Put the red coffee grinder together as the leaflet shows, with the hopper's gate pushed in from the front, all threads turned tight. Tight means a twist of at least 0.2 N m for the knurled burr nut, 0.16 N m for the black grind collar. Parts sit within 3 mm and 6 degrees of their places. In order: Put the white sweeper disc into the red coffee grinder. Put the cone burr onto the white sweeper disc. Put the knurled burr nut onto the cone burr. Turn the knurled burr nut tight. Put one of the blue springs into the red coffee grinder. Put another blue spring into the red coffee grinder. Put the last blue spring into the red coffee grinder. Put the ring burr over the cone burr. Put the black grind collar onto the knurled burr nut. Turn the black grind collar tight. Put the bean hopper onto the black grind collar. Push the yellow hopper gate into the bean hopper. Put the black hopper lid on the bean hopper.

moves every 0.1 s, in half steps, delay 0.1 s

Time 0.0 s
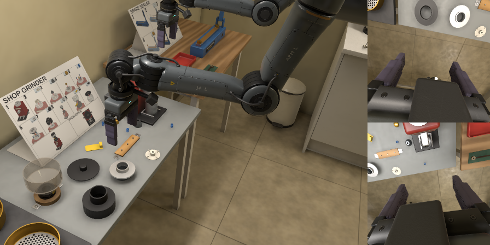C536 R495645584500600500542500591094e584597564 L468657447500600500542500591094e558611442

hold
B501501496
B503503485
B506505471
B510508457
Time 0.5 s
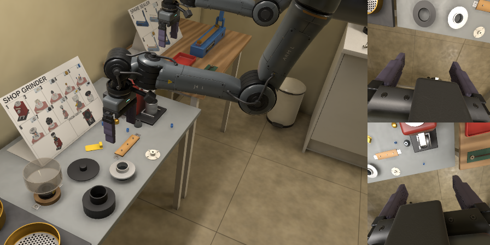C536 R499645590500600500548500588094e585597565 L463657456500600500548500588094e554611444

B513510446
B514512437
B515513431
B516513428
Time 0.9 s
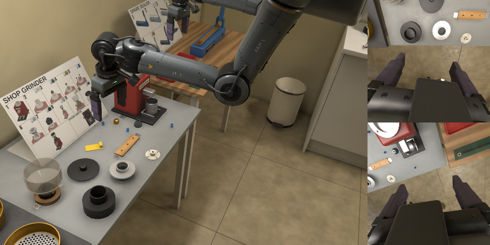C536 R510645607500600500562500578094e591597568 L452657481500600500562500578094e538611455

B517512429
B516512434
B513511441
B511509450
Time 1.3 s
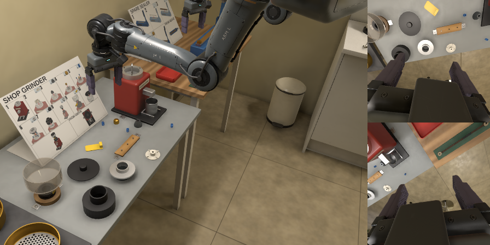C536 R529645627500600500578500562094e599597570 L444657517500600500578500562094e523611470

B509507461
B506504475
B502501489
hold
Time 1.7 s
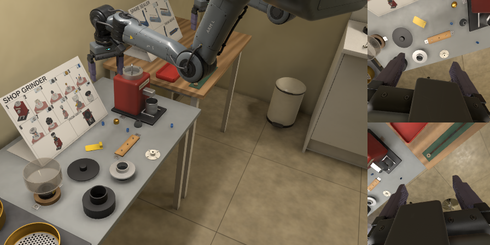C536 R536645632500600500582500557094e602597571 L444657527500600500582500557094e518611478

hold
hold
hold
hold
R513498495504500502500 L510494499505500507500
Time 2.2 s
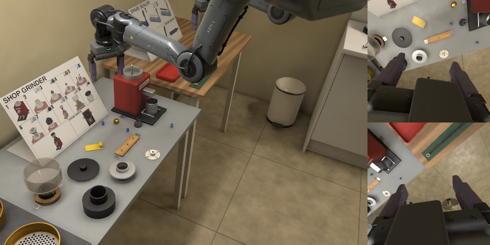C536 R535645632500600500582500557094e602597571 L444657527500600500582500557094e519611478

R529498493509500507500 L524488498511498515460
R550504487515500510500 L545494493516496520460
R562506484521500514500 L559500492518492522460
R576506480522500516500 L578508488514484516500
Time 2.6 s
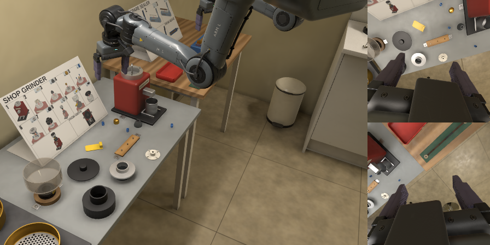C536 R545645630492599511582500557094e615606563 L452655526486598511580505560094e534615469

R587506475523500514500 L588512485510478505500
R591506473521500512500 L584514486503474494461
R591508473517500510500 L572516487495472485500
R591508473512500505500 L562516486492472481500
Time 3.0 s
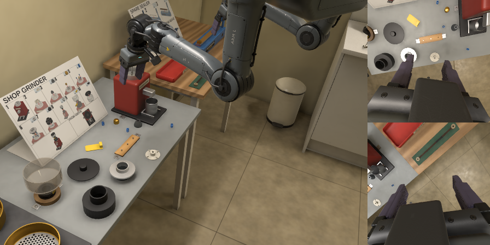C536 R562646624483595525582499557094e638614547 L469658523485598511569502573045e544614457

R595510472506500501500 L560516486492472481500
R596512470502502496500 L560520488492472483500
R596512468499502494500 L558522488491474485500
R598512468495500491500 L547524491493478489500
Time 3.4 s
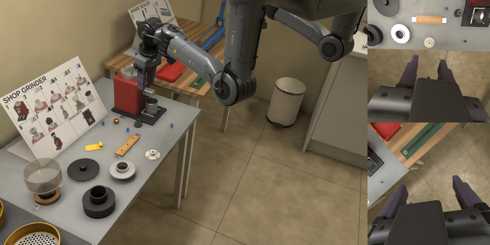C536 R586648617484594529582496557094e650614532 L484663520497600502549499587042e544614452

R596514466493500491500 L531522493495482493500
R594514469495502491500 L516514498
R587514471497502492500
R577514474
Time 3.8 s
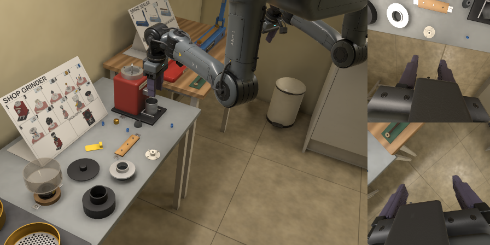C536 R604651610489596526582494557094e653611516 L488666519500600500542500591042e545613450

R565512478498500496500
R548512485
R535512492
R519508494
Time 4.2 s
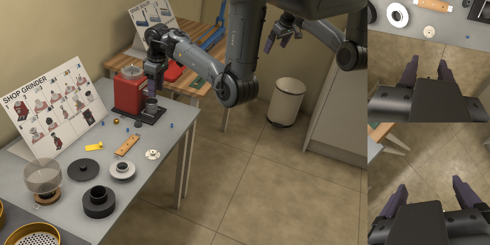C536 R618654606492597525582493557094e649609506 L488666519500600500542500591042e545613450

hold
hold
hold
hold
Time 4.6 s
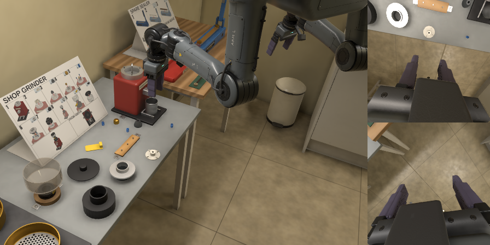C536 R619654605492597525582492557094e649609505 L488666519500600500542500591042e545613450

R500502500 L500502500
R500510500e504508500 L500508500e500508500
R500518500e504518500 L500518500e500518500
R500526500e502528502 L500526498e500528498
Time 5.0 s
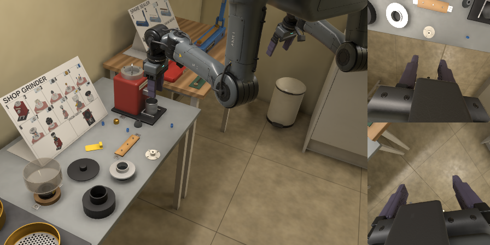C536 R619657605492597525582492557094e649610505 L488668519500600500542500591042e545615451

R500532500e500536502 L500534500e500536498
R500540500e500542500 L500542500e500540500
R500548500e502542500 L500548500e502542502
R500554500e504542500 L500552500e504542502
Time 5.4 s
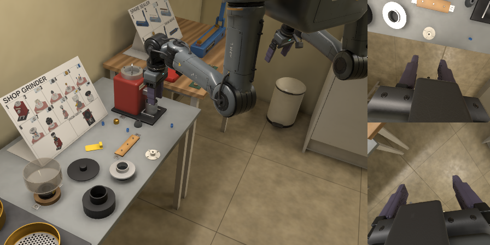C536 R618666605492597525582492557094e649619505 L488677519500600500542500591042e545624451

R500546500e502542500 L500546500e502542500
R500542500e500542500 L500542500e500542500
R500542500e500542500 L500542500e500542500
R500542500e500542500 L500542500e500542500
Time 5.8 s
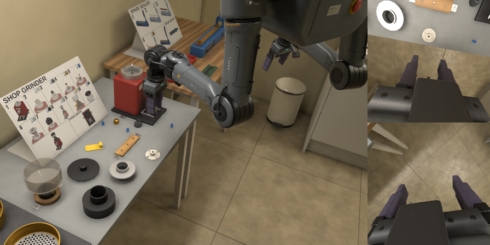C536 R619677605492597525582492557094e650628505 L488688519500600500542500591042e545633451

R500542500e500542500 L500542500e500542500
R500540500e500542502 L500540500e500542500
R500540500e500542502 L500540500e500542500
R500542500e500542500 L500544500e500542500
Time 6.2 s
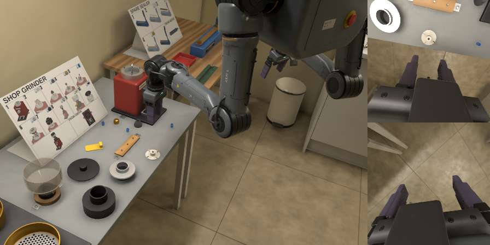C536 R619687605492597525582492557094e650638506 L488698519500600500542500591042e545643451

R500540500e500542500 L500542500e500542500
R500542500e500542500 L500540500e500542500
R500544500e500542500 L500542500e500542500
R500544500e500542500 L500544498e500542500
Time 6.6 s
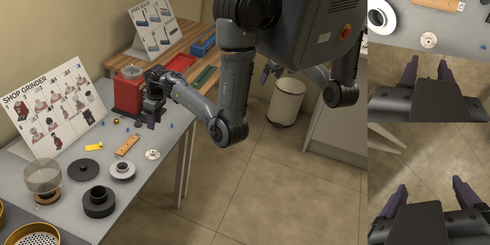C536 R619696605492597525582492557094e650647505 L488707519500600500542500591042e545652451

R500538500e500542500 L500538500e498540498
R500538500e500542502 L500538500e498540498
R500542500e500542500 L500542500e500540500
R500542500e500542500 L500542500e502540500
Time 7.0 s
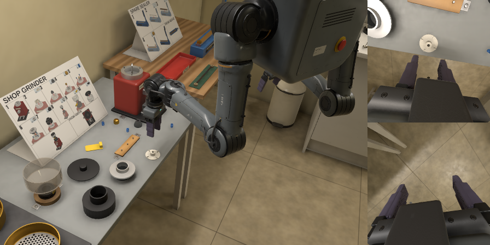C536 R619705605492597525582492557094e650656506 L488716519500600500542500591042e545661451

R500540500e500542500 L500540500e500540500
R500540500e500542500 L500540500e500540500
R500540500e500542500 L500540500e500540500
R500542500e500542500 L500542500e500540500
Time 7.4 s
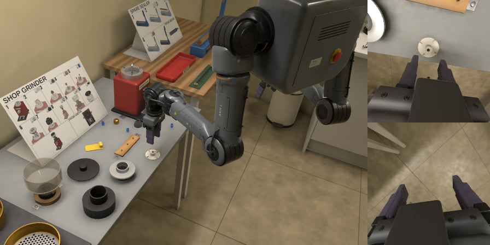C536 R619714605492597525582492557094e650665506 L488725519500600500542500591042e545670451

R500538500e500542500 L500538500e498540498
R500530500e498542500 L500530500e496540498
R500522500e496534500 L500522500e496534496
R500512500e498518500 L500514500e498518498
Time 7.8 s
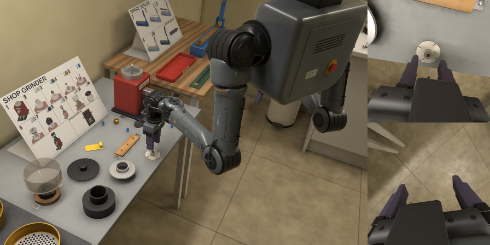C536 R619720605492597525582492557094e649674505 L488731519500600500542500591042e545679450

Re500504500 Le500504500
R500502500
hold
hold
L500518498
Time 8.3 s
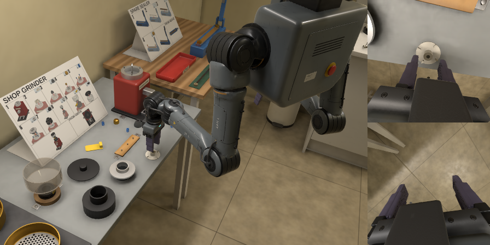C536 R619720605492597525582492557094e649675505 L488732519500600500542500591042e545679450

L500536498502498500500
L500536498
L500526498
L498520500
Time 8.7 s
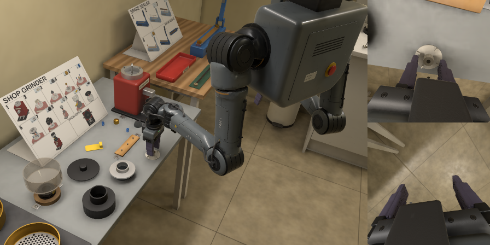C536 R619720605492597525582492557094e649675505 L488739519500600501542499591042e548679453

L500516500
L500510500
hold
hold
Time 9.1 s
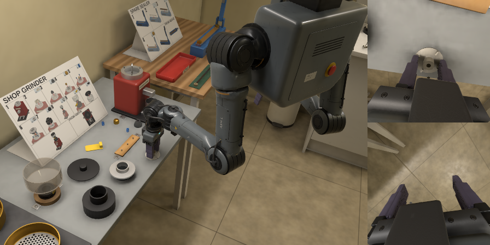C536 R619720605492597525582492557094e649675505 L488741519500600501541499591042e549679454

L500500500500500500460
L500500500500500500460
L500500500500500500460
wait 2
L500500500500500500466
hold
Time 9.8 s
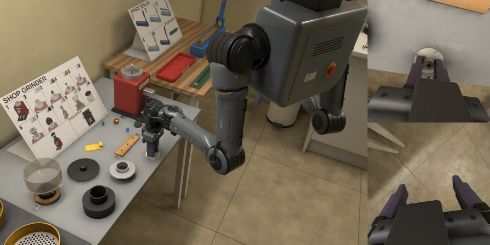C536 R619720605492597525582492557094e649675505 L488741519500600501541499591020e549679454

hold
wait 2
L500480500
L500456504502500502500
L492436515506498505500
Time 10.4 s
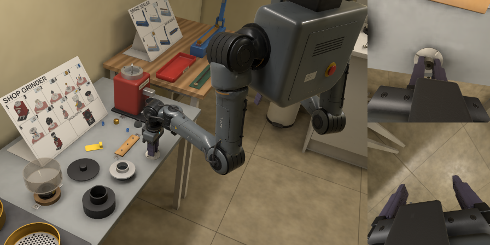C536 R619720605492597525582492557094e649675505 L488736519499600501541499591019e547679452

L487422531511496507500
L479416552519494512500
L473416566524494517500
L471422571528494519500
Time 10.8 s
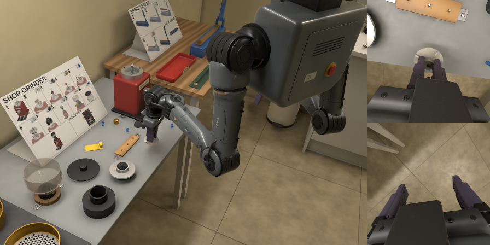C536 R619721605492597525582492557094e649675505 L484718529490598514538491592019e543680453

L470428573530492519500
L470432575530494519500
L468436575530494519500
L468436579530494519500
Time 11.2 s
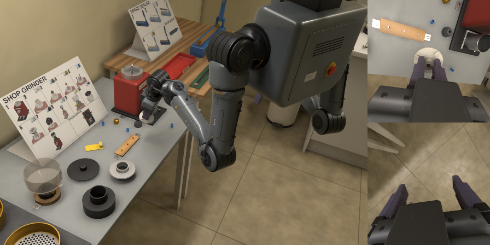C536 R619721605492597525582492557094e649675505 L477703546475590535536475590019e543681460

L467434585530494517500
L465434589525494513500
L465436589517494508500
L465440587506496501500
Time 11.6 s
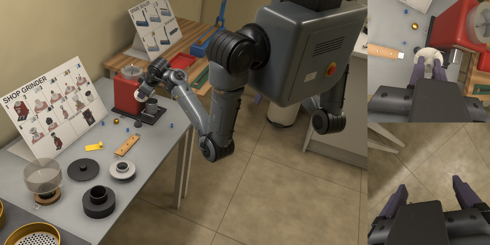C536 R619720605492597525582492557094e649675505 L469688565465580549535463586019e537680473

L467446585495496493500
L472454582485496486500
L472460574478496480500
L477466564474498477500
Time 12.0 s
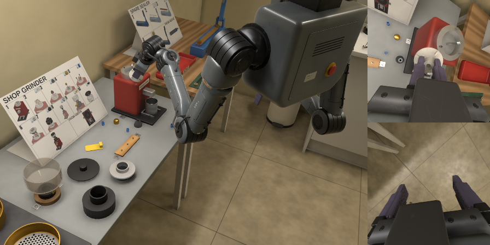C536 R619721605492597525582492557094e649675505 L463678583471587540529468590019e514672492

L482472556472498477500
L485478551470498479500
L485482547470500479500
L486488543472500479500
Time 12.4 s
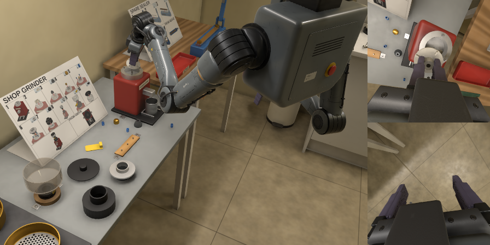C536 R619721605492597525582492557094e650675505 L459673595487597518524485596019e503656513

L488494539476498481500
L491506527480498484500
L496518516483500488500
L499522508491500493500
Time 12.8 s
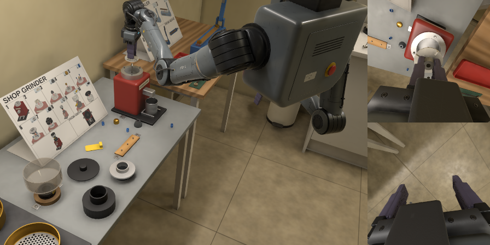C536 R619720606492597525582492557094e649675505 L457673601498600503522498598019e501642526

L500520502
hold
hold
hold
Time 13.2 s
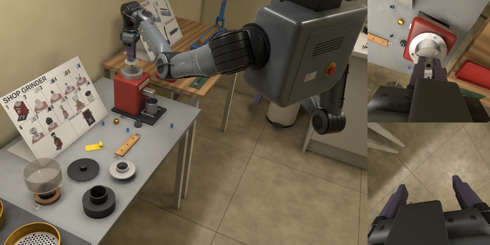C536 R619721605492597525582492557094e649675505 L457676602500600500522500598019e502641527

hold
L500504498
L500506496
L500508496
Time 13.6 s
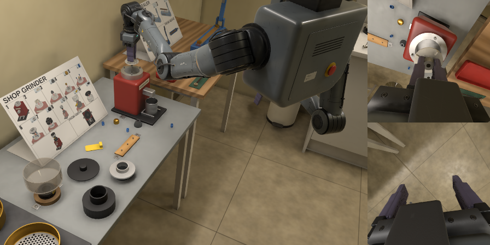C536 R619721605492597525582492557094e649675505 L457677601500600500522500598019e502642526

L500510500
L500512500
L500510500
L500510500
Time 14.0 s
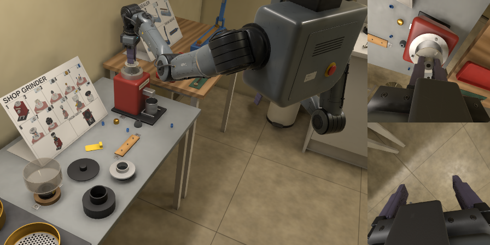C536 R619720605492597525582492557094e649675505 L457680601500600500522500598019e502643526

L500512500
L500512500
L500510500
L500510500
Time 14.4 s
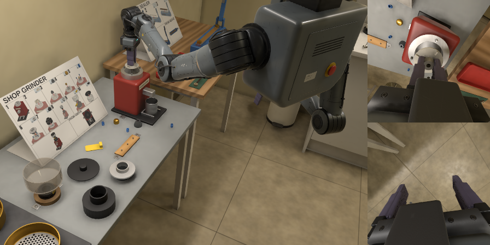C536 R619721605492597525582492557094e649675505 L457682601500600500522500598019e503643526

L500512500
L500512500
L500510500
L500510500
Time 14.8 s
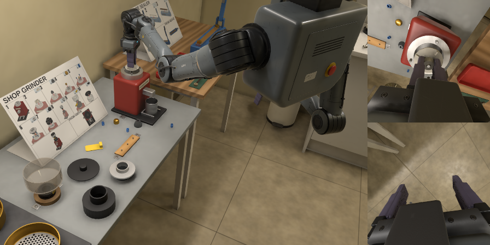C536 R619721605492597525582492557094e649675505 L457685601500600500522500598019e503643526

L500512500
L500512500
L500510500
L500510500
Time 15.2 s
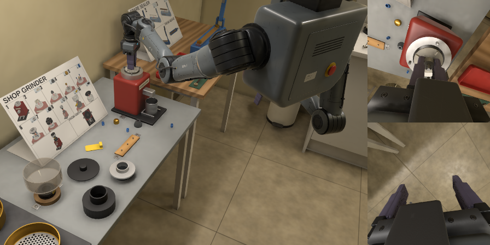C536 R619721605492597525582492557094e649675505 L457687601500600500522500598019e504644526

L500510500
L500510500
L500510500
L500510500
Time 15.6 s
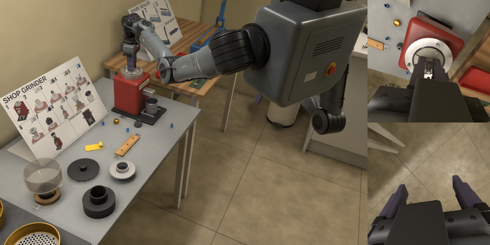C536 R619721605492597525582492557094e649675505 L457689601500600500522500598019e504644526

L500510500
L500512500
L500512500
L500510500
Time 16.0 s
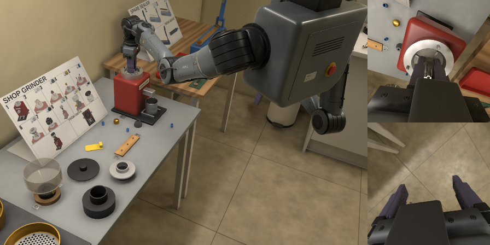C536 R619721605492597525582492557094e649675505 L457692601500600500522500598019e505645526

L500510500
L500508500500500500510
L500504500
hold
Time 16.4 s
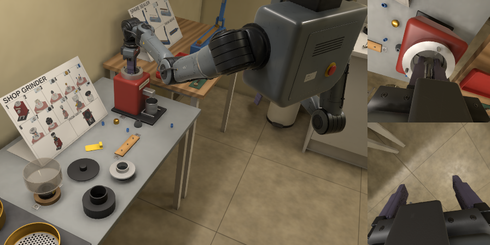C536 R619721605492597525582492557094e649675505 L457693601500600500522500598022e505645526

hold
hold
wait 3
L500480500
L500456500
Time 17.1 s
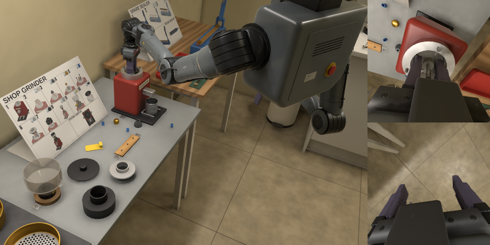C536 R619721605492597525582492557094e649675505 L457693601500600500522500598029e505645526

L498432502504500502500
L500418502508500505527
L512422499523502512500
L526436497538502520500
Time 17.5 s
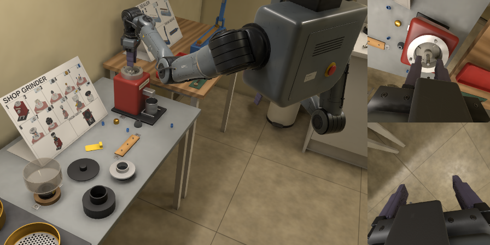C536 R618720606492597525582492557094e649675505 L458675602495599510523492597029e503647523

L546462483540504520500
L557486470538508520500e538582421
L553520455532514519500
L542548442524522517500
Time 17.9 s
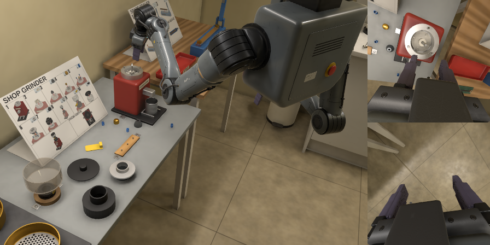C536 R619720606492597525582492557094e649674505 L469671595482591538532469590056e512665506

L527570434511534515500
L511582435497546514500
L498588441485558513500
L493588449478570514500
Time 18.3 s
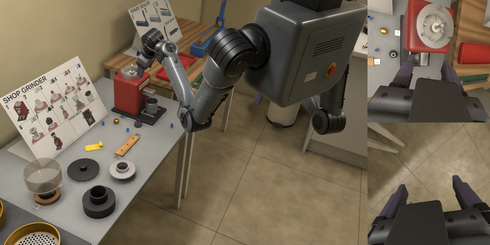C536 R619721605492597525582492557094e649674505 L472686583485588545558471576056e532675495

L490584457476576514500
L490580463479578512500
L489574471483578510500
L490572477487578511500
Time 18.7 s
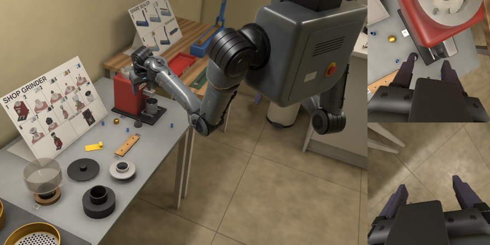C536 R619721605492597525582492557094e649674505 L470704573500594534593488534056e536675497

L492570481491580511500
L494570483495576512500
L497562492501566510500
L499554494503554508500
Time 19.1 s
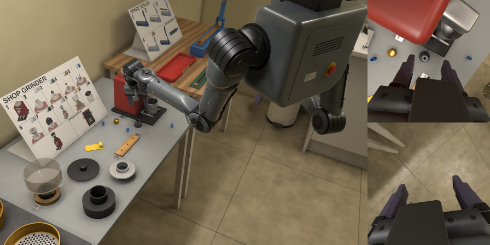C536 R619721605492597525582492557094e649674505 L468720570510596526597497476056e533674499

L500542498501530506500
L500530498500510502500
L500516500
hold
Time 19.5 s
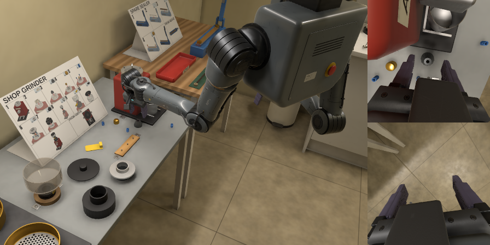C536 R619721605492597525582492557094e649674505 L468729569512596524590500457056e532674499

hold
hold
L500520498
L502538498502500500500
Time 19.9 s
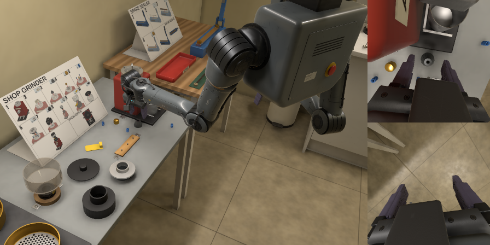C536 R619721605492597525582492557094e649674505 L468732569512596525590500457056e531674498

L502538498
L500532498
L498528500
L500526500
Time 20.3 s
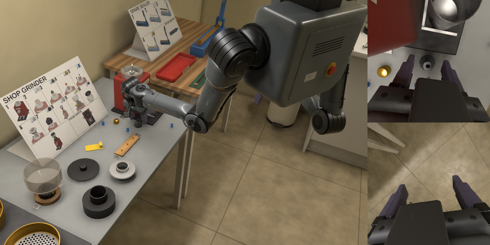C536 R619721605492597525582492557094e649674505 L468739569512596525590500457056e530674497

L500522500
L500516500
L500508500
hold
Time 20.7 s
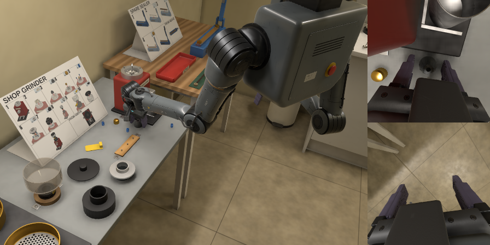C536 R619721605492597525582492557094e649674505 L468742569512596525590500457056e529674497

hold
L500500500500500500460
L500500500500500500460
L500500500500500500460
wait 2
L500500500500500500460
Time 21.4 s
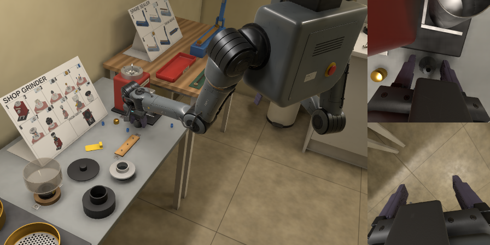C536 R619721605492597525582492557094e649674505 L468742569512596525590500457038e529674497

L500500500500500500490
L500500500500500500490
L500500500500500500490
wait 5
L500480500500496500500
L500458502498488500500
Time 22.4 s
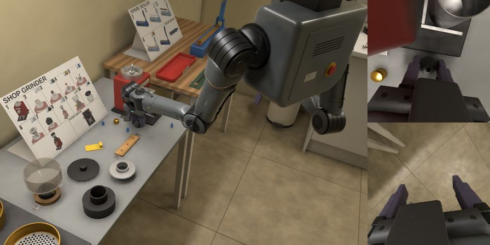C536 R619721605492597525582492557094e649674505 L468739569511596526592500460037e530674497

L502436504496470502500
L503418506496450502500
L505406511498434502500
L507400515500426502500
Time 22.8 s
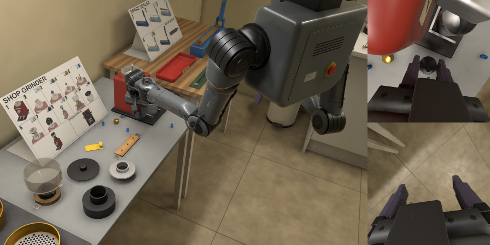C536 R619721605492597525582492557094e649674505 L469723570501597526600501493037e534676494

L506396519506424503500
L508394521512424503500
L510396523518426504500
L509396525522430504500
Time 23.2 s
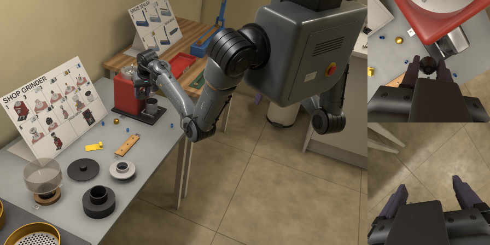C536 R619721605492597525582492557094e649674505 L472697575480593530584501555037e525677486

L509396529526434505500
L509396531528438503500
L507396531530446501500e398456512
L505394533530452501500e403446524
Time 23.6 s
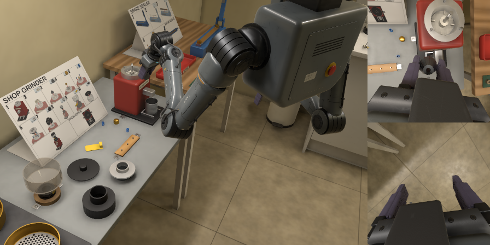C536 R619721605492597525582492557094e649675505 L474677581465587535555489582037e503670485

L503396534526458501500
L500396536522462498500
L496398540519468496500
L492402541513474495500
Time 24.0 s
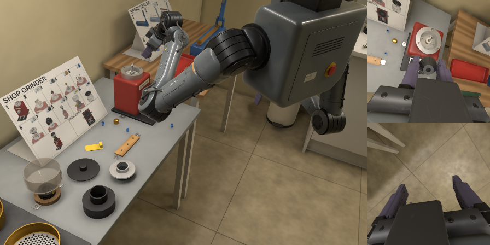C536 R619721605492597525582492557094e649675505 L474654589455581538529473592037e488656495

L481418544507480495500
L471438545501484494500
L462474538497488494500
L455506532495492493500
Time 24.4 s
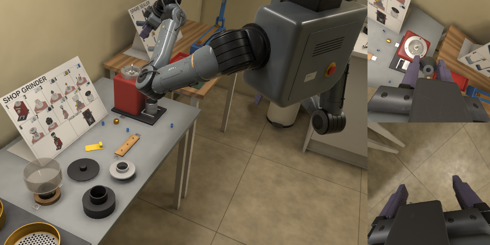C536 R619720606492597525582492557094e649675505 L468641598454582533515471594037e487647509

L454542521491492491500
L456564514487492489500
L465574508485494488500
L474574503483494488500
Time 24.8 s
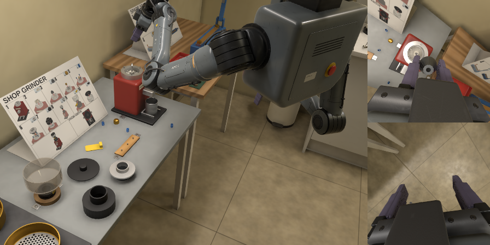C536 R619721605492597525582492557094e649675505 L459653602459589522508479598037e492647514

L482572500481496488500
L488564497483496488500
L494556497485498490500
L496548498485498490500
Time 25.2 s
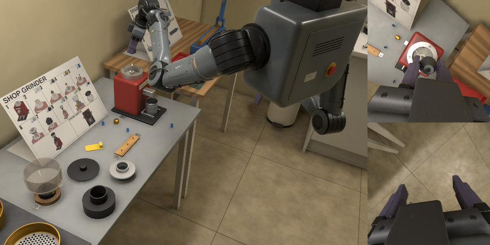C536 R619721605492597525582492557094e649675505 L456668602467594509504492600037e496647518

L498540498487498491500
L500534498491498493500
L502526498494500497500
L500520498
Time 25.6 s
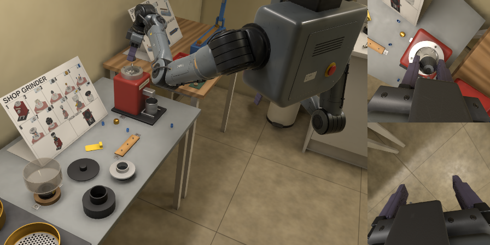C536 R619721605492597525582492557094e649675505 L456676601472596501502500600037e498647520

hold
L500502500
hold
hold
L500500500
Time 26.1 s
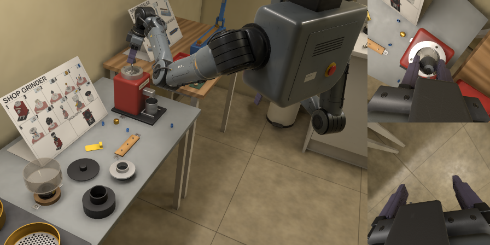C536 R619721605492597525582492557094e649675505 L456677601472596501502500600037e499647520

L500504500
L500508500500500498500
L500510500
L500510500
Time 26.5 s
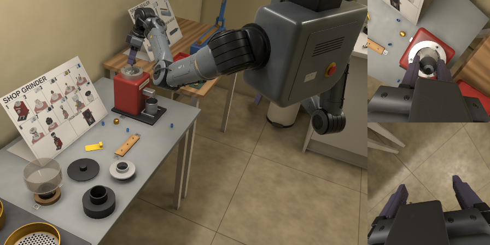C536 R619721605492597525582492557094e649675505 L456679601473596501502500600037e499648520

L500510500
L500510500
L500510500
L500510500
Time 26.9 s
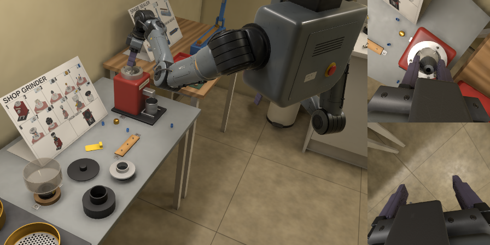C536 R619721605492597525582492557094e649675505 L456682601473596501502500600037e500648520

L500510500
L500510500
L500510500
L500512500
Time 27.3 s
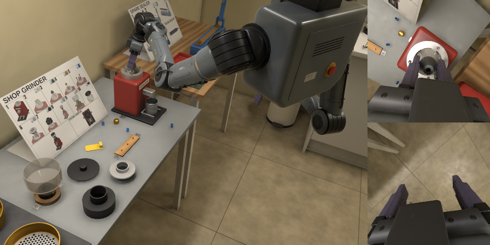C536 R619721605492597525582492557094e649675505 L456684601473596501502500600037e501649520

L500510500
L500510502
L500510502
L500510500
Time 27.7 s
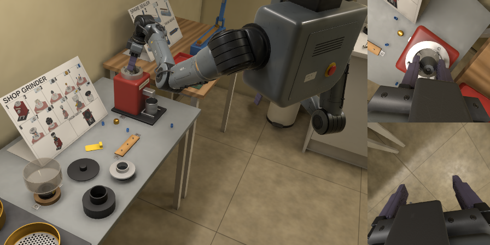C536 R619721605492597525582492557094e649675505 L456687601473596501502500600037e502650520

L500510500
L500510500
L500510500
L500508500500500500510
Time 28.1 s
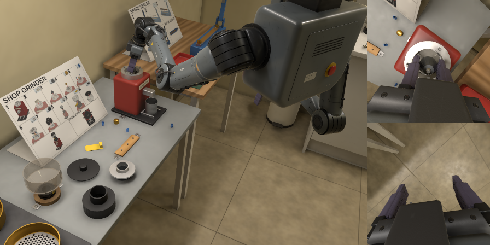C536 R619721605492597525582492557094e649675505 L456689601473596501502500600037e502650519

L500504500498500500506
hold
hold
hold
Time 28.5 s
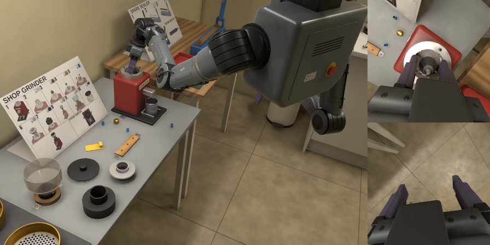C536 R619721605492597525582492557094e649675505 L456690601473596500502501600043e503650520

hold
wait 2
L500480500
L500460500
L498446500502502502500
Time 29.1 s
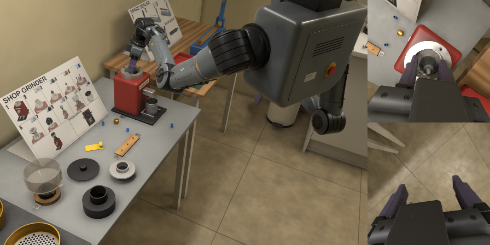C536 R619721605492597525582492557094e649675505 L456687601473596500502501600043e501649520

L494440495504508502503
L488434483505522507500
L479432470509538515500
L472444457512546519500
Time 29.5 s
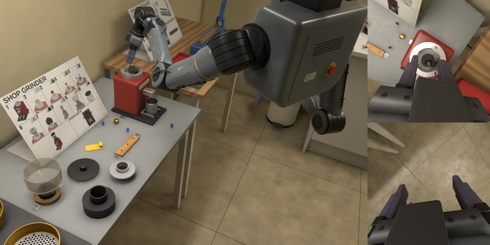C536 R619720606492597525582492557094e649675505 L453671598467594510519496598046e496651513

L469464449510548521500
L467496446506550525500
L467530446500554524500
L473564451492562523500
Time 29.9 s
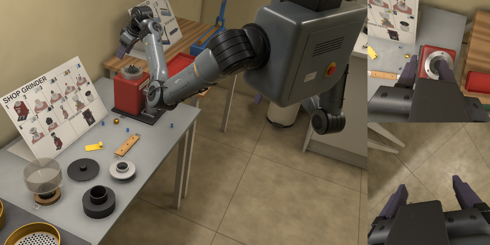C536 R618721605492597525582493557094e649675505 L447668588460587527551497586046e499663497

L478584456482566522500
L484596462470568515500
L487600467461570506500
L493600471456570498500
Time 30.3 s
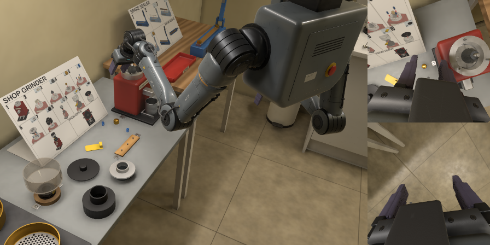C536 R619721605492597525582492557094e649675505 L442686578464588532586517548046e511671492

L497600474455568489500
L498598476457564484500
L500594480462560482500
L504586484470554481500
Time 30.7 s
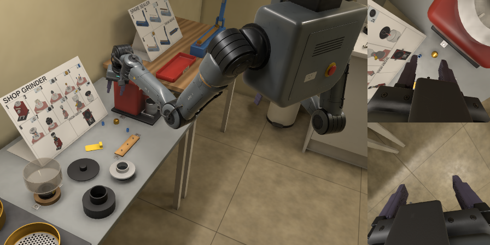C536 R619721605492597525582492557094e649675505 L442711572488599511598514487046e508667499

L503576488478544484500
L501564492485534488500
L500552496491526491500
L500540498496514496500
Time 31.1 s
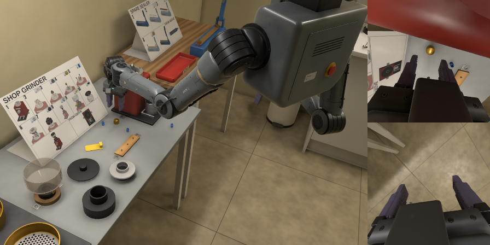C536 R619721605492597525582492557094e649675505 L442725570499600501592501461046e501662503

L500530498
L500516498
hold
hold
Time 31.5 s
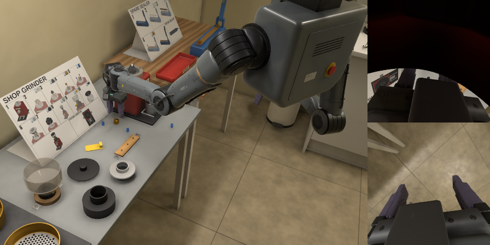C536 R619721605492597525582492557094e649675505 L442730570500600500590500457046e500661503

L500518500
L502538500
L502544500
L500542500
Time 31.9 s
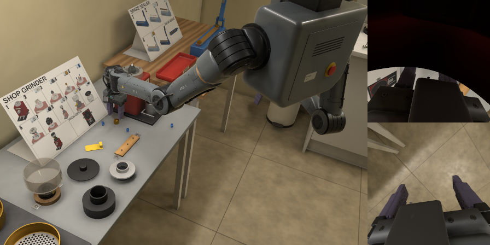C536 R619721605492597525582492557094e649675505 L442736570500600500591500457046e499660504

L500532500
L500518500
L500508500
hold
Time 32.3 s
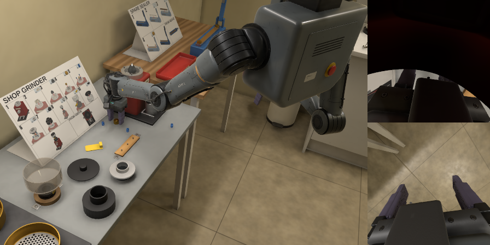C536 R619720605492597525582492557094e649675505 L442742570500600500591500458046e498659505

hold
L500500500500500500460
L500500500500500500460
L500500500500500500460
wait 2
L500500500500500500470
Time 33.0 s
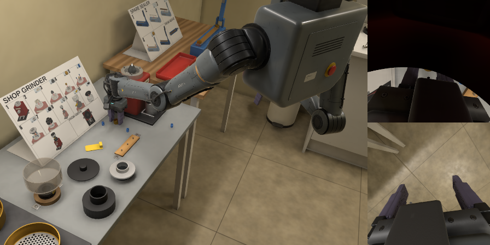C536 R619721605492597525582492557094e649675505 L442742570500600500591500458025e498659505

hold
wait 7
R500496500 L500496500
R500482500e500482502 L500482500e504484502
R500466500e498464502 L500466500e504464504
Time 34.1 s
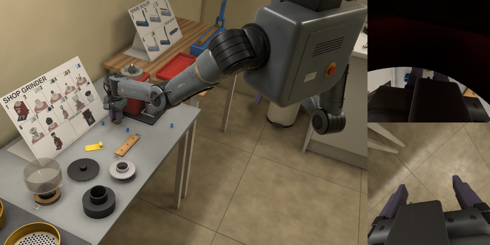C536 R619720605492597525582492557094e649673505 L442741570500600500591500458024e498658505

R500454502e498456502 L500454502e502456502
R498452500e498458502 L500450502e502460498
R498454500e498460500 L500452500e500460498
R500464500e500460500 L500462500e498458502
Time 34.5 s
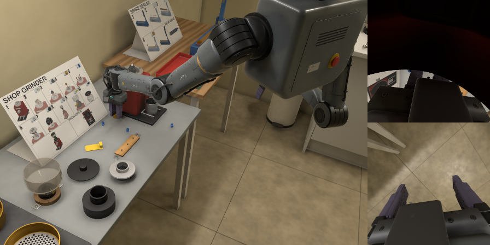C536 R619708605492597525582492557094e649664506 L442730570500600500591500458024e499648505

R500478500e502468500 L500478500e498462504
Re502484500
hold
hold
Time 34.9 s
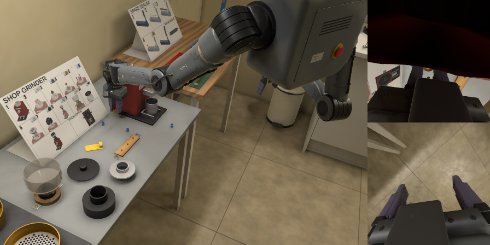C536 R619706605492597525582492557094e649660506 L442727570500600500591500458024e498644505

hold
hold
R500500500 L504478500502490500500
L508454501506478503500
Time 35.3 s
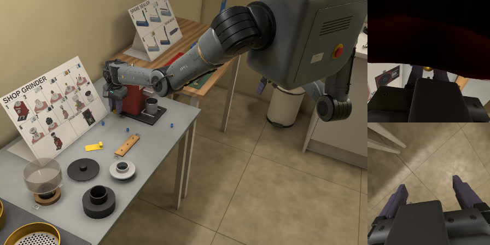C536 R619706605492597525582492557094e649660505 L443725570500600501592501460024e499645504

L520436500511466507500
L534422497517454510500
L550416499525442511500
L558414500533434509500
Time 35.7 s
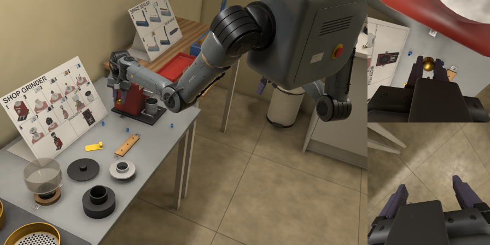C536 R619706605492597525582492557094e649660505 L450708570490599513599510494024e514657495

L566414503538430506500
L568414507538428502500
L567414517537426496500
L564414525533426487500
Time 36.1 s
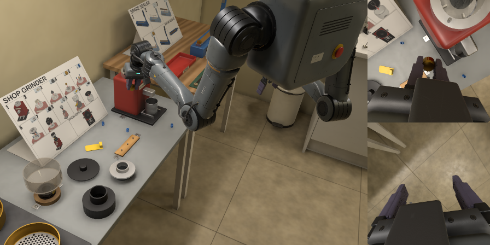C536 R619706605492597525582492557094e649660505 L464689571476592531587506550024e526663482

L555416536526428479500
L539420548517430472500
L510432563505434468500e436464578
L485448571495438467500
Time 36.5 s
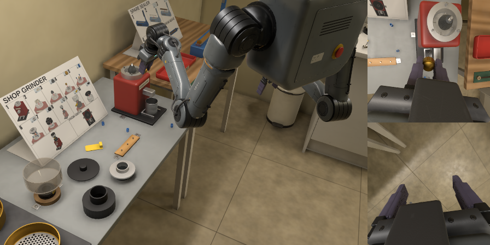C536 R619706605492597525582492557094e649660505 L472671583478593528542483589024e515659489

L469468569489444467500
L457484562485450470500
L455498550482456476500
L458506542484462480500
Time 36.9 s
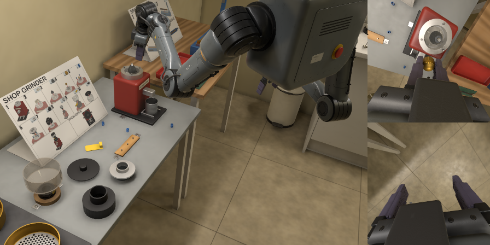C536 R619706605492597525582492557094e649660505 L463669596492599510503490599024e507644513

L462516534486468484500
L469522527487476489500
L480528516491482493500
L489530507494486495500
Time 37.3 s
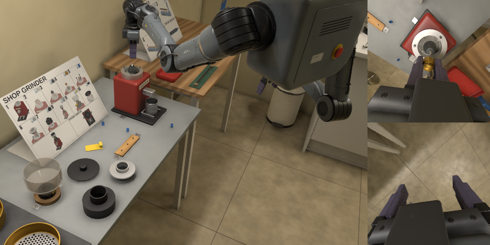C536 R619706606492597525582492557094e649660505 L458674601499600501485499599024e504630525

L496528502
L498518500500498500500
L500510500
hold
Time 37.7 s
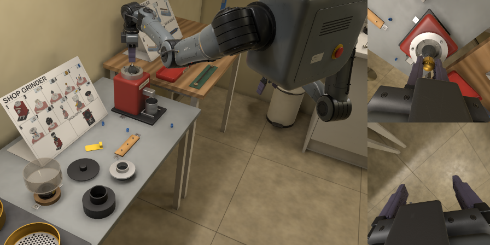C536 R619706605492597525582492557094e649660505 L457678601500600500483500598024e505629527

hold
hold
L498502500500500502500
L498506500497500508500
L500508498497500510500
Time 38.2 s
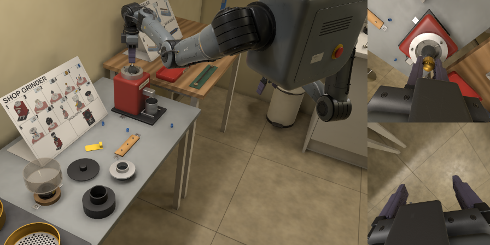C536 R619706605492597525582492557094e649660505 L457678601497600499483500598024e505629526

L500510498
L498510500
L500510500
L500510500
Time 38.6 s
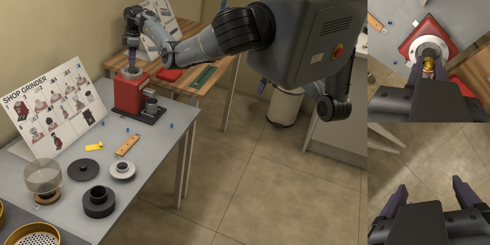C536 R619706605492597525582492557094e649660505 L457680601495600499483500598024e505630526

L500512500
L500508500
L500500500
hold
hold
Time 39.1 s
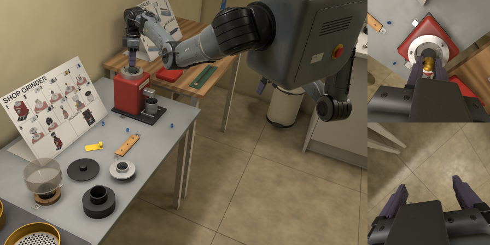C536 R619706605492597525582492557094e649660505 L457682601495600499483500598024e506630526

hold
hold
hold
L498500500500500500511
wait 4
L502500498500500496500
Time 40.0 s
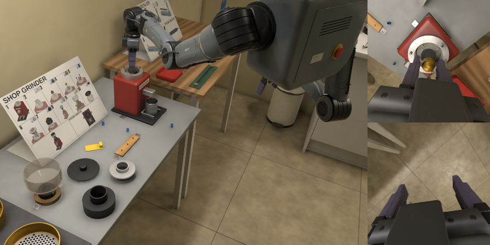C536 R619706605492597525582492557094e649660505 L457682601495600499483500598035e505630526

L502500498501500490465
hold
L500500502
L500500500502500498500
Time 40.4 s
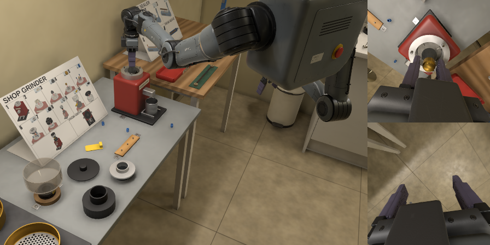C536 R619706605492597525582492557094e649660505 L457682601499600499483501598027e505629527

L500500500
L500500500500500500500
hold
hold
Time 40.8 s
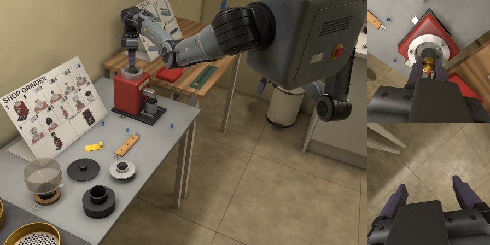C536 R619706605492597525582492557094e649660505 L457682601500600500483500598024e505629527

L500500498500544500500
L500500498500586500500
L500500498500600500500
L500500498500602500500
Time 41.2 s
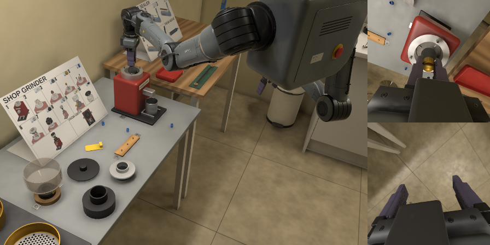C536 R619706605492597525582492557094e649660505 L457682601500600500542500591024e505631525

L500500498500602500500
L500500498500602500500
L500500498500602500500
L500500498500602500500
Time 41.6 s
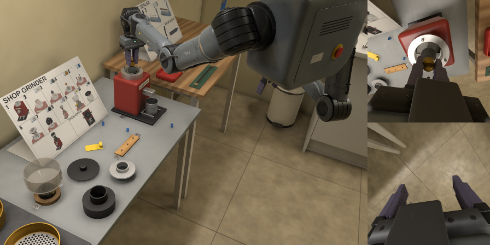C536 R619706605492597525582492557094e649660505 L457682601500600500590500544024e504632524

L500500498498602500500
L498500496498602500500
L498500496500600500500
L498500498500602500500
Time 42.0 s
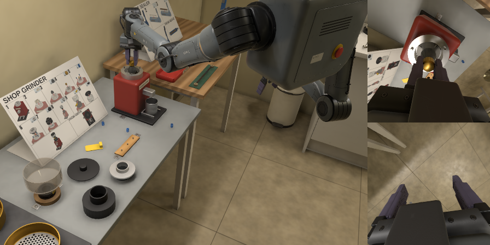C536 R619706606492597525582492557094e649660505 L457682601500600500595500469024e502630524

L498500498500602500500
L498500498500602500500
L498500498500602500500
L498500498500600500500
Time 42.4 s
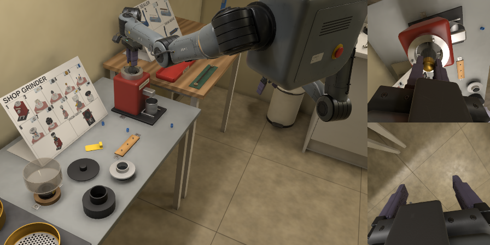C536 R619706605492597525582492557094e649660505 L458682601500600500546500411024e498625525

L496500498500602502500
L496500498500602502500
L496500498500602500500
L496500500500602500500
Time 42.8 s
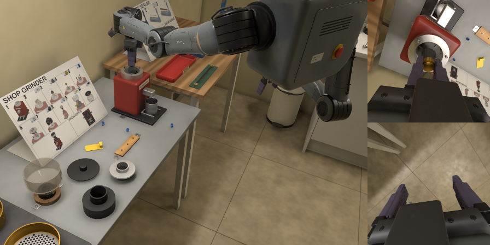C536 R619706605492597525582492557094e649660505 L458682601500600500462500408024e492616527

L498500500500600500500
L498500500500594500500
L498500500500560500500
hold
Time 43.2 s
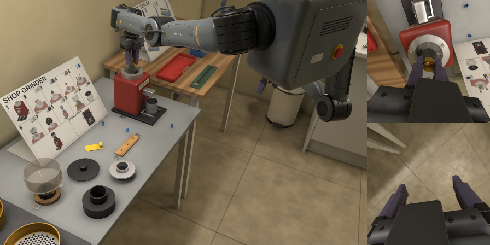C536 R619706605492597525582492557094e649660505 L457682601500600500420500440024e490610528

hold
hold
L498500500500500500511
hold
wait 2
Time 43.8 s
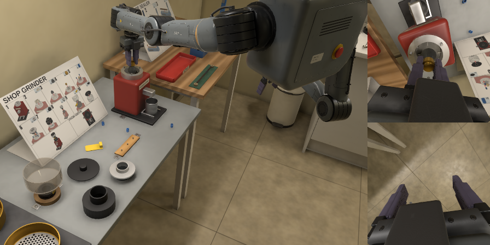C536 R619706605492597525582492557094e649660505 L457682601500600500419500441035e490610528

hold
hold
L500500500500476500500e504514496
L500500500500434500500
L502502500500406500500
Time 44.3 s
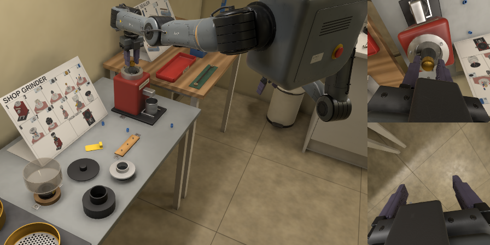C536 R619706605492597525582492557094e649660505 L457682601500600500428500430035e491612528

L500500500500396500500
L500500500500396502500
L500500500500396502500e523542492
L500502500500396500500
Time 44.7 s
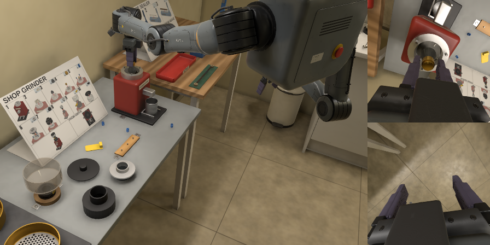C536 R619706605492597525582492557094e649660505 L457682601500600500509500400035e494620526

L500502500500396500500
L500500500500396500500
L500500500500396500500
L500500500500396500500
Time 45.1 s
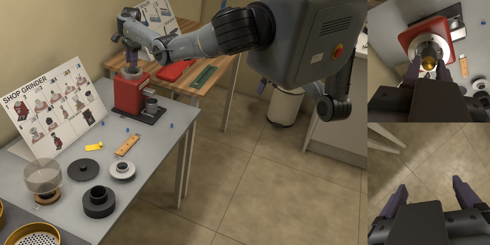C536 R619706605492597525582492557094e649660505 L457682601500600500578500437035e499627525

L500500500500398502500
L500500500500398502500
L502500500500396500500
L500500500500396500500
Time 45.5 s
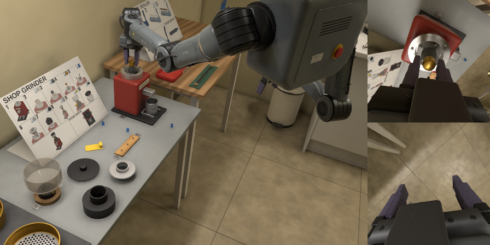C536 R619706605492597525582492557094e649660505 L457682601500600500600500502035e503632523

L500500502500396500500
L500500500500398500500
L500500500498398500500
L500500500498396500500
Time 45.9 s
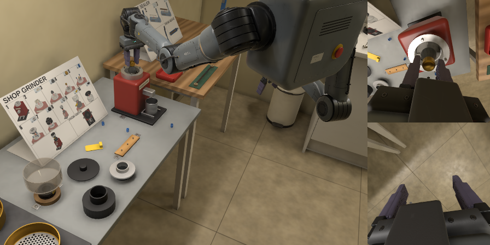C536 R619706605492597525582492557094e649660505 L457682601500600500560500580035e505632524

L498500500500396502500
L500500500500398502500
L500500500500398500500
L500500502500396500500
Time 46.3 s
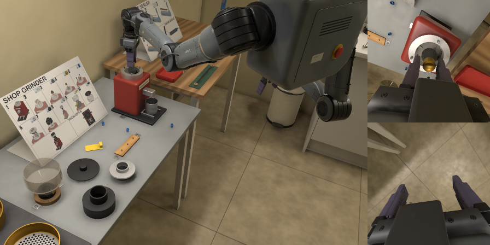C536 R619706605492597525582492557094e649660505 L457682601500600500485500599035e505630526

L500500500500396500500
L500498500500398502500
L500500500498396500500
L500500500500396500500
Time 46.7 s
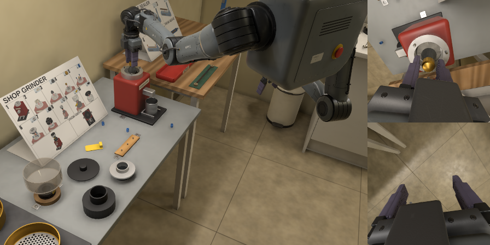C536 R619706605492597525582492557094e649660505 L457682601500600500418500558035e506624531

L500500500500396502500
L500500500498398500500
L500498502500398500500
L500498500500420502500
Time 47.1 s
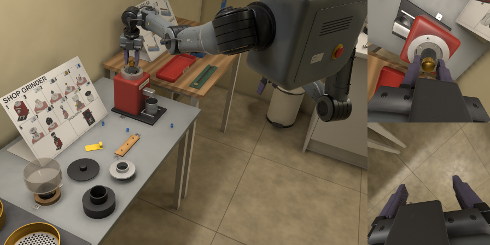C536 R619706605492597525582492557094e649660505 L457682601500600500402500482035e507616536

L502500498498464500500
hold
L498500500500500500500
L500502500500500500465
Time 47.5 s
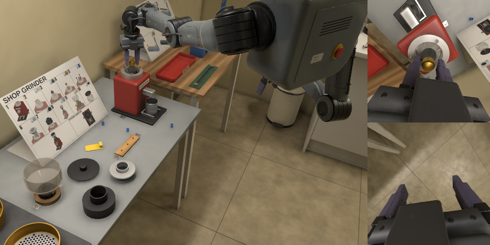C536 R619706605492597525582492557094e649660505 L457682601500600500406500466035e507614537

L500502500
hold
hold
hold
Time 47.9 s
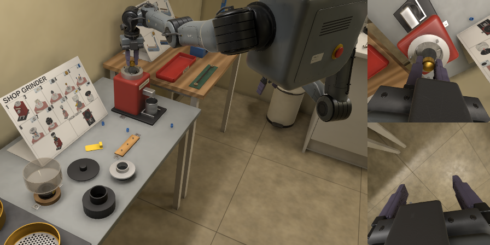C536 R619706605492597525582492557094e649660505 L457682601501600500406500466025e507613537

hold
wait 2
L498500500500544502500
L498500500500590500500e500536482
L498500500500604500500
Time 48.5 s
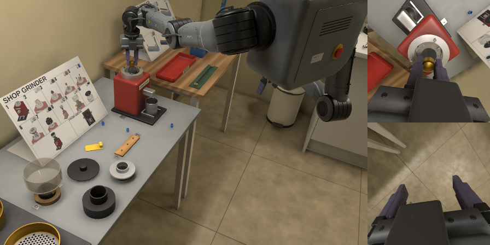C536 R619706605492597525582492557094e649660505 L457682601500600499400500508025e507617535

L498500500502606500500
L498500500500606500500
L498500500500606500500
L500500500500606500500
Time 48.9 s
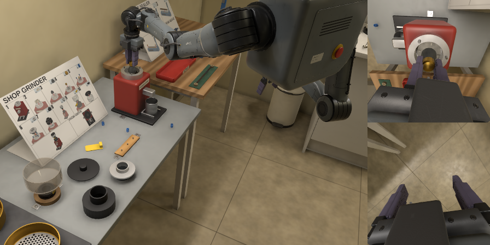C536 R619706605492597525582492557094e649660505 L457682601500600500429500571025e506625530

L500500500500606500500
L500500500500604500500
L500500500500604500500
L500500498500606500500
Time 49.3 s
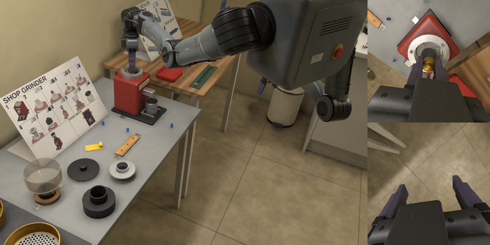C536 R619706605492597525582492557094e649660505 L457682601500600500511500599025e505630526

L500500498500606500500
L500500498500606500500
L500500498500606500500
L500500498500606500500
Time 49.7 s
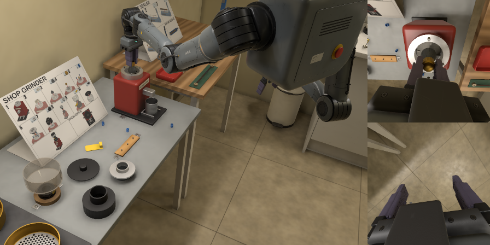C536 R619706605492597525582492557094e649660505 L457682601500600500572500569025e505632524

L500500498500606500500
L500500498498606500500
L498500498498606500500
L498500498500606500500
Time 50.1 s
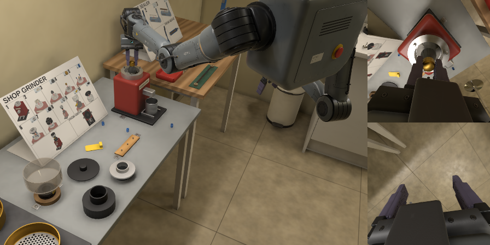C536 R619706605492597525582492557094e649660505 L457682601500600500600500496025e503631524

L498500498500604500500
L498500498498606500500
L498500498498606500500
L498500498500606500500
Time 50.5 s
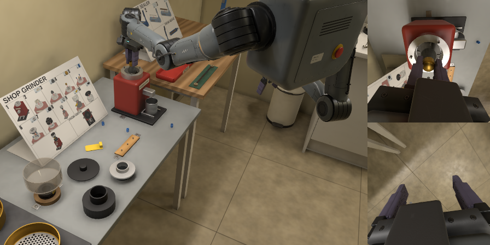C536 R619706605492597525582492557094e649660505 L457682601500600500559500419025e499627525

L498500498500606500500
L498500498498606500500
L498500498500606500500
L498500498500606500500
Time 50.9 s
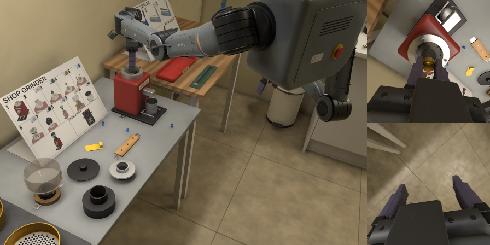C536 R619706605492597525582492557094e649660505 L457682601500600500483500401025e494619526

L498500498500606502500
L498500500500606502500
L498500500500598500500
L498500500500560500500
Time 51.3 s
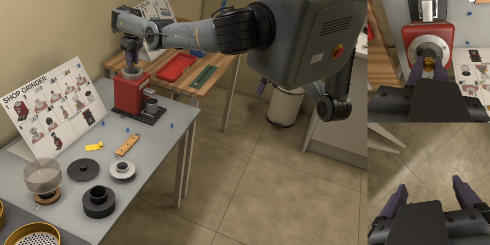C536 R619706605492597525582492557094e649660505 L457682601500600500425500434025e490611528

L498500500500522502500
hold
hold
L498500500500500500510
hold
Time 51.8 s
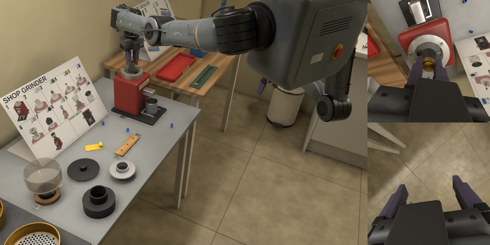C536 R619706605492597525582492557094e649660505 L457682601500600500419500441025e490610528

hold
hold
L500500500500476500500
L502500500500434500500e509524495
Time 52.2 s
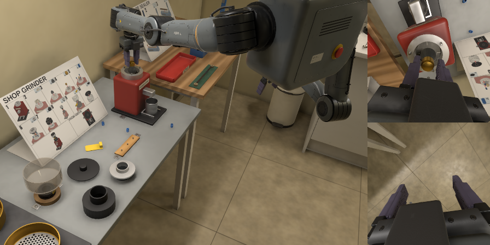C536 R619706605492597525582492557094e649660505 L457682601500600500424500435035e490610528

L502500500500406500500
L502500500500396500500
L500500500500396500500
L498500500498396500500e523540492
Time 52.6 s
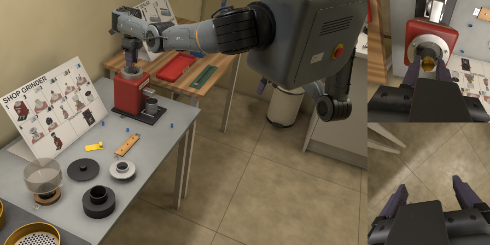C536 R619706605492597525582492557094e649660505 L457682601500600500479500402035e493618526

L500502500498396500500
L502502500500396502500
L500500500500396502500
L500500500500396500500
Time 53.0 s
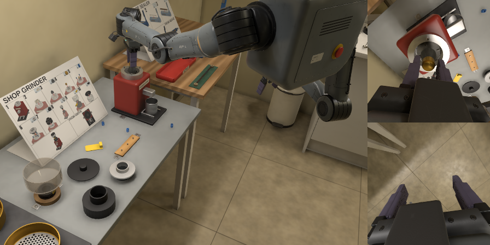C536 R619706605492597525582492557094e649660505 L457682601500600500556500417035e499626525

L500500500500398500500
L500500500500398502500
L500500500500396502500
L500500500500396500500
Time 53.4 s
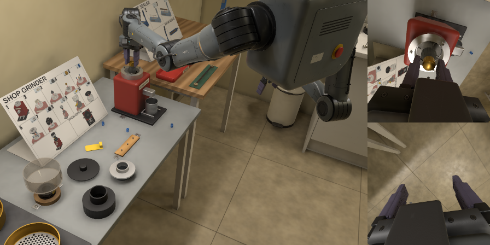C536 R619706605492597525582492557094e649660505 L457682601500600500598500483035e502631524

L500502500500398500500
L500500500500398500500
L500500500500396500500
L500500500498396500500
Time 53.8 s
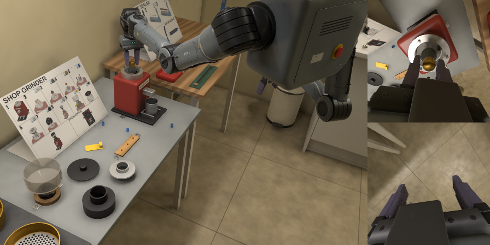C536 R619706605492597525582492557094e649660505 L457682601500600500581499558035e504632524

L500500500498398500500
L500500500500398502500
L500500500500396502500
L500500500500396500500
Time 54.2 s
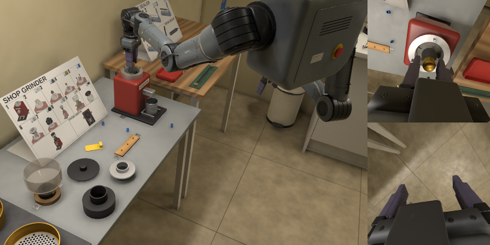C536 R619706605492597525582492557094e649660505 L457682601500600500515500599035e505631526

L500498502500398500500
L500500502500398502500
L500500500500396502500
L500500500500396500500
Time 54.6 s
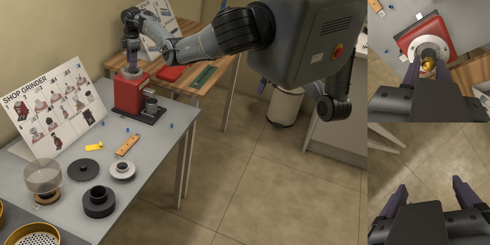C536 R619706605492597525582492557094e649660505 L457682601500600500432500573035e506626530

L500498500500396500500
L500498500498396500500e504466522
L500500500498398500500
L500500500500398500500
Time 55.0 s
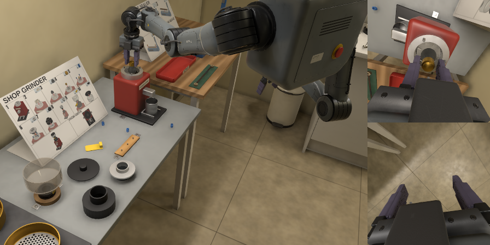C536 R619706605492597525582492557094e649660505 L457682601500600500401500512035e507618535

L500500500500420500500
L500500500500462500500
L500500500
hold
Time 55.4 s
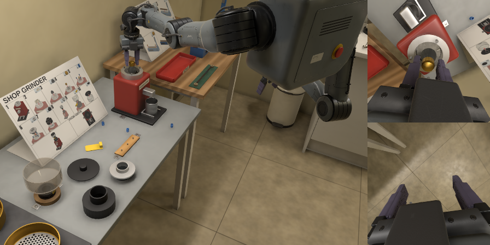C536 R619706605492597525582492557094e649660505 L457682601500600500406500466035e507614537

L500500500500502502465
hold
hold
hold
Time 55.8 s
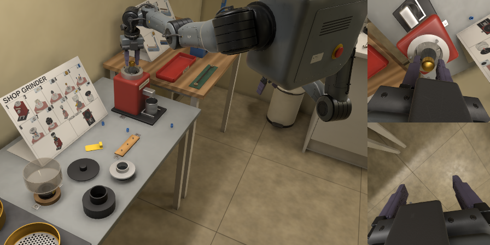C536 R619706605492597525582492557094e649660505 L457682601500600500406500466025e508615537

hold
hold
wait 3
L498500500500544500500
L498500500500588500500
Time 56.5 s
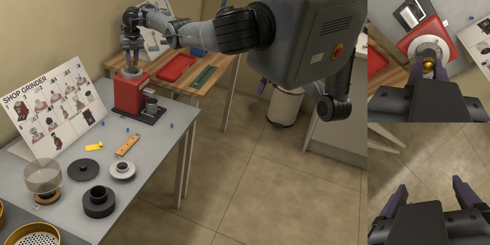C536 R619706605492597525582492557094e649660505 L457682601500600500402500479024e507616536

L498500500500604500500
L498500500498606500500e494538475
L498500500498606500500
L498500500500604500500
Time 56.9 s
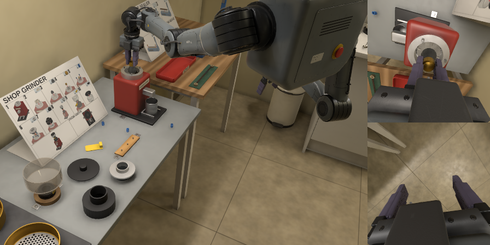C536 R619706605492597525582492557094e649660505 L457682601500600500422500563024e506623531

L500500500500606500500
L500500500500606500500
L500500500500606500500
L500500500500606500500
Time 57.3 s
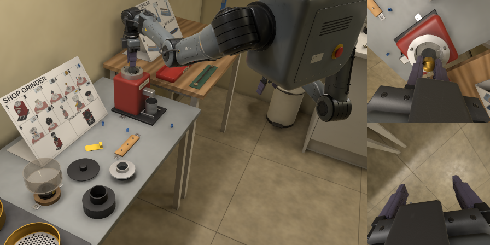C536 R619706605492597525582492557094e649660505 L457682601500600500482500598024e506629527

L500500498500604500500
L500500498500604500500
L500500498498606500500
L500500498498606500500
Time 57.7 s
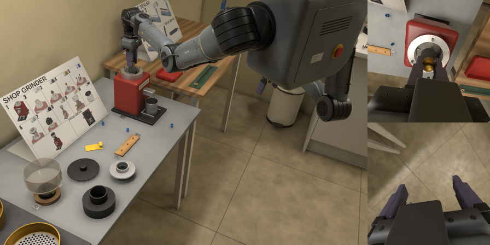C536 R619706605492597525582492557094e649660505 L457682601500600500557500582024e505632524

L500500498500606500500
L500500498500606500500
L500500498498606500500
L498500498498606500500
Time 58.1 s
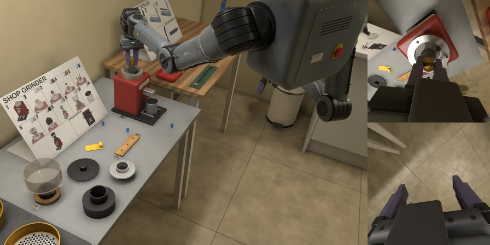C536 R619706605492597525582492557094e649660505 L457682601500600500600500506024e503631524

L498500498500606500500
L498500498500604500500
L498500498500604500500
L498500498500606500500
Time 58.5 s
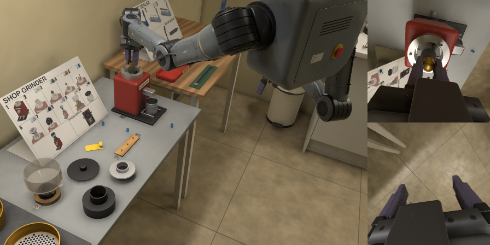C536 R619706605492597525582492557094e649660505 L457682601500600500574500433024e500628524

L498500498500606500500
L498500498500606500500
L498500498500606502500
L498500498500606502500
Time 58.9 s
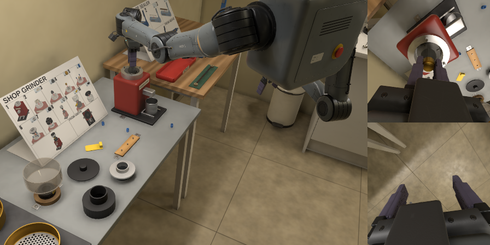C536 R619706605492597525582492557094e649660505 L457682601500600500503500400024e495621526

L498500498500604500500
L498500500500604500500
L498500500500606500500
L498500500500598500500
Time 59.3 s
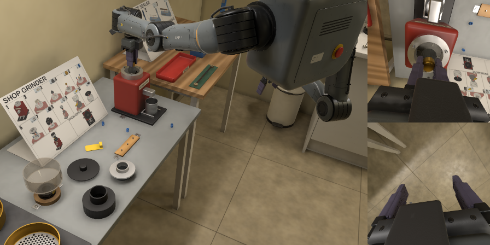C536 R619706605492597525582492557094e649660505 L457683601500600500438500422024e491612528

L498500500500560500500
L498500500500522500500
hold
hold
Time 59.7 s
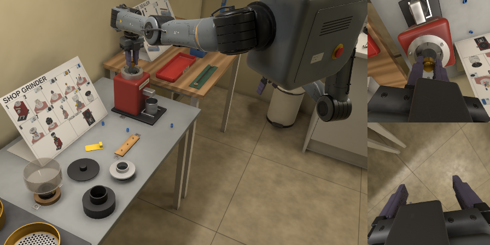C536 R619706605492597525582492557094e649660505 L457683601500600500419500441024e490610528

L498500500500500500511
hold
hold
hold
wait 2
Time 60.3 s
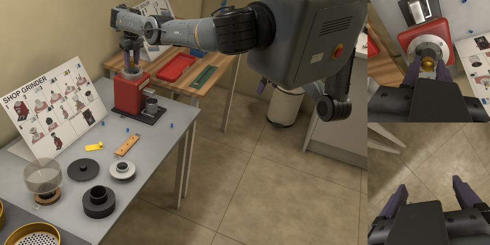C536 R619706605492597525582492557094e649660505 L457683601500600500419500441035e490610528

L500500500500492500500
L500500500500456500500e505520494
L502500500500416500500
L502500500500398500500
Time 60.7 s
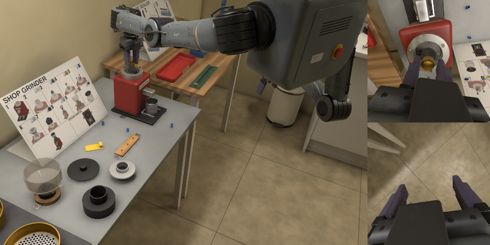C536 R619706605492597525582492557094e649660505 L457683601500600500443500418035e491613527

L500500500500396500500
L500502500500396500500
L500502500500396500500e523540492
L500500500498396500500
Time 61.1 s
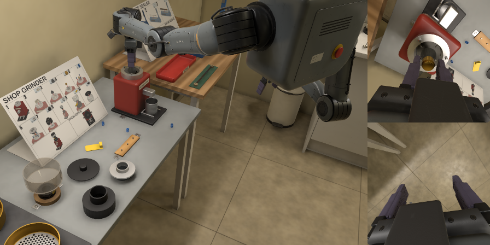C536 R619706605492597525582492557094e649660505 L457683601501600500529500404035e494621526

L500500500498396500500
L500500500500396502500
L502500500500396502500
L502500500500398500500
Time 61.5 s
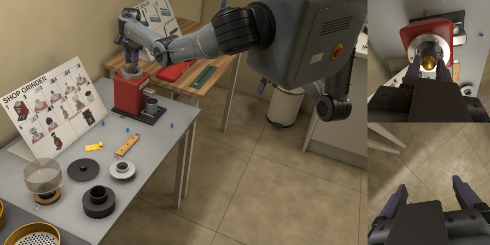C536 R619706605492597525582492557094e649660505 L457682601500600500584500446035e500628524

L498500500500398500500
L498502500500398502500
L500500502500398502500
L502500500500396500500
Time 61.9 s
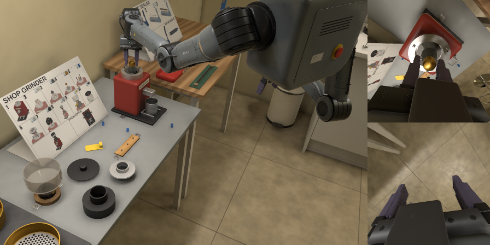C536 R619706605492597525582492557094e649660505 L457683601500600500595500531035e503631524

L500500500500396500500
L500500500500396500500
L500500500500396500500
L500500500498398500500
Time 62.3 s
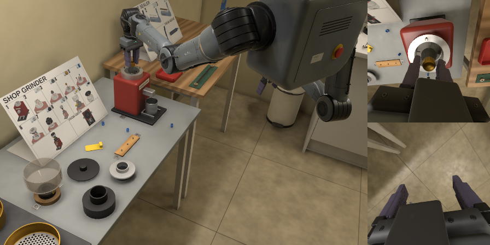C536 R619706605492597525582492557094e649660505 L457683601500600500543500590035e505632524

L500500500498398500500
L500500500500396502500
L500500500500396502500
L500500500500396500500
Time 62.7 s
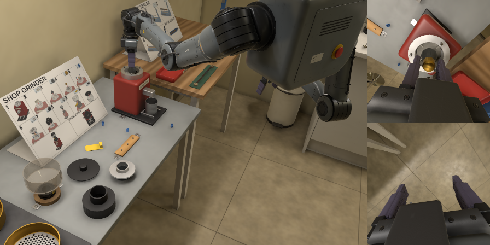C536 R619706605492597525582492557094e649660505 L457683601500600500475500597035e506630526

L500498502500398500500
L500498500500398500500
L500500500500398500500
L500500500498396500500
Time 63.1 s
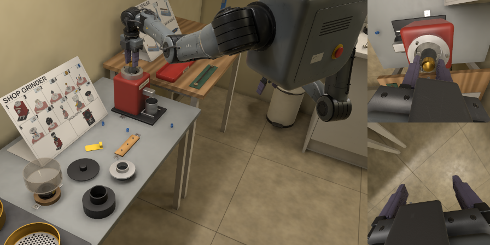C536 R619706605492597525582492557094e649660505 L457683601501600501409500541035e507624531

L500500500498396502500
L500500502500398502500
L500500500500404500500
L500500500498440500500
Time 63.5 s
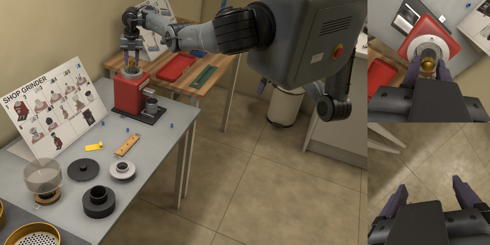C536 R619706605492597525582492557094e649660505 L457683601500600500405500469035e507615536

hold
hold
L500500498500502500465
hold
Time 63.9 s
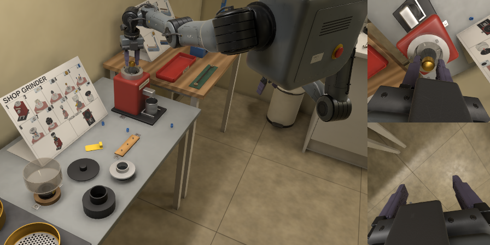C536 R619706605492597525582492557094e649660505 L457682601500600500406500466035e507614537

hold
hold
hold
hold
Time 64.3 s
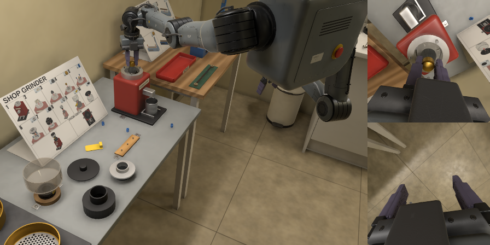C536 R619706605492597525582492557094e649660505 L457683601500600500406500467025e507614537

hold
hold
L498500500500544500500
L498500500500588500500e500534482
L498500500500602500500
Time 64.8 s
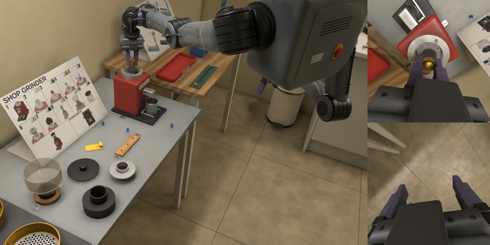C536 R619706605492597525582492557094e649660505 L457683601500600500400500498025e507617535

L498500500500604500500
L498500500500606500500
L500500500500606500500
L500500500500606500500
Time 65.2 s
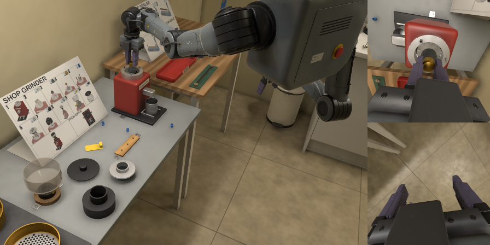C536 R619706605492597525582492557094e649660505 L457683601500600500429500570025e506625530

L500500500500606500500
L500500500500606500500
L500500500500606500500
L500500498500606500500
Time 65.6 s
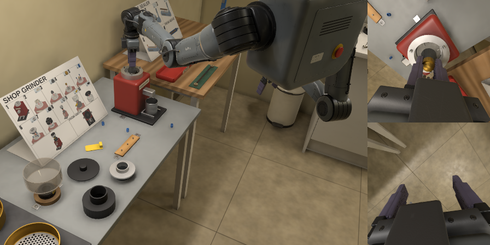C536 R619706605492597525582492557094e649660505 L457683601500600500491500600025e505630526

L500500498500606500500
L500500498500606500500
L500500498500606500500
L500500498498606500500
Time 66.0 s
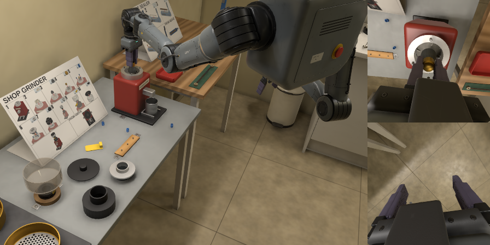C536 R619706605492597525582492557094e649660505 L457683601500600500565500576024e505632524

L500500498498606500500
L500500498498606500500
L498500498498606500500
L498500498500606500500
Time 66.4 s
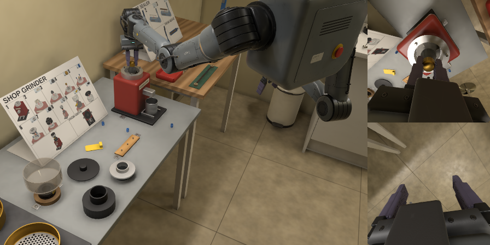C536 R619706605492597525582492557094e649660505 L457683601500600500600500496024e503631524

L498500498500604500500
L498500498500606500500
L498500498500606500500
L498500498500606500500
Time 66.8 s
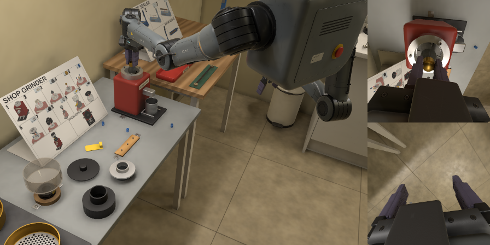C536 R619706605492597525582492557094e649660505 L457683601500600500567500426024e499627525

L498500498500606500500
L498500498500606502500
L498500498500606502500
L498500498500606500500
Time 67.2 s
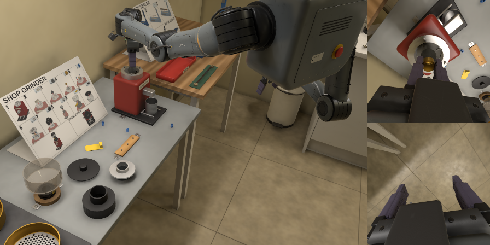C536 R619706605492597525582492557094e649660505 L458683601500600500503500400024e493619526

L498500500500606500500
L498500500500604500500
L498500500500598500500
L498500500500562500500
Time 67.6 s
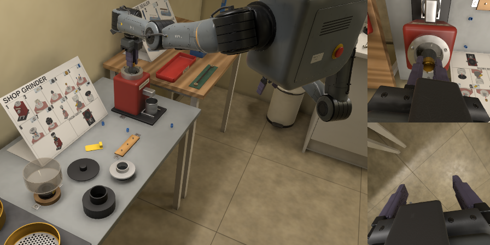C536 R619706605492597525582492557094e649660505 L457683601500600500425500434024e490610528

L498500500500522500500
hold
hold
L498500500500500500511
hold
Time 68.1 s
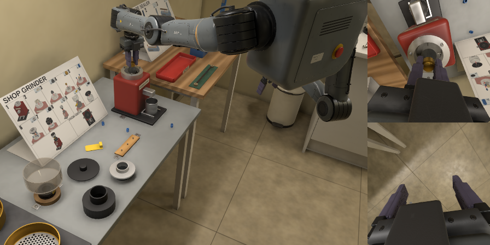C536 R619706605492597525582492557094e649660505 L457683601500600500419500441024e490610528

hold
hold
hold
hold
L500500500500476500500
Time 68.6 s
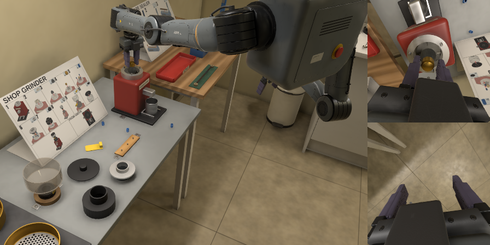C536 R619706605492597525582492557094e649660505 L457683601500600500421500439035e490610528

L500500500500434500500e507524495
L502500500500406500500
L502500500500396500500
L500500502500396500500
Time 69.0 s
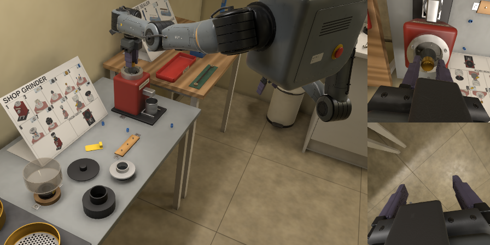C536 R619706605492597525582492557094e649660505 L457683601500600500479500402035e492615527

L500502500500396500500
L500502500500396500500e525542492
L500500500498396500500
L502500500498396500500
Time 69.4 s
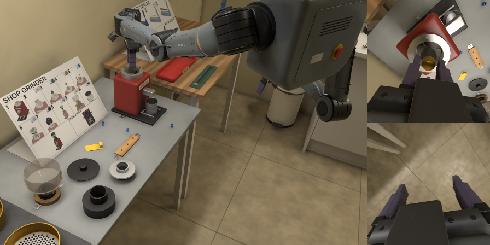C536 R619706605492597525582492557094e649660505 L457683601501600500556499417035e496623525

L500500500500396502500
L500502500500398502500
L500500500500398502500
L500498500500396500500
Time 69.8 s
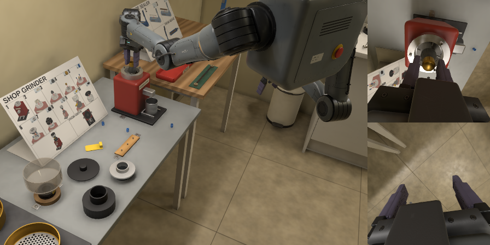C536 R619706605492597525582492557094e649660505 L457683601500600500596500472035e501629524

L500500500500396500500
L500502500500398500500
L500500500500398502500
L500498500500396502500
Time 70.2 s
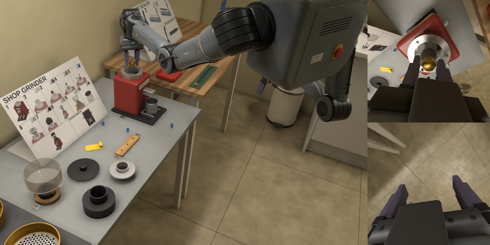C536 R619706605492597525582492557094e649660505 L457683601500600500587500550035e504632523

L500500500500396500500
L500502500500398500500
L500500500500398500500
L500500500500398500500
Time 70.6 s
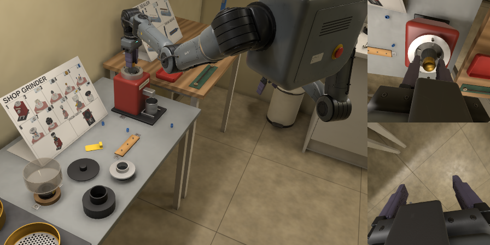C536 R619706605492597525582492557094e649660505 L457683601500600500525500597035e505632525

L500500502500396500500
L500498502500396500500
L500500500498398500500
L500500500498396500500
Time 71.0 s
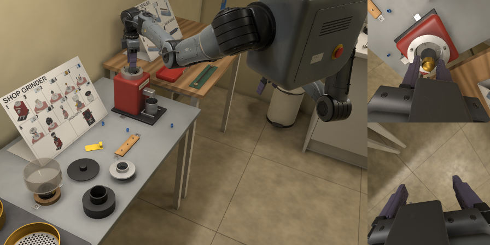C536 R619706605492597525582492557094e649660505 L457683601501600500439500580035e506628528

L500500500500396502500
L500500500500398502500
L500500500500398500500
L500498500500396500500
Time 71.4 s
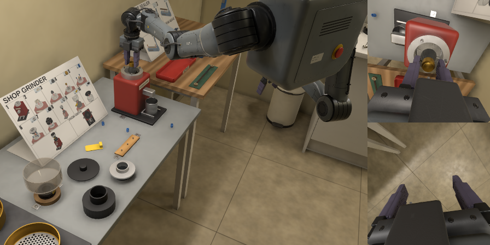C536 R619706605492597525582492557094e649660505 L457683601500600501401500512035e507621533

L500498500498396500500
L500500500498422500500
L500500500500464500500
hold
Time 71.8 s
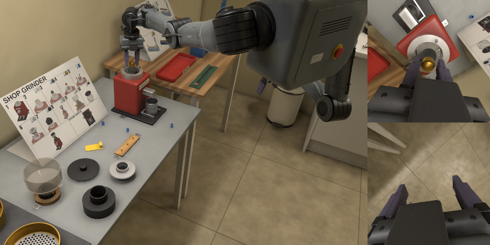C536 R619706605492597525582492557094e649660505 L457683601500600500406500466035e507614537

hold
L500500500500500500465
hold
hold
hold
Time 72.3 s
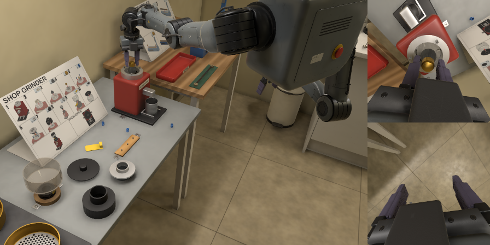C536 R619706605492597525582492557094e649660505 L457683601501600500406501466026e507614537

hold
hold
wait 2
L498500500500544502500
L498500500500586502500e500532484
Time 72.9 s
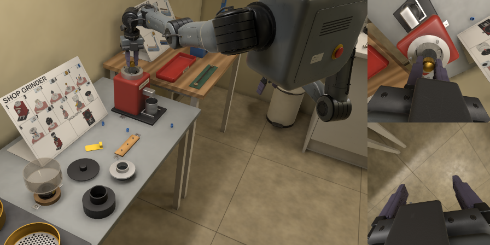C536 R619706605492597525582492557094e649660505 L457683601501600500401501488025e507615536

L498500500500600502500
L498500500500600500500
L498500500500600500500
L500500500500602500500
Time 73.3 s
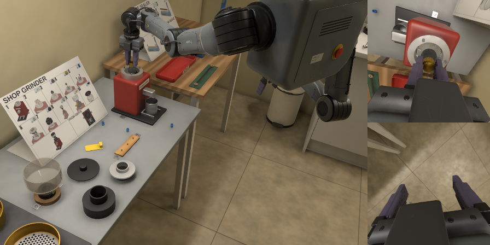C536 R619706605492597525582492557094e649660505 L457683601500600500420500560025e507623532

L500500500500602500500
L500500500500602500500
L500500500500602500500
L500500500500602500500
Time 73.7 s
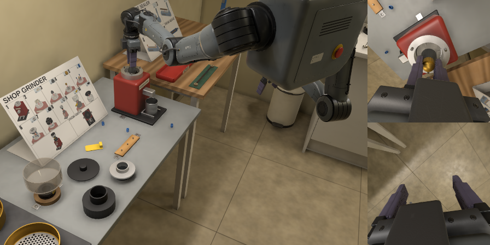C536 R619706605492597525582492557094e649660505 L457683601500600500476500597025e506629527

L500500500500602500500
L500500498500602500500
L500500498500600500500
L500500498500598500500
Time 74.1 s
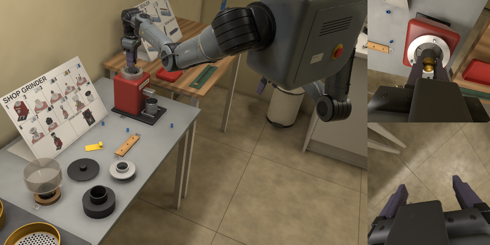C536 R619706606492597525582492557094e649660505 L457683601500600500550500587025e505632524

L500500498500586500500
L500500498500570500500
L500500498500564498500
L500500498500564498500
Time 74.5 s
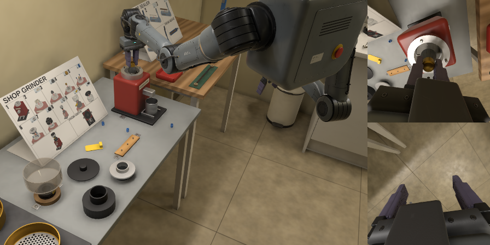C536 R619706606492597525582492557094e649660505 L457683601500600500592500540025e504632524

L500500498500564500500
L498500498500564500500
L498500498500564500500
L498500500500560500500
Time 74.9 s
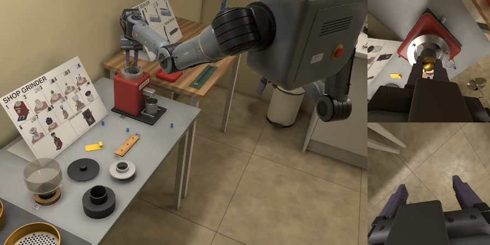C536 R619706606492597525582492557094e649660505 L457683601500600500600500500024e503631523

L498500500500538500500
L498500500500516500500
hold
hold
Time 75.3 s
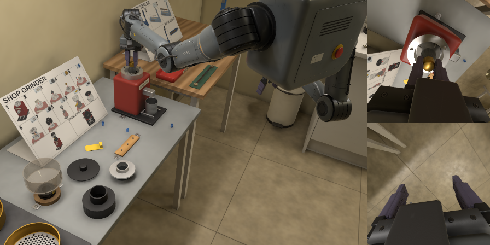C536 R619706605492597525582492557094e649660505 L457683601500600500599500484024e502631524

L498500500500504502511
hold
L500500500500502500500
hold
L500500500
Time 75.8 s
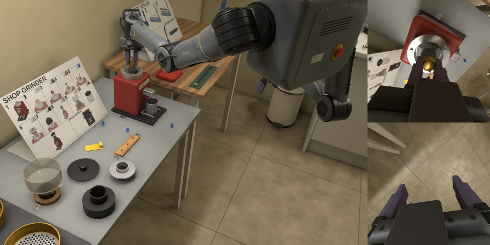C536 R619706605492597525582492557094e649660505 L457683601500600500599500483035e502631524

hold
hold
hold
L500482500
L500462502502500502495
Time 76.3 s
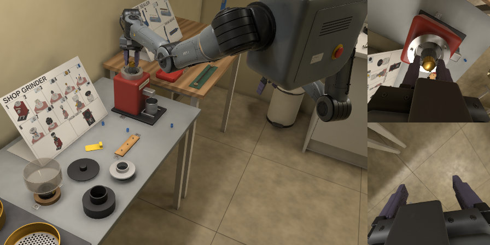C536 R619706605492597525582492557094e649660505 L457683601500600500598500483035e502631524

L504444502517498510500
L510436501534496518500
L523444490544492521500
L534450483548488521500
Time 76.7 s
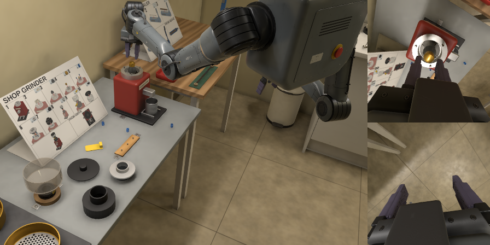C536 R619706605492597525582492557094e649660505 L459670601490598518598512486030e511643517

L545462474548484521500
L560482466550480519500
L571504459549476511500e521568355
L575528457540472500500e485544348
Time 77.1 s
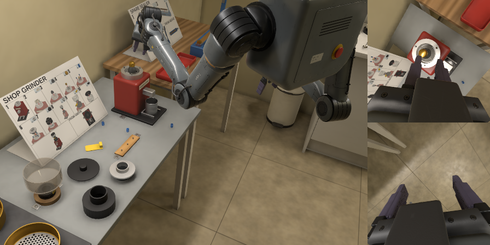C536 R619706606492597525582492557094e649660505 L470664595472582549596528507030e520659492

L573548457527468491500e460520359
L569566457514466481500e463504394
L565578458503462472500
L558586460493458467500
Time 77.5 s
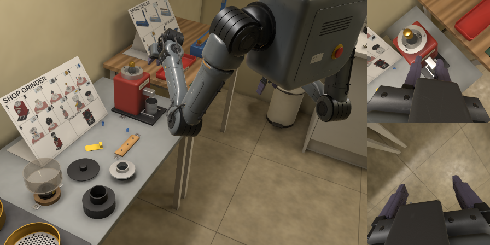C536 R619706605492597525582493557094e649660505 L485675585465577554592517535030e513661469

L554590461486456464500
L550592461481452466500
L548592463479450470500
L542592466479450474500
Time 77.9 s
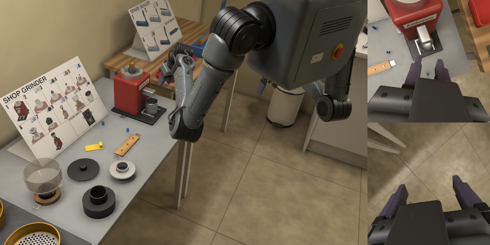C536 R619706605492597525582492557094e649660505 L497695576471590533576500565030e517663469

L539588472482454478500
L531578477487462485500
L522566480491470489500
L513552487495478493500
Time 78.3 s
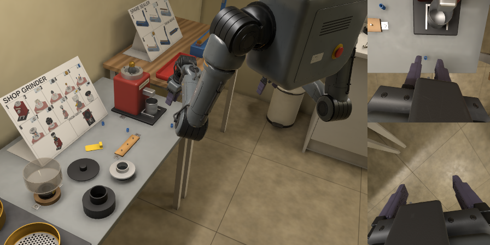C536 R619706605492597525582492557094e649660505 L505714570477596514551500586030e521664473

L509536493498486498500
L504516496
L500504498
hold
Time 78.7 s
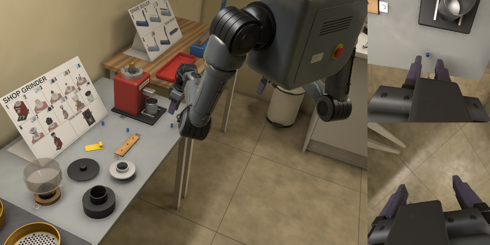C536 R619706605492597525582492557094e649660505 L506720569478597510543500590030e522664473

hold
R500504500 L500502502
R500514500e500516500 L500514500e498516500
R500530500e500534500 L500530500e498534500
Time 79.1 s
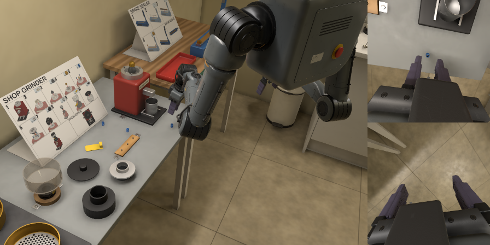C536 R619708606492597525582492557094e649661505 L506723569478597510543500590030e523665473

R500542500e500544500 L500542500e498542500
R500542500e500542500 L500542500e500542500
R500534500e500538500 L498534500e500538500
R500520500e500522500 L500520500e500522500
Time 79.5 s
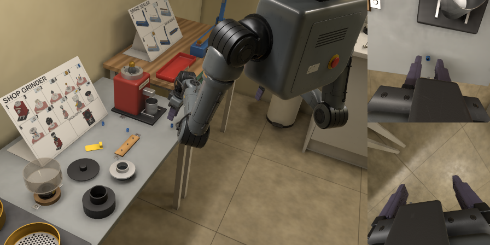C536 R619716605492597525582492557094e649670505 L506730569478597510543500590030e522674473

R500506500
hold
hold
hold
L502504500
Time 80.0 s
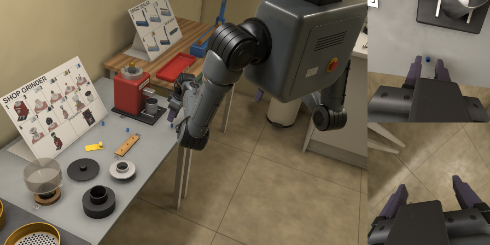C536 R619717605492597525582492557094e649671505 L506731569478597510543500590030e522675473

L502520500
L504536500500498500500
L504536498
L502526500
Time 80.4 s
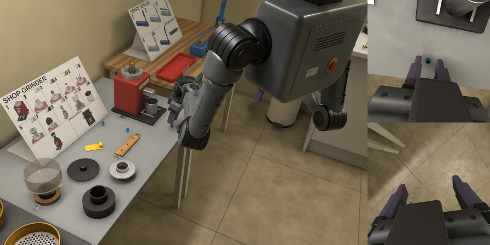C536 R619717605492597525582492557094e649671505 L507737569478597510542500591030e524675474

L498520500
L498516500
L500510500
hold
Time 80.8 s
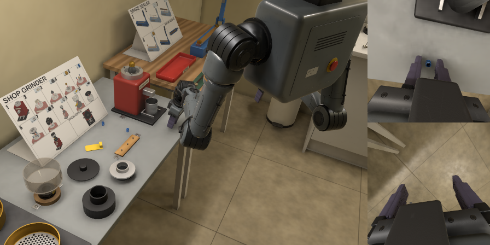C536 R619717605492597525582492557094e649671505 L507741569478597510542500591030e525675474

hold
L500500500500500500470
hold
hold
hold
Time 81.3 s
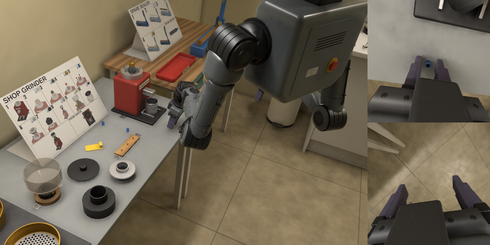C536 R619717605492597525582492557094e649671505 L507741569478597510542500591020e525675474

hold
hold
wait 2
R500494500 L500494500
R500482500e500482500 L500482500e500484496
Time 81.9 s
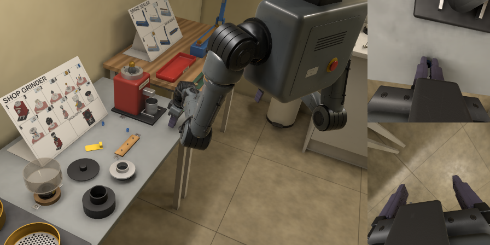C536 R619717605492597525582492557094e649671505 L507740569478597510542500591010e525675474

R500466500e500464500 L500466500e500466498
R500458500e500456500 L500458500e500458498
R500460500e500460500 L500460500e500460498
R500468500e500464500 L500468500e502464498
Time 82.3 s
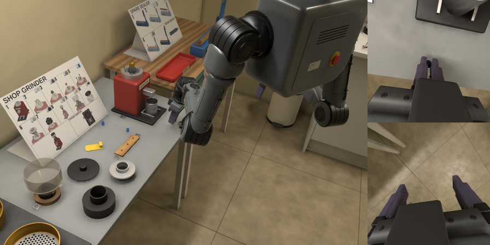C536 R619708605492597525582492557094e649662505 L507732569478597510542500591010e525667474

R500484500e500478500 L500482500e502478500
hold
hold
hold
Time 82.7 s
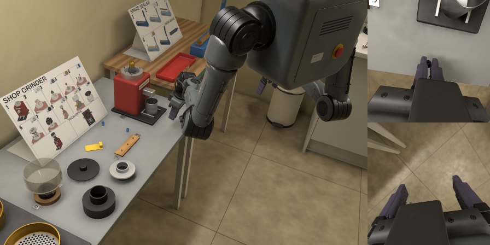C536 R619706605492597525582492557094e649660505 L507730569478597510542500591010e525664474

hold
L491482505
L481462510
L470442519
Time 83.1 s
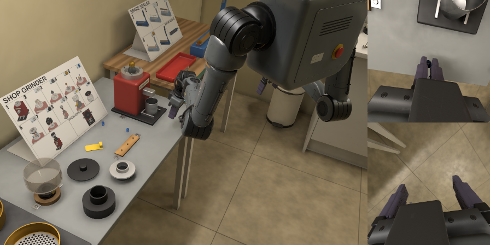C536 R619706605492597525582492557094e649660505 L504724570478597510542500591010e524664475

L461428524
L455416530
L451410531
L449410531
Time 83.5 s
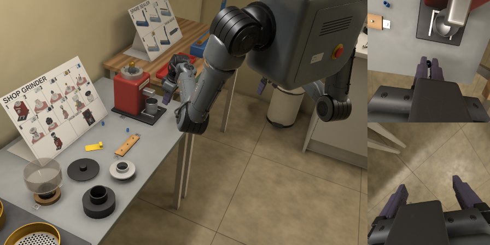C536 R619706605492597525582492557094e649660505 L495708576478597510542500591010e520662481

L448412533
L446412535
L444412534
L444414534
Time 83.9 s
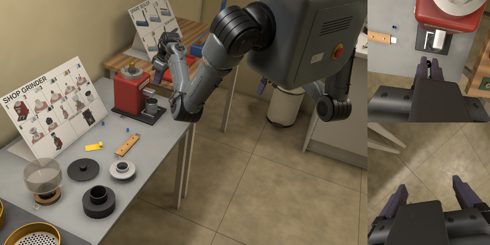C536 R619706605492597525582492557094e649660505 L482686584478597510542500591010e514658492

L442416536
L440418538
L438420540
L433426541
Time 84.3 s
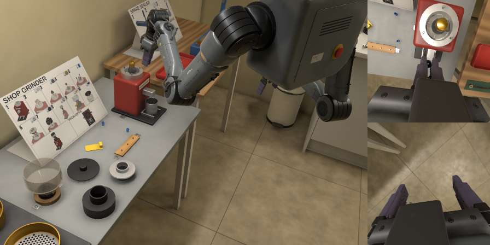C536 R619706605492597525582492557094e649660505 L470670591478597510542500591010e508649506

L431434543
L429452543
L431476541
L444510534
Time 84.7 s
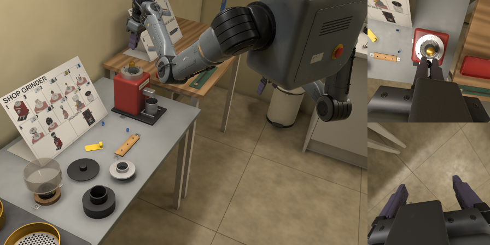C536 R619706605492597525582492557094e649660505 L455659601479597510542500591010e502636518

L457538526
L472558517502502502500
L483562510
L491560505
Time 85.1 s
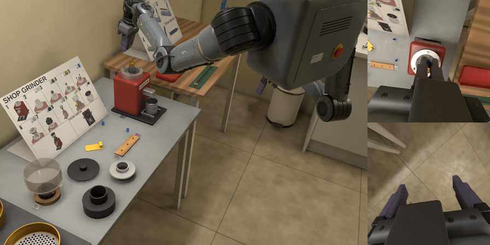C536 R619706605492597525582492557094e649660505 L448671606478597510543500590010e501633521

L496554502
L498546500
L500538500
L500528500
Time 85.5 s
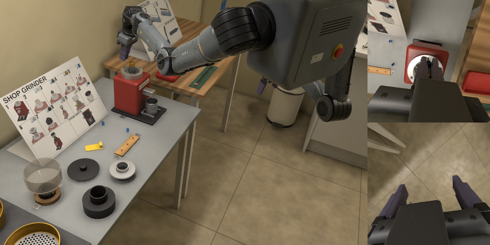C536 R619706605492597525582492557094e649660505 L447681606478597510543500590010e502634521

L500520500
hold
hold
hold
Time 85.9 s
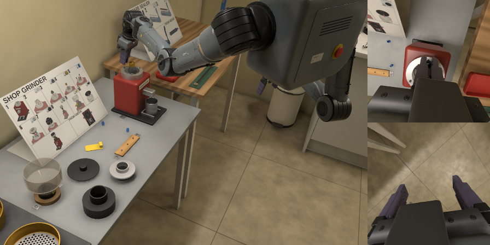C536 R619706605492597525582492557094e649660505 L447683606478597511543500590010e503634520

L500504500
L502506502500500498500
L502508502
L500508502
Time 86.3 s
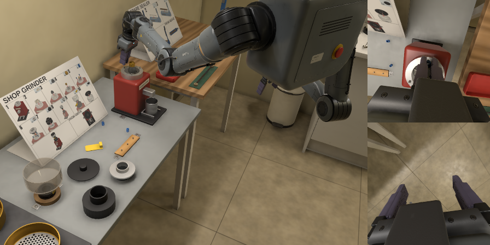C536 R619706605492597525582492557094e649660505 L447684606479597511543500590010e503634521

L500510500
L500508500
L500508500
L500508500
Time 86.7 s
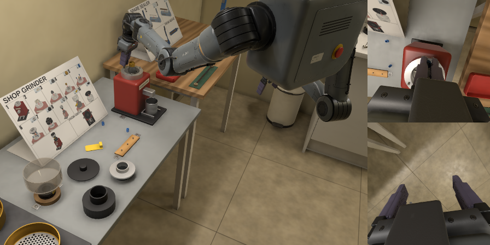C536 R619706605492597525582492557094e649660505 L447686606479597510543500590010e503634521

L500510500
L500510500
L500508500500500500510
L500504500500500500509
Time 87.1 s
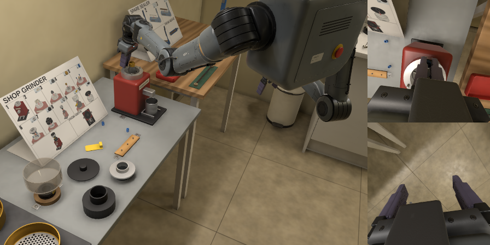C536 R619706605492597525582492557094e649660505 L447688606479597511543500590010e503634521

hold
hold
hold
hold
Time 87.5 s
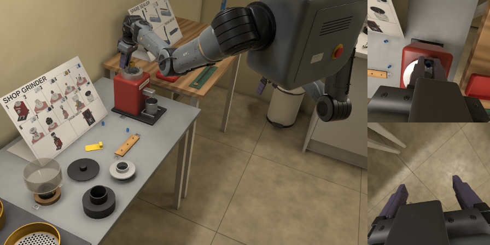C536 R619706605492597525582492557094e649660505 L447688606479597511543500590019e503634521

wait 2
L500480500
L498460498500500500511
L491446489
L482446476
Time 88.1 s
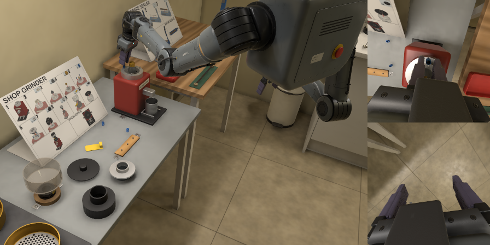C536 R619706605492597525582492557094e649660505 L446679604478597511543499590020e502635520

L474464455
L468488436
L472518419
L481540412
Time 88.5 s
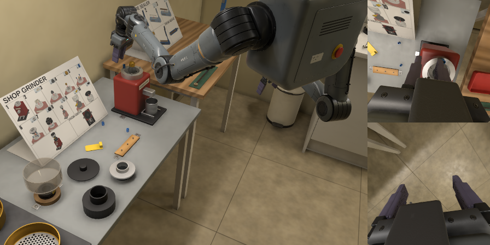C536 R618706605492597525582492557094e649660505 L440678589478597511543499590030e501641511

L495558413
L506568418
L516574425
L525576430
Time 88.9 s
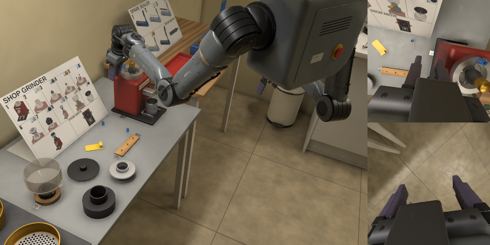C536 R619706605492597525582493557094e649660505 L442693572479597511543499590030e507653496

L535580437
L540582444
L541582454
L540580462
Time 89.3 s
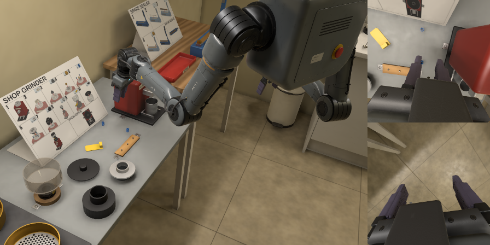C536 R619706605492597525582492557094e649660505 L450711560478597511543500590030e516661483

L535574471
L530568479
L522558486
L513550493
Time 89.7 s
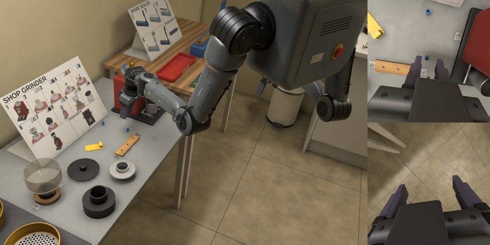C536 R619706605492597525582492557094e649660505 L456726555479597510543500590030e522663478

L504540498
L500528500
L500514500
L500504500
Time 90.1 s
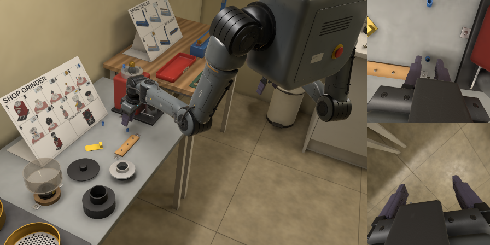C536 R619706605492597525582492557094e649660505 L457731556479597511543500590030e522663478

hold
hold
L500520498
L500540498500498502500
L500538500
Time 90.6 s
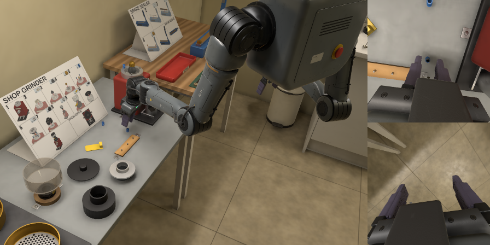C536 R619706605492597525582492557094e649660505 L457735555478597510542500591030e522663479

L500526500500500500500e490498501
L500520500e492498501
L498516498
L502508500
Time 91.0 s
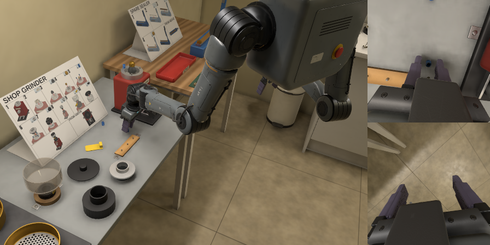C536 R619706605492597525582492557094e649660505 L456740555478597510542500591030e521663480

hold
L500500500
L500500500500500500470
hold
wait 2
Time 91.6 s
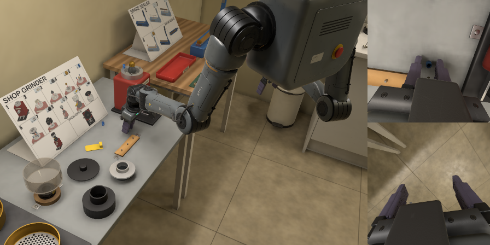C536 R619706605492597525582492557094e649660505 L457741555478597510542500591022e521663480

hold
hold
hold
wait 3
L500482500
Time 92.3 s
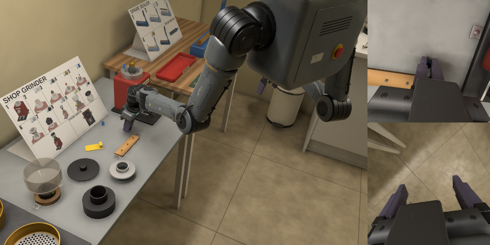C536 R619706605492597525582492557094e649660505 L457741555478597510542500591011e521663480

L500460502500498500500
L500438502500496500500
L501422506498494500500
L503410514498490500500
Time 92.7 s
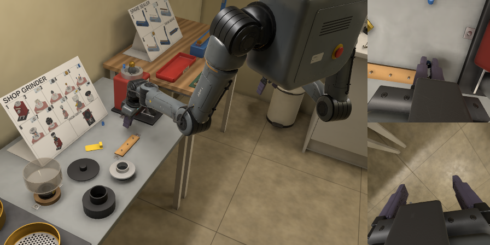C536 R619706605492597525582492557094e649660505 L457728556478597510540500592011e521663478

L502402522500488500500
L503400528500488498500
L504404535498486498500
L505406545498486500500
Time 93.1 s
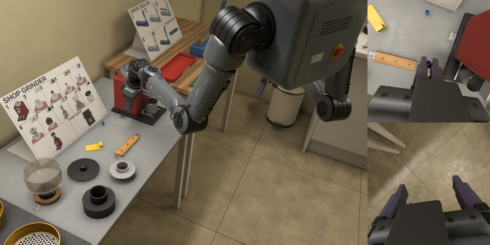C536 R619706605492597525582492557094e649660505 L458709561477597508532500595011e516661481

L507408551500486500500
L508412555500484500500
L510418561500484500500
L509424567500486500500
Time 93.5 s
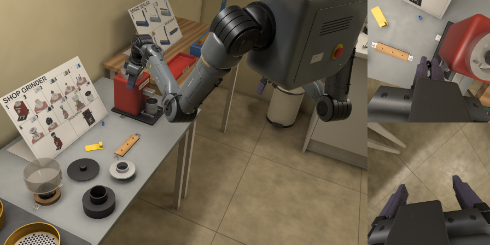C536 R619706605492597525582492557094e649660505 L460687574476597504519500598011e507655491

L511430571500486498500
L513440574500488498500
L513450574500488500500
L513464572500490502500
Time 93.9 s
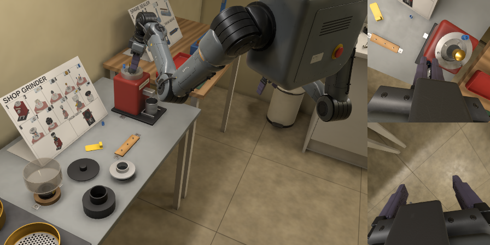C536 R619706605492597525582492557094e649660505 L462674588477597502511500599011e503645508

L511480571502492502500
L512500564502492500500
L511518553502494500500
L506532537500496500500
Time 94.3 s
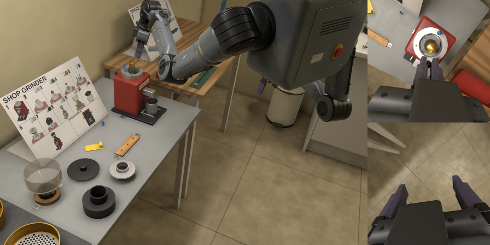C536 R619706605492597525582492557094e649660505 L464672603476597501504500600011e505637520

L504538521500496500500
L501536510502496500500
L500534502
L500526500
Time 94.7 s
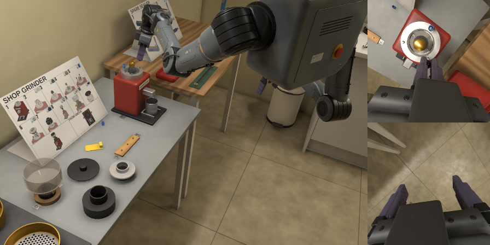C536 R619706605492597525582492557094e649660505 L465679607476597500501500600011e508635522

L500518500
L500510500
L500504500
L500500500
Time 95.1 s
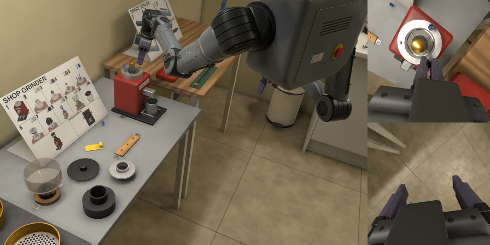C536 R619706605492597525582492557094e649660505 L465683607476597500501500600011e508636522

hold
hold
L500502500
L500506500
L500510500
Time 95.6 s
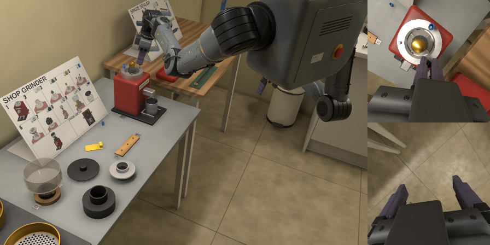C536 R619706605492597525582492557094e649660505 L465683607476597500501500600011e508636522

L500512500
L500510500
L500510500
L500512500
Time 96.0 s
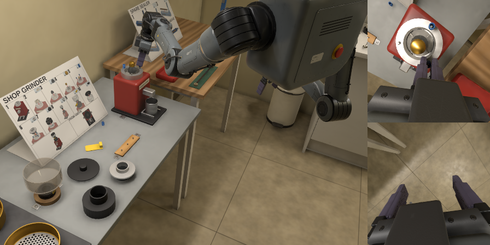C536 R619706605492597525582492557094e649660505 L465686607476597500501500600011e509636522

L500510500500500500510
L500506500500500502508
hold
hold
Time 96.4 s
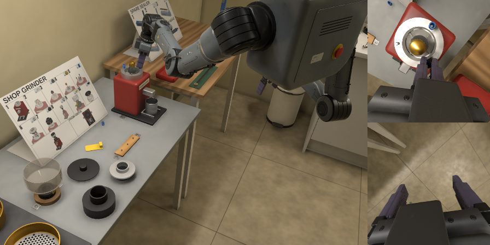C536 R619706605492597525582492557094e649660505 L465687607475597500501500600011e509636522

hold
hold
hold
hold
L500480500
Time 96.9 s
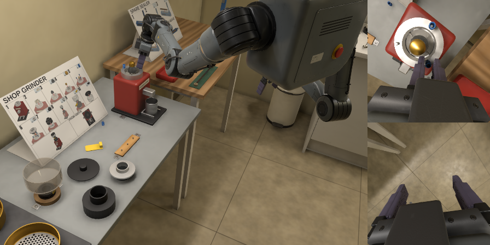C536 R619706605492597525582492557094e649660505 L465687607475597500501500600019e509636522

L500458498500500498511
L499436492500504498500
L498426482498506500500
L498436464498508500500
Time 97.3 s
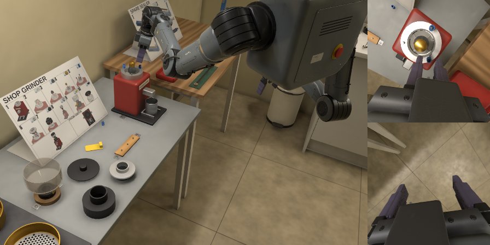C536 R619706605492597525582492557094e649660505 L465675605476597501503500600030e506636521

L495456447500508500500
L487490428500510500500
L478520419498512498500
L468546420498512498500
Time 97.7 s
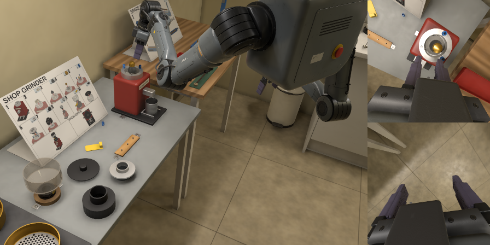C536 R619706605492597525582493557094e649660505 L461672589476597503513500599030e503645508

L461562428500514500500
L456572435500514500500
L452578443498514500500
L449580453500516500500
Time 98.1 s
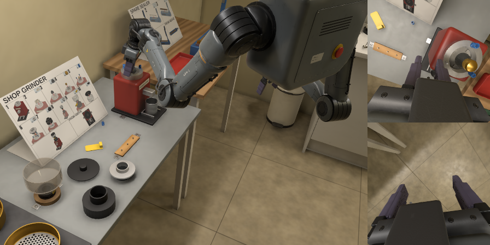C536 R619706605492597525582492557094e649660505 L451688575477597505524500597030e506653496

L448582458500516500500
L448584462500514500500
L445584470500514502500
L446584478500514502500
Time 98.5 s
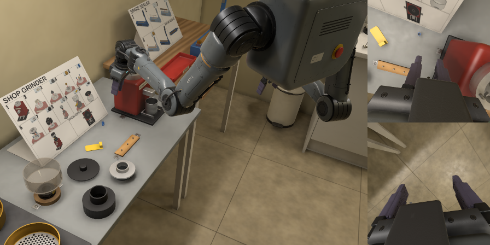C536 R619706605492597525582492557094e649660505 L439707567478597508535501594030e508655493

L448580483502512500500
L455572489502510500500
L463566492500508502500
L472556497500506502500
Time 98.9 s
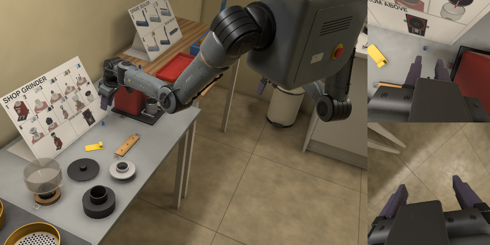C536 R619706605492597525582492557094e649660505 L430723565478597509541501591030e505652496

L482548500502504500500
L492538501
L498528500
L500516500500500502500
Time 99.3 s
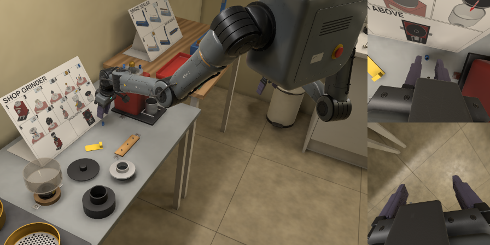C536 R619706605492597525582492557094e649660505 L428730565479597510542500591030e502649499

hold
hold
hold
hold
L498520498
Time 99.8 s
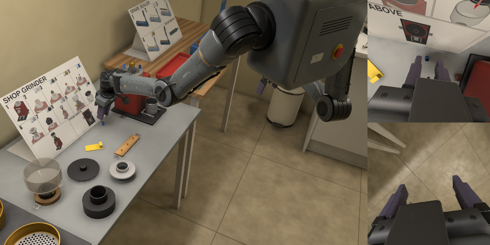C536 R619706605492597525582492557094e649660505 L428731565478597510542500591030e502649499

L496540498
L498538498500500498500
L500526500
L500520500
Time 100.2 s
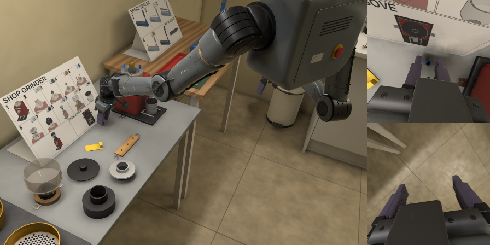C536 R619706605492597525582492557094e649660505 L428739564479597510543500591030e499646502

L500514500
L500508498
hold
hold
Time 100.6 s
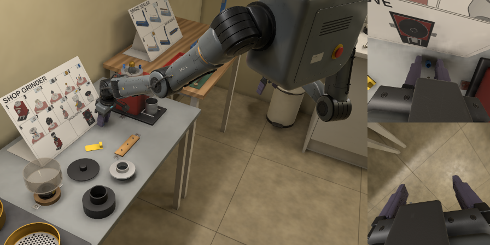C536 R619706605492597525582492557094e649660505 L428741564479597510542500591030e497644504

L500500500500500500470
hold
hold
hold
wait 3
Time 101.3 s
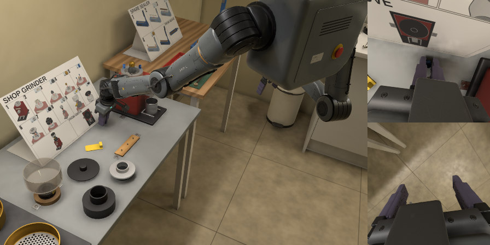C536 R619706605492597525582492557094e649660505 L428741564479597510542500591011e497644504

hold
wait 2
R500494500 L500496500e498496498
R500482500e500482500 L500482500e498484498
R500466500e500468500 L500466500e500468498
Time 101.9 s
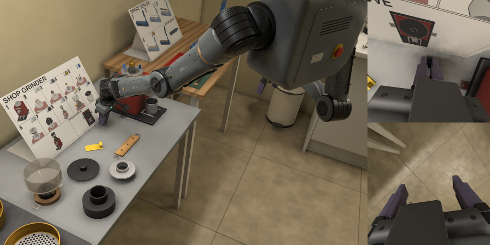C536 R619704605492597525582492557094e649658505 L428739564479597510542500591010e497643503

R500458500e500460500 L500456500e500462498
R500458500e500458500 L500456500e500460498
R500466500e502462500 L500466500e498458504
R500482500e502478500 L500484500e498472504
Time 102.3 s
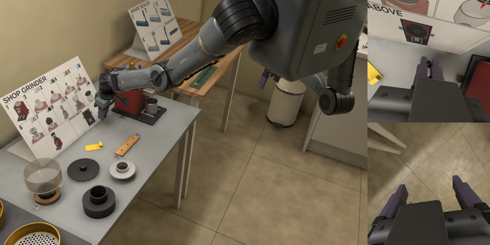C536 R619695605492597525582492557094e649649505 L428730564479597510542500591010e497634503

Le500492502
hold
hold
hold
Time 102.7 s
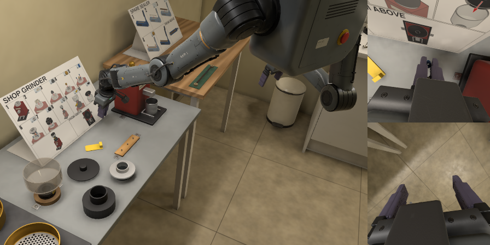C536 R619694605492597525582492557094e649649505 L428729564479597511542500591010e497633503

L502478502500504500500
L502454502500506500500
R500500500 L506434503498510500500
L511420509498512500500
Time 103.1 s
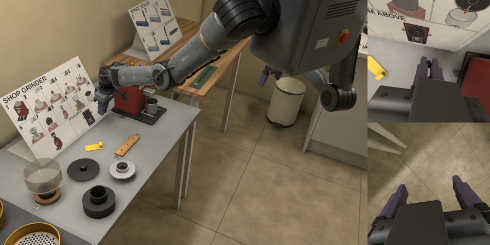C536 R619694605492597525582492557094e649649505 L428720565479597511547500588010e501638498

L518410518500516500500
L528406525500520498500
L535406532500520498500
L540412538500520500500
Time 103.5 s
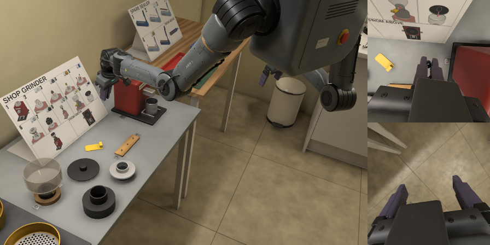C536 R619694605492597525582492557094e649649505 L434700570481597514558500581010e506642496

L546424543498520500500
L548434543498520500500
L550444545500516500500
L548454543500514498500
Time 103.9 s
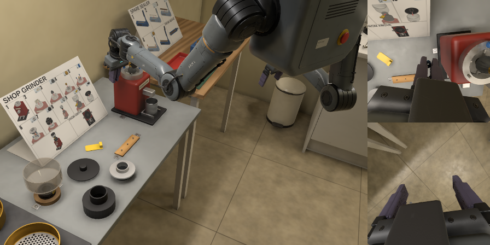C536 R619694605492597525582492557094e649649505 L444685579482597516569501572010e509642499

L544464541500512498500
L542472539500510500500
L539482534500510500500
L535492532500508500500
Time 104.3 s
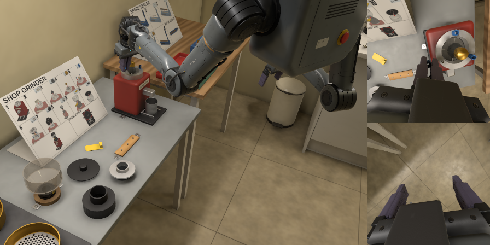C536 R619694605492597525582492557094e649649505 L454678587484597517575500566010e511641503

L526506523
L515518514502502500500
L506522505
L502518502
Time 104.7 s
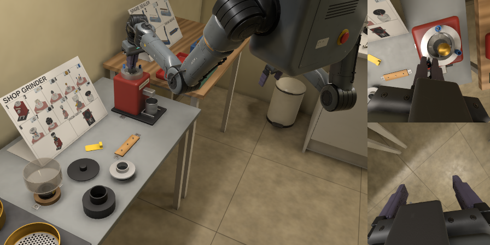C536 R619694605492597525582492557094e649649505 L458681591485597518577500564010e512641504

L500510500
hold
hold
hold
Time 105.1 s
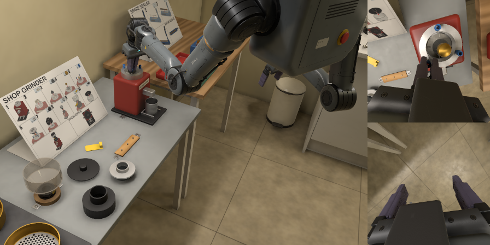C536 R619694605492597525582492557094e649649505 L458683591485597519577500564010e513641504

L500502500
L498506502
L498508502
L500508500
L500512498
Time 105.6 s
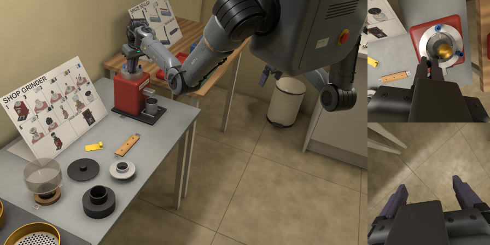C536 R619694605492597525582492557094e649649505 L458684591485597519577500564010e512641504

L500512498
L500510500
L500510502
L500510500500500500510
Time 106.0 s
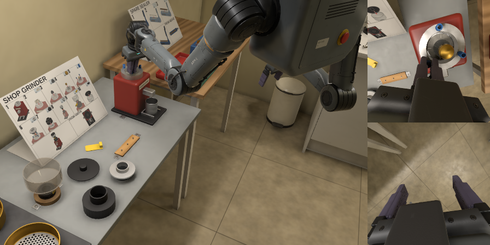C536 R619694605492597525582492557094e649649505 L458686591485597519577500564010e512641504

L500506500500500500509
hold
hold
hold
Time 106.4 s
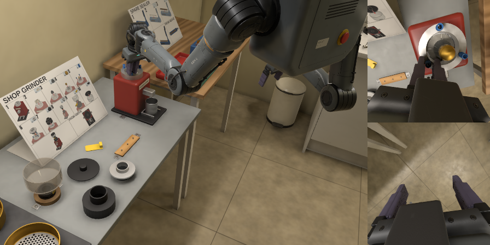C536 R619694605492597525582492557094e649649505 L458687591485597519577500564019e512641503

hold
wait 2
L500482500
L500466496
L500468484
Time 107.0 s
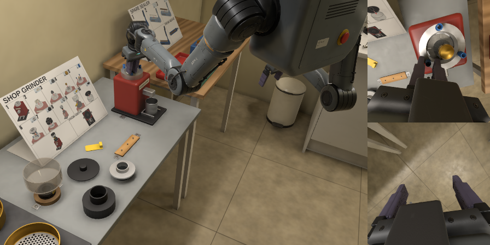C536 R619694605492597525582492557094e649649505 L458684591485597519577500564019e513641504

L502482464498498500540
L502498440498494498540
L502510420500492498540
L502520406500490500540
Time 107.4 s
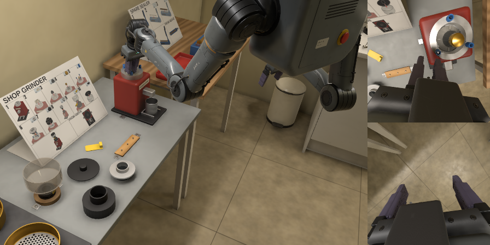C536 R619694605492597525582492557094e649649505 L458683576485597518574499568044e517646495

L502528398500488500534
L502534398498488500500
L502536398498488500500
L502536400500486500500
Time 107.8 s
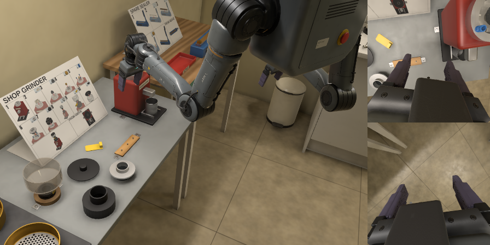C536 R619694605492597525582492557094e649649505 L458689556483597516568500573070e526652480

L504538400500486500500
L502540400500486500500
L502542400498486500500
L502542400498486500500
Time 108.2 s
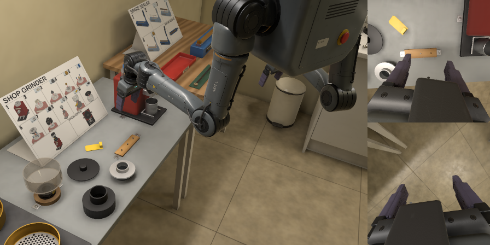C536 R619694605492597525582492557094e649649505 L459699531481597514558500581070e537655467

L502542400500486502500
L502544402500486502500
L504546404500486500500
L504544406500488500500
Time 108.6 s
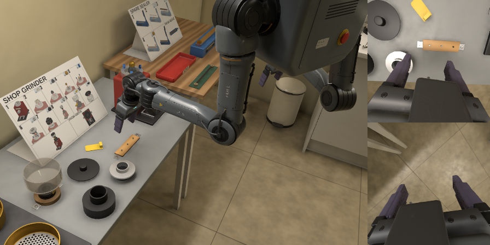C536 R619694605492597525582492557094e649649505 L459707511480597512550500586070e549654460

L503542412500490500500
L502540422500492502500e527494491
L501536434500492502500
L500532446
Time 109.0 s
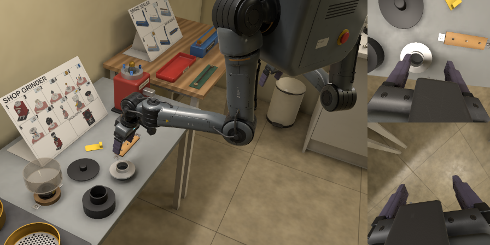C536 R619694605492597525582492557094e649648505 L460717492478597511544500590070e556653459

L502530462500496500500
L502528480
L501524494
L498514500
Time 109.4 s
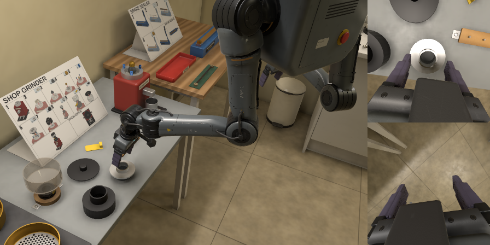C536 R619694605492597525582492557094e649648505 L460723488478597511543500590070e557653458

hold
L500500500
hold
L500502500
L502520500
L502538500498500500500
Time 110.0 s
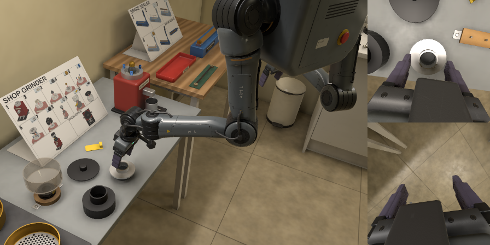C536 R619694605492597525582492557094e649648505 L460725489478597511543500590070e556653458

L500538500
L500530500
L500522500
L500516500
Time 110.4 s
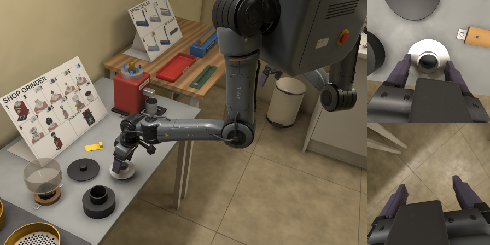C536 R619694605492597525582492557094e649648505 L460732489478597510543501590070e554653456

L500508500
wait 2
L500500502500500500460
L500500500500500500460
L500500500500500500460
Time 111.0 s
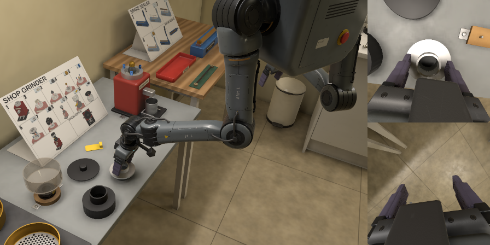C536 R619694605492597525582492557094e649648505 L460733489478597510543501590070e554653456

hold
L500500500500500500460
L500500500500500500460
L500500500500500500490
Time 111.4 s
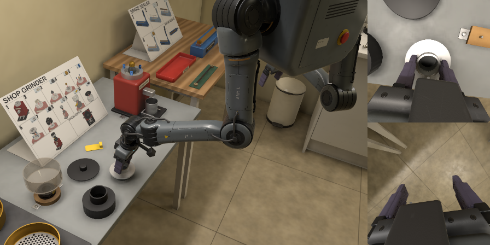C536 R619694605492597525582492557094e649648505 L460733489478597510543501590048e554653456

L500500500500500500490
L500500500500500500490
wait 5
L500480502
L501460506
L498442522
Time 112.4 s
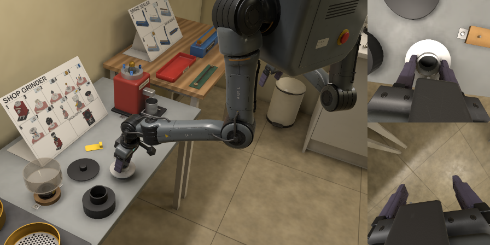C536 R619694605492597525582492557094e649649505 L460729489478597510543501590048e555653456

L496430542
L496422562
L494422574502500500500
L494424582
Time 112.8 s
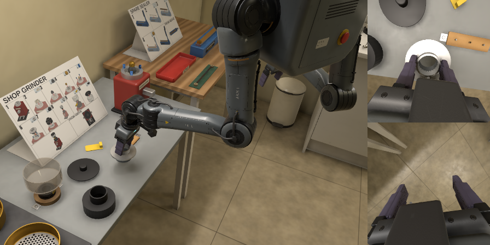C536 R619694605492597525582492557094e649648505 L460711504478597510543500590048e553653457

L495426586
L495430586
L495432586
L495434588
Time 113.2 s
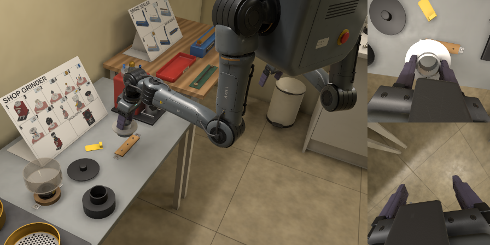C536 R619694605492597525582492557094e649648505 L459698520478597510543500590048e541654458

L495434590
L495436590
L497438590
L497440592
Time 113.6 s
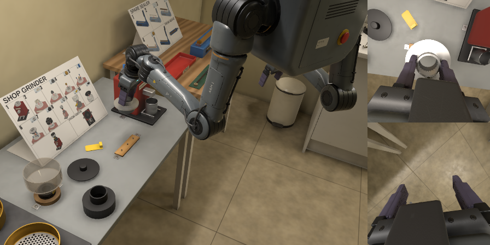C536 R619694605492597525582492557094e649648505 L459683543478597510543500590048e527654467

L496440594
L494442594
L496444594
L496446596
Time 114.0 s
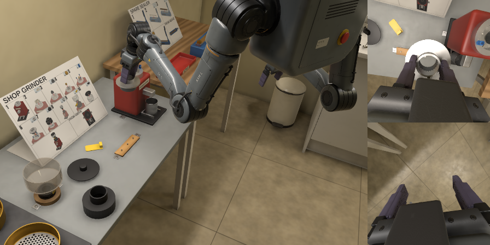C536 R619694605492597525582492557094e649648505 L458672561478597510543500590048e515649483

L496450598
L496454596
L497460592
L497470586
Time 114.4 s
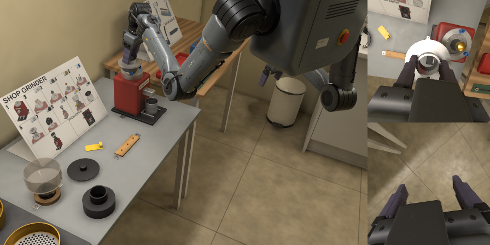C536 R619694605492597525582492557094e649648505 L457662584478597510543500590048e507640501

L498478580
L499492572
L498506562
L498524542
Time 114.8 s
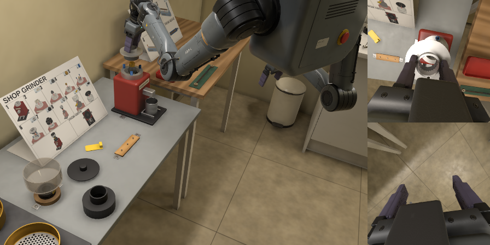C536 R619694605492597525582492557094e649648505 L457661598478597510543500590048e505631513

L500538524
L501540508
L500534502
L500526500
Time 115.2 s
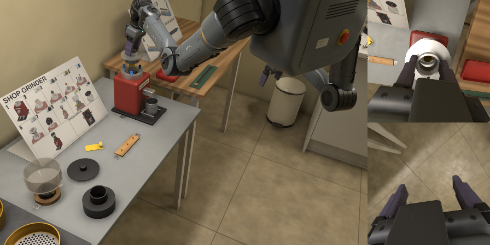C536 R619694605492597525582492557094e649648505 L457671601478597510543500590048e506631515

L500518500
L500508500
hold
hold
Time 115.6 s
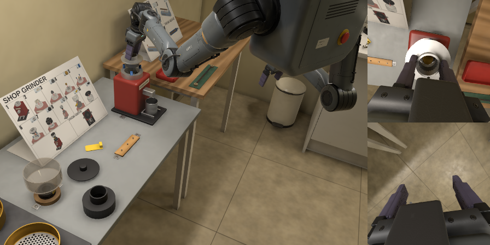C536 R619694605492597525582492557094e649648505 L457672601478597510543500590048e506631514

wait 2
L500500500
L500504500498500500500
L500506500
L498506500
L498508500
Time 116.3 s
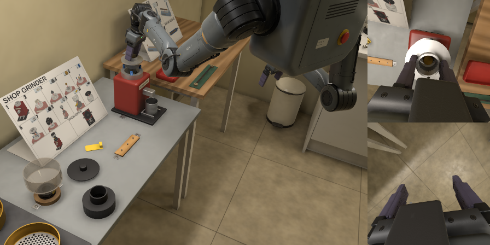C536 R619694605492597525582492557094e649648505 L457674601478597509543501590048e506631514

L500508500
L500508500
L500508500
L500508500
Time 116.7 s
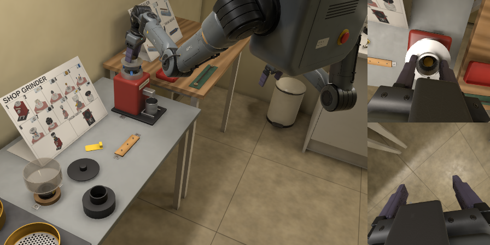C536 R619694605492597525582492557094e649648505 L457677601479597509543501590048e506631514

L500508500
L500508500
L500508500
L500508502
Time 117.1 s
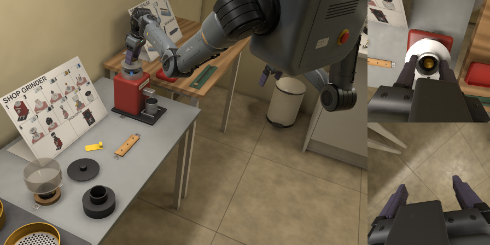C536 R619694605492597525582492557094e649648505 L457679601479597509543501590048e507631514

L500508502
L500508500
L500508500
L498508500500500500512
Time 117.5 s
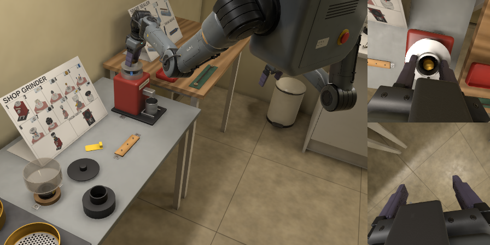C536 R619694605492597525582492557094e649648505 L457682601478597510543501590048e507632514

L498504500
hold
L500500500
hold
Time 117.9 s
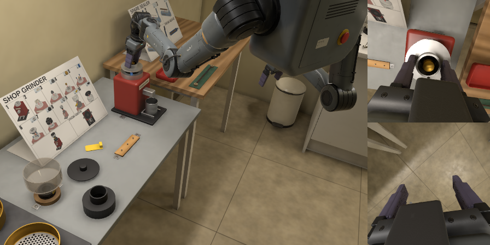C536 R619694605492597525582492557094e649648505 L456682601478597510543501590060e507631514

hold
hold
hold
L500480500
L500460498
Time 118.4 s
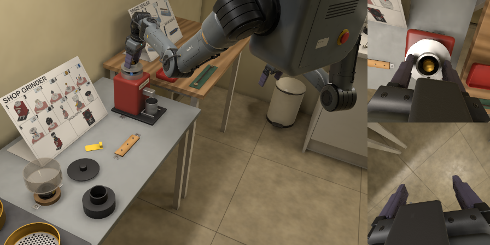C536 R619694605492597525582492557094e649648505 L457681601479597509543501590060e507631514

L497454486
L497462468500500500522
L496474441502500502500
L492486421
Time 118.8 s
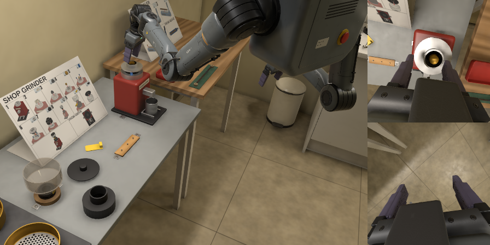C536 R619694606492597525582492557094e649648505 L456672592477597511543500590060e507636508

L490496402502500504500
L491502395503500506500
L491510393505500507500
L489514392505500507500
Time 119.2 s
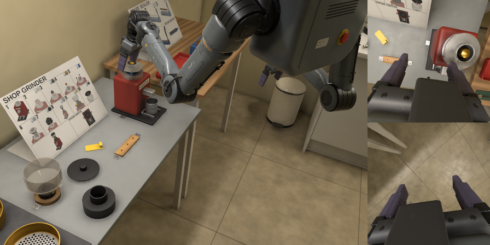C536 R619694605492597525582493557094e649649505 L454672572474596514543499590082e511646489

L489514394503500506500
L489516394503500506500
L491520395504500504500
L491522395504500502500
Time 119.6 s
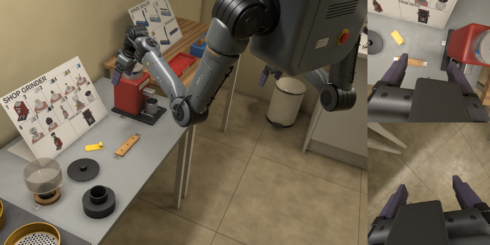C536 R619694605492597525582493557094e649649505 L451676545470594518544497590082e521652471

L491522395502500502500
L491524395
L491526395498500498500
L493526395496500496500
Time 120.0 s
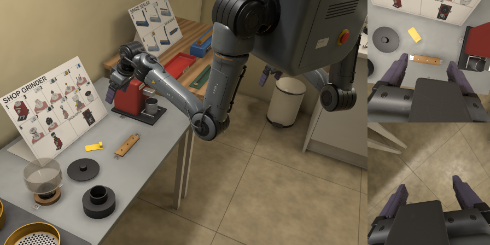C536 R619694605492597525582492557094e649648505 L449682521470594518544497590082e538655465

L493528395497500494500
L493530393495498491500
L495532395491498487500
L495532395491500485500
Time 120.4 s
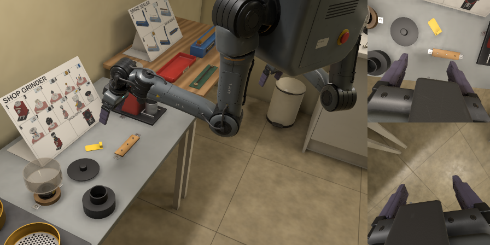C536 R619694605492597525582492557094e649648505 L448688498478597514543497590082e547654472

L493534395491500485500
L494536397489500485500
L494538397489500485500
L494538397489500485500
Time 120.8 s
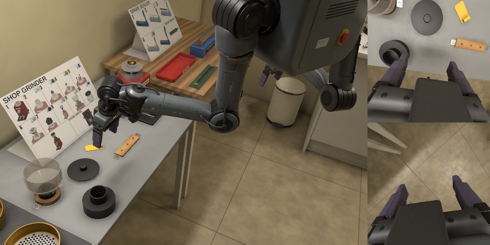C536 R619694605492597525582492557094e649648505 L447696477488599508543498590082e543654474

L496540401489500487500
L495544407491500489500
L496544419493498489500
L497542433495498491500
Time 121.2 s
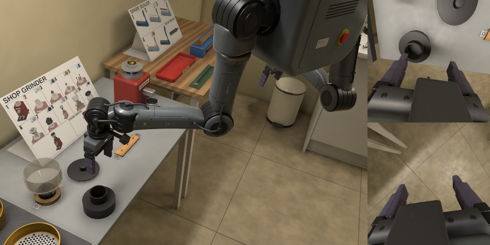C536 R619694605492597525582492557094e649648505 L446705457497600502543499590082e537655469

L497544449496500496500
L499544468496500498500
L500536484498500498500
L500528496
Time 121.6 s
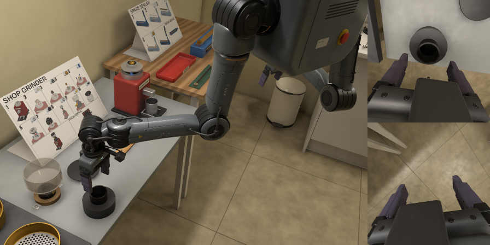C536 R619694605492597525582492557094e649648505 L445715449500600500543500590082e534655465

L500516502
hold
hold
hold
L500520500
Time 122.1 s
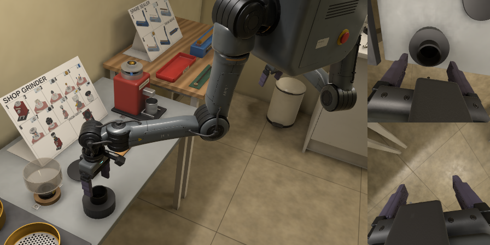C536 R619694605492597525582492557094e649648505 L445716449500600500543500590082e534655465

L502542500
L502542500
L500532502
L498530500
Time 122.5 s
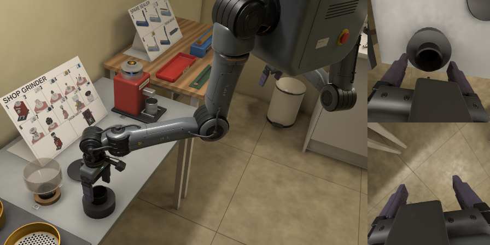C536 R619694605492597525582492557094e649648505 L446724449500600500543500590082e533654464

L500528500
L500524500
L500518500
hold
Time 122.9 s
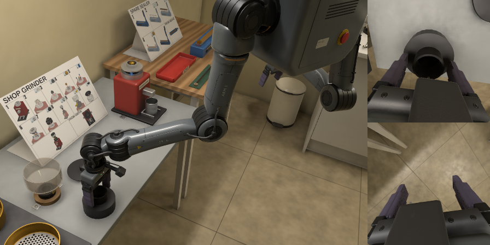C536 R619694605492597525582492557094e649648505 L445730449500600500543500590082e532654463

hold
L500500500500500502460
L502500500500500500460
L502500500500500500460
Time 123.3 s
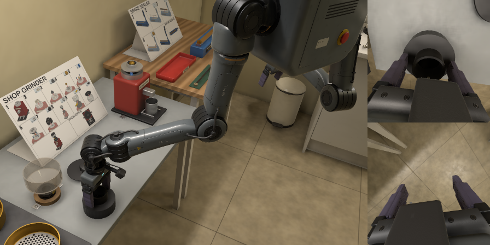C536 R619694605492597525582492557094e649648505 L446730449500600500543500590082e533654463

hold
L500500500500500500460
L500500500500500500460
L500500500500500500490
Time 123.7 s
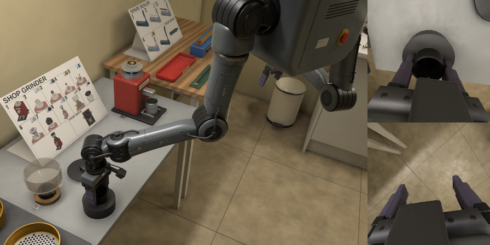C536 R619694605492597525582492557094e649648505 L446730449500600500543500590058e533654463

L500500500500500500490
L500500500500500500490
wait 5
L500480500
L498458504
L494436516502498502500
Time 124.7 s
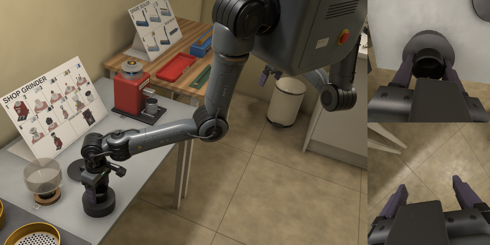C536 R619694605492597525582492557094e649648505 L445724450499600500543500590058e534654464

L489420531503496506500
L485416551505496509500
L481418566509496509500
L478424578511494511500
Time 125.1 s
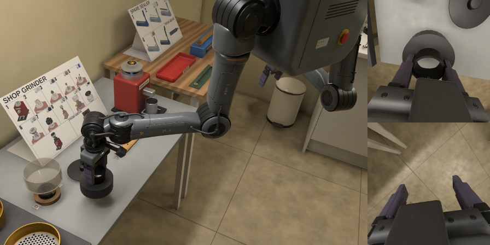C536 R619694605492597525582492557094e649648505 L442706462492600505540498592058e536654470

L477430586511494515500
L483436591511494515500
L484440593513494515500
L484444597513494515500
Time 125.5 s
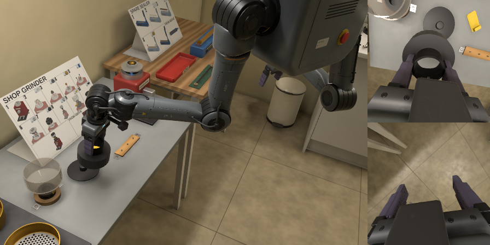C536 R619694605492597525582492557094e649648505 L439693480482598512536495593058e538654477

L486446599513494515500
L488448599513494515500
L492452602513494515500
L494454602513494513500
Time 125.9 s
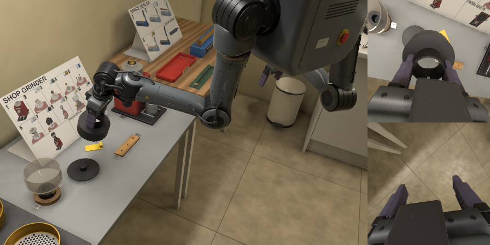C536 R619694605492597525582492557094e649648505 L436681505468593520532490594058e539654478

L496456602511494509500
L497456604509494507500
L502458603506494503500
L508462603504494498500
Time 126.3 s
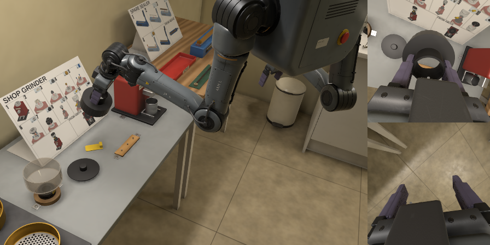C536 R619694605492597525582492557094e649648505 L436672525464590523528486595058e532654474

L510466604502494496500
L511466604501494494500
L515468604497494490500
L520472603495496485500
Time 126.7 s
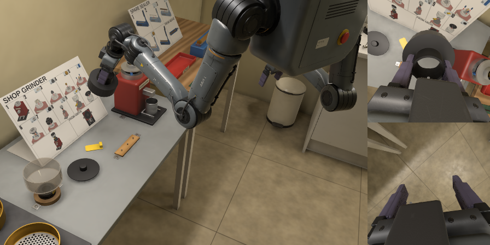C536 R619694605492597525582492557094e649648505 L439665548467592521522486596058e516650478

L522474603494496483500
L526476603490494481500
L528478601490494481500
L530480598490494481500
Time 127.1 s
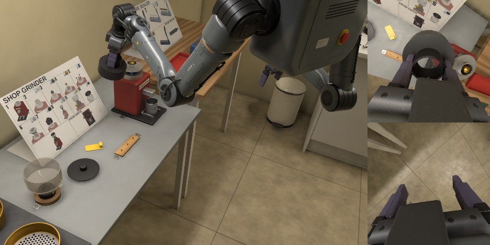C536 R619694605492597525582492557094e649648505 L444660570480597513516490598058e505641496

L533486592490496481500
L531490586490496483500
L530494577491496485500
L529500567493498487500
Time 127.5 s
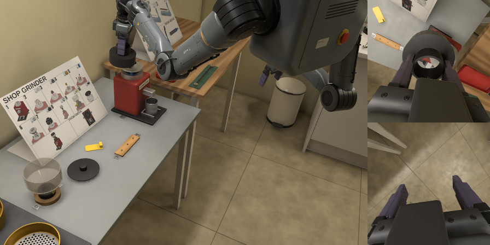C536 R619694605492597525582492557094e649648505 L452658591494600504511497599058e502629514

L528508559493498489500
L523518549495498491500
L518526536497498494500
L510532517
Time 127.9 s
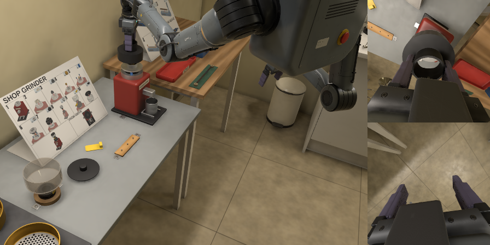C536 R619694606492597525582492557094e649648505 L457662600500600500510500600058e504620524

L504532504
L498528500
L498520500
L500510500
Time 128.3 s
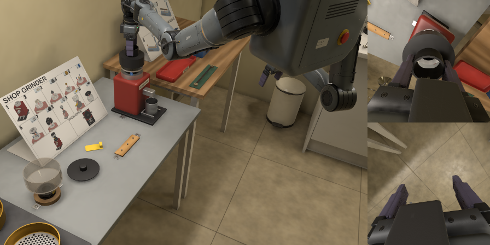C536 R619694605492597525582492557094e649648505 L457668601500600500510500600058e505620525

hold
hold
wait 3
L500502502
L498506502
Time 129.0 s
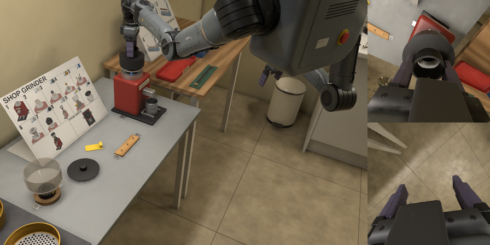C536 R619694605492597525582492557094e649648505 L457669601500600500510500600058e505620525

L500508502
L500510500
L500510500
L500510500
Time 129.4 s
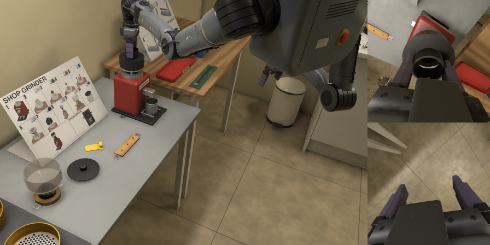C536 R619694605492597525582492557094e649648505 L457671601500600500510500600058e505620525

L500510500
L500510500
L500510500
L500510500
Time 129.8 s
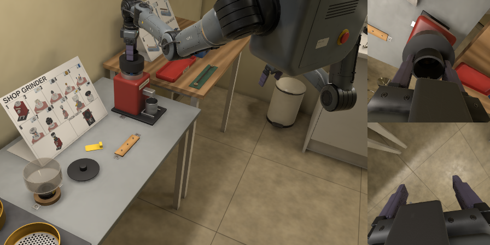C536 R619694605492597525582492557094e649648505 L457673601500600500510500600058e505620525

L500510500
L500510500
L500508500
L500510500
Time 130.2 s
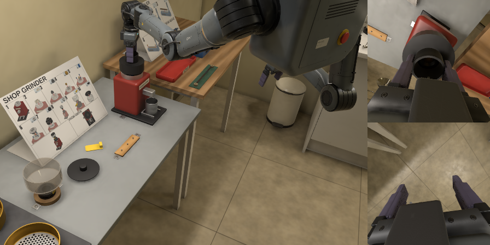C536 R619694605492597525582492557094e649648505 L457676601500600500510500600058e505620525

L500510500
L500510500
L500508502
L500508500
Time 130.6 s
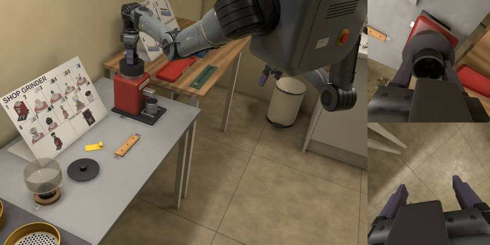C536 R619694605492597525582492557094e649648505 L457678601500600500510500600058e505620525

L500504500
hold
hold
L498500500500542500500
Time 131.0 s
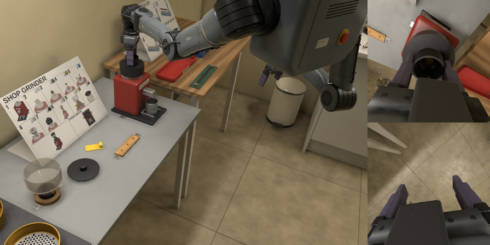C536 R619694605492597525582492557094e649648505 L457679601500600500514500599058e506620525

L498500500500584500500
L498500500500598500500
L498500500500600500500
L498502500500600500500
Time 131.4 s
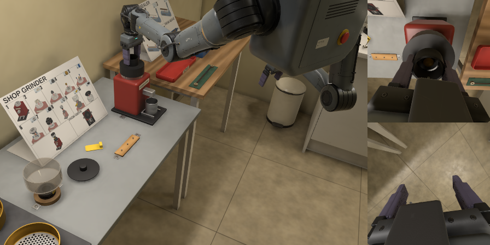C536 R619694605492597525582492557094e649648505 L457679601500600500571500570058e504621523

L498502500500600500500
L498502500500600500500e478480502
L498502500500600500500
L498502500500598500500
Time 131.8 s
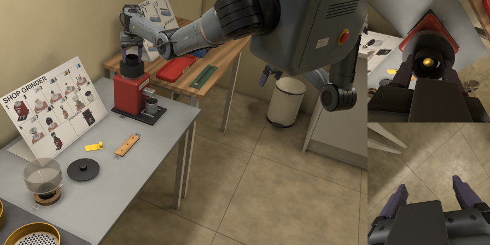C536 R619694605492597525582492557094e649648505 L457679601500600500600500502058e500617524

L498502500500600500500
L498502500500600500500
L498502500500600500500
L498502500500600500500
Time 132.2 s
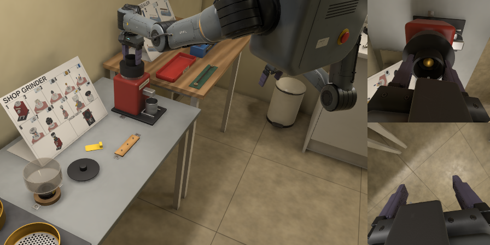C536 R619694605492597525582492557094e649648505 L457679601500600500574500433058e495611525

L498502500500600500500
L498502500500600500500
L498502500500600500500
L498502500500600500500
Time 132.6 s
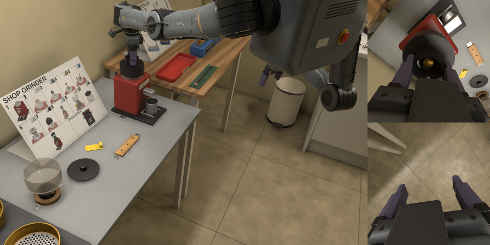C536 R619694605492597525582492557094e649648505 L457679601500600500507500400058e491602527

L498502500500600500500
L498502500500600500500
L498502500500592500500e498494502
L498500502500558500500
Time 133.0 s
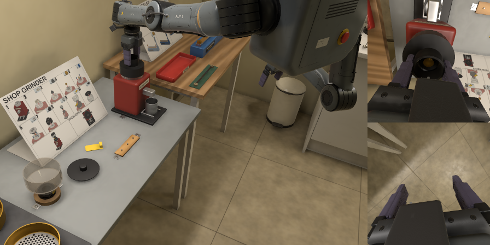C536 R619694605492597525582492557094e649648505 L457679601500600500438500422058e491598529

hold
hold
hold
L498498502
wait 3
L500498502500500500512
hold
hold
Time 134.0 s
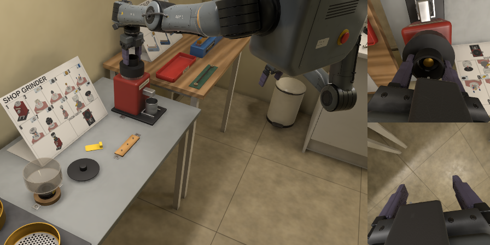C536 R619694605492597525582492557094e649649505 L457679601500600500431500428058e491598529

hold
hold
hold
L500502498500484500500
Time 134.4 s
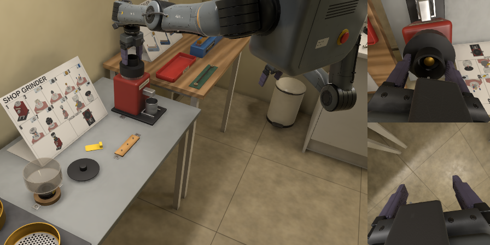C536 R619694605492597525582492557094e649648505 L457679601500600500431500428070e491598529

L498504500500442500500
L498504500500406500500
L500502500500394500500
L500500500500394500500
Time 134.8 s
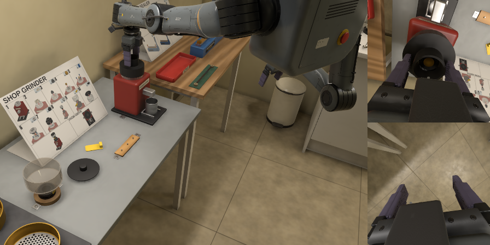C536 R619694605492597525582492557094e649649505 L457679601500600500495500400070e491601528

L500500500500394500500e511536489
L500500500500392500500
L500502498500392500500
L500500500500394500500
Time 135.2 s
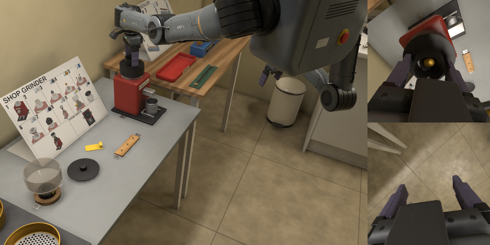C536 R619694605492597525582492557094e649648505 L457679601500600500562500422070e494610525

L500500500498394500500
L500500500498394500500
L500500500500394500500
L500500500500394500500
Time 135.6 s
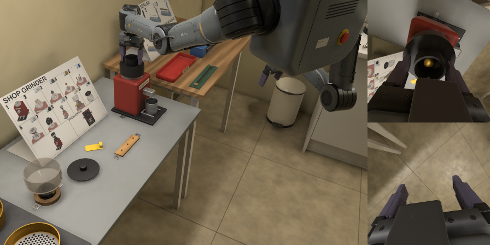C536 R619694605492597525582492557094e649648505 L457679601501600500600499502070e499616524

L500502500500394500500
L500500500500396502500
L500500500500396502500
L502500500500394500500
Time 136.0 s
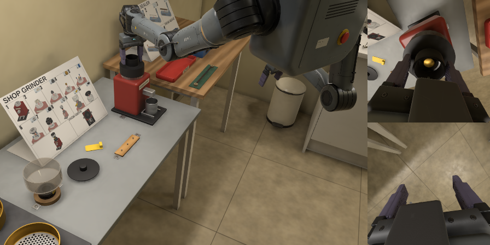C536 R619694605492597525582492557094e649648505 L457679601500600500574500567070e503620523

L500500500500394500500
L500500500498394500500
L500500500498394500500
L500500502500394502500
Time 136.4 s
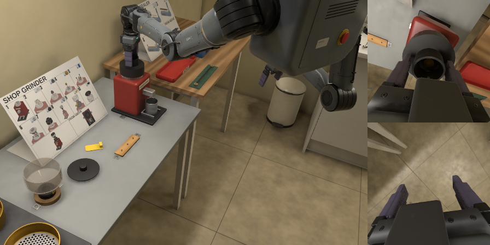C536 R619694605492597525582492557094e649648505 L457679601501600500502500600070e505620525

L500500502500396502500
L500500500500396500500
L498498500500394500500
L500500500498394500500
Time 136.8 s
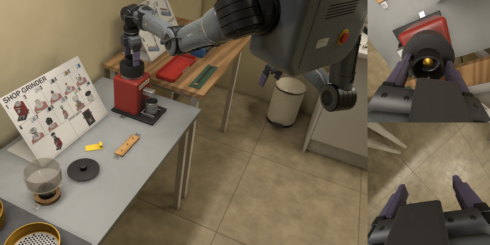C536 R619694605492597525582492557094e649648505 L457679601501600500421500562070e507615530

L500500500498394500500
L500500500500394500500
L500500500500396502500
L500500500498412500500e499472514
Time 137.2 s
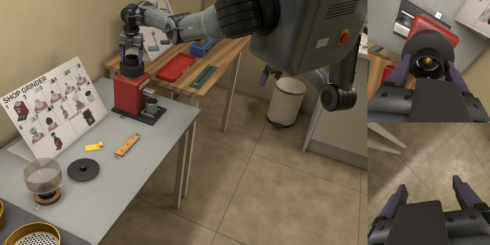C536 R619694605492597525582492557094e649648505 L457679601500600500401500487070e507607535

L500498500498454500500
hold
L502500500500500500500
L502500500500500500481
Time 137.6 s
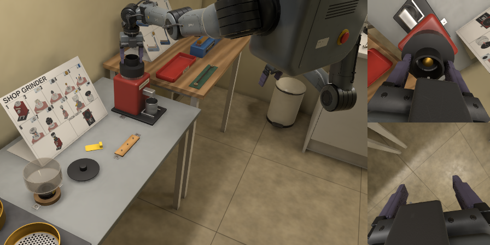C536 R619694605492597525582492557094e649648505 L457679601500600500403500475070e507605536

L500500500
hold
hold
hold
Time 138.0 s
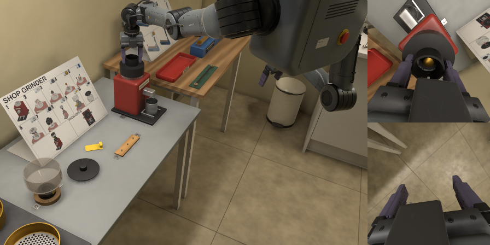C536 R619694605492597525582492557094e649648505 L457679601500600500403500475060e507605536

hold
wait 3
L498500500502546500500
L498500500502592500500
L498500500502606500500
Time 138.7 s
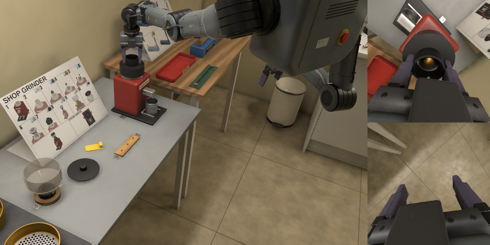C536 R619694605492597525582492557094e649648505 L457679601500600500400500508059e507608534

L498500500502606500500
L498500500502606500500
L498500500502608500500
L498500500502608500500
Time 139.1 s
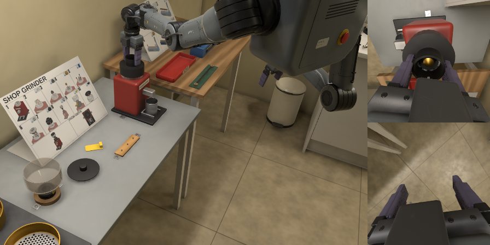C536 R619694605492597525582492557094e649648505 L457679601500600500446500584059e507616529

L498500500502608500500
L498500500502608500500
L498500502500606498500
L498500502500606498500
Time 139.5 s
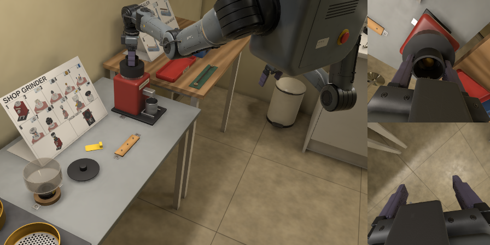C536 R619694605492597525582492557094e649648505 L457679601500600500524500597059e506620525

L498500502502608500500
L498500502502608500500
L498500502500608500500
L498500502500608498500
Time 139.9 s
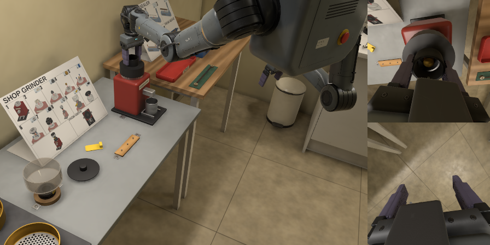C536 R619694605492597525582492557094e649648505 L457679601500600500588500548059e503620523

L498500502500608498500
L498500502500606498500
L498500502500606498500e471470505
L498500502500608498500
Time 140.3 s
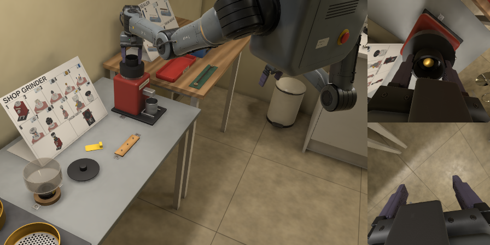C536 R619694605492597525582492557094e649649505 L457680601500600500595500469059e499617524

L498500502500608498500
L498500502500608498500
L500500502500606498500
L500500502500606500500
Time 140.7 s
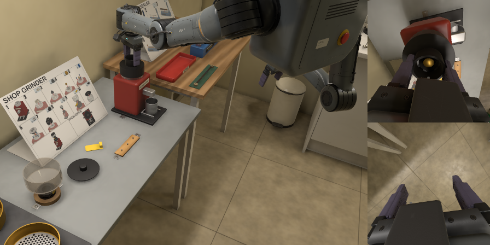C536 R619694605492597525582492557094e649649505 L457680601500600500551500414059e493609526

L500500502500608500500
L500500502500608500500
L500500502500608500500
L500500500500606500500
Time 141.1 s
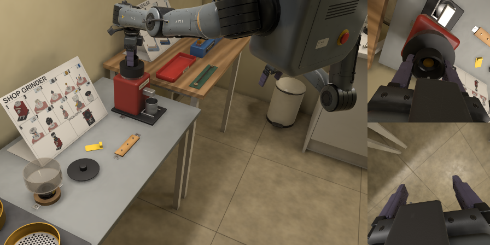C536 R619694605492597525582492557094e649649505 L457680601500600500462500407059e491601528

L498500500500600500500e499486506
L498500500500562500500
hold
L498500500500502500500
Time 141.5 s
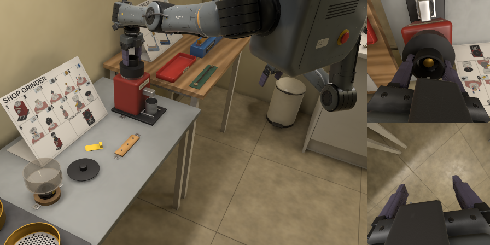C536 R619694605492597525582492557094e649649505 L457680601500600500431500428059e491599529

hold
L498500500500500500511
hold
hold
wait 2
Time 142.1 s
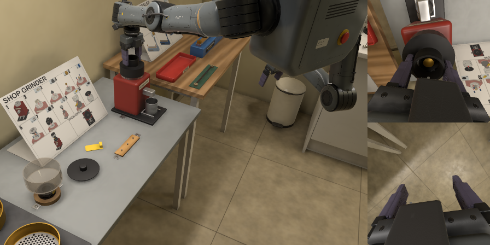C536 R619694605492597525582492557094e649649505 L457680601500600500431500428070e491599529

hold
L502500500500492500500
L502500500500454500500e502514496
L500500500500414500500
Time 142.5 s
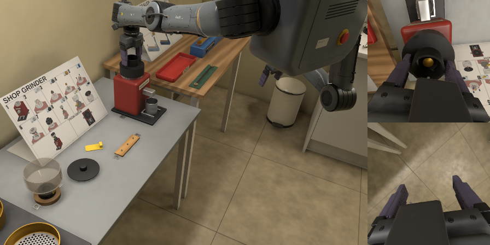C536 R619694605492597525582492557094e649649505 L457680601500600500436500423070e491600529

L500500500500398500500
L500500502500394500500e509532489
L500502502500394500500
L502502500500394500500
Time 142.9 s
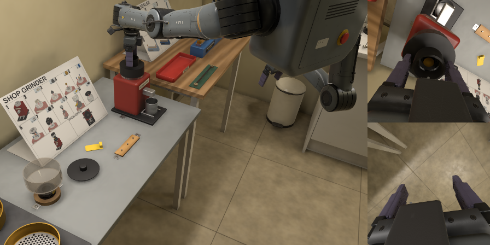C536 R619694605492597525582492557094e649649505 L457680601500600500509500400070e493606526

L500500498500394500500
L500500498500394500500
L500502500500394500500
L500500502500394500500
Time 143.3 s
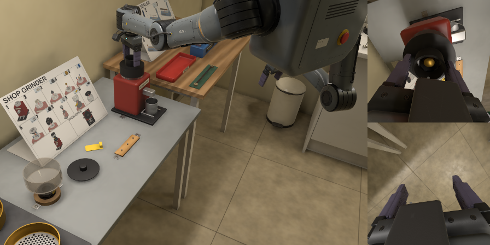C536 R619694605492597525582492557094e649649505 L457680601500600500585500447070e497614524

L500500500500394500500
L500500500500394500500
L502500500500394500500
L500500500498394500500
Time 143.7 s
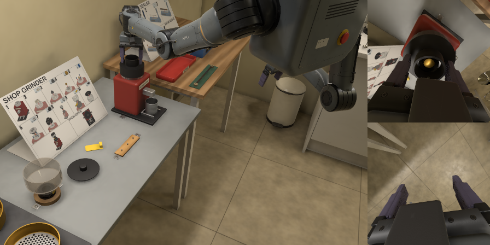C536 R619694605492597525582492557094e649649505 L457680601500600500599500516070e502620523

L500502500498394500500
L500500502500394500500
L500500500500394502500
L500500500500394502500
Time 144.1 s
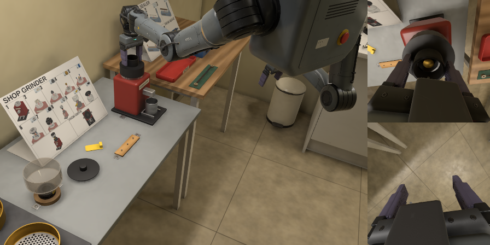C536 R619694605492597525582492557094e649649505 L457680601500600500547500588070e505621524

L500500500500394500500
L500498500500396500500
L498498500498396500500
L500502500498394500500
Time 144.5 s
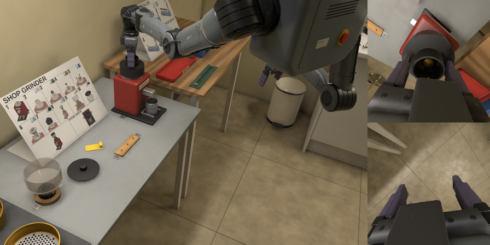C536 R619694605492597525582492557094e649649505 L457680601501600500468500595070e506618528

L500500502500394502500
L500500500500394502500
L500500500500394500500
L500498500500396500500
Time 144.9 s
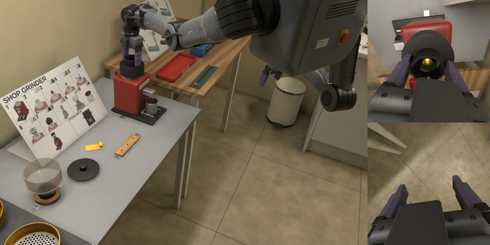C536 R619694605492597525582492557094e649649505 L457680601500600501409500541070e508611533

L500498500498396500500
L500500500498402500500
L500500500500440500500
L500500500500480500500
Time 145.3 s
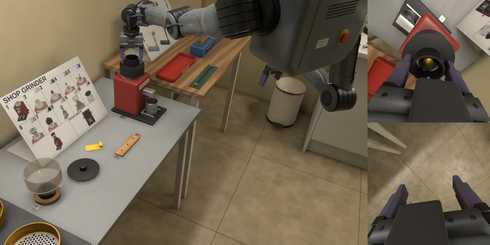C536 R619694605492597525582492557094e649649505 L457680601500600500402500478070e507603537

hold
L500500500500500500482
hold
hold
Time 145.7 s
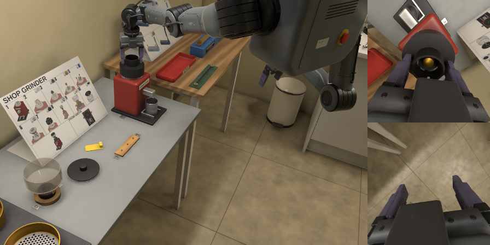C536 R619694605492597525582492557094e649649505 L457680601500600500403501474070e507603537

L500500500
hold
hold
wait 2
L498500500500546500500
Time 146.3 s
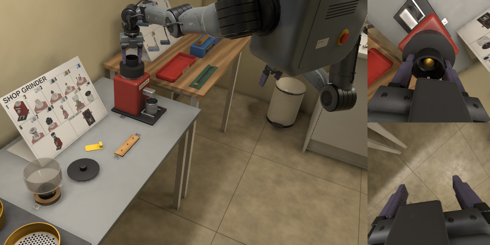C536 R619694605492597525582492557094e649649505 L457680601501600500403501474059e507603537

L498500500500592502500
L498500500500606502500e504540480
L498500500500606500500
L498500500500606500500
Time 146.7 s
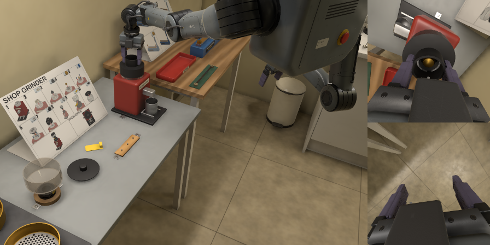C536 R619694605492597525582492557094e649648505 L457680601501600500412501547059e507610533

L498500500502608500500
L498500500502608500500
L498500500502606500500
L498500502502606500500
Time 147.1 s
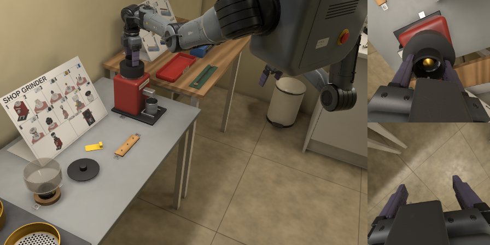C536 R619694605492597525582492557094e649648505 L457680601500600500474501597059e507617528

L498500502502606500500
L498500502502608500500
L498500502502608500500
L498500502502606500500
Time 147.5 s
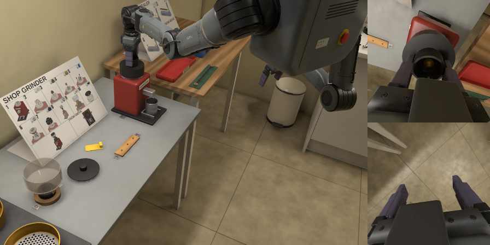C536 R619694605492597525582492557094e649648505 L457680601500600499553501585059e505620525

L498500502502606500500
L498500502502606498500
L498500502502606498500
L498500502502608498500
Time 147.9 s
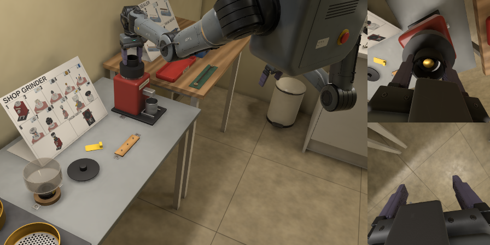C536 R619694605492597525582492557094e649648505 L457680601500600499596501529059e502620523

L498500502500608498500
L498500502500606498500
L498500502500606498500
L498500502500608498500
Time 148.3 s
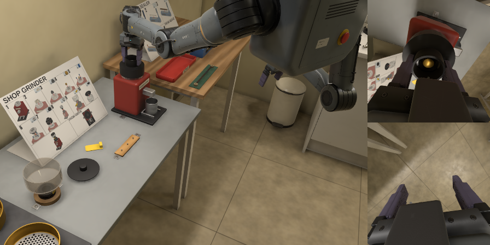C536 R619694605492597525582492557094e649648505 L457680601499600500581500441059e498615524

L498500502500606498500
L500500502500606498500
L500500502500606498500
L500500502500608498500
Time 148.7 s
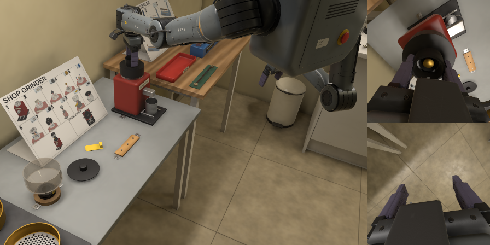C536 R619694605492597525582492557094e649648505 L457680601500600500523500403059e493607526

L500500500500606500500
L500500500500606500500
L500500500500600500500
L498500500500562500500
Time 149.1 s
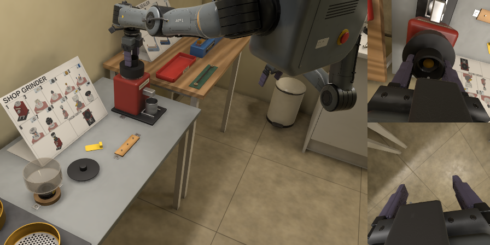C536 R619694605492597525582492557094e649648505 L457680601500600500438500422059e491600529

hold
L498500500500502500500
hold
hold
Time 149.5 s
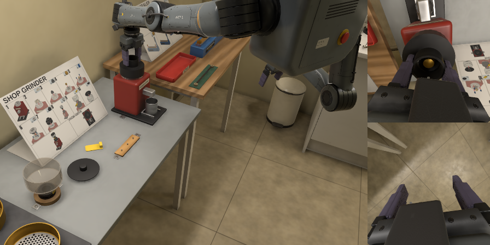C536 R619694605492597525582492557094e649648505 L457680601500600500431500428059e491599529

L498500500500498500512
hold
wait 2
L502500500500492500500
L502500500500456500500
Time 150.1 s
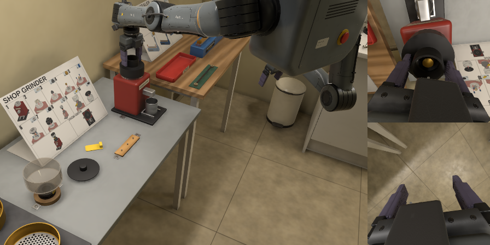C536 R619694605492597525582492557094e649648505 L457680601500600500433500426071e491599529

L500500502500414500500e503520492
L500500500500396500500
L502500500500394500500
L500500500500394500500
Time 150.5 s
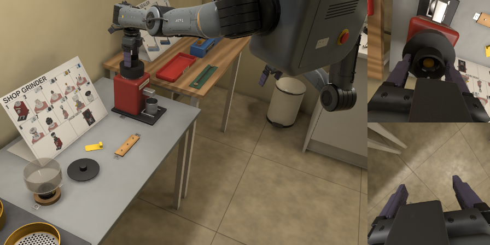C536 R619694605492597525582492557094e649649505 L457680601500600500488500401071e492604527

L500500500500394498500e515536489
L500500500500394500500
L500502500498394500500
L500502500500394500500
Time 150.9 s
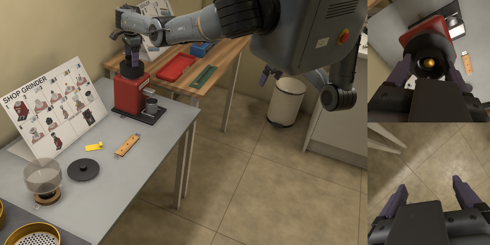C536 R619694605492597525582492557094e649648505 L457680601500600500572500431071e496612525

L500500500500394500500
L502500498500394500500
L500500502500394500500
L500500502500394500500
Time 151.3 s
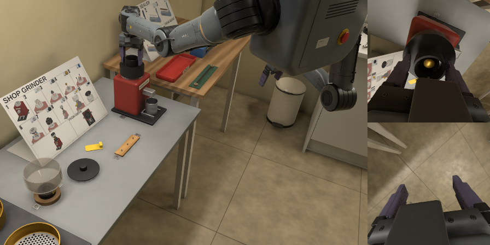C536 R619694605492597525582492557094e649648505 L457680601501600500600499496071e501618523

L500500500498394502500
L500500498498394500500
L500500500500396500500
L500500502500394502500
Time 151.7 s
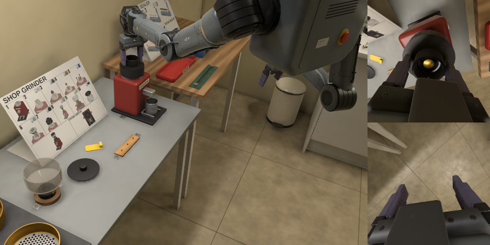C536 R619694605492597525582492557094e649648505 L457680601501600500564499577071e504620524

L500500502500394502500
L500500500500394500500
L500500500500394500500
L500500500498396500500
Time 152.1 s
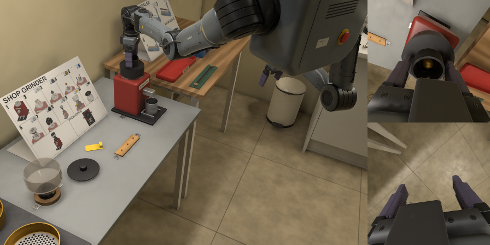C536 R619694605492597525582492557094e649648505 L457680601500600501487499599071e506619527

L500500500498396500500
L500498502500394500500
L500500500500394500500
L500500500498394500500
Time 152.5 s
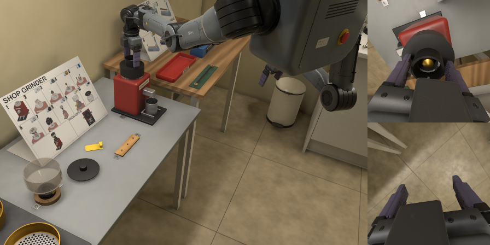C536 R619694605492597525582492557094e649648505 L457680601501600501425500567071e507612532

L500498500498394500500e500464522
L500498500498394502500
L500500498498402502500
L500500500500440500500
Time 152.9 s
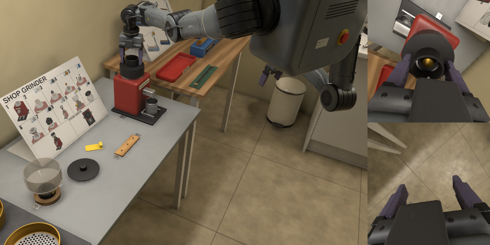C536 R619694605492597525582492557094e649649505 L457680601500600500400500492071e507604536

L500500500
L500500500500498500500
L500500500500500500481
hold
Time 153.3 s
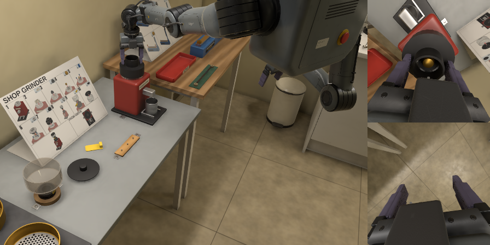C536 R619694605492597525582492557094e649649505 L457680601500600500403500474071e507603537

hold
hold
hold
hold
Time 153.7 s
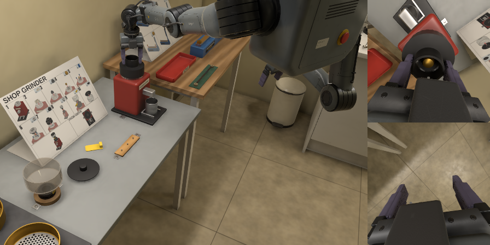C536 R619694605492597525582492557094e649649505 L457680601501600500403501474059e507603537

hold
hold
L498500500500542502500
L498500500500584502500
L498500500500598500500e504536482
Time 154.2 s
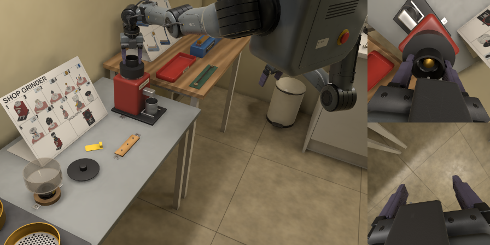C536 R619694605492597525582492557094e649649505 L457680601501600500400501506059e507606536

L498500500500598500500
L498500500502598500500
L498500500502600500504
L498500500502598500500
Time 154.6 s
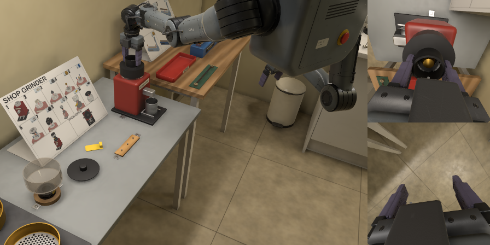C536 R619694605492597525582492557094e649649505 L457680601501600500432501573059e507614531

L498500502502598500500
L498500502502598500500
L498500502502598500500
L498500502502598500500
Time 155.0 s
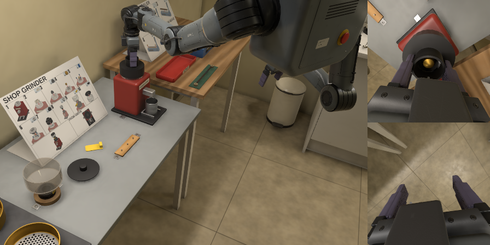C536 R619694605492597525582492557094e649649505 L457680601500600499500501600059e506619527

L498500502502600500500
L498500502502600500500
L498500502502598500500
L498500502502598498500
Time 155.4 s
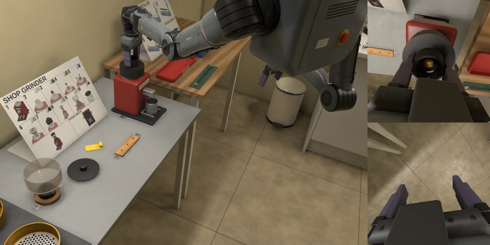C536 R619694605492597525582492557094e649649505 L457680601500600499569501572059e504621524

L498500502502598498500
L498500502502598498500
L498500502502596498500
L498500502500580498500
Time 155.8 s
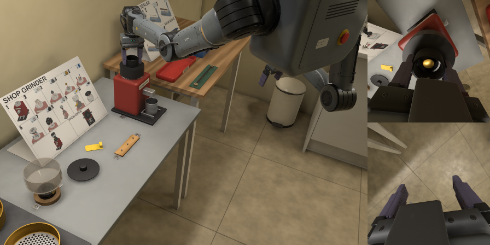C536 R619694605492597525582492557094e649649505 L457680601499600500600501506059e502619523

L498500502500564498500
L498500502500558498500
L498500502500556498500
L498500502502540500500
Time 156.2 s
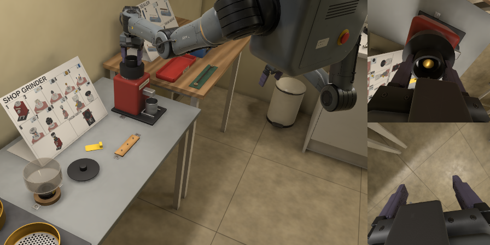C536 R619694605492597525582492557094e649649505 L457680601500600500593500463059e499617524

L498500500
hold
hold
L498500500500500500500
hold
hold
hold
L498500500500500500512
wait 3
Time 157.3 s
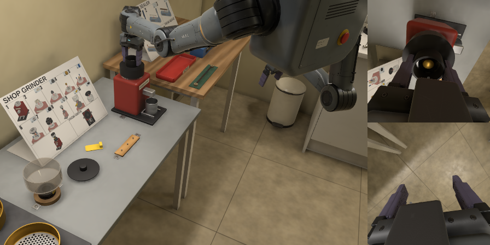C536 R619694605492597525582492557094e649649505 L457680601500600500591500458059e499617524

hold
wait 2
L502500500
hold
hold
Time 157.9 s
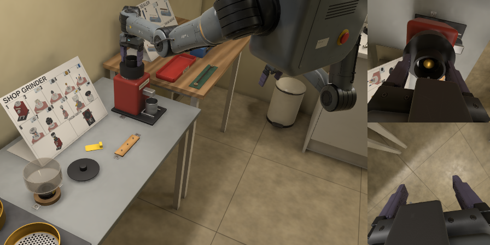C536 R619694605492597525582492557094e649649505 L457680601500600500591500458071e499617524

L500480500500502500500
L498460500
L494452499
L491452493502500504460
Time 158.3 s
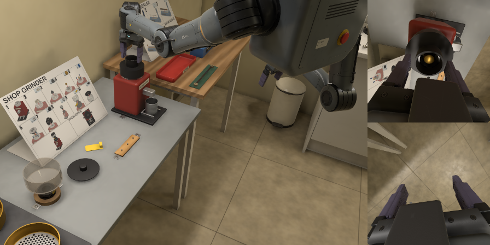C536 R619694605492597525582492557094e649649505 L457673601500600501590500457071e499617524

L474462475503500506500
L458480458505498509500
L440490440507494513500
L433498429509492513500
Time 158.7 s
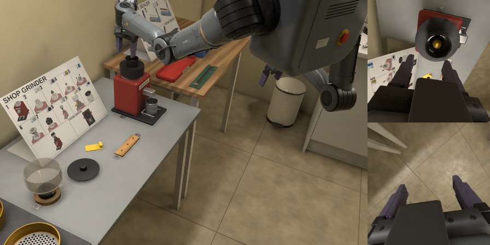C536 R619694605492597525582492557094e649649505 L448667593492600505591509459045e499623518

L432506423511490513500
L434510419511486511500
L436514415509482509500
L439516413507478507500
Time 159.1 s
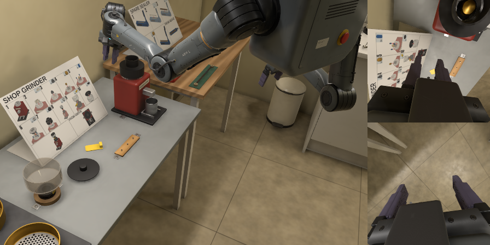C536 R619694605492597525582492557094e649649505 L433669575483598511593519470031e498633505

L442518414508474503500
L447520412508470501500
L451522411506466499500
L453522407507462495500
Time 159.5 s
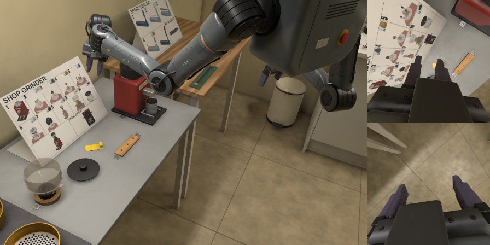C536 R619694605492597525582492557094e649649505 L421674555480597513597521493031e498638495

L455522407507458491500
L457524405505454490500
L462526404503450488500
L464526402503448486500
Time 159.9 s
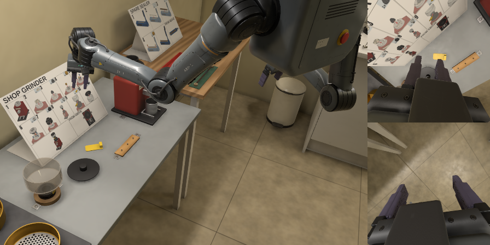C536 R619694605492597525582492557094e649649505 L411679534484598511595513528031e497640488

L466526402501446486500
L470528402499442486500
L474528401499440488500
L476528401499440488500
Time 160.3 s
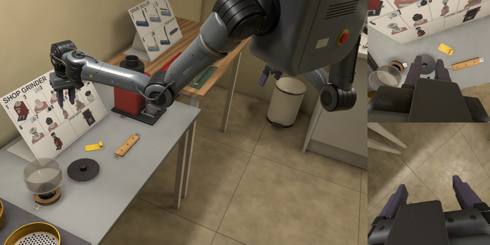C536 R619694605492597525582492557094e649649505 L404686509491599505571502570031e494640482

L478530399499440488500
L478528399497440490500
L484530404497444492500
L487530410497448494500
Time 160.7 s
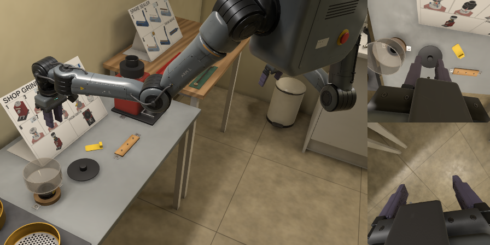C536 R619694605492597525582492557094e649649505 L400692490497600502538499592031e490638474

L492528421496456496500
L495524431498464498500
L497524447498472498500
L498524462498478500500
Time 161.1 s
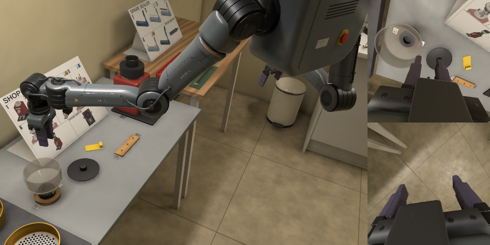C536 R619694605492597525582492557094e649649505 L398698474500600500508500600031e488638468

L498524480498488500500
L501524492
L500514500
hold
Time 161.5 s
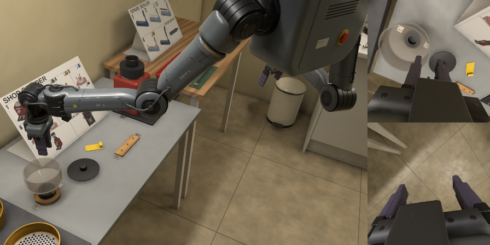C536 R619694605492597525582492557094e649649505 L398702472500600500505500600031e488637467

hold
L502522500
L506542501502500502500
L506542501
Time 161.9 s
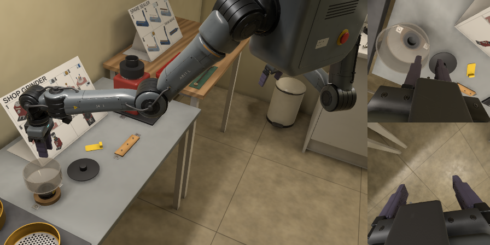C536 R619694605492597525582492557094e649649505 L399707472500600500505500600031e488637467

L502532500
L498526502500500500500
L498526500
L500528500
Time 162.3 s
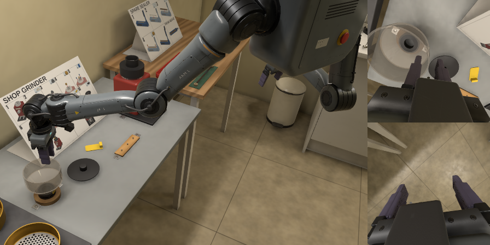C536 R619694605492597525582492557094e649649505 L399714472500600500505500600031e487636466

L500526500
L500522500
L500516500
L500508500
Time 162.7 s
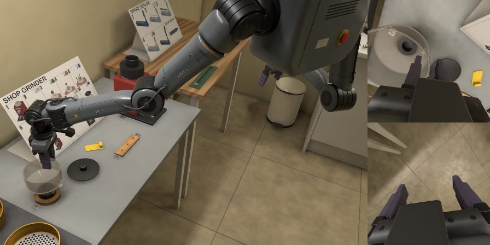C536 R619694605492597525582492557094e649649505 L399718472500600500505500600031e485635466

hold
hold
L500500500500500500470
hold
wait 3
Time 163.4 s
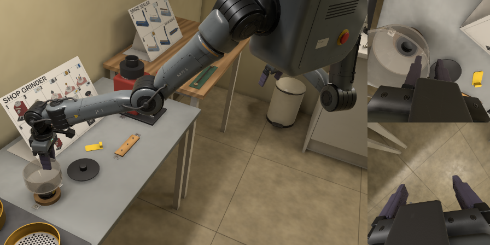C536 R619694605492597525582492557094e649649505 L399719472500600500505500600016e485635466

hold
hold
hold
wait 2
L500482500
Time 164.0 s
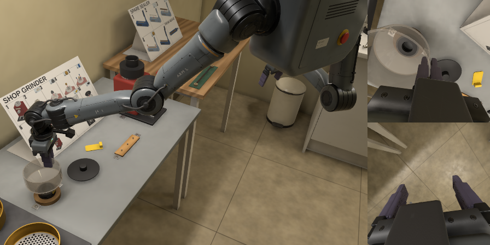C536 R619694605492597525582492557094e649649505 L399719472500600500505500600007e485635466

L500462502
L499446512
L499438526502502502500
L503434547502504504500
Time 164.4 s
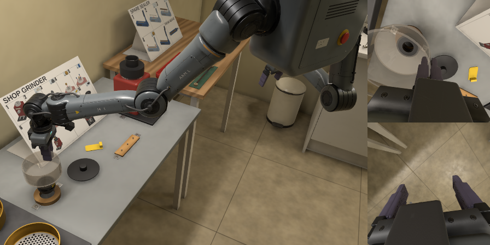C536 R619694605492597525582492557094e649649505 L399708475499600501505499600007e489638468

L507436567502506504500
L508438581503506506500
L509440585505506507500
L515444588505508509500
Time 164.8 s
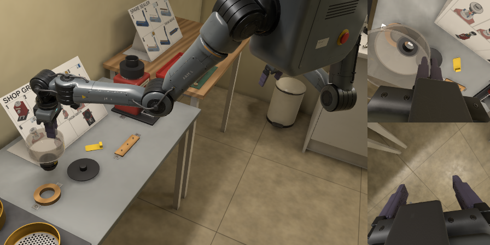C536 R619694605492597525582492557094e649649505 L401694491494600504510497599007e494641475

L517444590505508511500
L519448590507508511500
L519450590507508509500
L523450591505508509500
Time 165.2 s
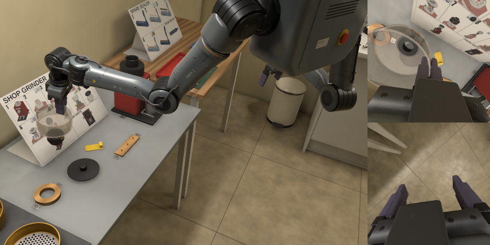C536 R619694605492597525582492557094e649649505 L406682511487599509516493598007e499642482

L523450591503508510500
L527452591503508508500
L529452589503510506500
L531454590501510506500
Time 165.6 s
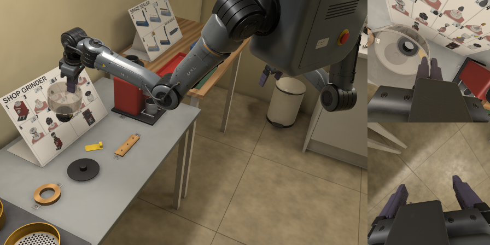C536 R619694605492597525582492557094e649649505 L412670534481597513524492597007e501642488

L533456590500508504500
L537456588498508502500
L539456586498510502500
L541458587496510500500
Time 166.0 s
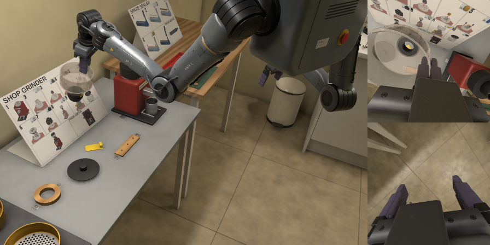C536 R619694605492597525582492557094e649649505 L420662551480597513530493595007e500639494

L543460587494508495500
L546460585494508495500
L548460585495508493500
L550464584493508493500
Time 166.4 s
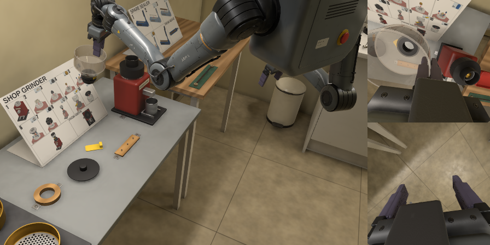C536 R619694605492597525582492557094e649649505 L432652573485598509536496593007e498633505

L552464584493508493500
L556466582493510491500
L556468580493508491500
L555470576493506491500
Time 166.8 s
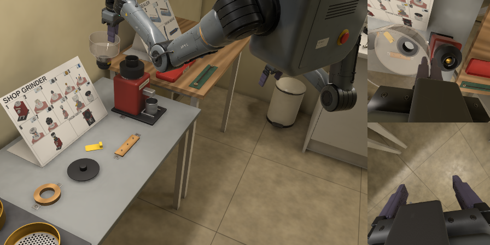C536 R619694605492597525582492557094e649649505 L444645591492600504541500591007e498623518

L553474570493506493500
L552480564495506493500
L550484559496506496500
L545490553496504496500
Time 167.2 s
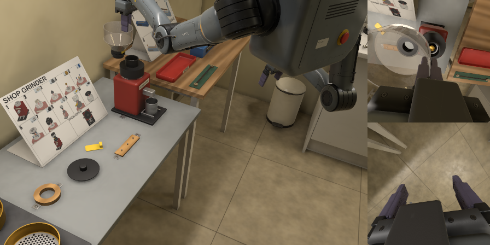C536 R619694605492597525582492557094e649649505 L456641604497600500545501589007e501613528

L541494546496504496500
L536502540
L533508532498502500500
L522518520
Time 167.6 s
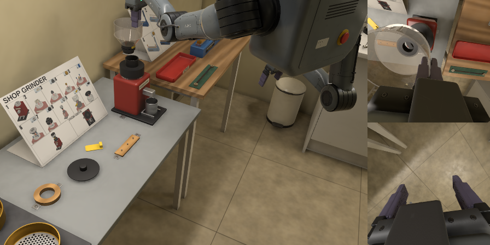C536 R619694605492597525582492557094e649649505 L463642612499600499547502588007e504606534

L511524511500502500500
L504524504
L500518500
hold
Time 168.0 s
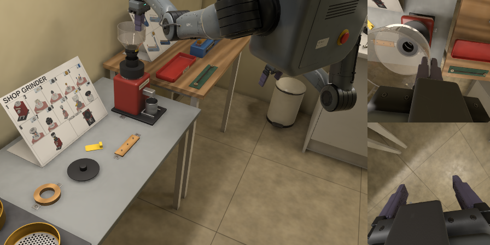C536 R619694605492597525582492557094e649649505 L464647613499600499548502588007e505607534

hold
L500500500
L500500500
hold
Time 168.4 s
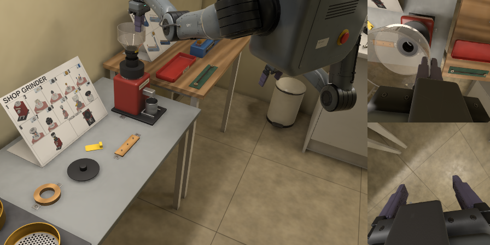C536 R619694605492597525582492557094e649649505 L464648613499600499548502588007e505607534

L500502500
L502506500
L502508500
L500508500
L500510500
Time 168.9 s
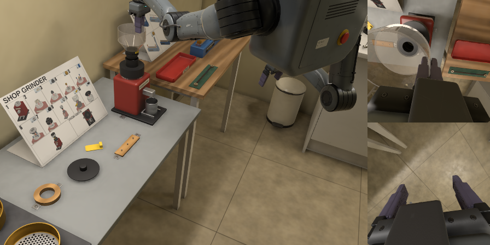C536 R619694605492597525582492557094e649649505 L464649613499600499548501588007e505607534

L500510500
L500510500
L500508500
L500508500
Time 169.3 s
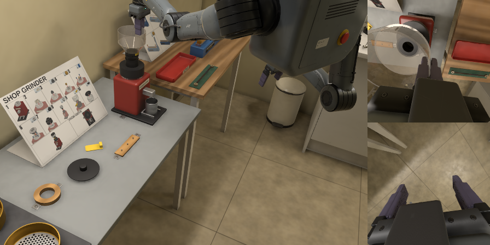C536 R619694605492597525582492557094e649649505 L464652613499600499548502588007e505608534

L500508500
L500508500
L498508500500500498515
L498506500
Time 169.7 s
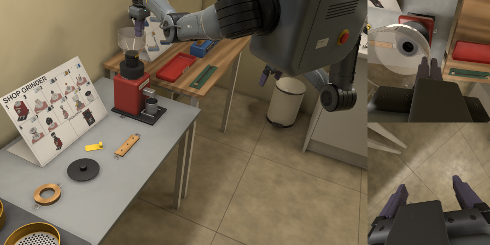C536 R619694605492597525582492557094e649649505 L464654613499600499548501588007e505608533

hold
hold
hold
hold
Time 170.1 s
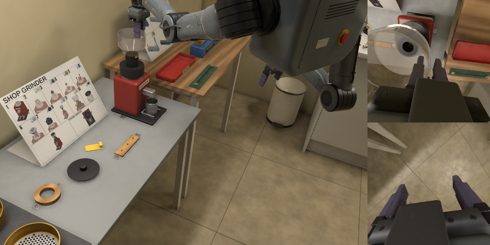C536 R619694605492597525582492557094e649649505 L464654613500600499548501588022e505608533

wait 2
L500480500
L500456500
L498432500502500502500
L492420495503500506522
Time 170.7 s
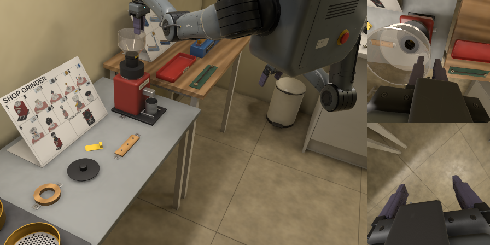C536 R619694605492597525582492557094e649649505 L464645613499600500548501588022e505607534

L474422481507500511500
L454432463509498513500
L439452444511496513500
L431472427511496515500
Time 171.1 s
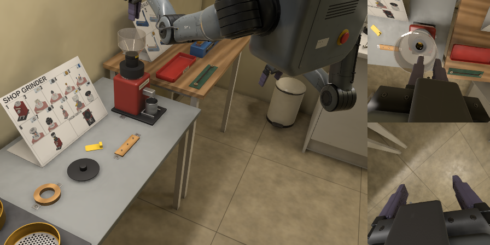C536 R619694605492597525582492557094e649649505 L455630606489599507546499589033e501611529

L432494417509496515500
L437510411509494515500e488558440
L445524408507492513500e496562437
L453536407505490511500
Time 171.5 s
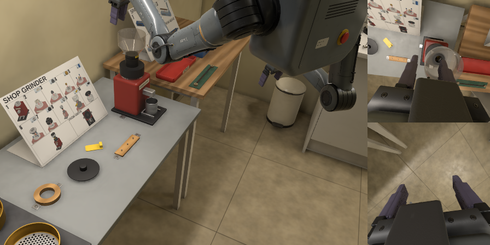C536 R619694605492597525582492557094e649649505 L441631587478597513543498590044e497624515

L459546409505488509500
L465554410503486506500
L475562413501486506500
L480568416502484504500
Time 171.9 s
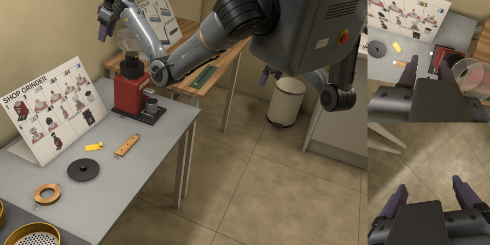C536 R619694605492597525582493557094e649649505 L433645564471595513532497595044e499637499

L486576420500482502500
L492580425498480502500
L495584429498480502500
L497590433496478500500
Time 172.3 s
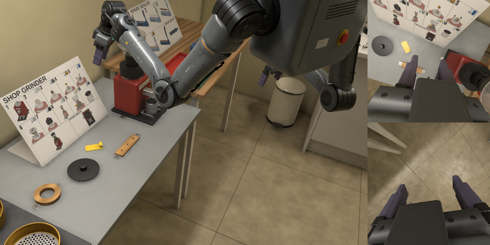C536 R619694605492597525582492557094e649649505 L431663548468595507518498598044e504645484

L500594440496476498500
L504596446498478500500
L505598450498476500500
L505602454496476500500
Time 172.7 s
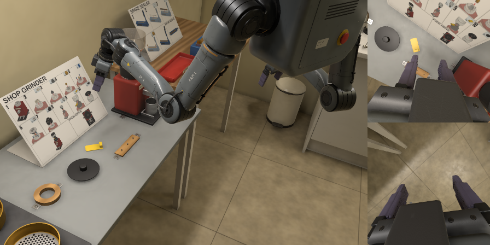C536 R619694605492597525582492557094e649649505 L431682537468595500501500600044e508649471

L506604462498476500500
L505604468500476502500
L507604475500476502500
L504600480500478502500
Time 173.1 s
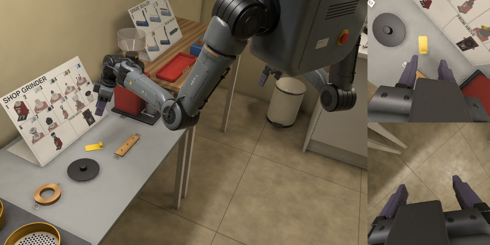C536 R619694605492597525582492557094e649649505 L432708529469595492480502598044e510650466

L503590486500482502500
L503580492500486502500
L502568496502488502500
L500556498502490504500
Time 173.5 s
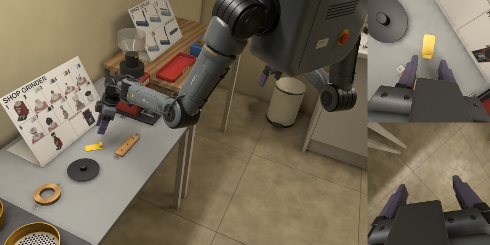C536 R619694605492597525582492557094e649649505 L433725527468594489470501595044e510650470

L500542498502494502500
L502530500
L502516500
hold
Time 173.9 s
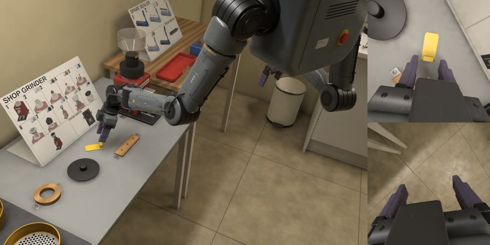C536 R619694605492597525582492557094e649649505 L433731527468594489468500595044e510649473

L498500500
hold
L500504500
L502522500
L502538502500498500500
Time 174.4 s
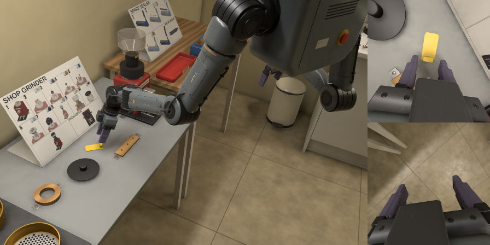C536 R619694605492597525582492557094e649649505 L433734527468594489468500595044e510649474

L502538502
L502530502
L502522500
L502516498
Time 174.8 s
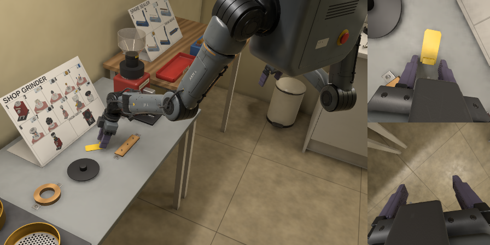C536 R619694605492597525582492557094e649649505 L433740528468594489467500594044e509648478

L500508500
hold
hold
L500500500500500500460
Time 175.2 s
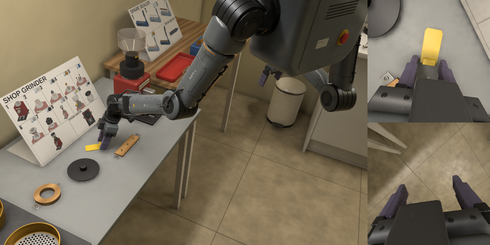C536 R619694605492597525582492557094e649649505 L433741528468594489467500594044e509648478

L500500500500500500460
L500500500500500500460
hold
L500500500500500500465
hold
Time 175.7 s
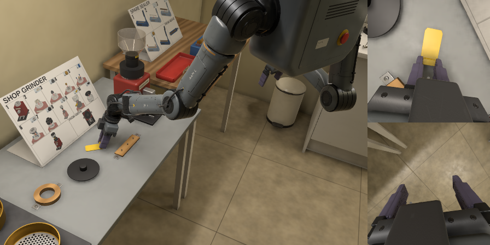C536 R619694605492597525582492557094e649649505 L433741528468594489467500594024e509648478

hold
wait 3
L500482500e498500484
L504462502500502500500
L515450510500506500500
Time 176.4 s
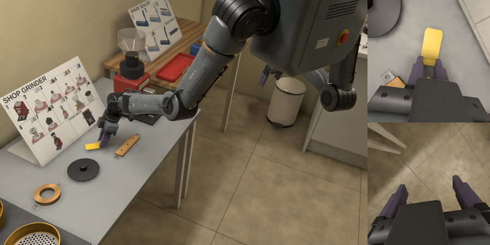C536 R618694605492597525582492557094e649649505 L434736528468594489469500595024e509649475

L532444521500510498500
L549438533498514498500
L558432542498518498500
L564432547500520498500
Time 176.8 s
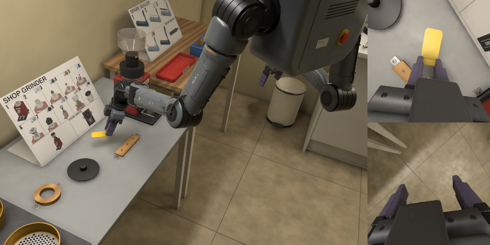C536 R619694605492597525582492557094e649649505 L443723535468594492478500598024e513651468

L565434549500522498500
L567434551500522498500
L567434553500524498500
L565436553500524498500
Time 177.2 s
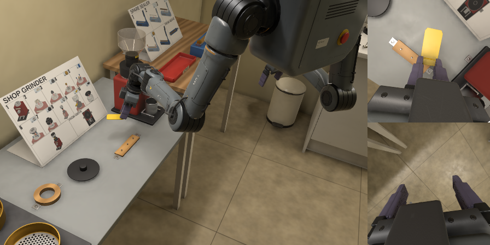C536 R619694605492597525582492557094e649649505 L460707547468595499498500600024e514651465

L565438555500524498500
L565438557500526500500
L564438559500526500500
L562438559500524500500
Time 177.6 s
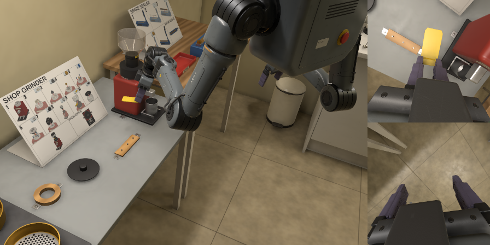C536 R619694605492597525582492557094e649649505 L473694558468595505515500599024e512650468

L560438560500522500500
L556442560500522500500
L550446557500520500500
L541450554500516500500
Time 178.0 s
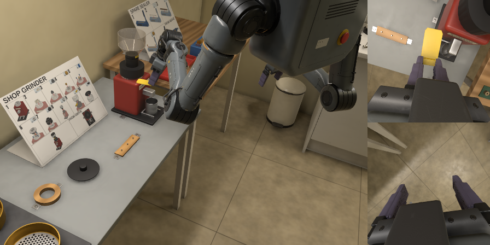C536 R619694605492597525582492557094e649649505 L485681571469594510531500595024e510649477

L533452554502514500500
L521458552500512502500
L509466549500512502500
L490474543502510500500
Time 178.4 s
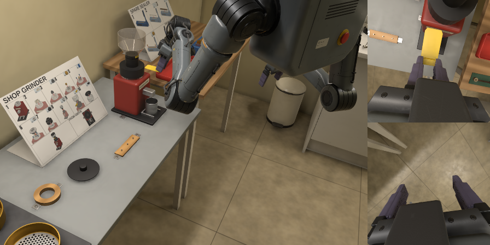C536 R619694605492597525582492557094e649649505 L490672582469594513540500592024e510646488

L476484534502506500500
L469494523
L470498517500502500500
L477500512
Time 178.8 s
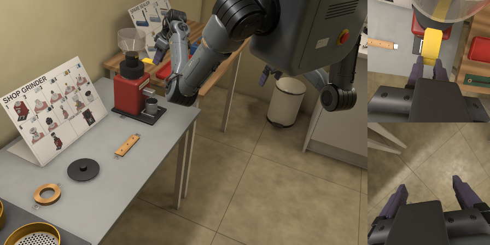C536 R619694605492597525582492557094e649649505 L484670588470594515543500590024e511644494

L483500508
L492500503
hold
hold
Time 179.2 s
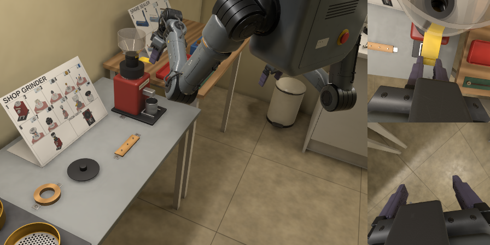C536 R619694605492597525582492557094e649649505 L482670589470594515543500590024e510644495

L500500500
L496500500
L494502501
L494502501
L494500501
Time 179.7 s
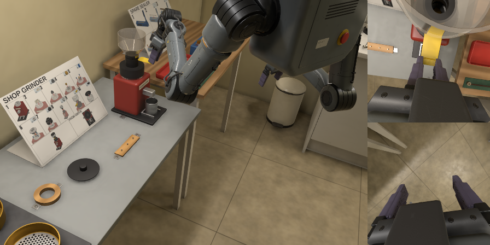C536 R619694605492597525582492557094e649649505 L481670589470594515543500590024e510644495

L492500503
L491500505
L491500505
L491500505
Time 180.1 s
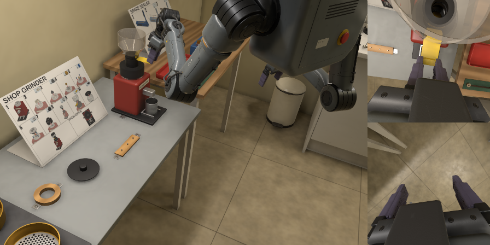C536 R619694605492597525582492557094e649649505 L479670590470594515543500590024e510643496

L489500505
L489498505
L489498505
L492500503
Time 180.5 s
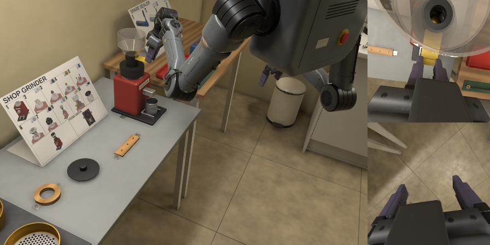C536 R619694605492597525582492557094e649649505 L477670591470594515543500590024e510643498

L492500503
L489500505
L489500505
L491500505
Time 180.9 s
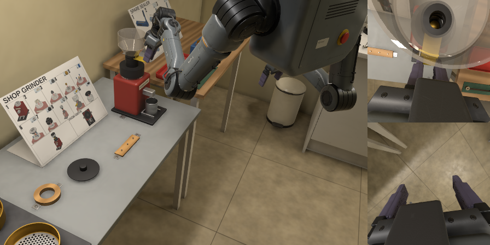C536 R619694605492597525582492557094e649649505 L475670592470594515543500590024e510642499

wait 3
L500500500500500500510
L500500500500500500508
hold
hold
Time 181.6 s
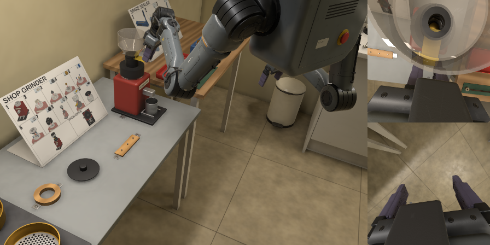C536 R619694605492597525582492557094e649649505 L474670593470594515543500590032e509642499

hold
hold
L504500498
L511500493
L515502491503500508500
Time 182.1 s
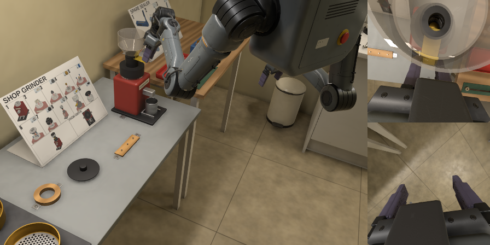C536 R619694605492597525582492557094e649649505 L476670592469594515543500590032e510642498

L515504491508502521500
L515506491513502527500
L517506492515500530500
L515506493512500523500
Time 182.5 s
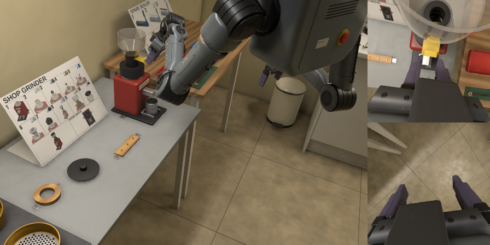C536 R619694605492597525582492557094e649649505 L479671590452585523544500590032e499641489

hold
hold
hold
L500500500500500500480
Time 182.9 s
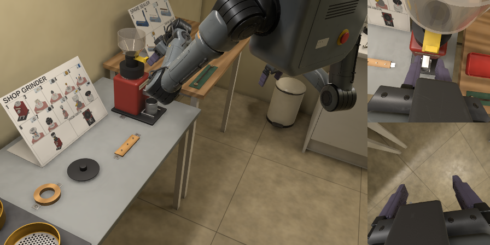C536 R619694605492597525582492557094e649649505 L480672590449582525544500590032e496639488

hold
hold
hold
hold
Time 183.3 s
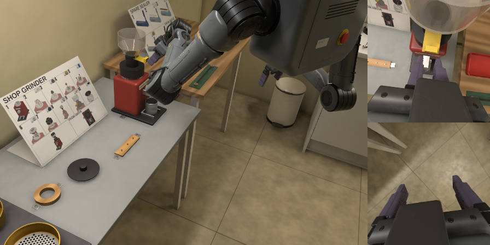C536 R619694605492597525582492557094e649649505 L480672590449582525544500590012e496639488

hold
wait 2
L498500502
L494500503
L492500503
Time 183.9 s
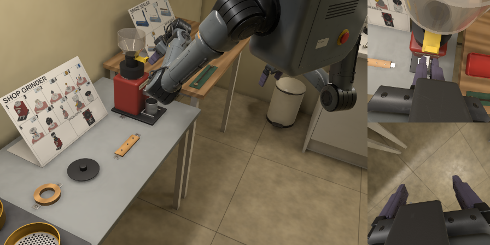C536 R619694605492597525582492557094e649649505 L479672590449582525544500590012e496639488

L492500503
L491500505
L489500505
L489500505
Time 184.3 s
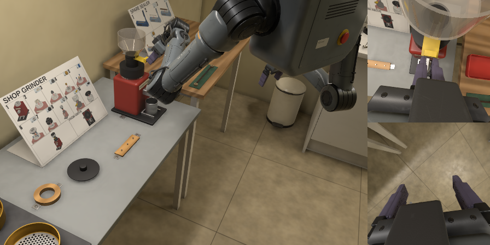C536 R619694605492597525582492557094e649649505 L477672591449582525544500590012e496639489

L489502505
L491500505
L491500505
L492500503
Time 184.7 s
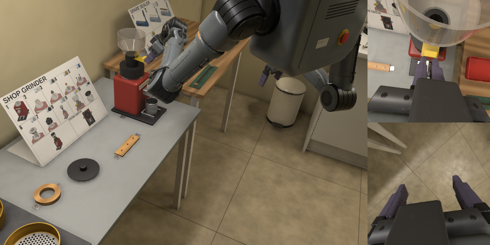C536 R619694605492597525582492557094e649649505 L475672592449582525544500590012e497639489

L490500503
L489500505
L491500505
L491500505
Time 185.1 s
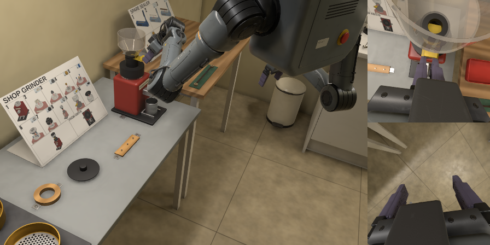C536 R619694605492597525582492557094e649649505 L473672593449582525544500590012e497639490

L491500505
L491500505
L492502503
L492502503
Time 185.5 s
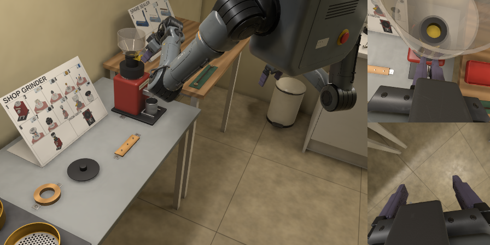C536 R619694605492597525582492557094e649649505 L471672594449582525544500590012e497639491

L496500502
hold
hold
hold
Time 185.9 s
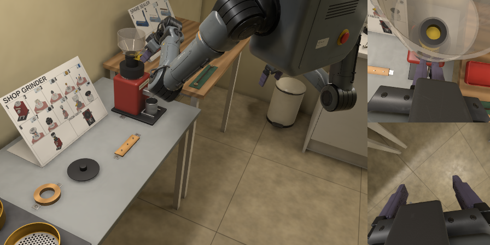C536 R619694605492597525582492557094e649649505 L471672594449582525544500590012e497639491

L517500492
L536500482
L547502473
L547504469
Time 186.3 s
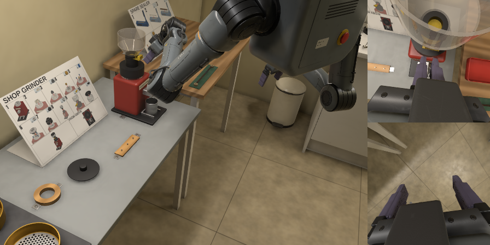C536 R619694605492597525582492557094e649649505 L479672590449582525544500590012e496639488

L528510459
L508520444498502498534
L485532428
L468538416498500498500
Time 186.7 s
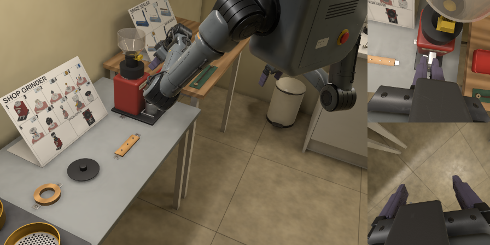C536 R619694605492597525582492557094e649649505 L479677576450583525545500589012e495641476

L459540413498498496500
L455542413498498496500
L451544413498500496500
L448542414496500496500
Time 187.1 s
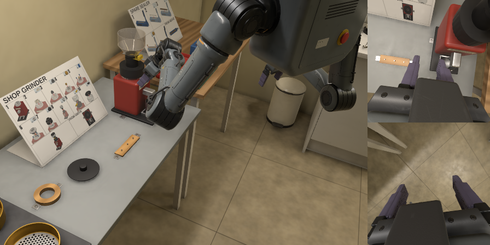C536 R619694605492597525582493557094e649649505 L468687557453585524544500590046e501645456

L448542416496500496500e557516435
L446542418498500496500
L444542416498498496500
L444544416496498496500
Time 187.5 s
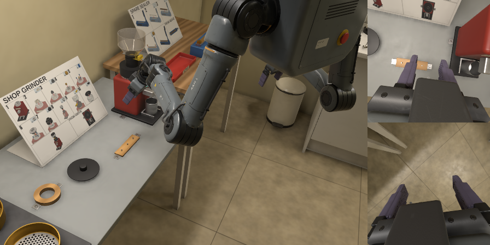C536 R619694605492597525582493557094e649649505 L458695541455587522544500590046e516649445

L444544418496500496500
L442544418498500496500
L442542418498498496500e526504497
L442544418496498496500
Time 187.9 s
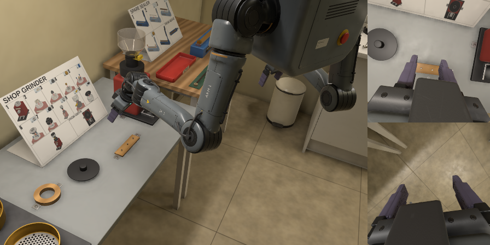C536 R619694605492597525582492557094e649649505 L443706520459589520543500590046e526651443

L442542420496500496500
L444542422498500496500
L445542426
L445542428498500498500
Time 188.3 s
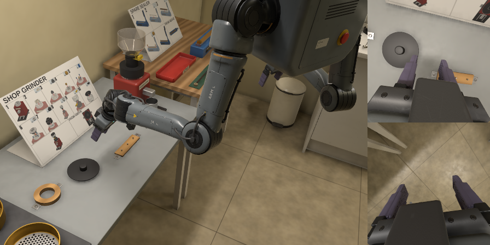C536 R619694605492597525582492557094e649649505 L432714505461590519543500590046e524650443

L450538435498500496500
L459534446498498498500
L468532459
L477530468498500498500
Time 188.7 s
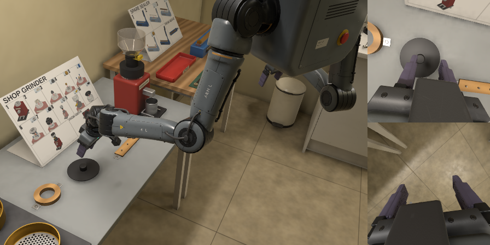C536 R619694605492597525582492557094e649649505 L422723492463591518543500590046e518649442

L488528483
L494524495
hold
L502504500
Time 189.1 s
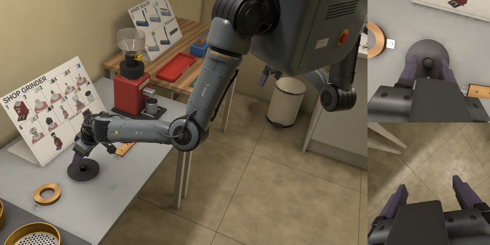C536 R619694605492597525582492557094e649649505 L421727491464591517543500590046e516648443

hold
hold
L502522502
L504544502
L502544502
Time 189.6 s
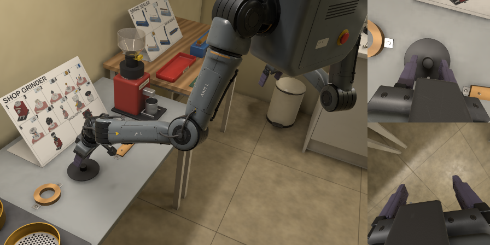C536 R619694605492597525582492557094e649649505 L422732491464592517543500590046e515648444

L500532500
L500524500
L500518500
L500508500
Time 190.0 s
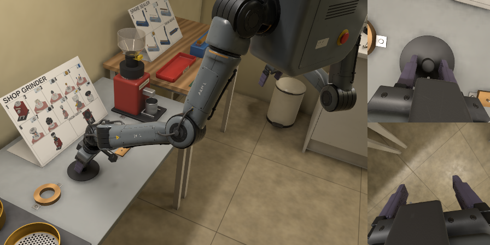C536 R619694605492597525582492557094e649649505 L422738491464592517543500590046e513648446

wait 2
L500500500500500500460
L500500500500500500460
L500500500500500502460
hold
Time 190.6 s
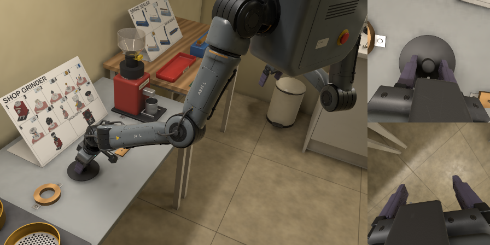C536 R619694605492597525582492557094e649649505 L421739491463591517543500590039e513648446

hold
L500500500500500498468
hold
hold
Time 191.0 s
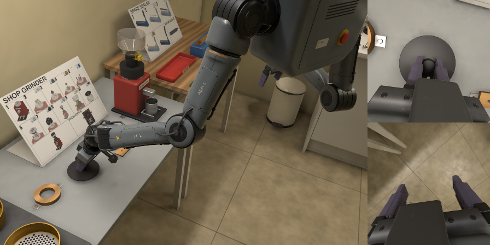C536 R619694605492597525582492557094e649649505 L422738491463591517543500590026e513648446

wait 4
L500484500
L502468504
L503454512502500502500
L508444525
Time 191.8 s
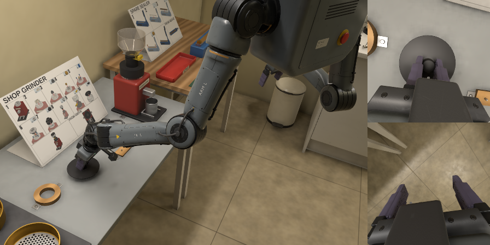C536 R619694605492597525582492557094e649649505 L422732492463591518543500590026e516648444

L510430537504500504500
L511418547505500507500
L513410552505500507500
L514408556507500507500
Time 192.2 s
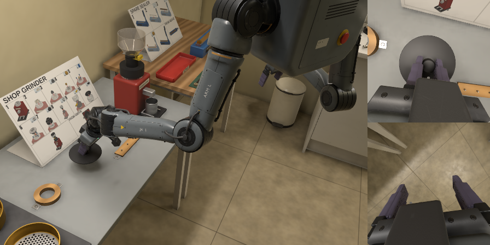C536 R619694605492597525582492557094e649649505 L425715502459589521543499590026e521650444

L514408558507500509500
L514410558507502511500e511504509
L514410560507502511500e505504513
L516412562507500509500e502504520
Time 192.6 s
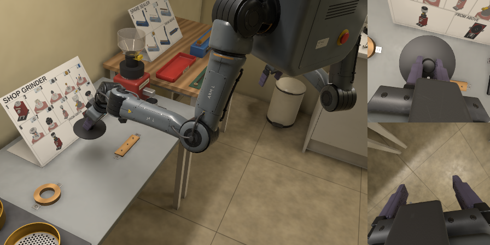C536 R619694605492597525582492557094e649649505 L428694514453584526544497590026e524651446

L516412564507500509500e499506526
L516412564507502509500e493504531
L518414564505502507500e488504537
L517416566504500504500e483502547
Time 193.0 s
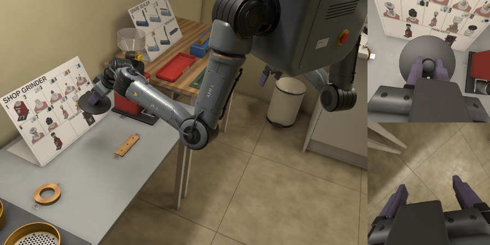C536 R619694605492597525582492557094e649649505 L431677527448580530544496590026e523652453

L519418568e478502556
L521418569502500500500
L521420570
L521424570498500498500
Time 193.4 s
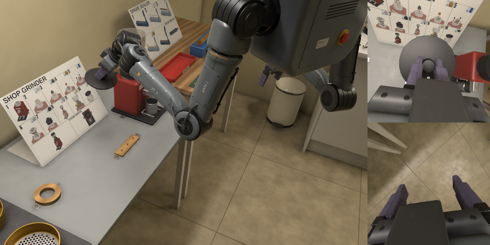C536 R619694605492597525582492557094e649649505 L436659542447579531544495589026e518652467

L521426572494500495500
L523428575495500493500
L526432577495500491500
L528436579493500491500
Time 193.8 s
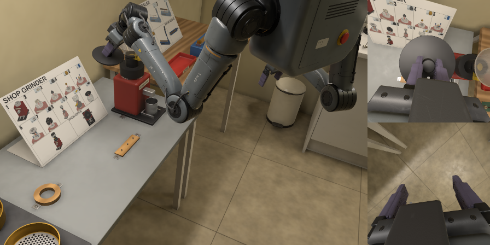C536 R619694605492597525582492557094e649649505 L441643558450582528544496590026e510647486

L528438581493500491500
L528442583493500491500
L528452583493500491500
L526462581495500491500
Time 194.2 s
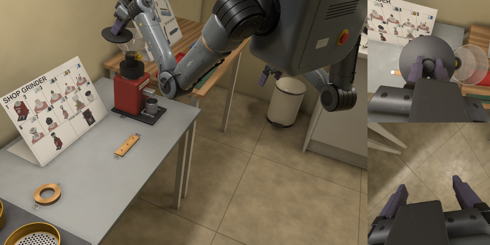C536 R619694605492597525582492557094e649649505 L448628578457587522544499590026e504636504

L526476579495500491500
L525488575495500493500
L523502567498500496500
L518516556498500496500
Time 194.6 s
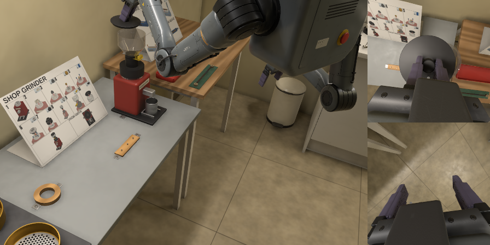C536 R619694606492597525582492557094e649649505 L454625595461590519543500590026e501627516

L514532540
L509538527500500498500
L505538513
L502534504
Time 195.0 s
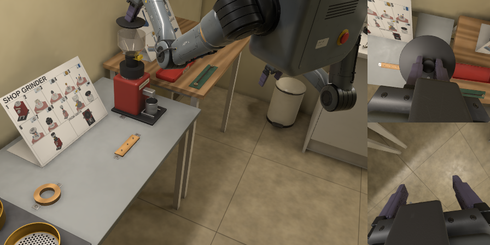C536 R619694605492597525582492557094e649649505 L456632601463591518543500590026e502626517

L502528502
L500520500
hold
L500502500
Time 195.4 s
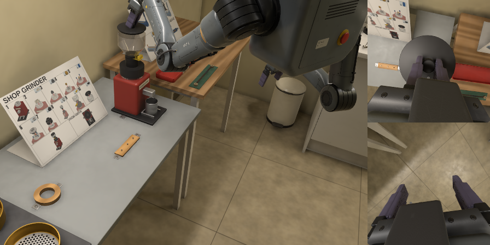C536 R619694605492597525582492557094e649649505 L456637602463591518543500590026e502627515

hold
L500500500498500500500
hold
hold
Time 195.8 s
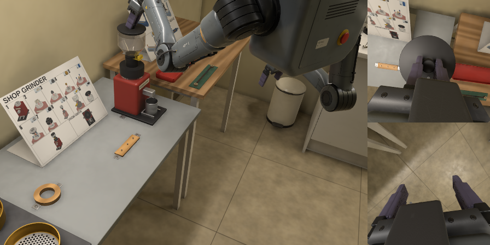C536 R619694605492597525582492557094e649649505 L456638602463591517543500590026e502627516

hold
L502502500
L502506500502500500500
L502510500
L500510498
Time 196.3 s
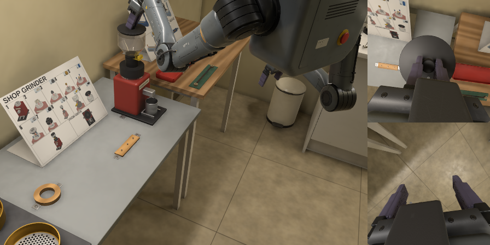C536 R619694605492597525582492557094e649649505 L456638602463591518543500590026e502628515

L500510500
L500508500
L500508500
L500510500
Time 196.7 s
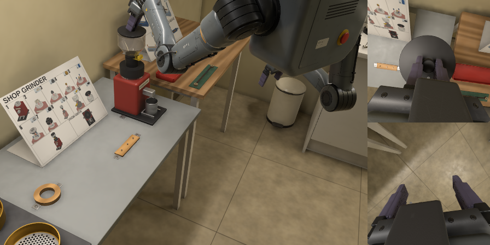C536 R619694605492597525582492557094e649649505 L456641601463591518543500590026e502629514

L500510500
L500508500500500500514
hold
L500502500
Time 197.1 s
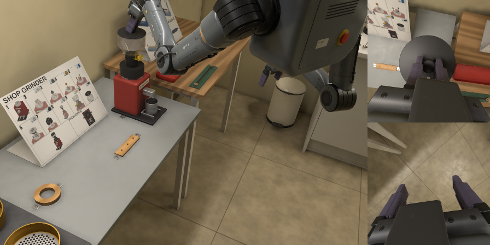C536 R619694605492597525582492557094e649649505 L456643601463591518543500590026e502629514

hold
L500500500
hold
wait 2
L500482500
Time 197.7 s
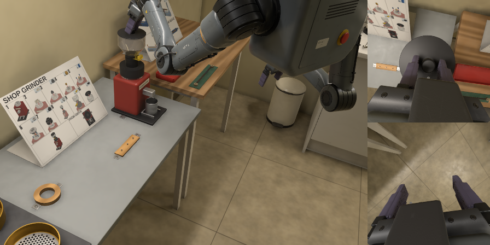C536 R619694605492597525582492557094e649649505 L456643601463591518543500590040e502629514

L500464498
L505460494502500502500
L512464483504500504540
L522476462508500505540e520530478
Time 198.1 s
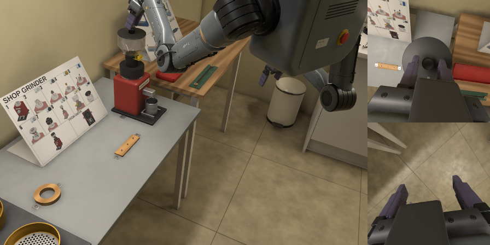C536 R619694606492597525582492557094e649649505 L457636601462591519543499590040e502629514

L532486443511500507540
L541496432515500510540
L544502428515500510540
L539506434513500507530
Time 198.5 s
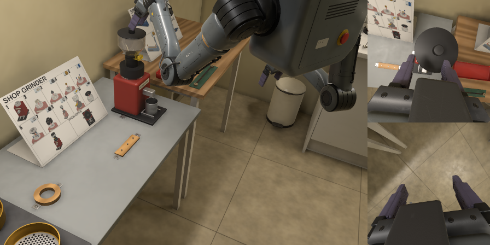C536 R619694605492597525582492557094e649649505 L465633588457586528544493590071e508641501

L534506443510500505500
L527504456506498503500
L519502468
L510500483500500500500
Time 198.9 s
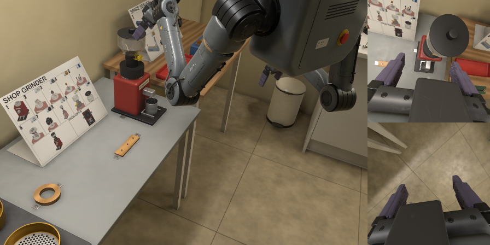C536 R619694605492597525582492557094e649649505 L472633575453582533543488589094e512646491

hold
hold
hold
hold
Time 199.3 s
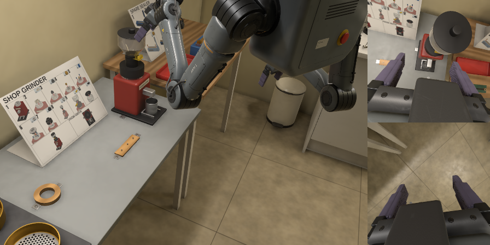C536 R619694605492597525582492557094e649649505 L472633575454582533544489589094e512647490

hold
hold
hold
hold
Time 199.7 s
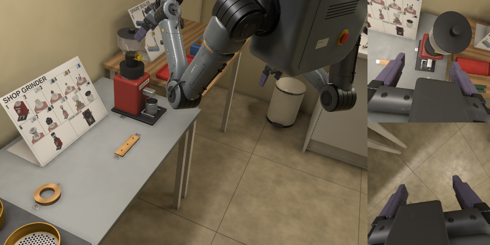C536 R619694605492597525582492557094e649649505 L472633575454582533544489589094e512647490

hold
hold
hold
hold
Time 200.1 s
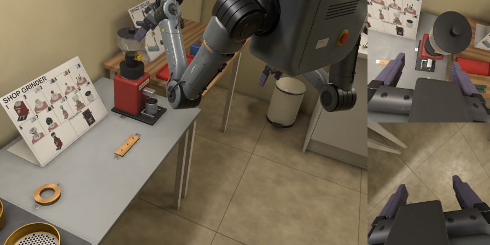C536 R619694605492597525582492557094e649649505 L472633575454582533544489589094e512647490

done
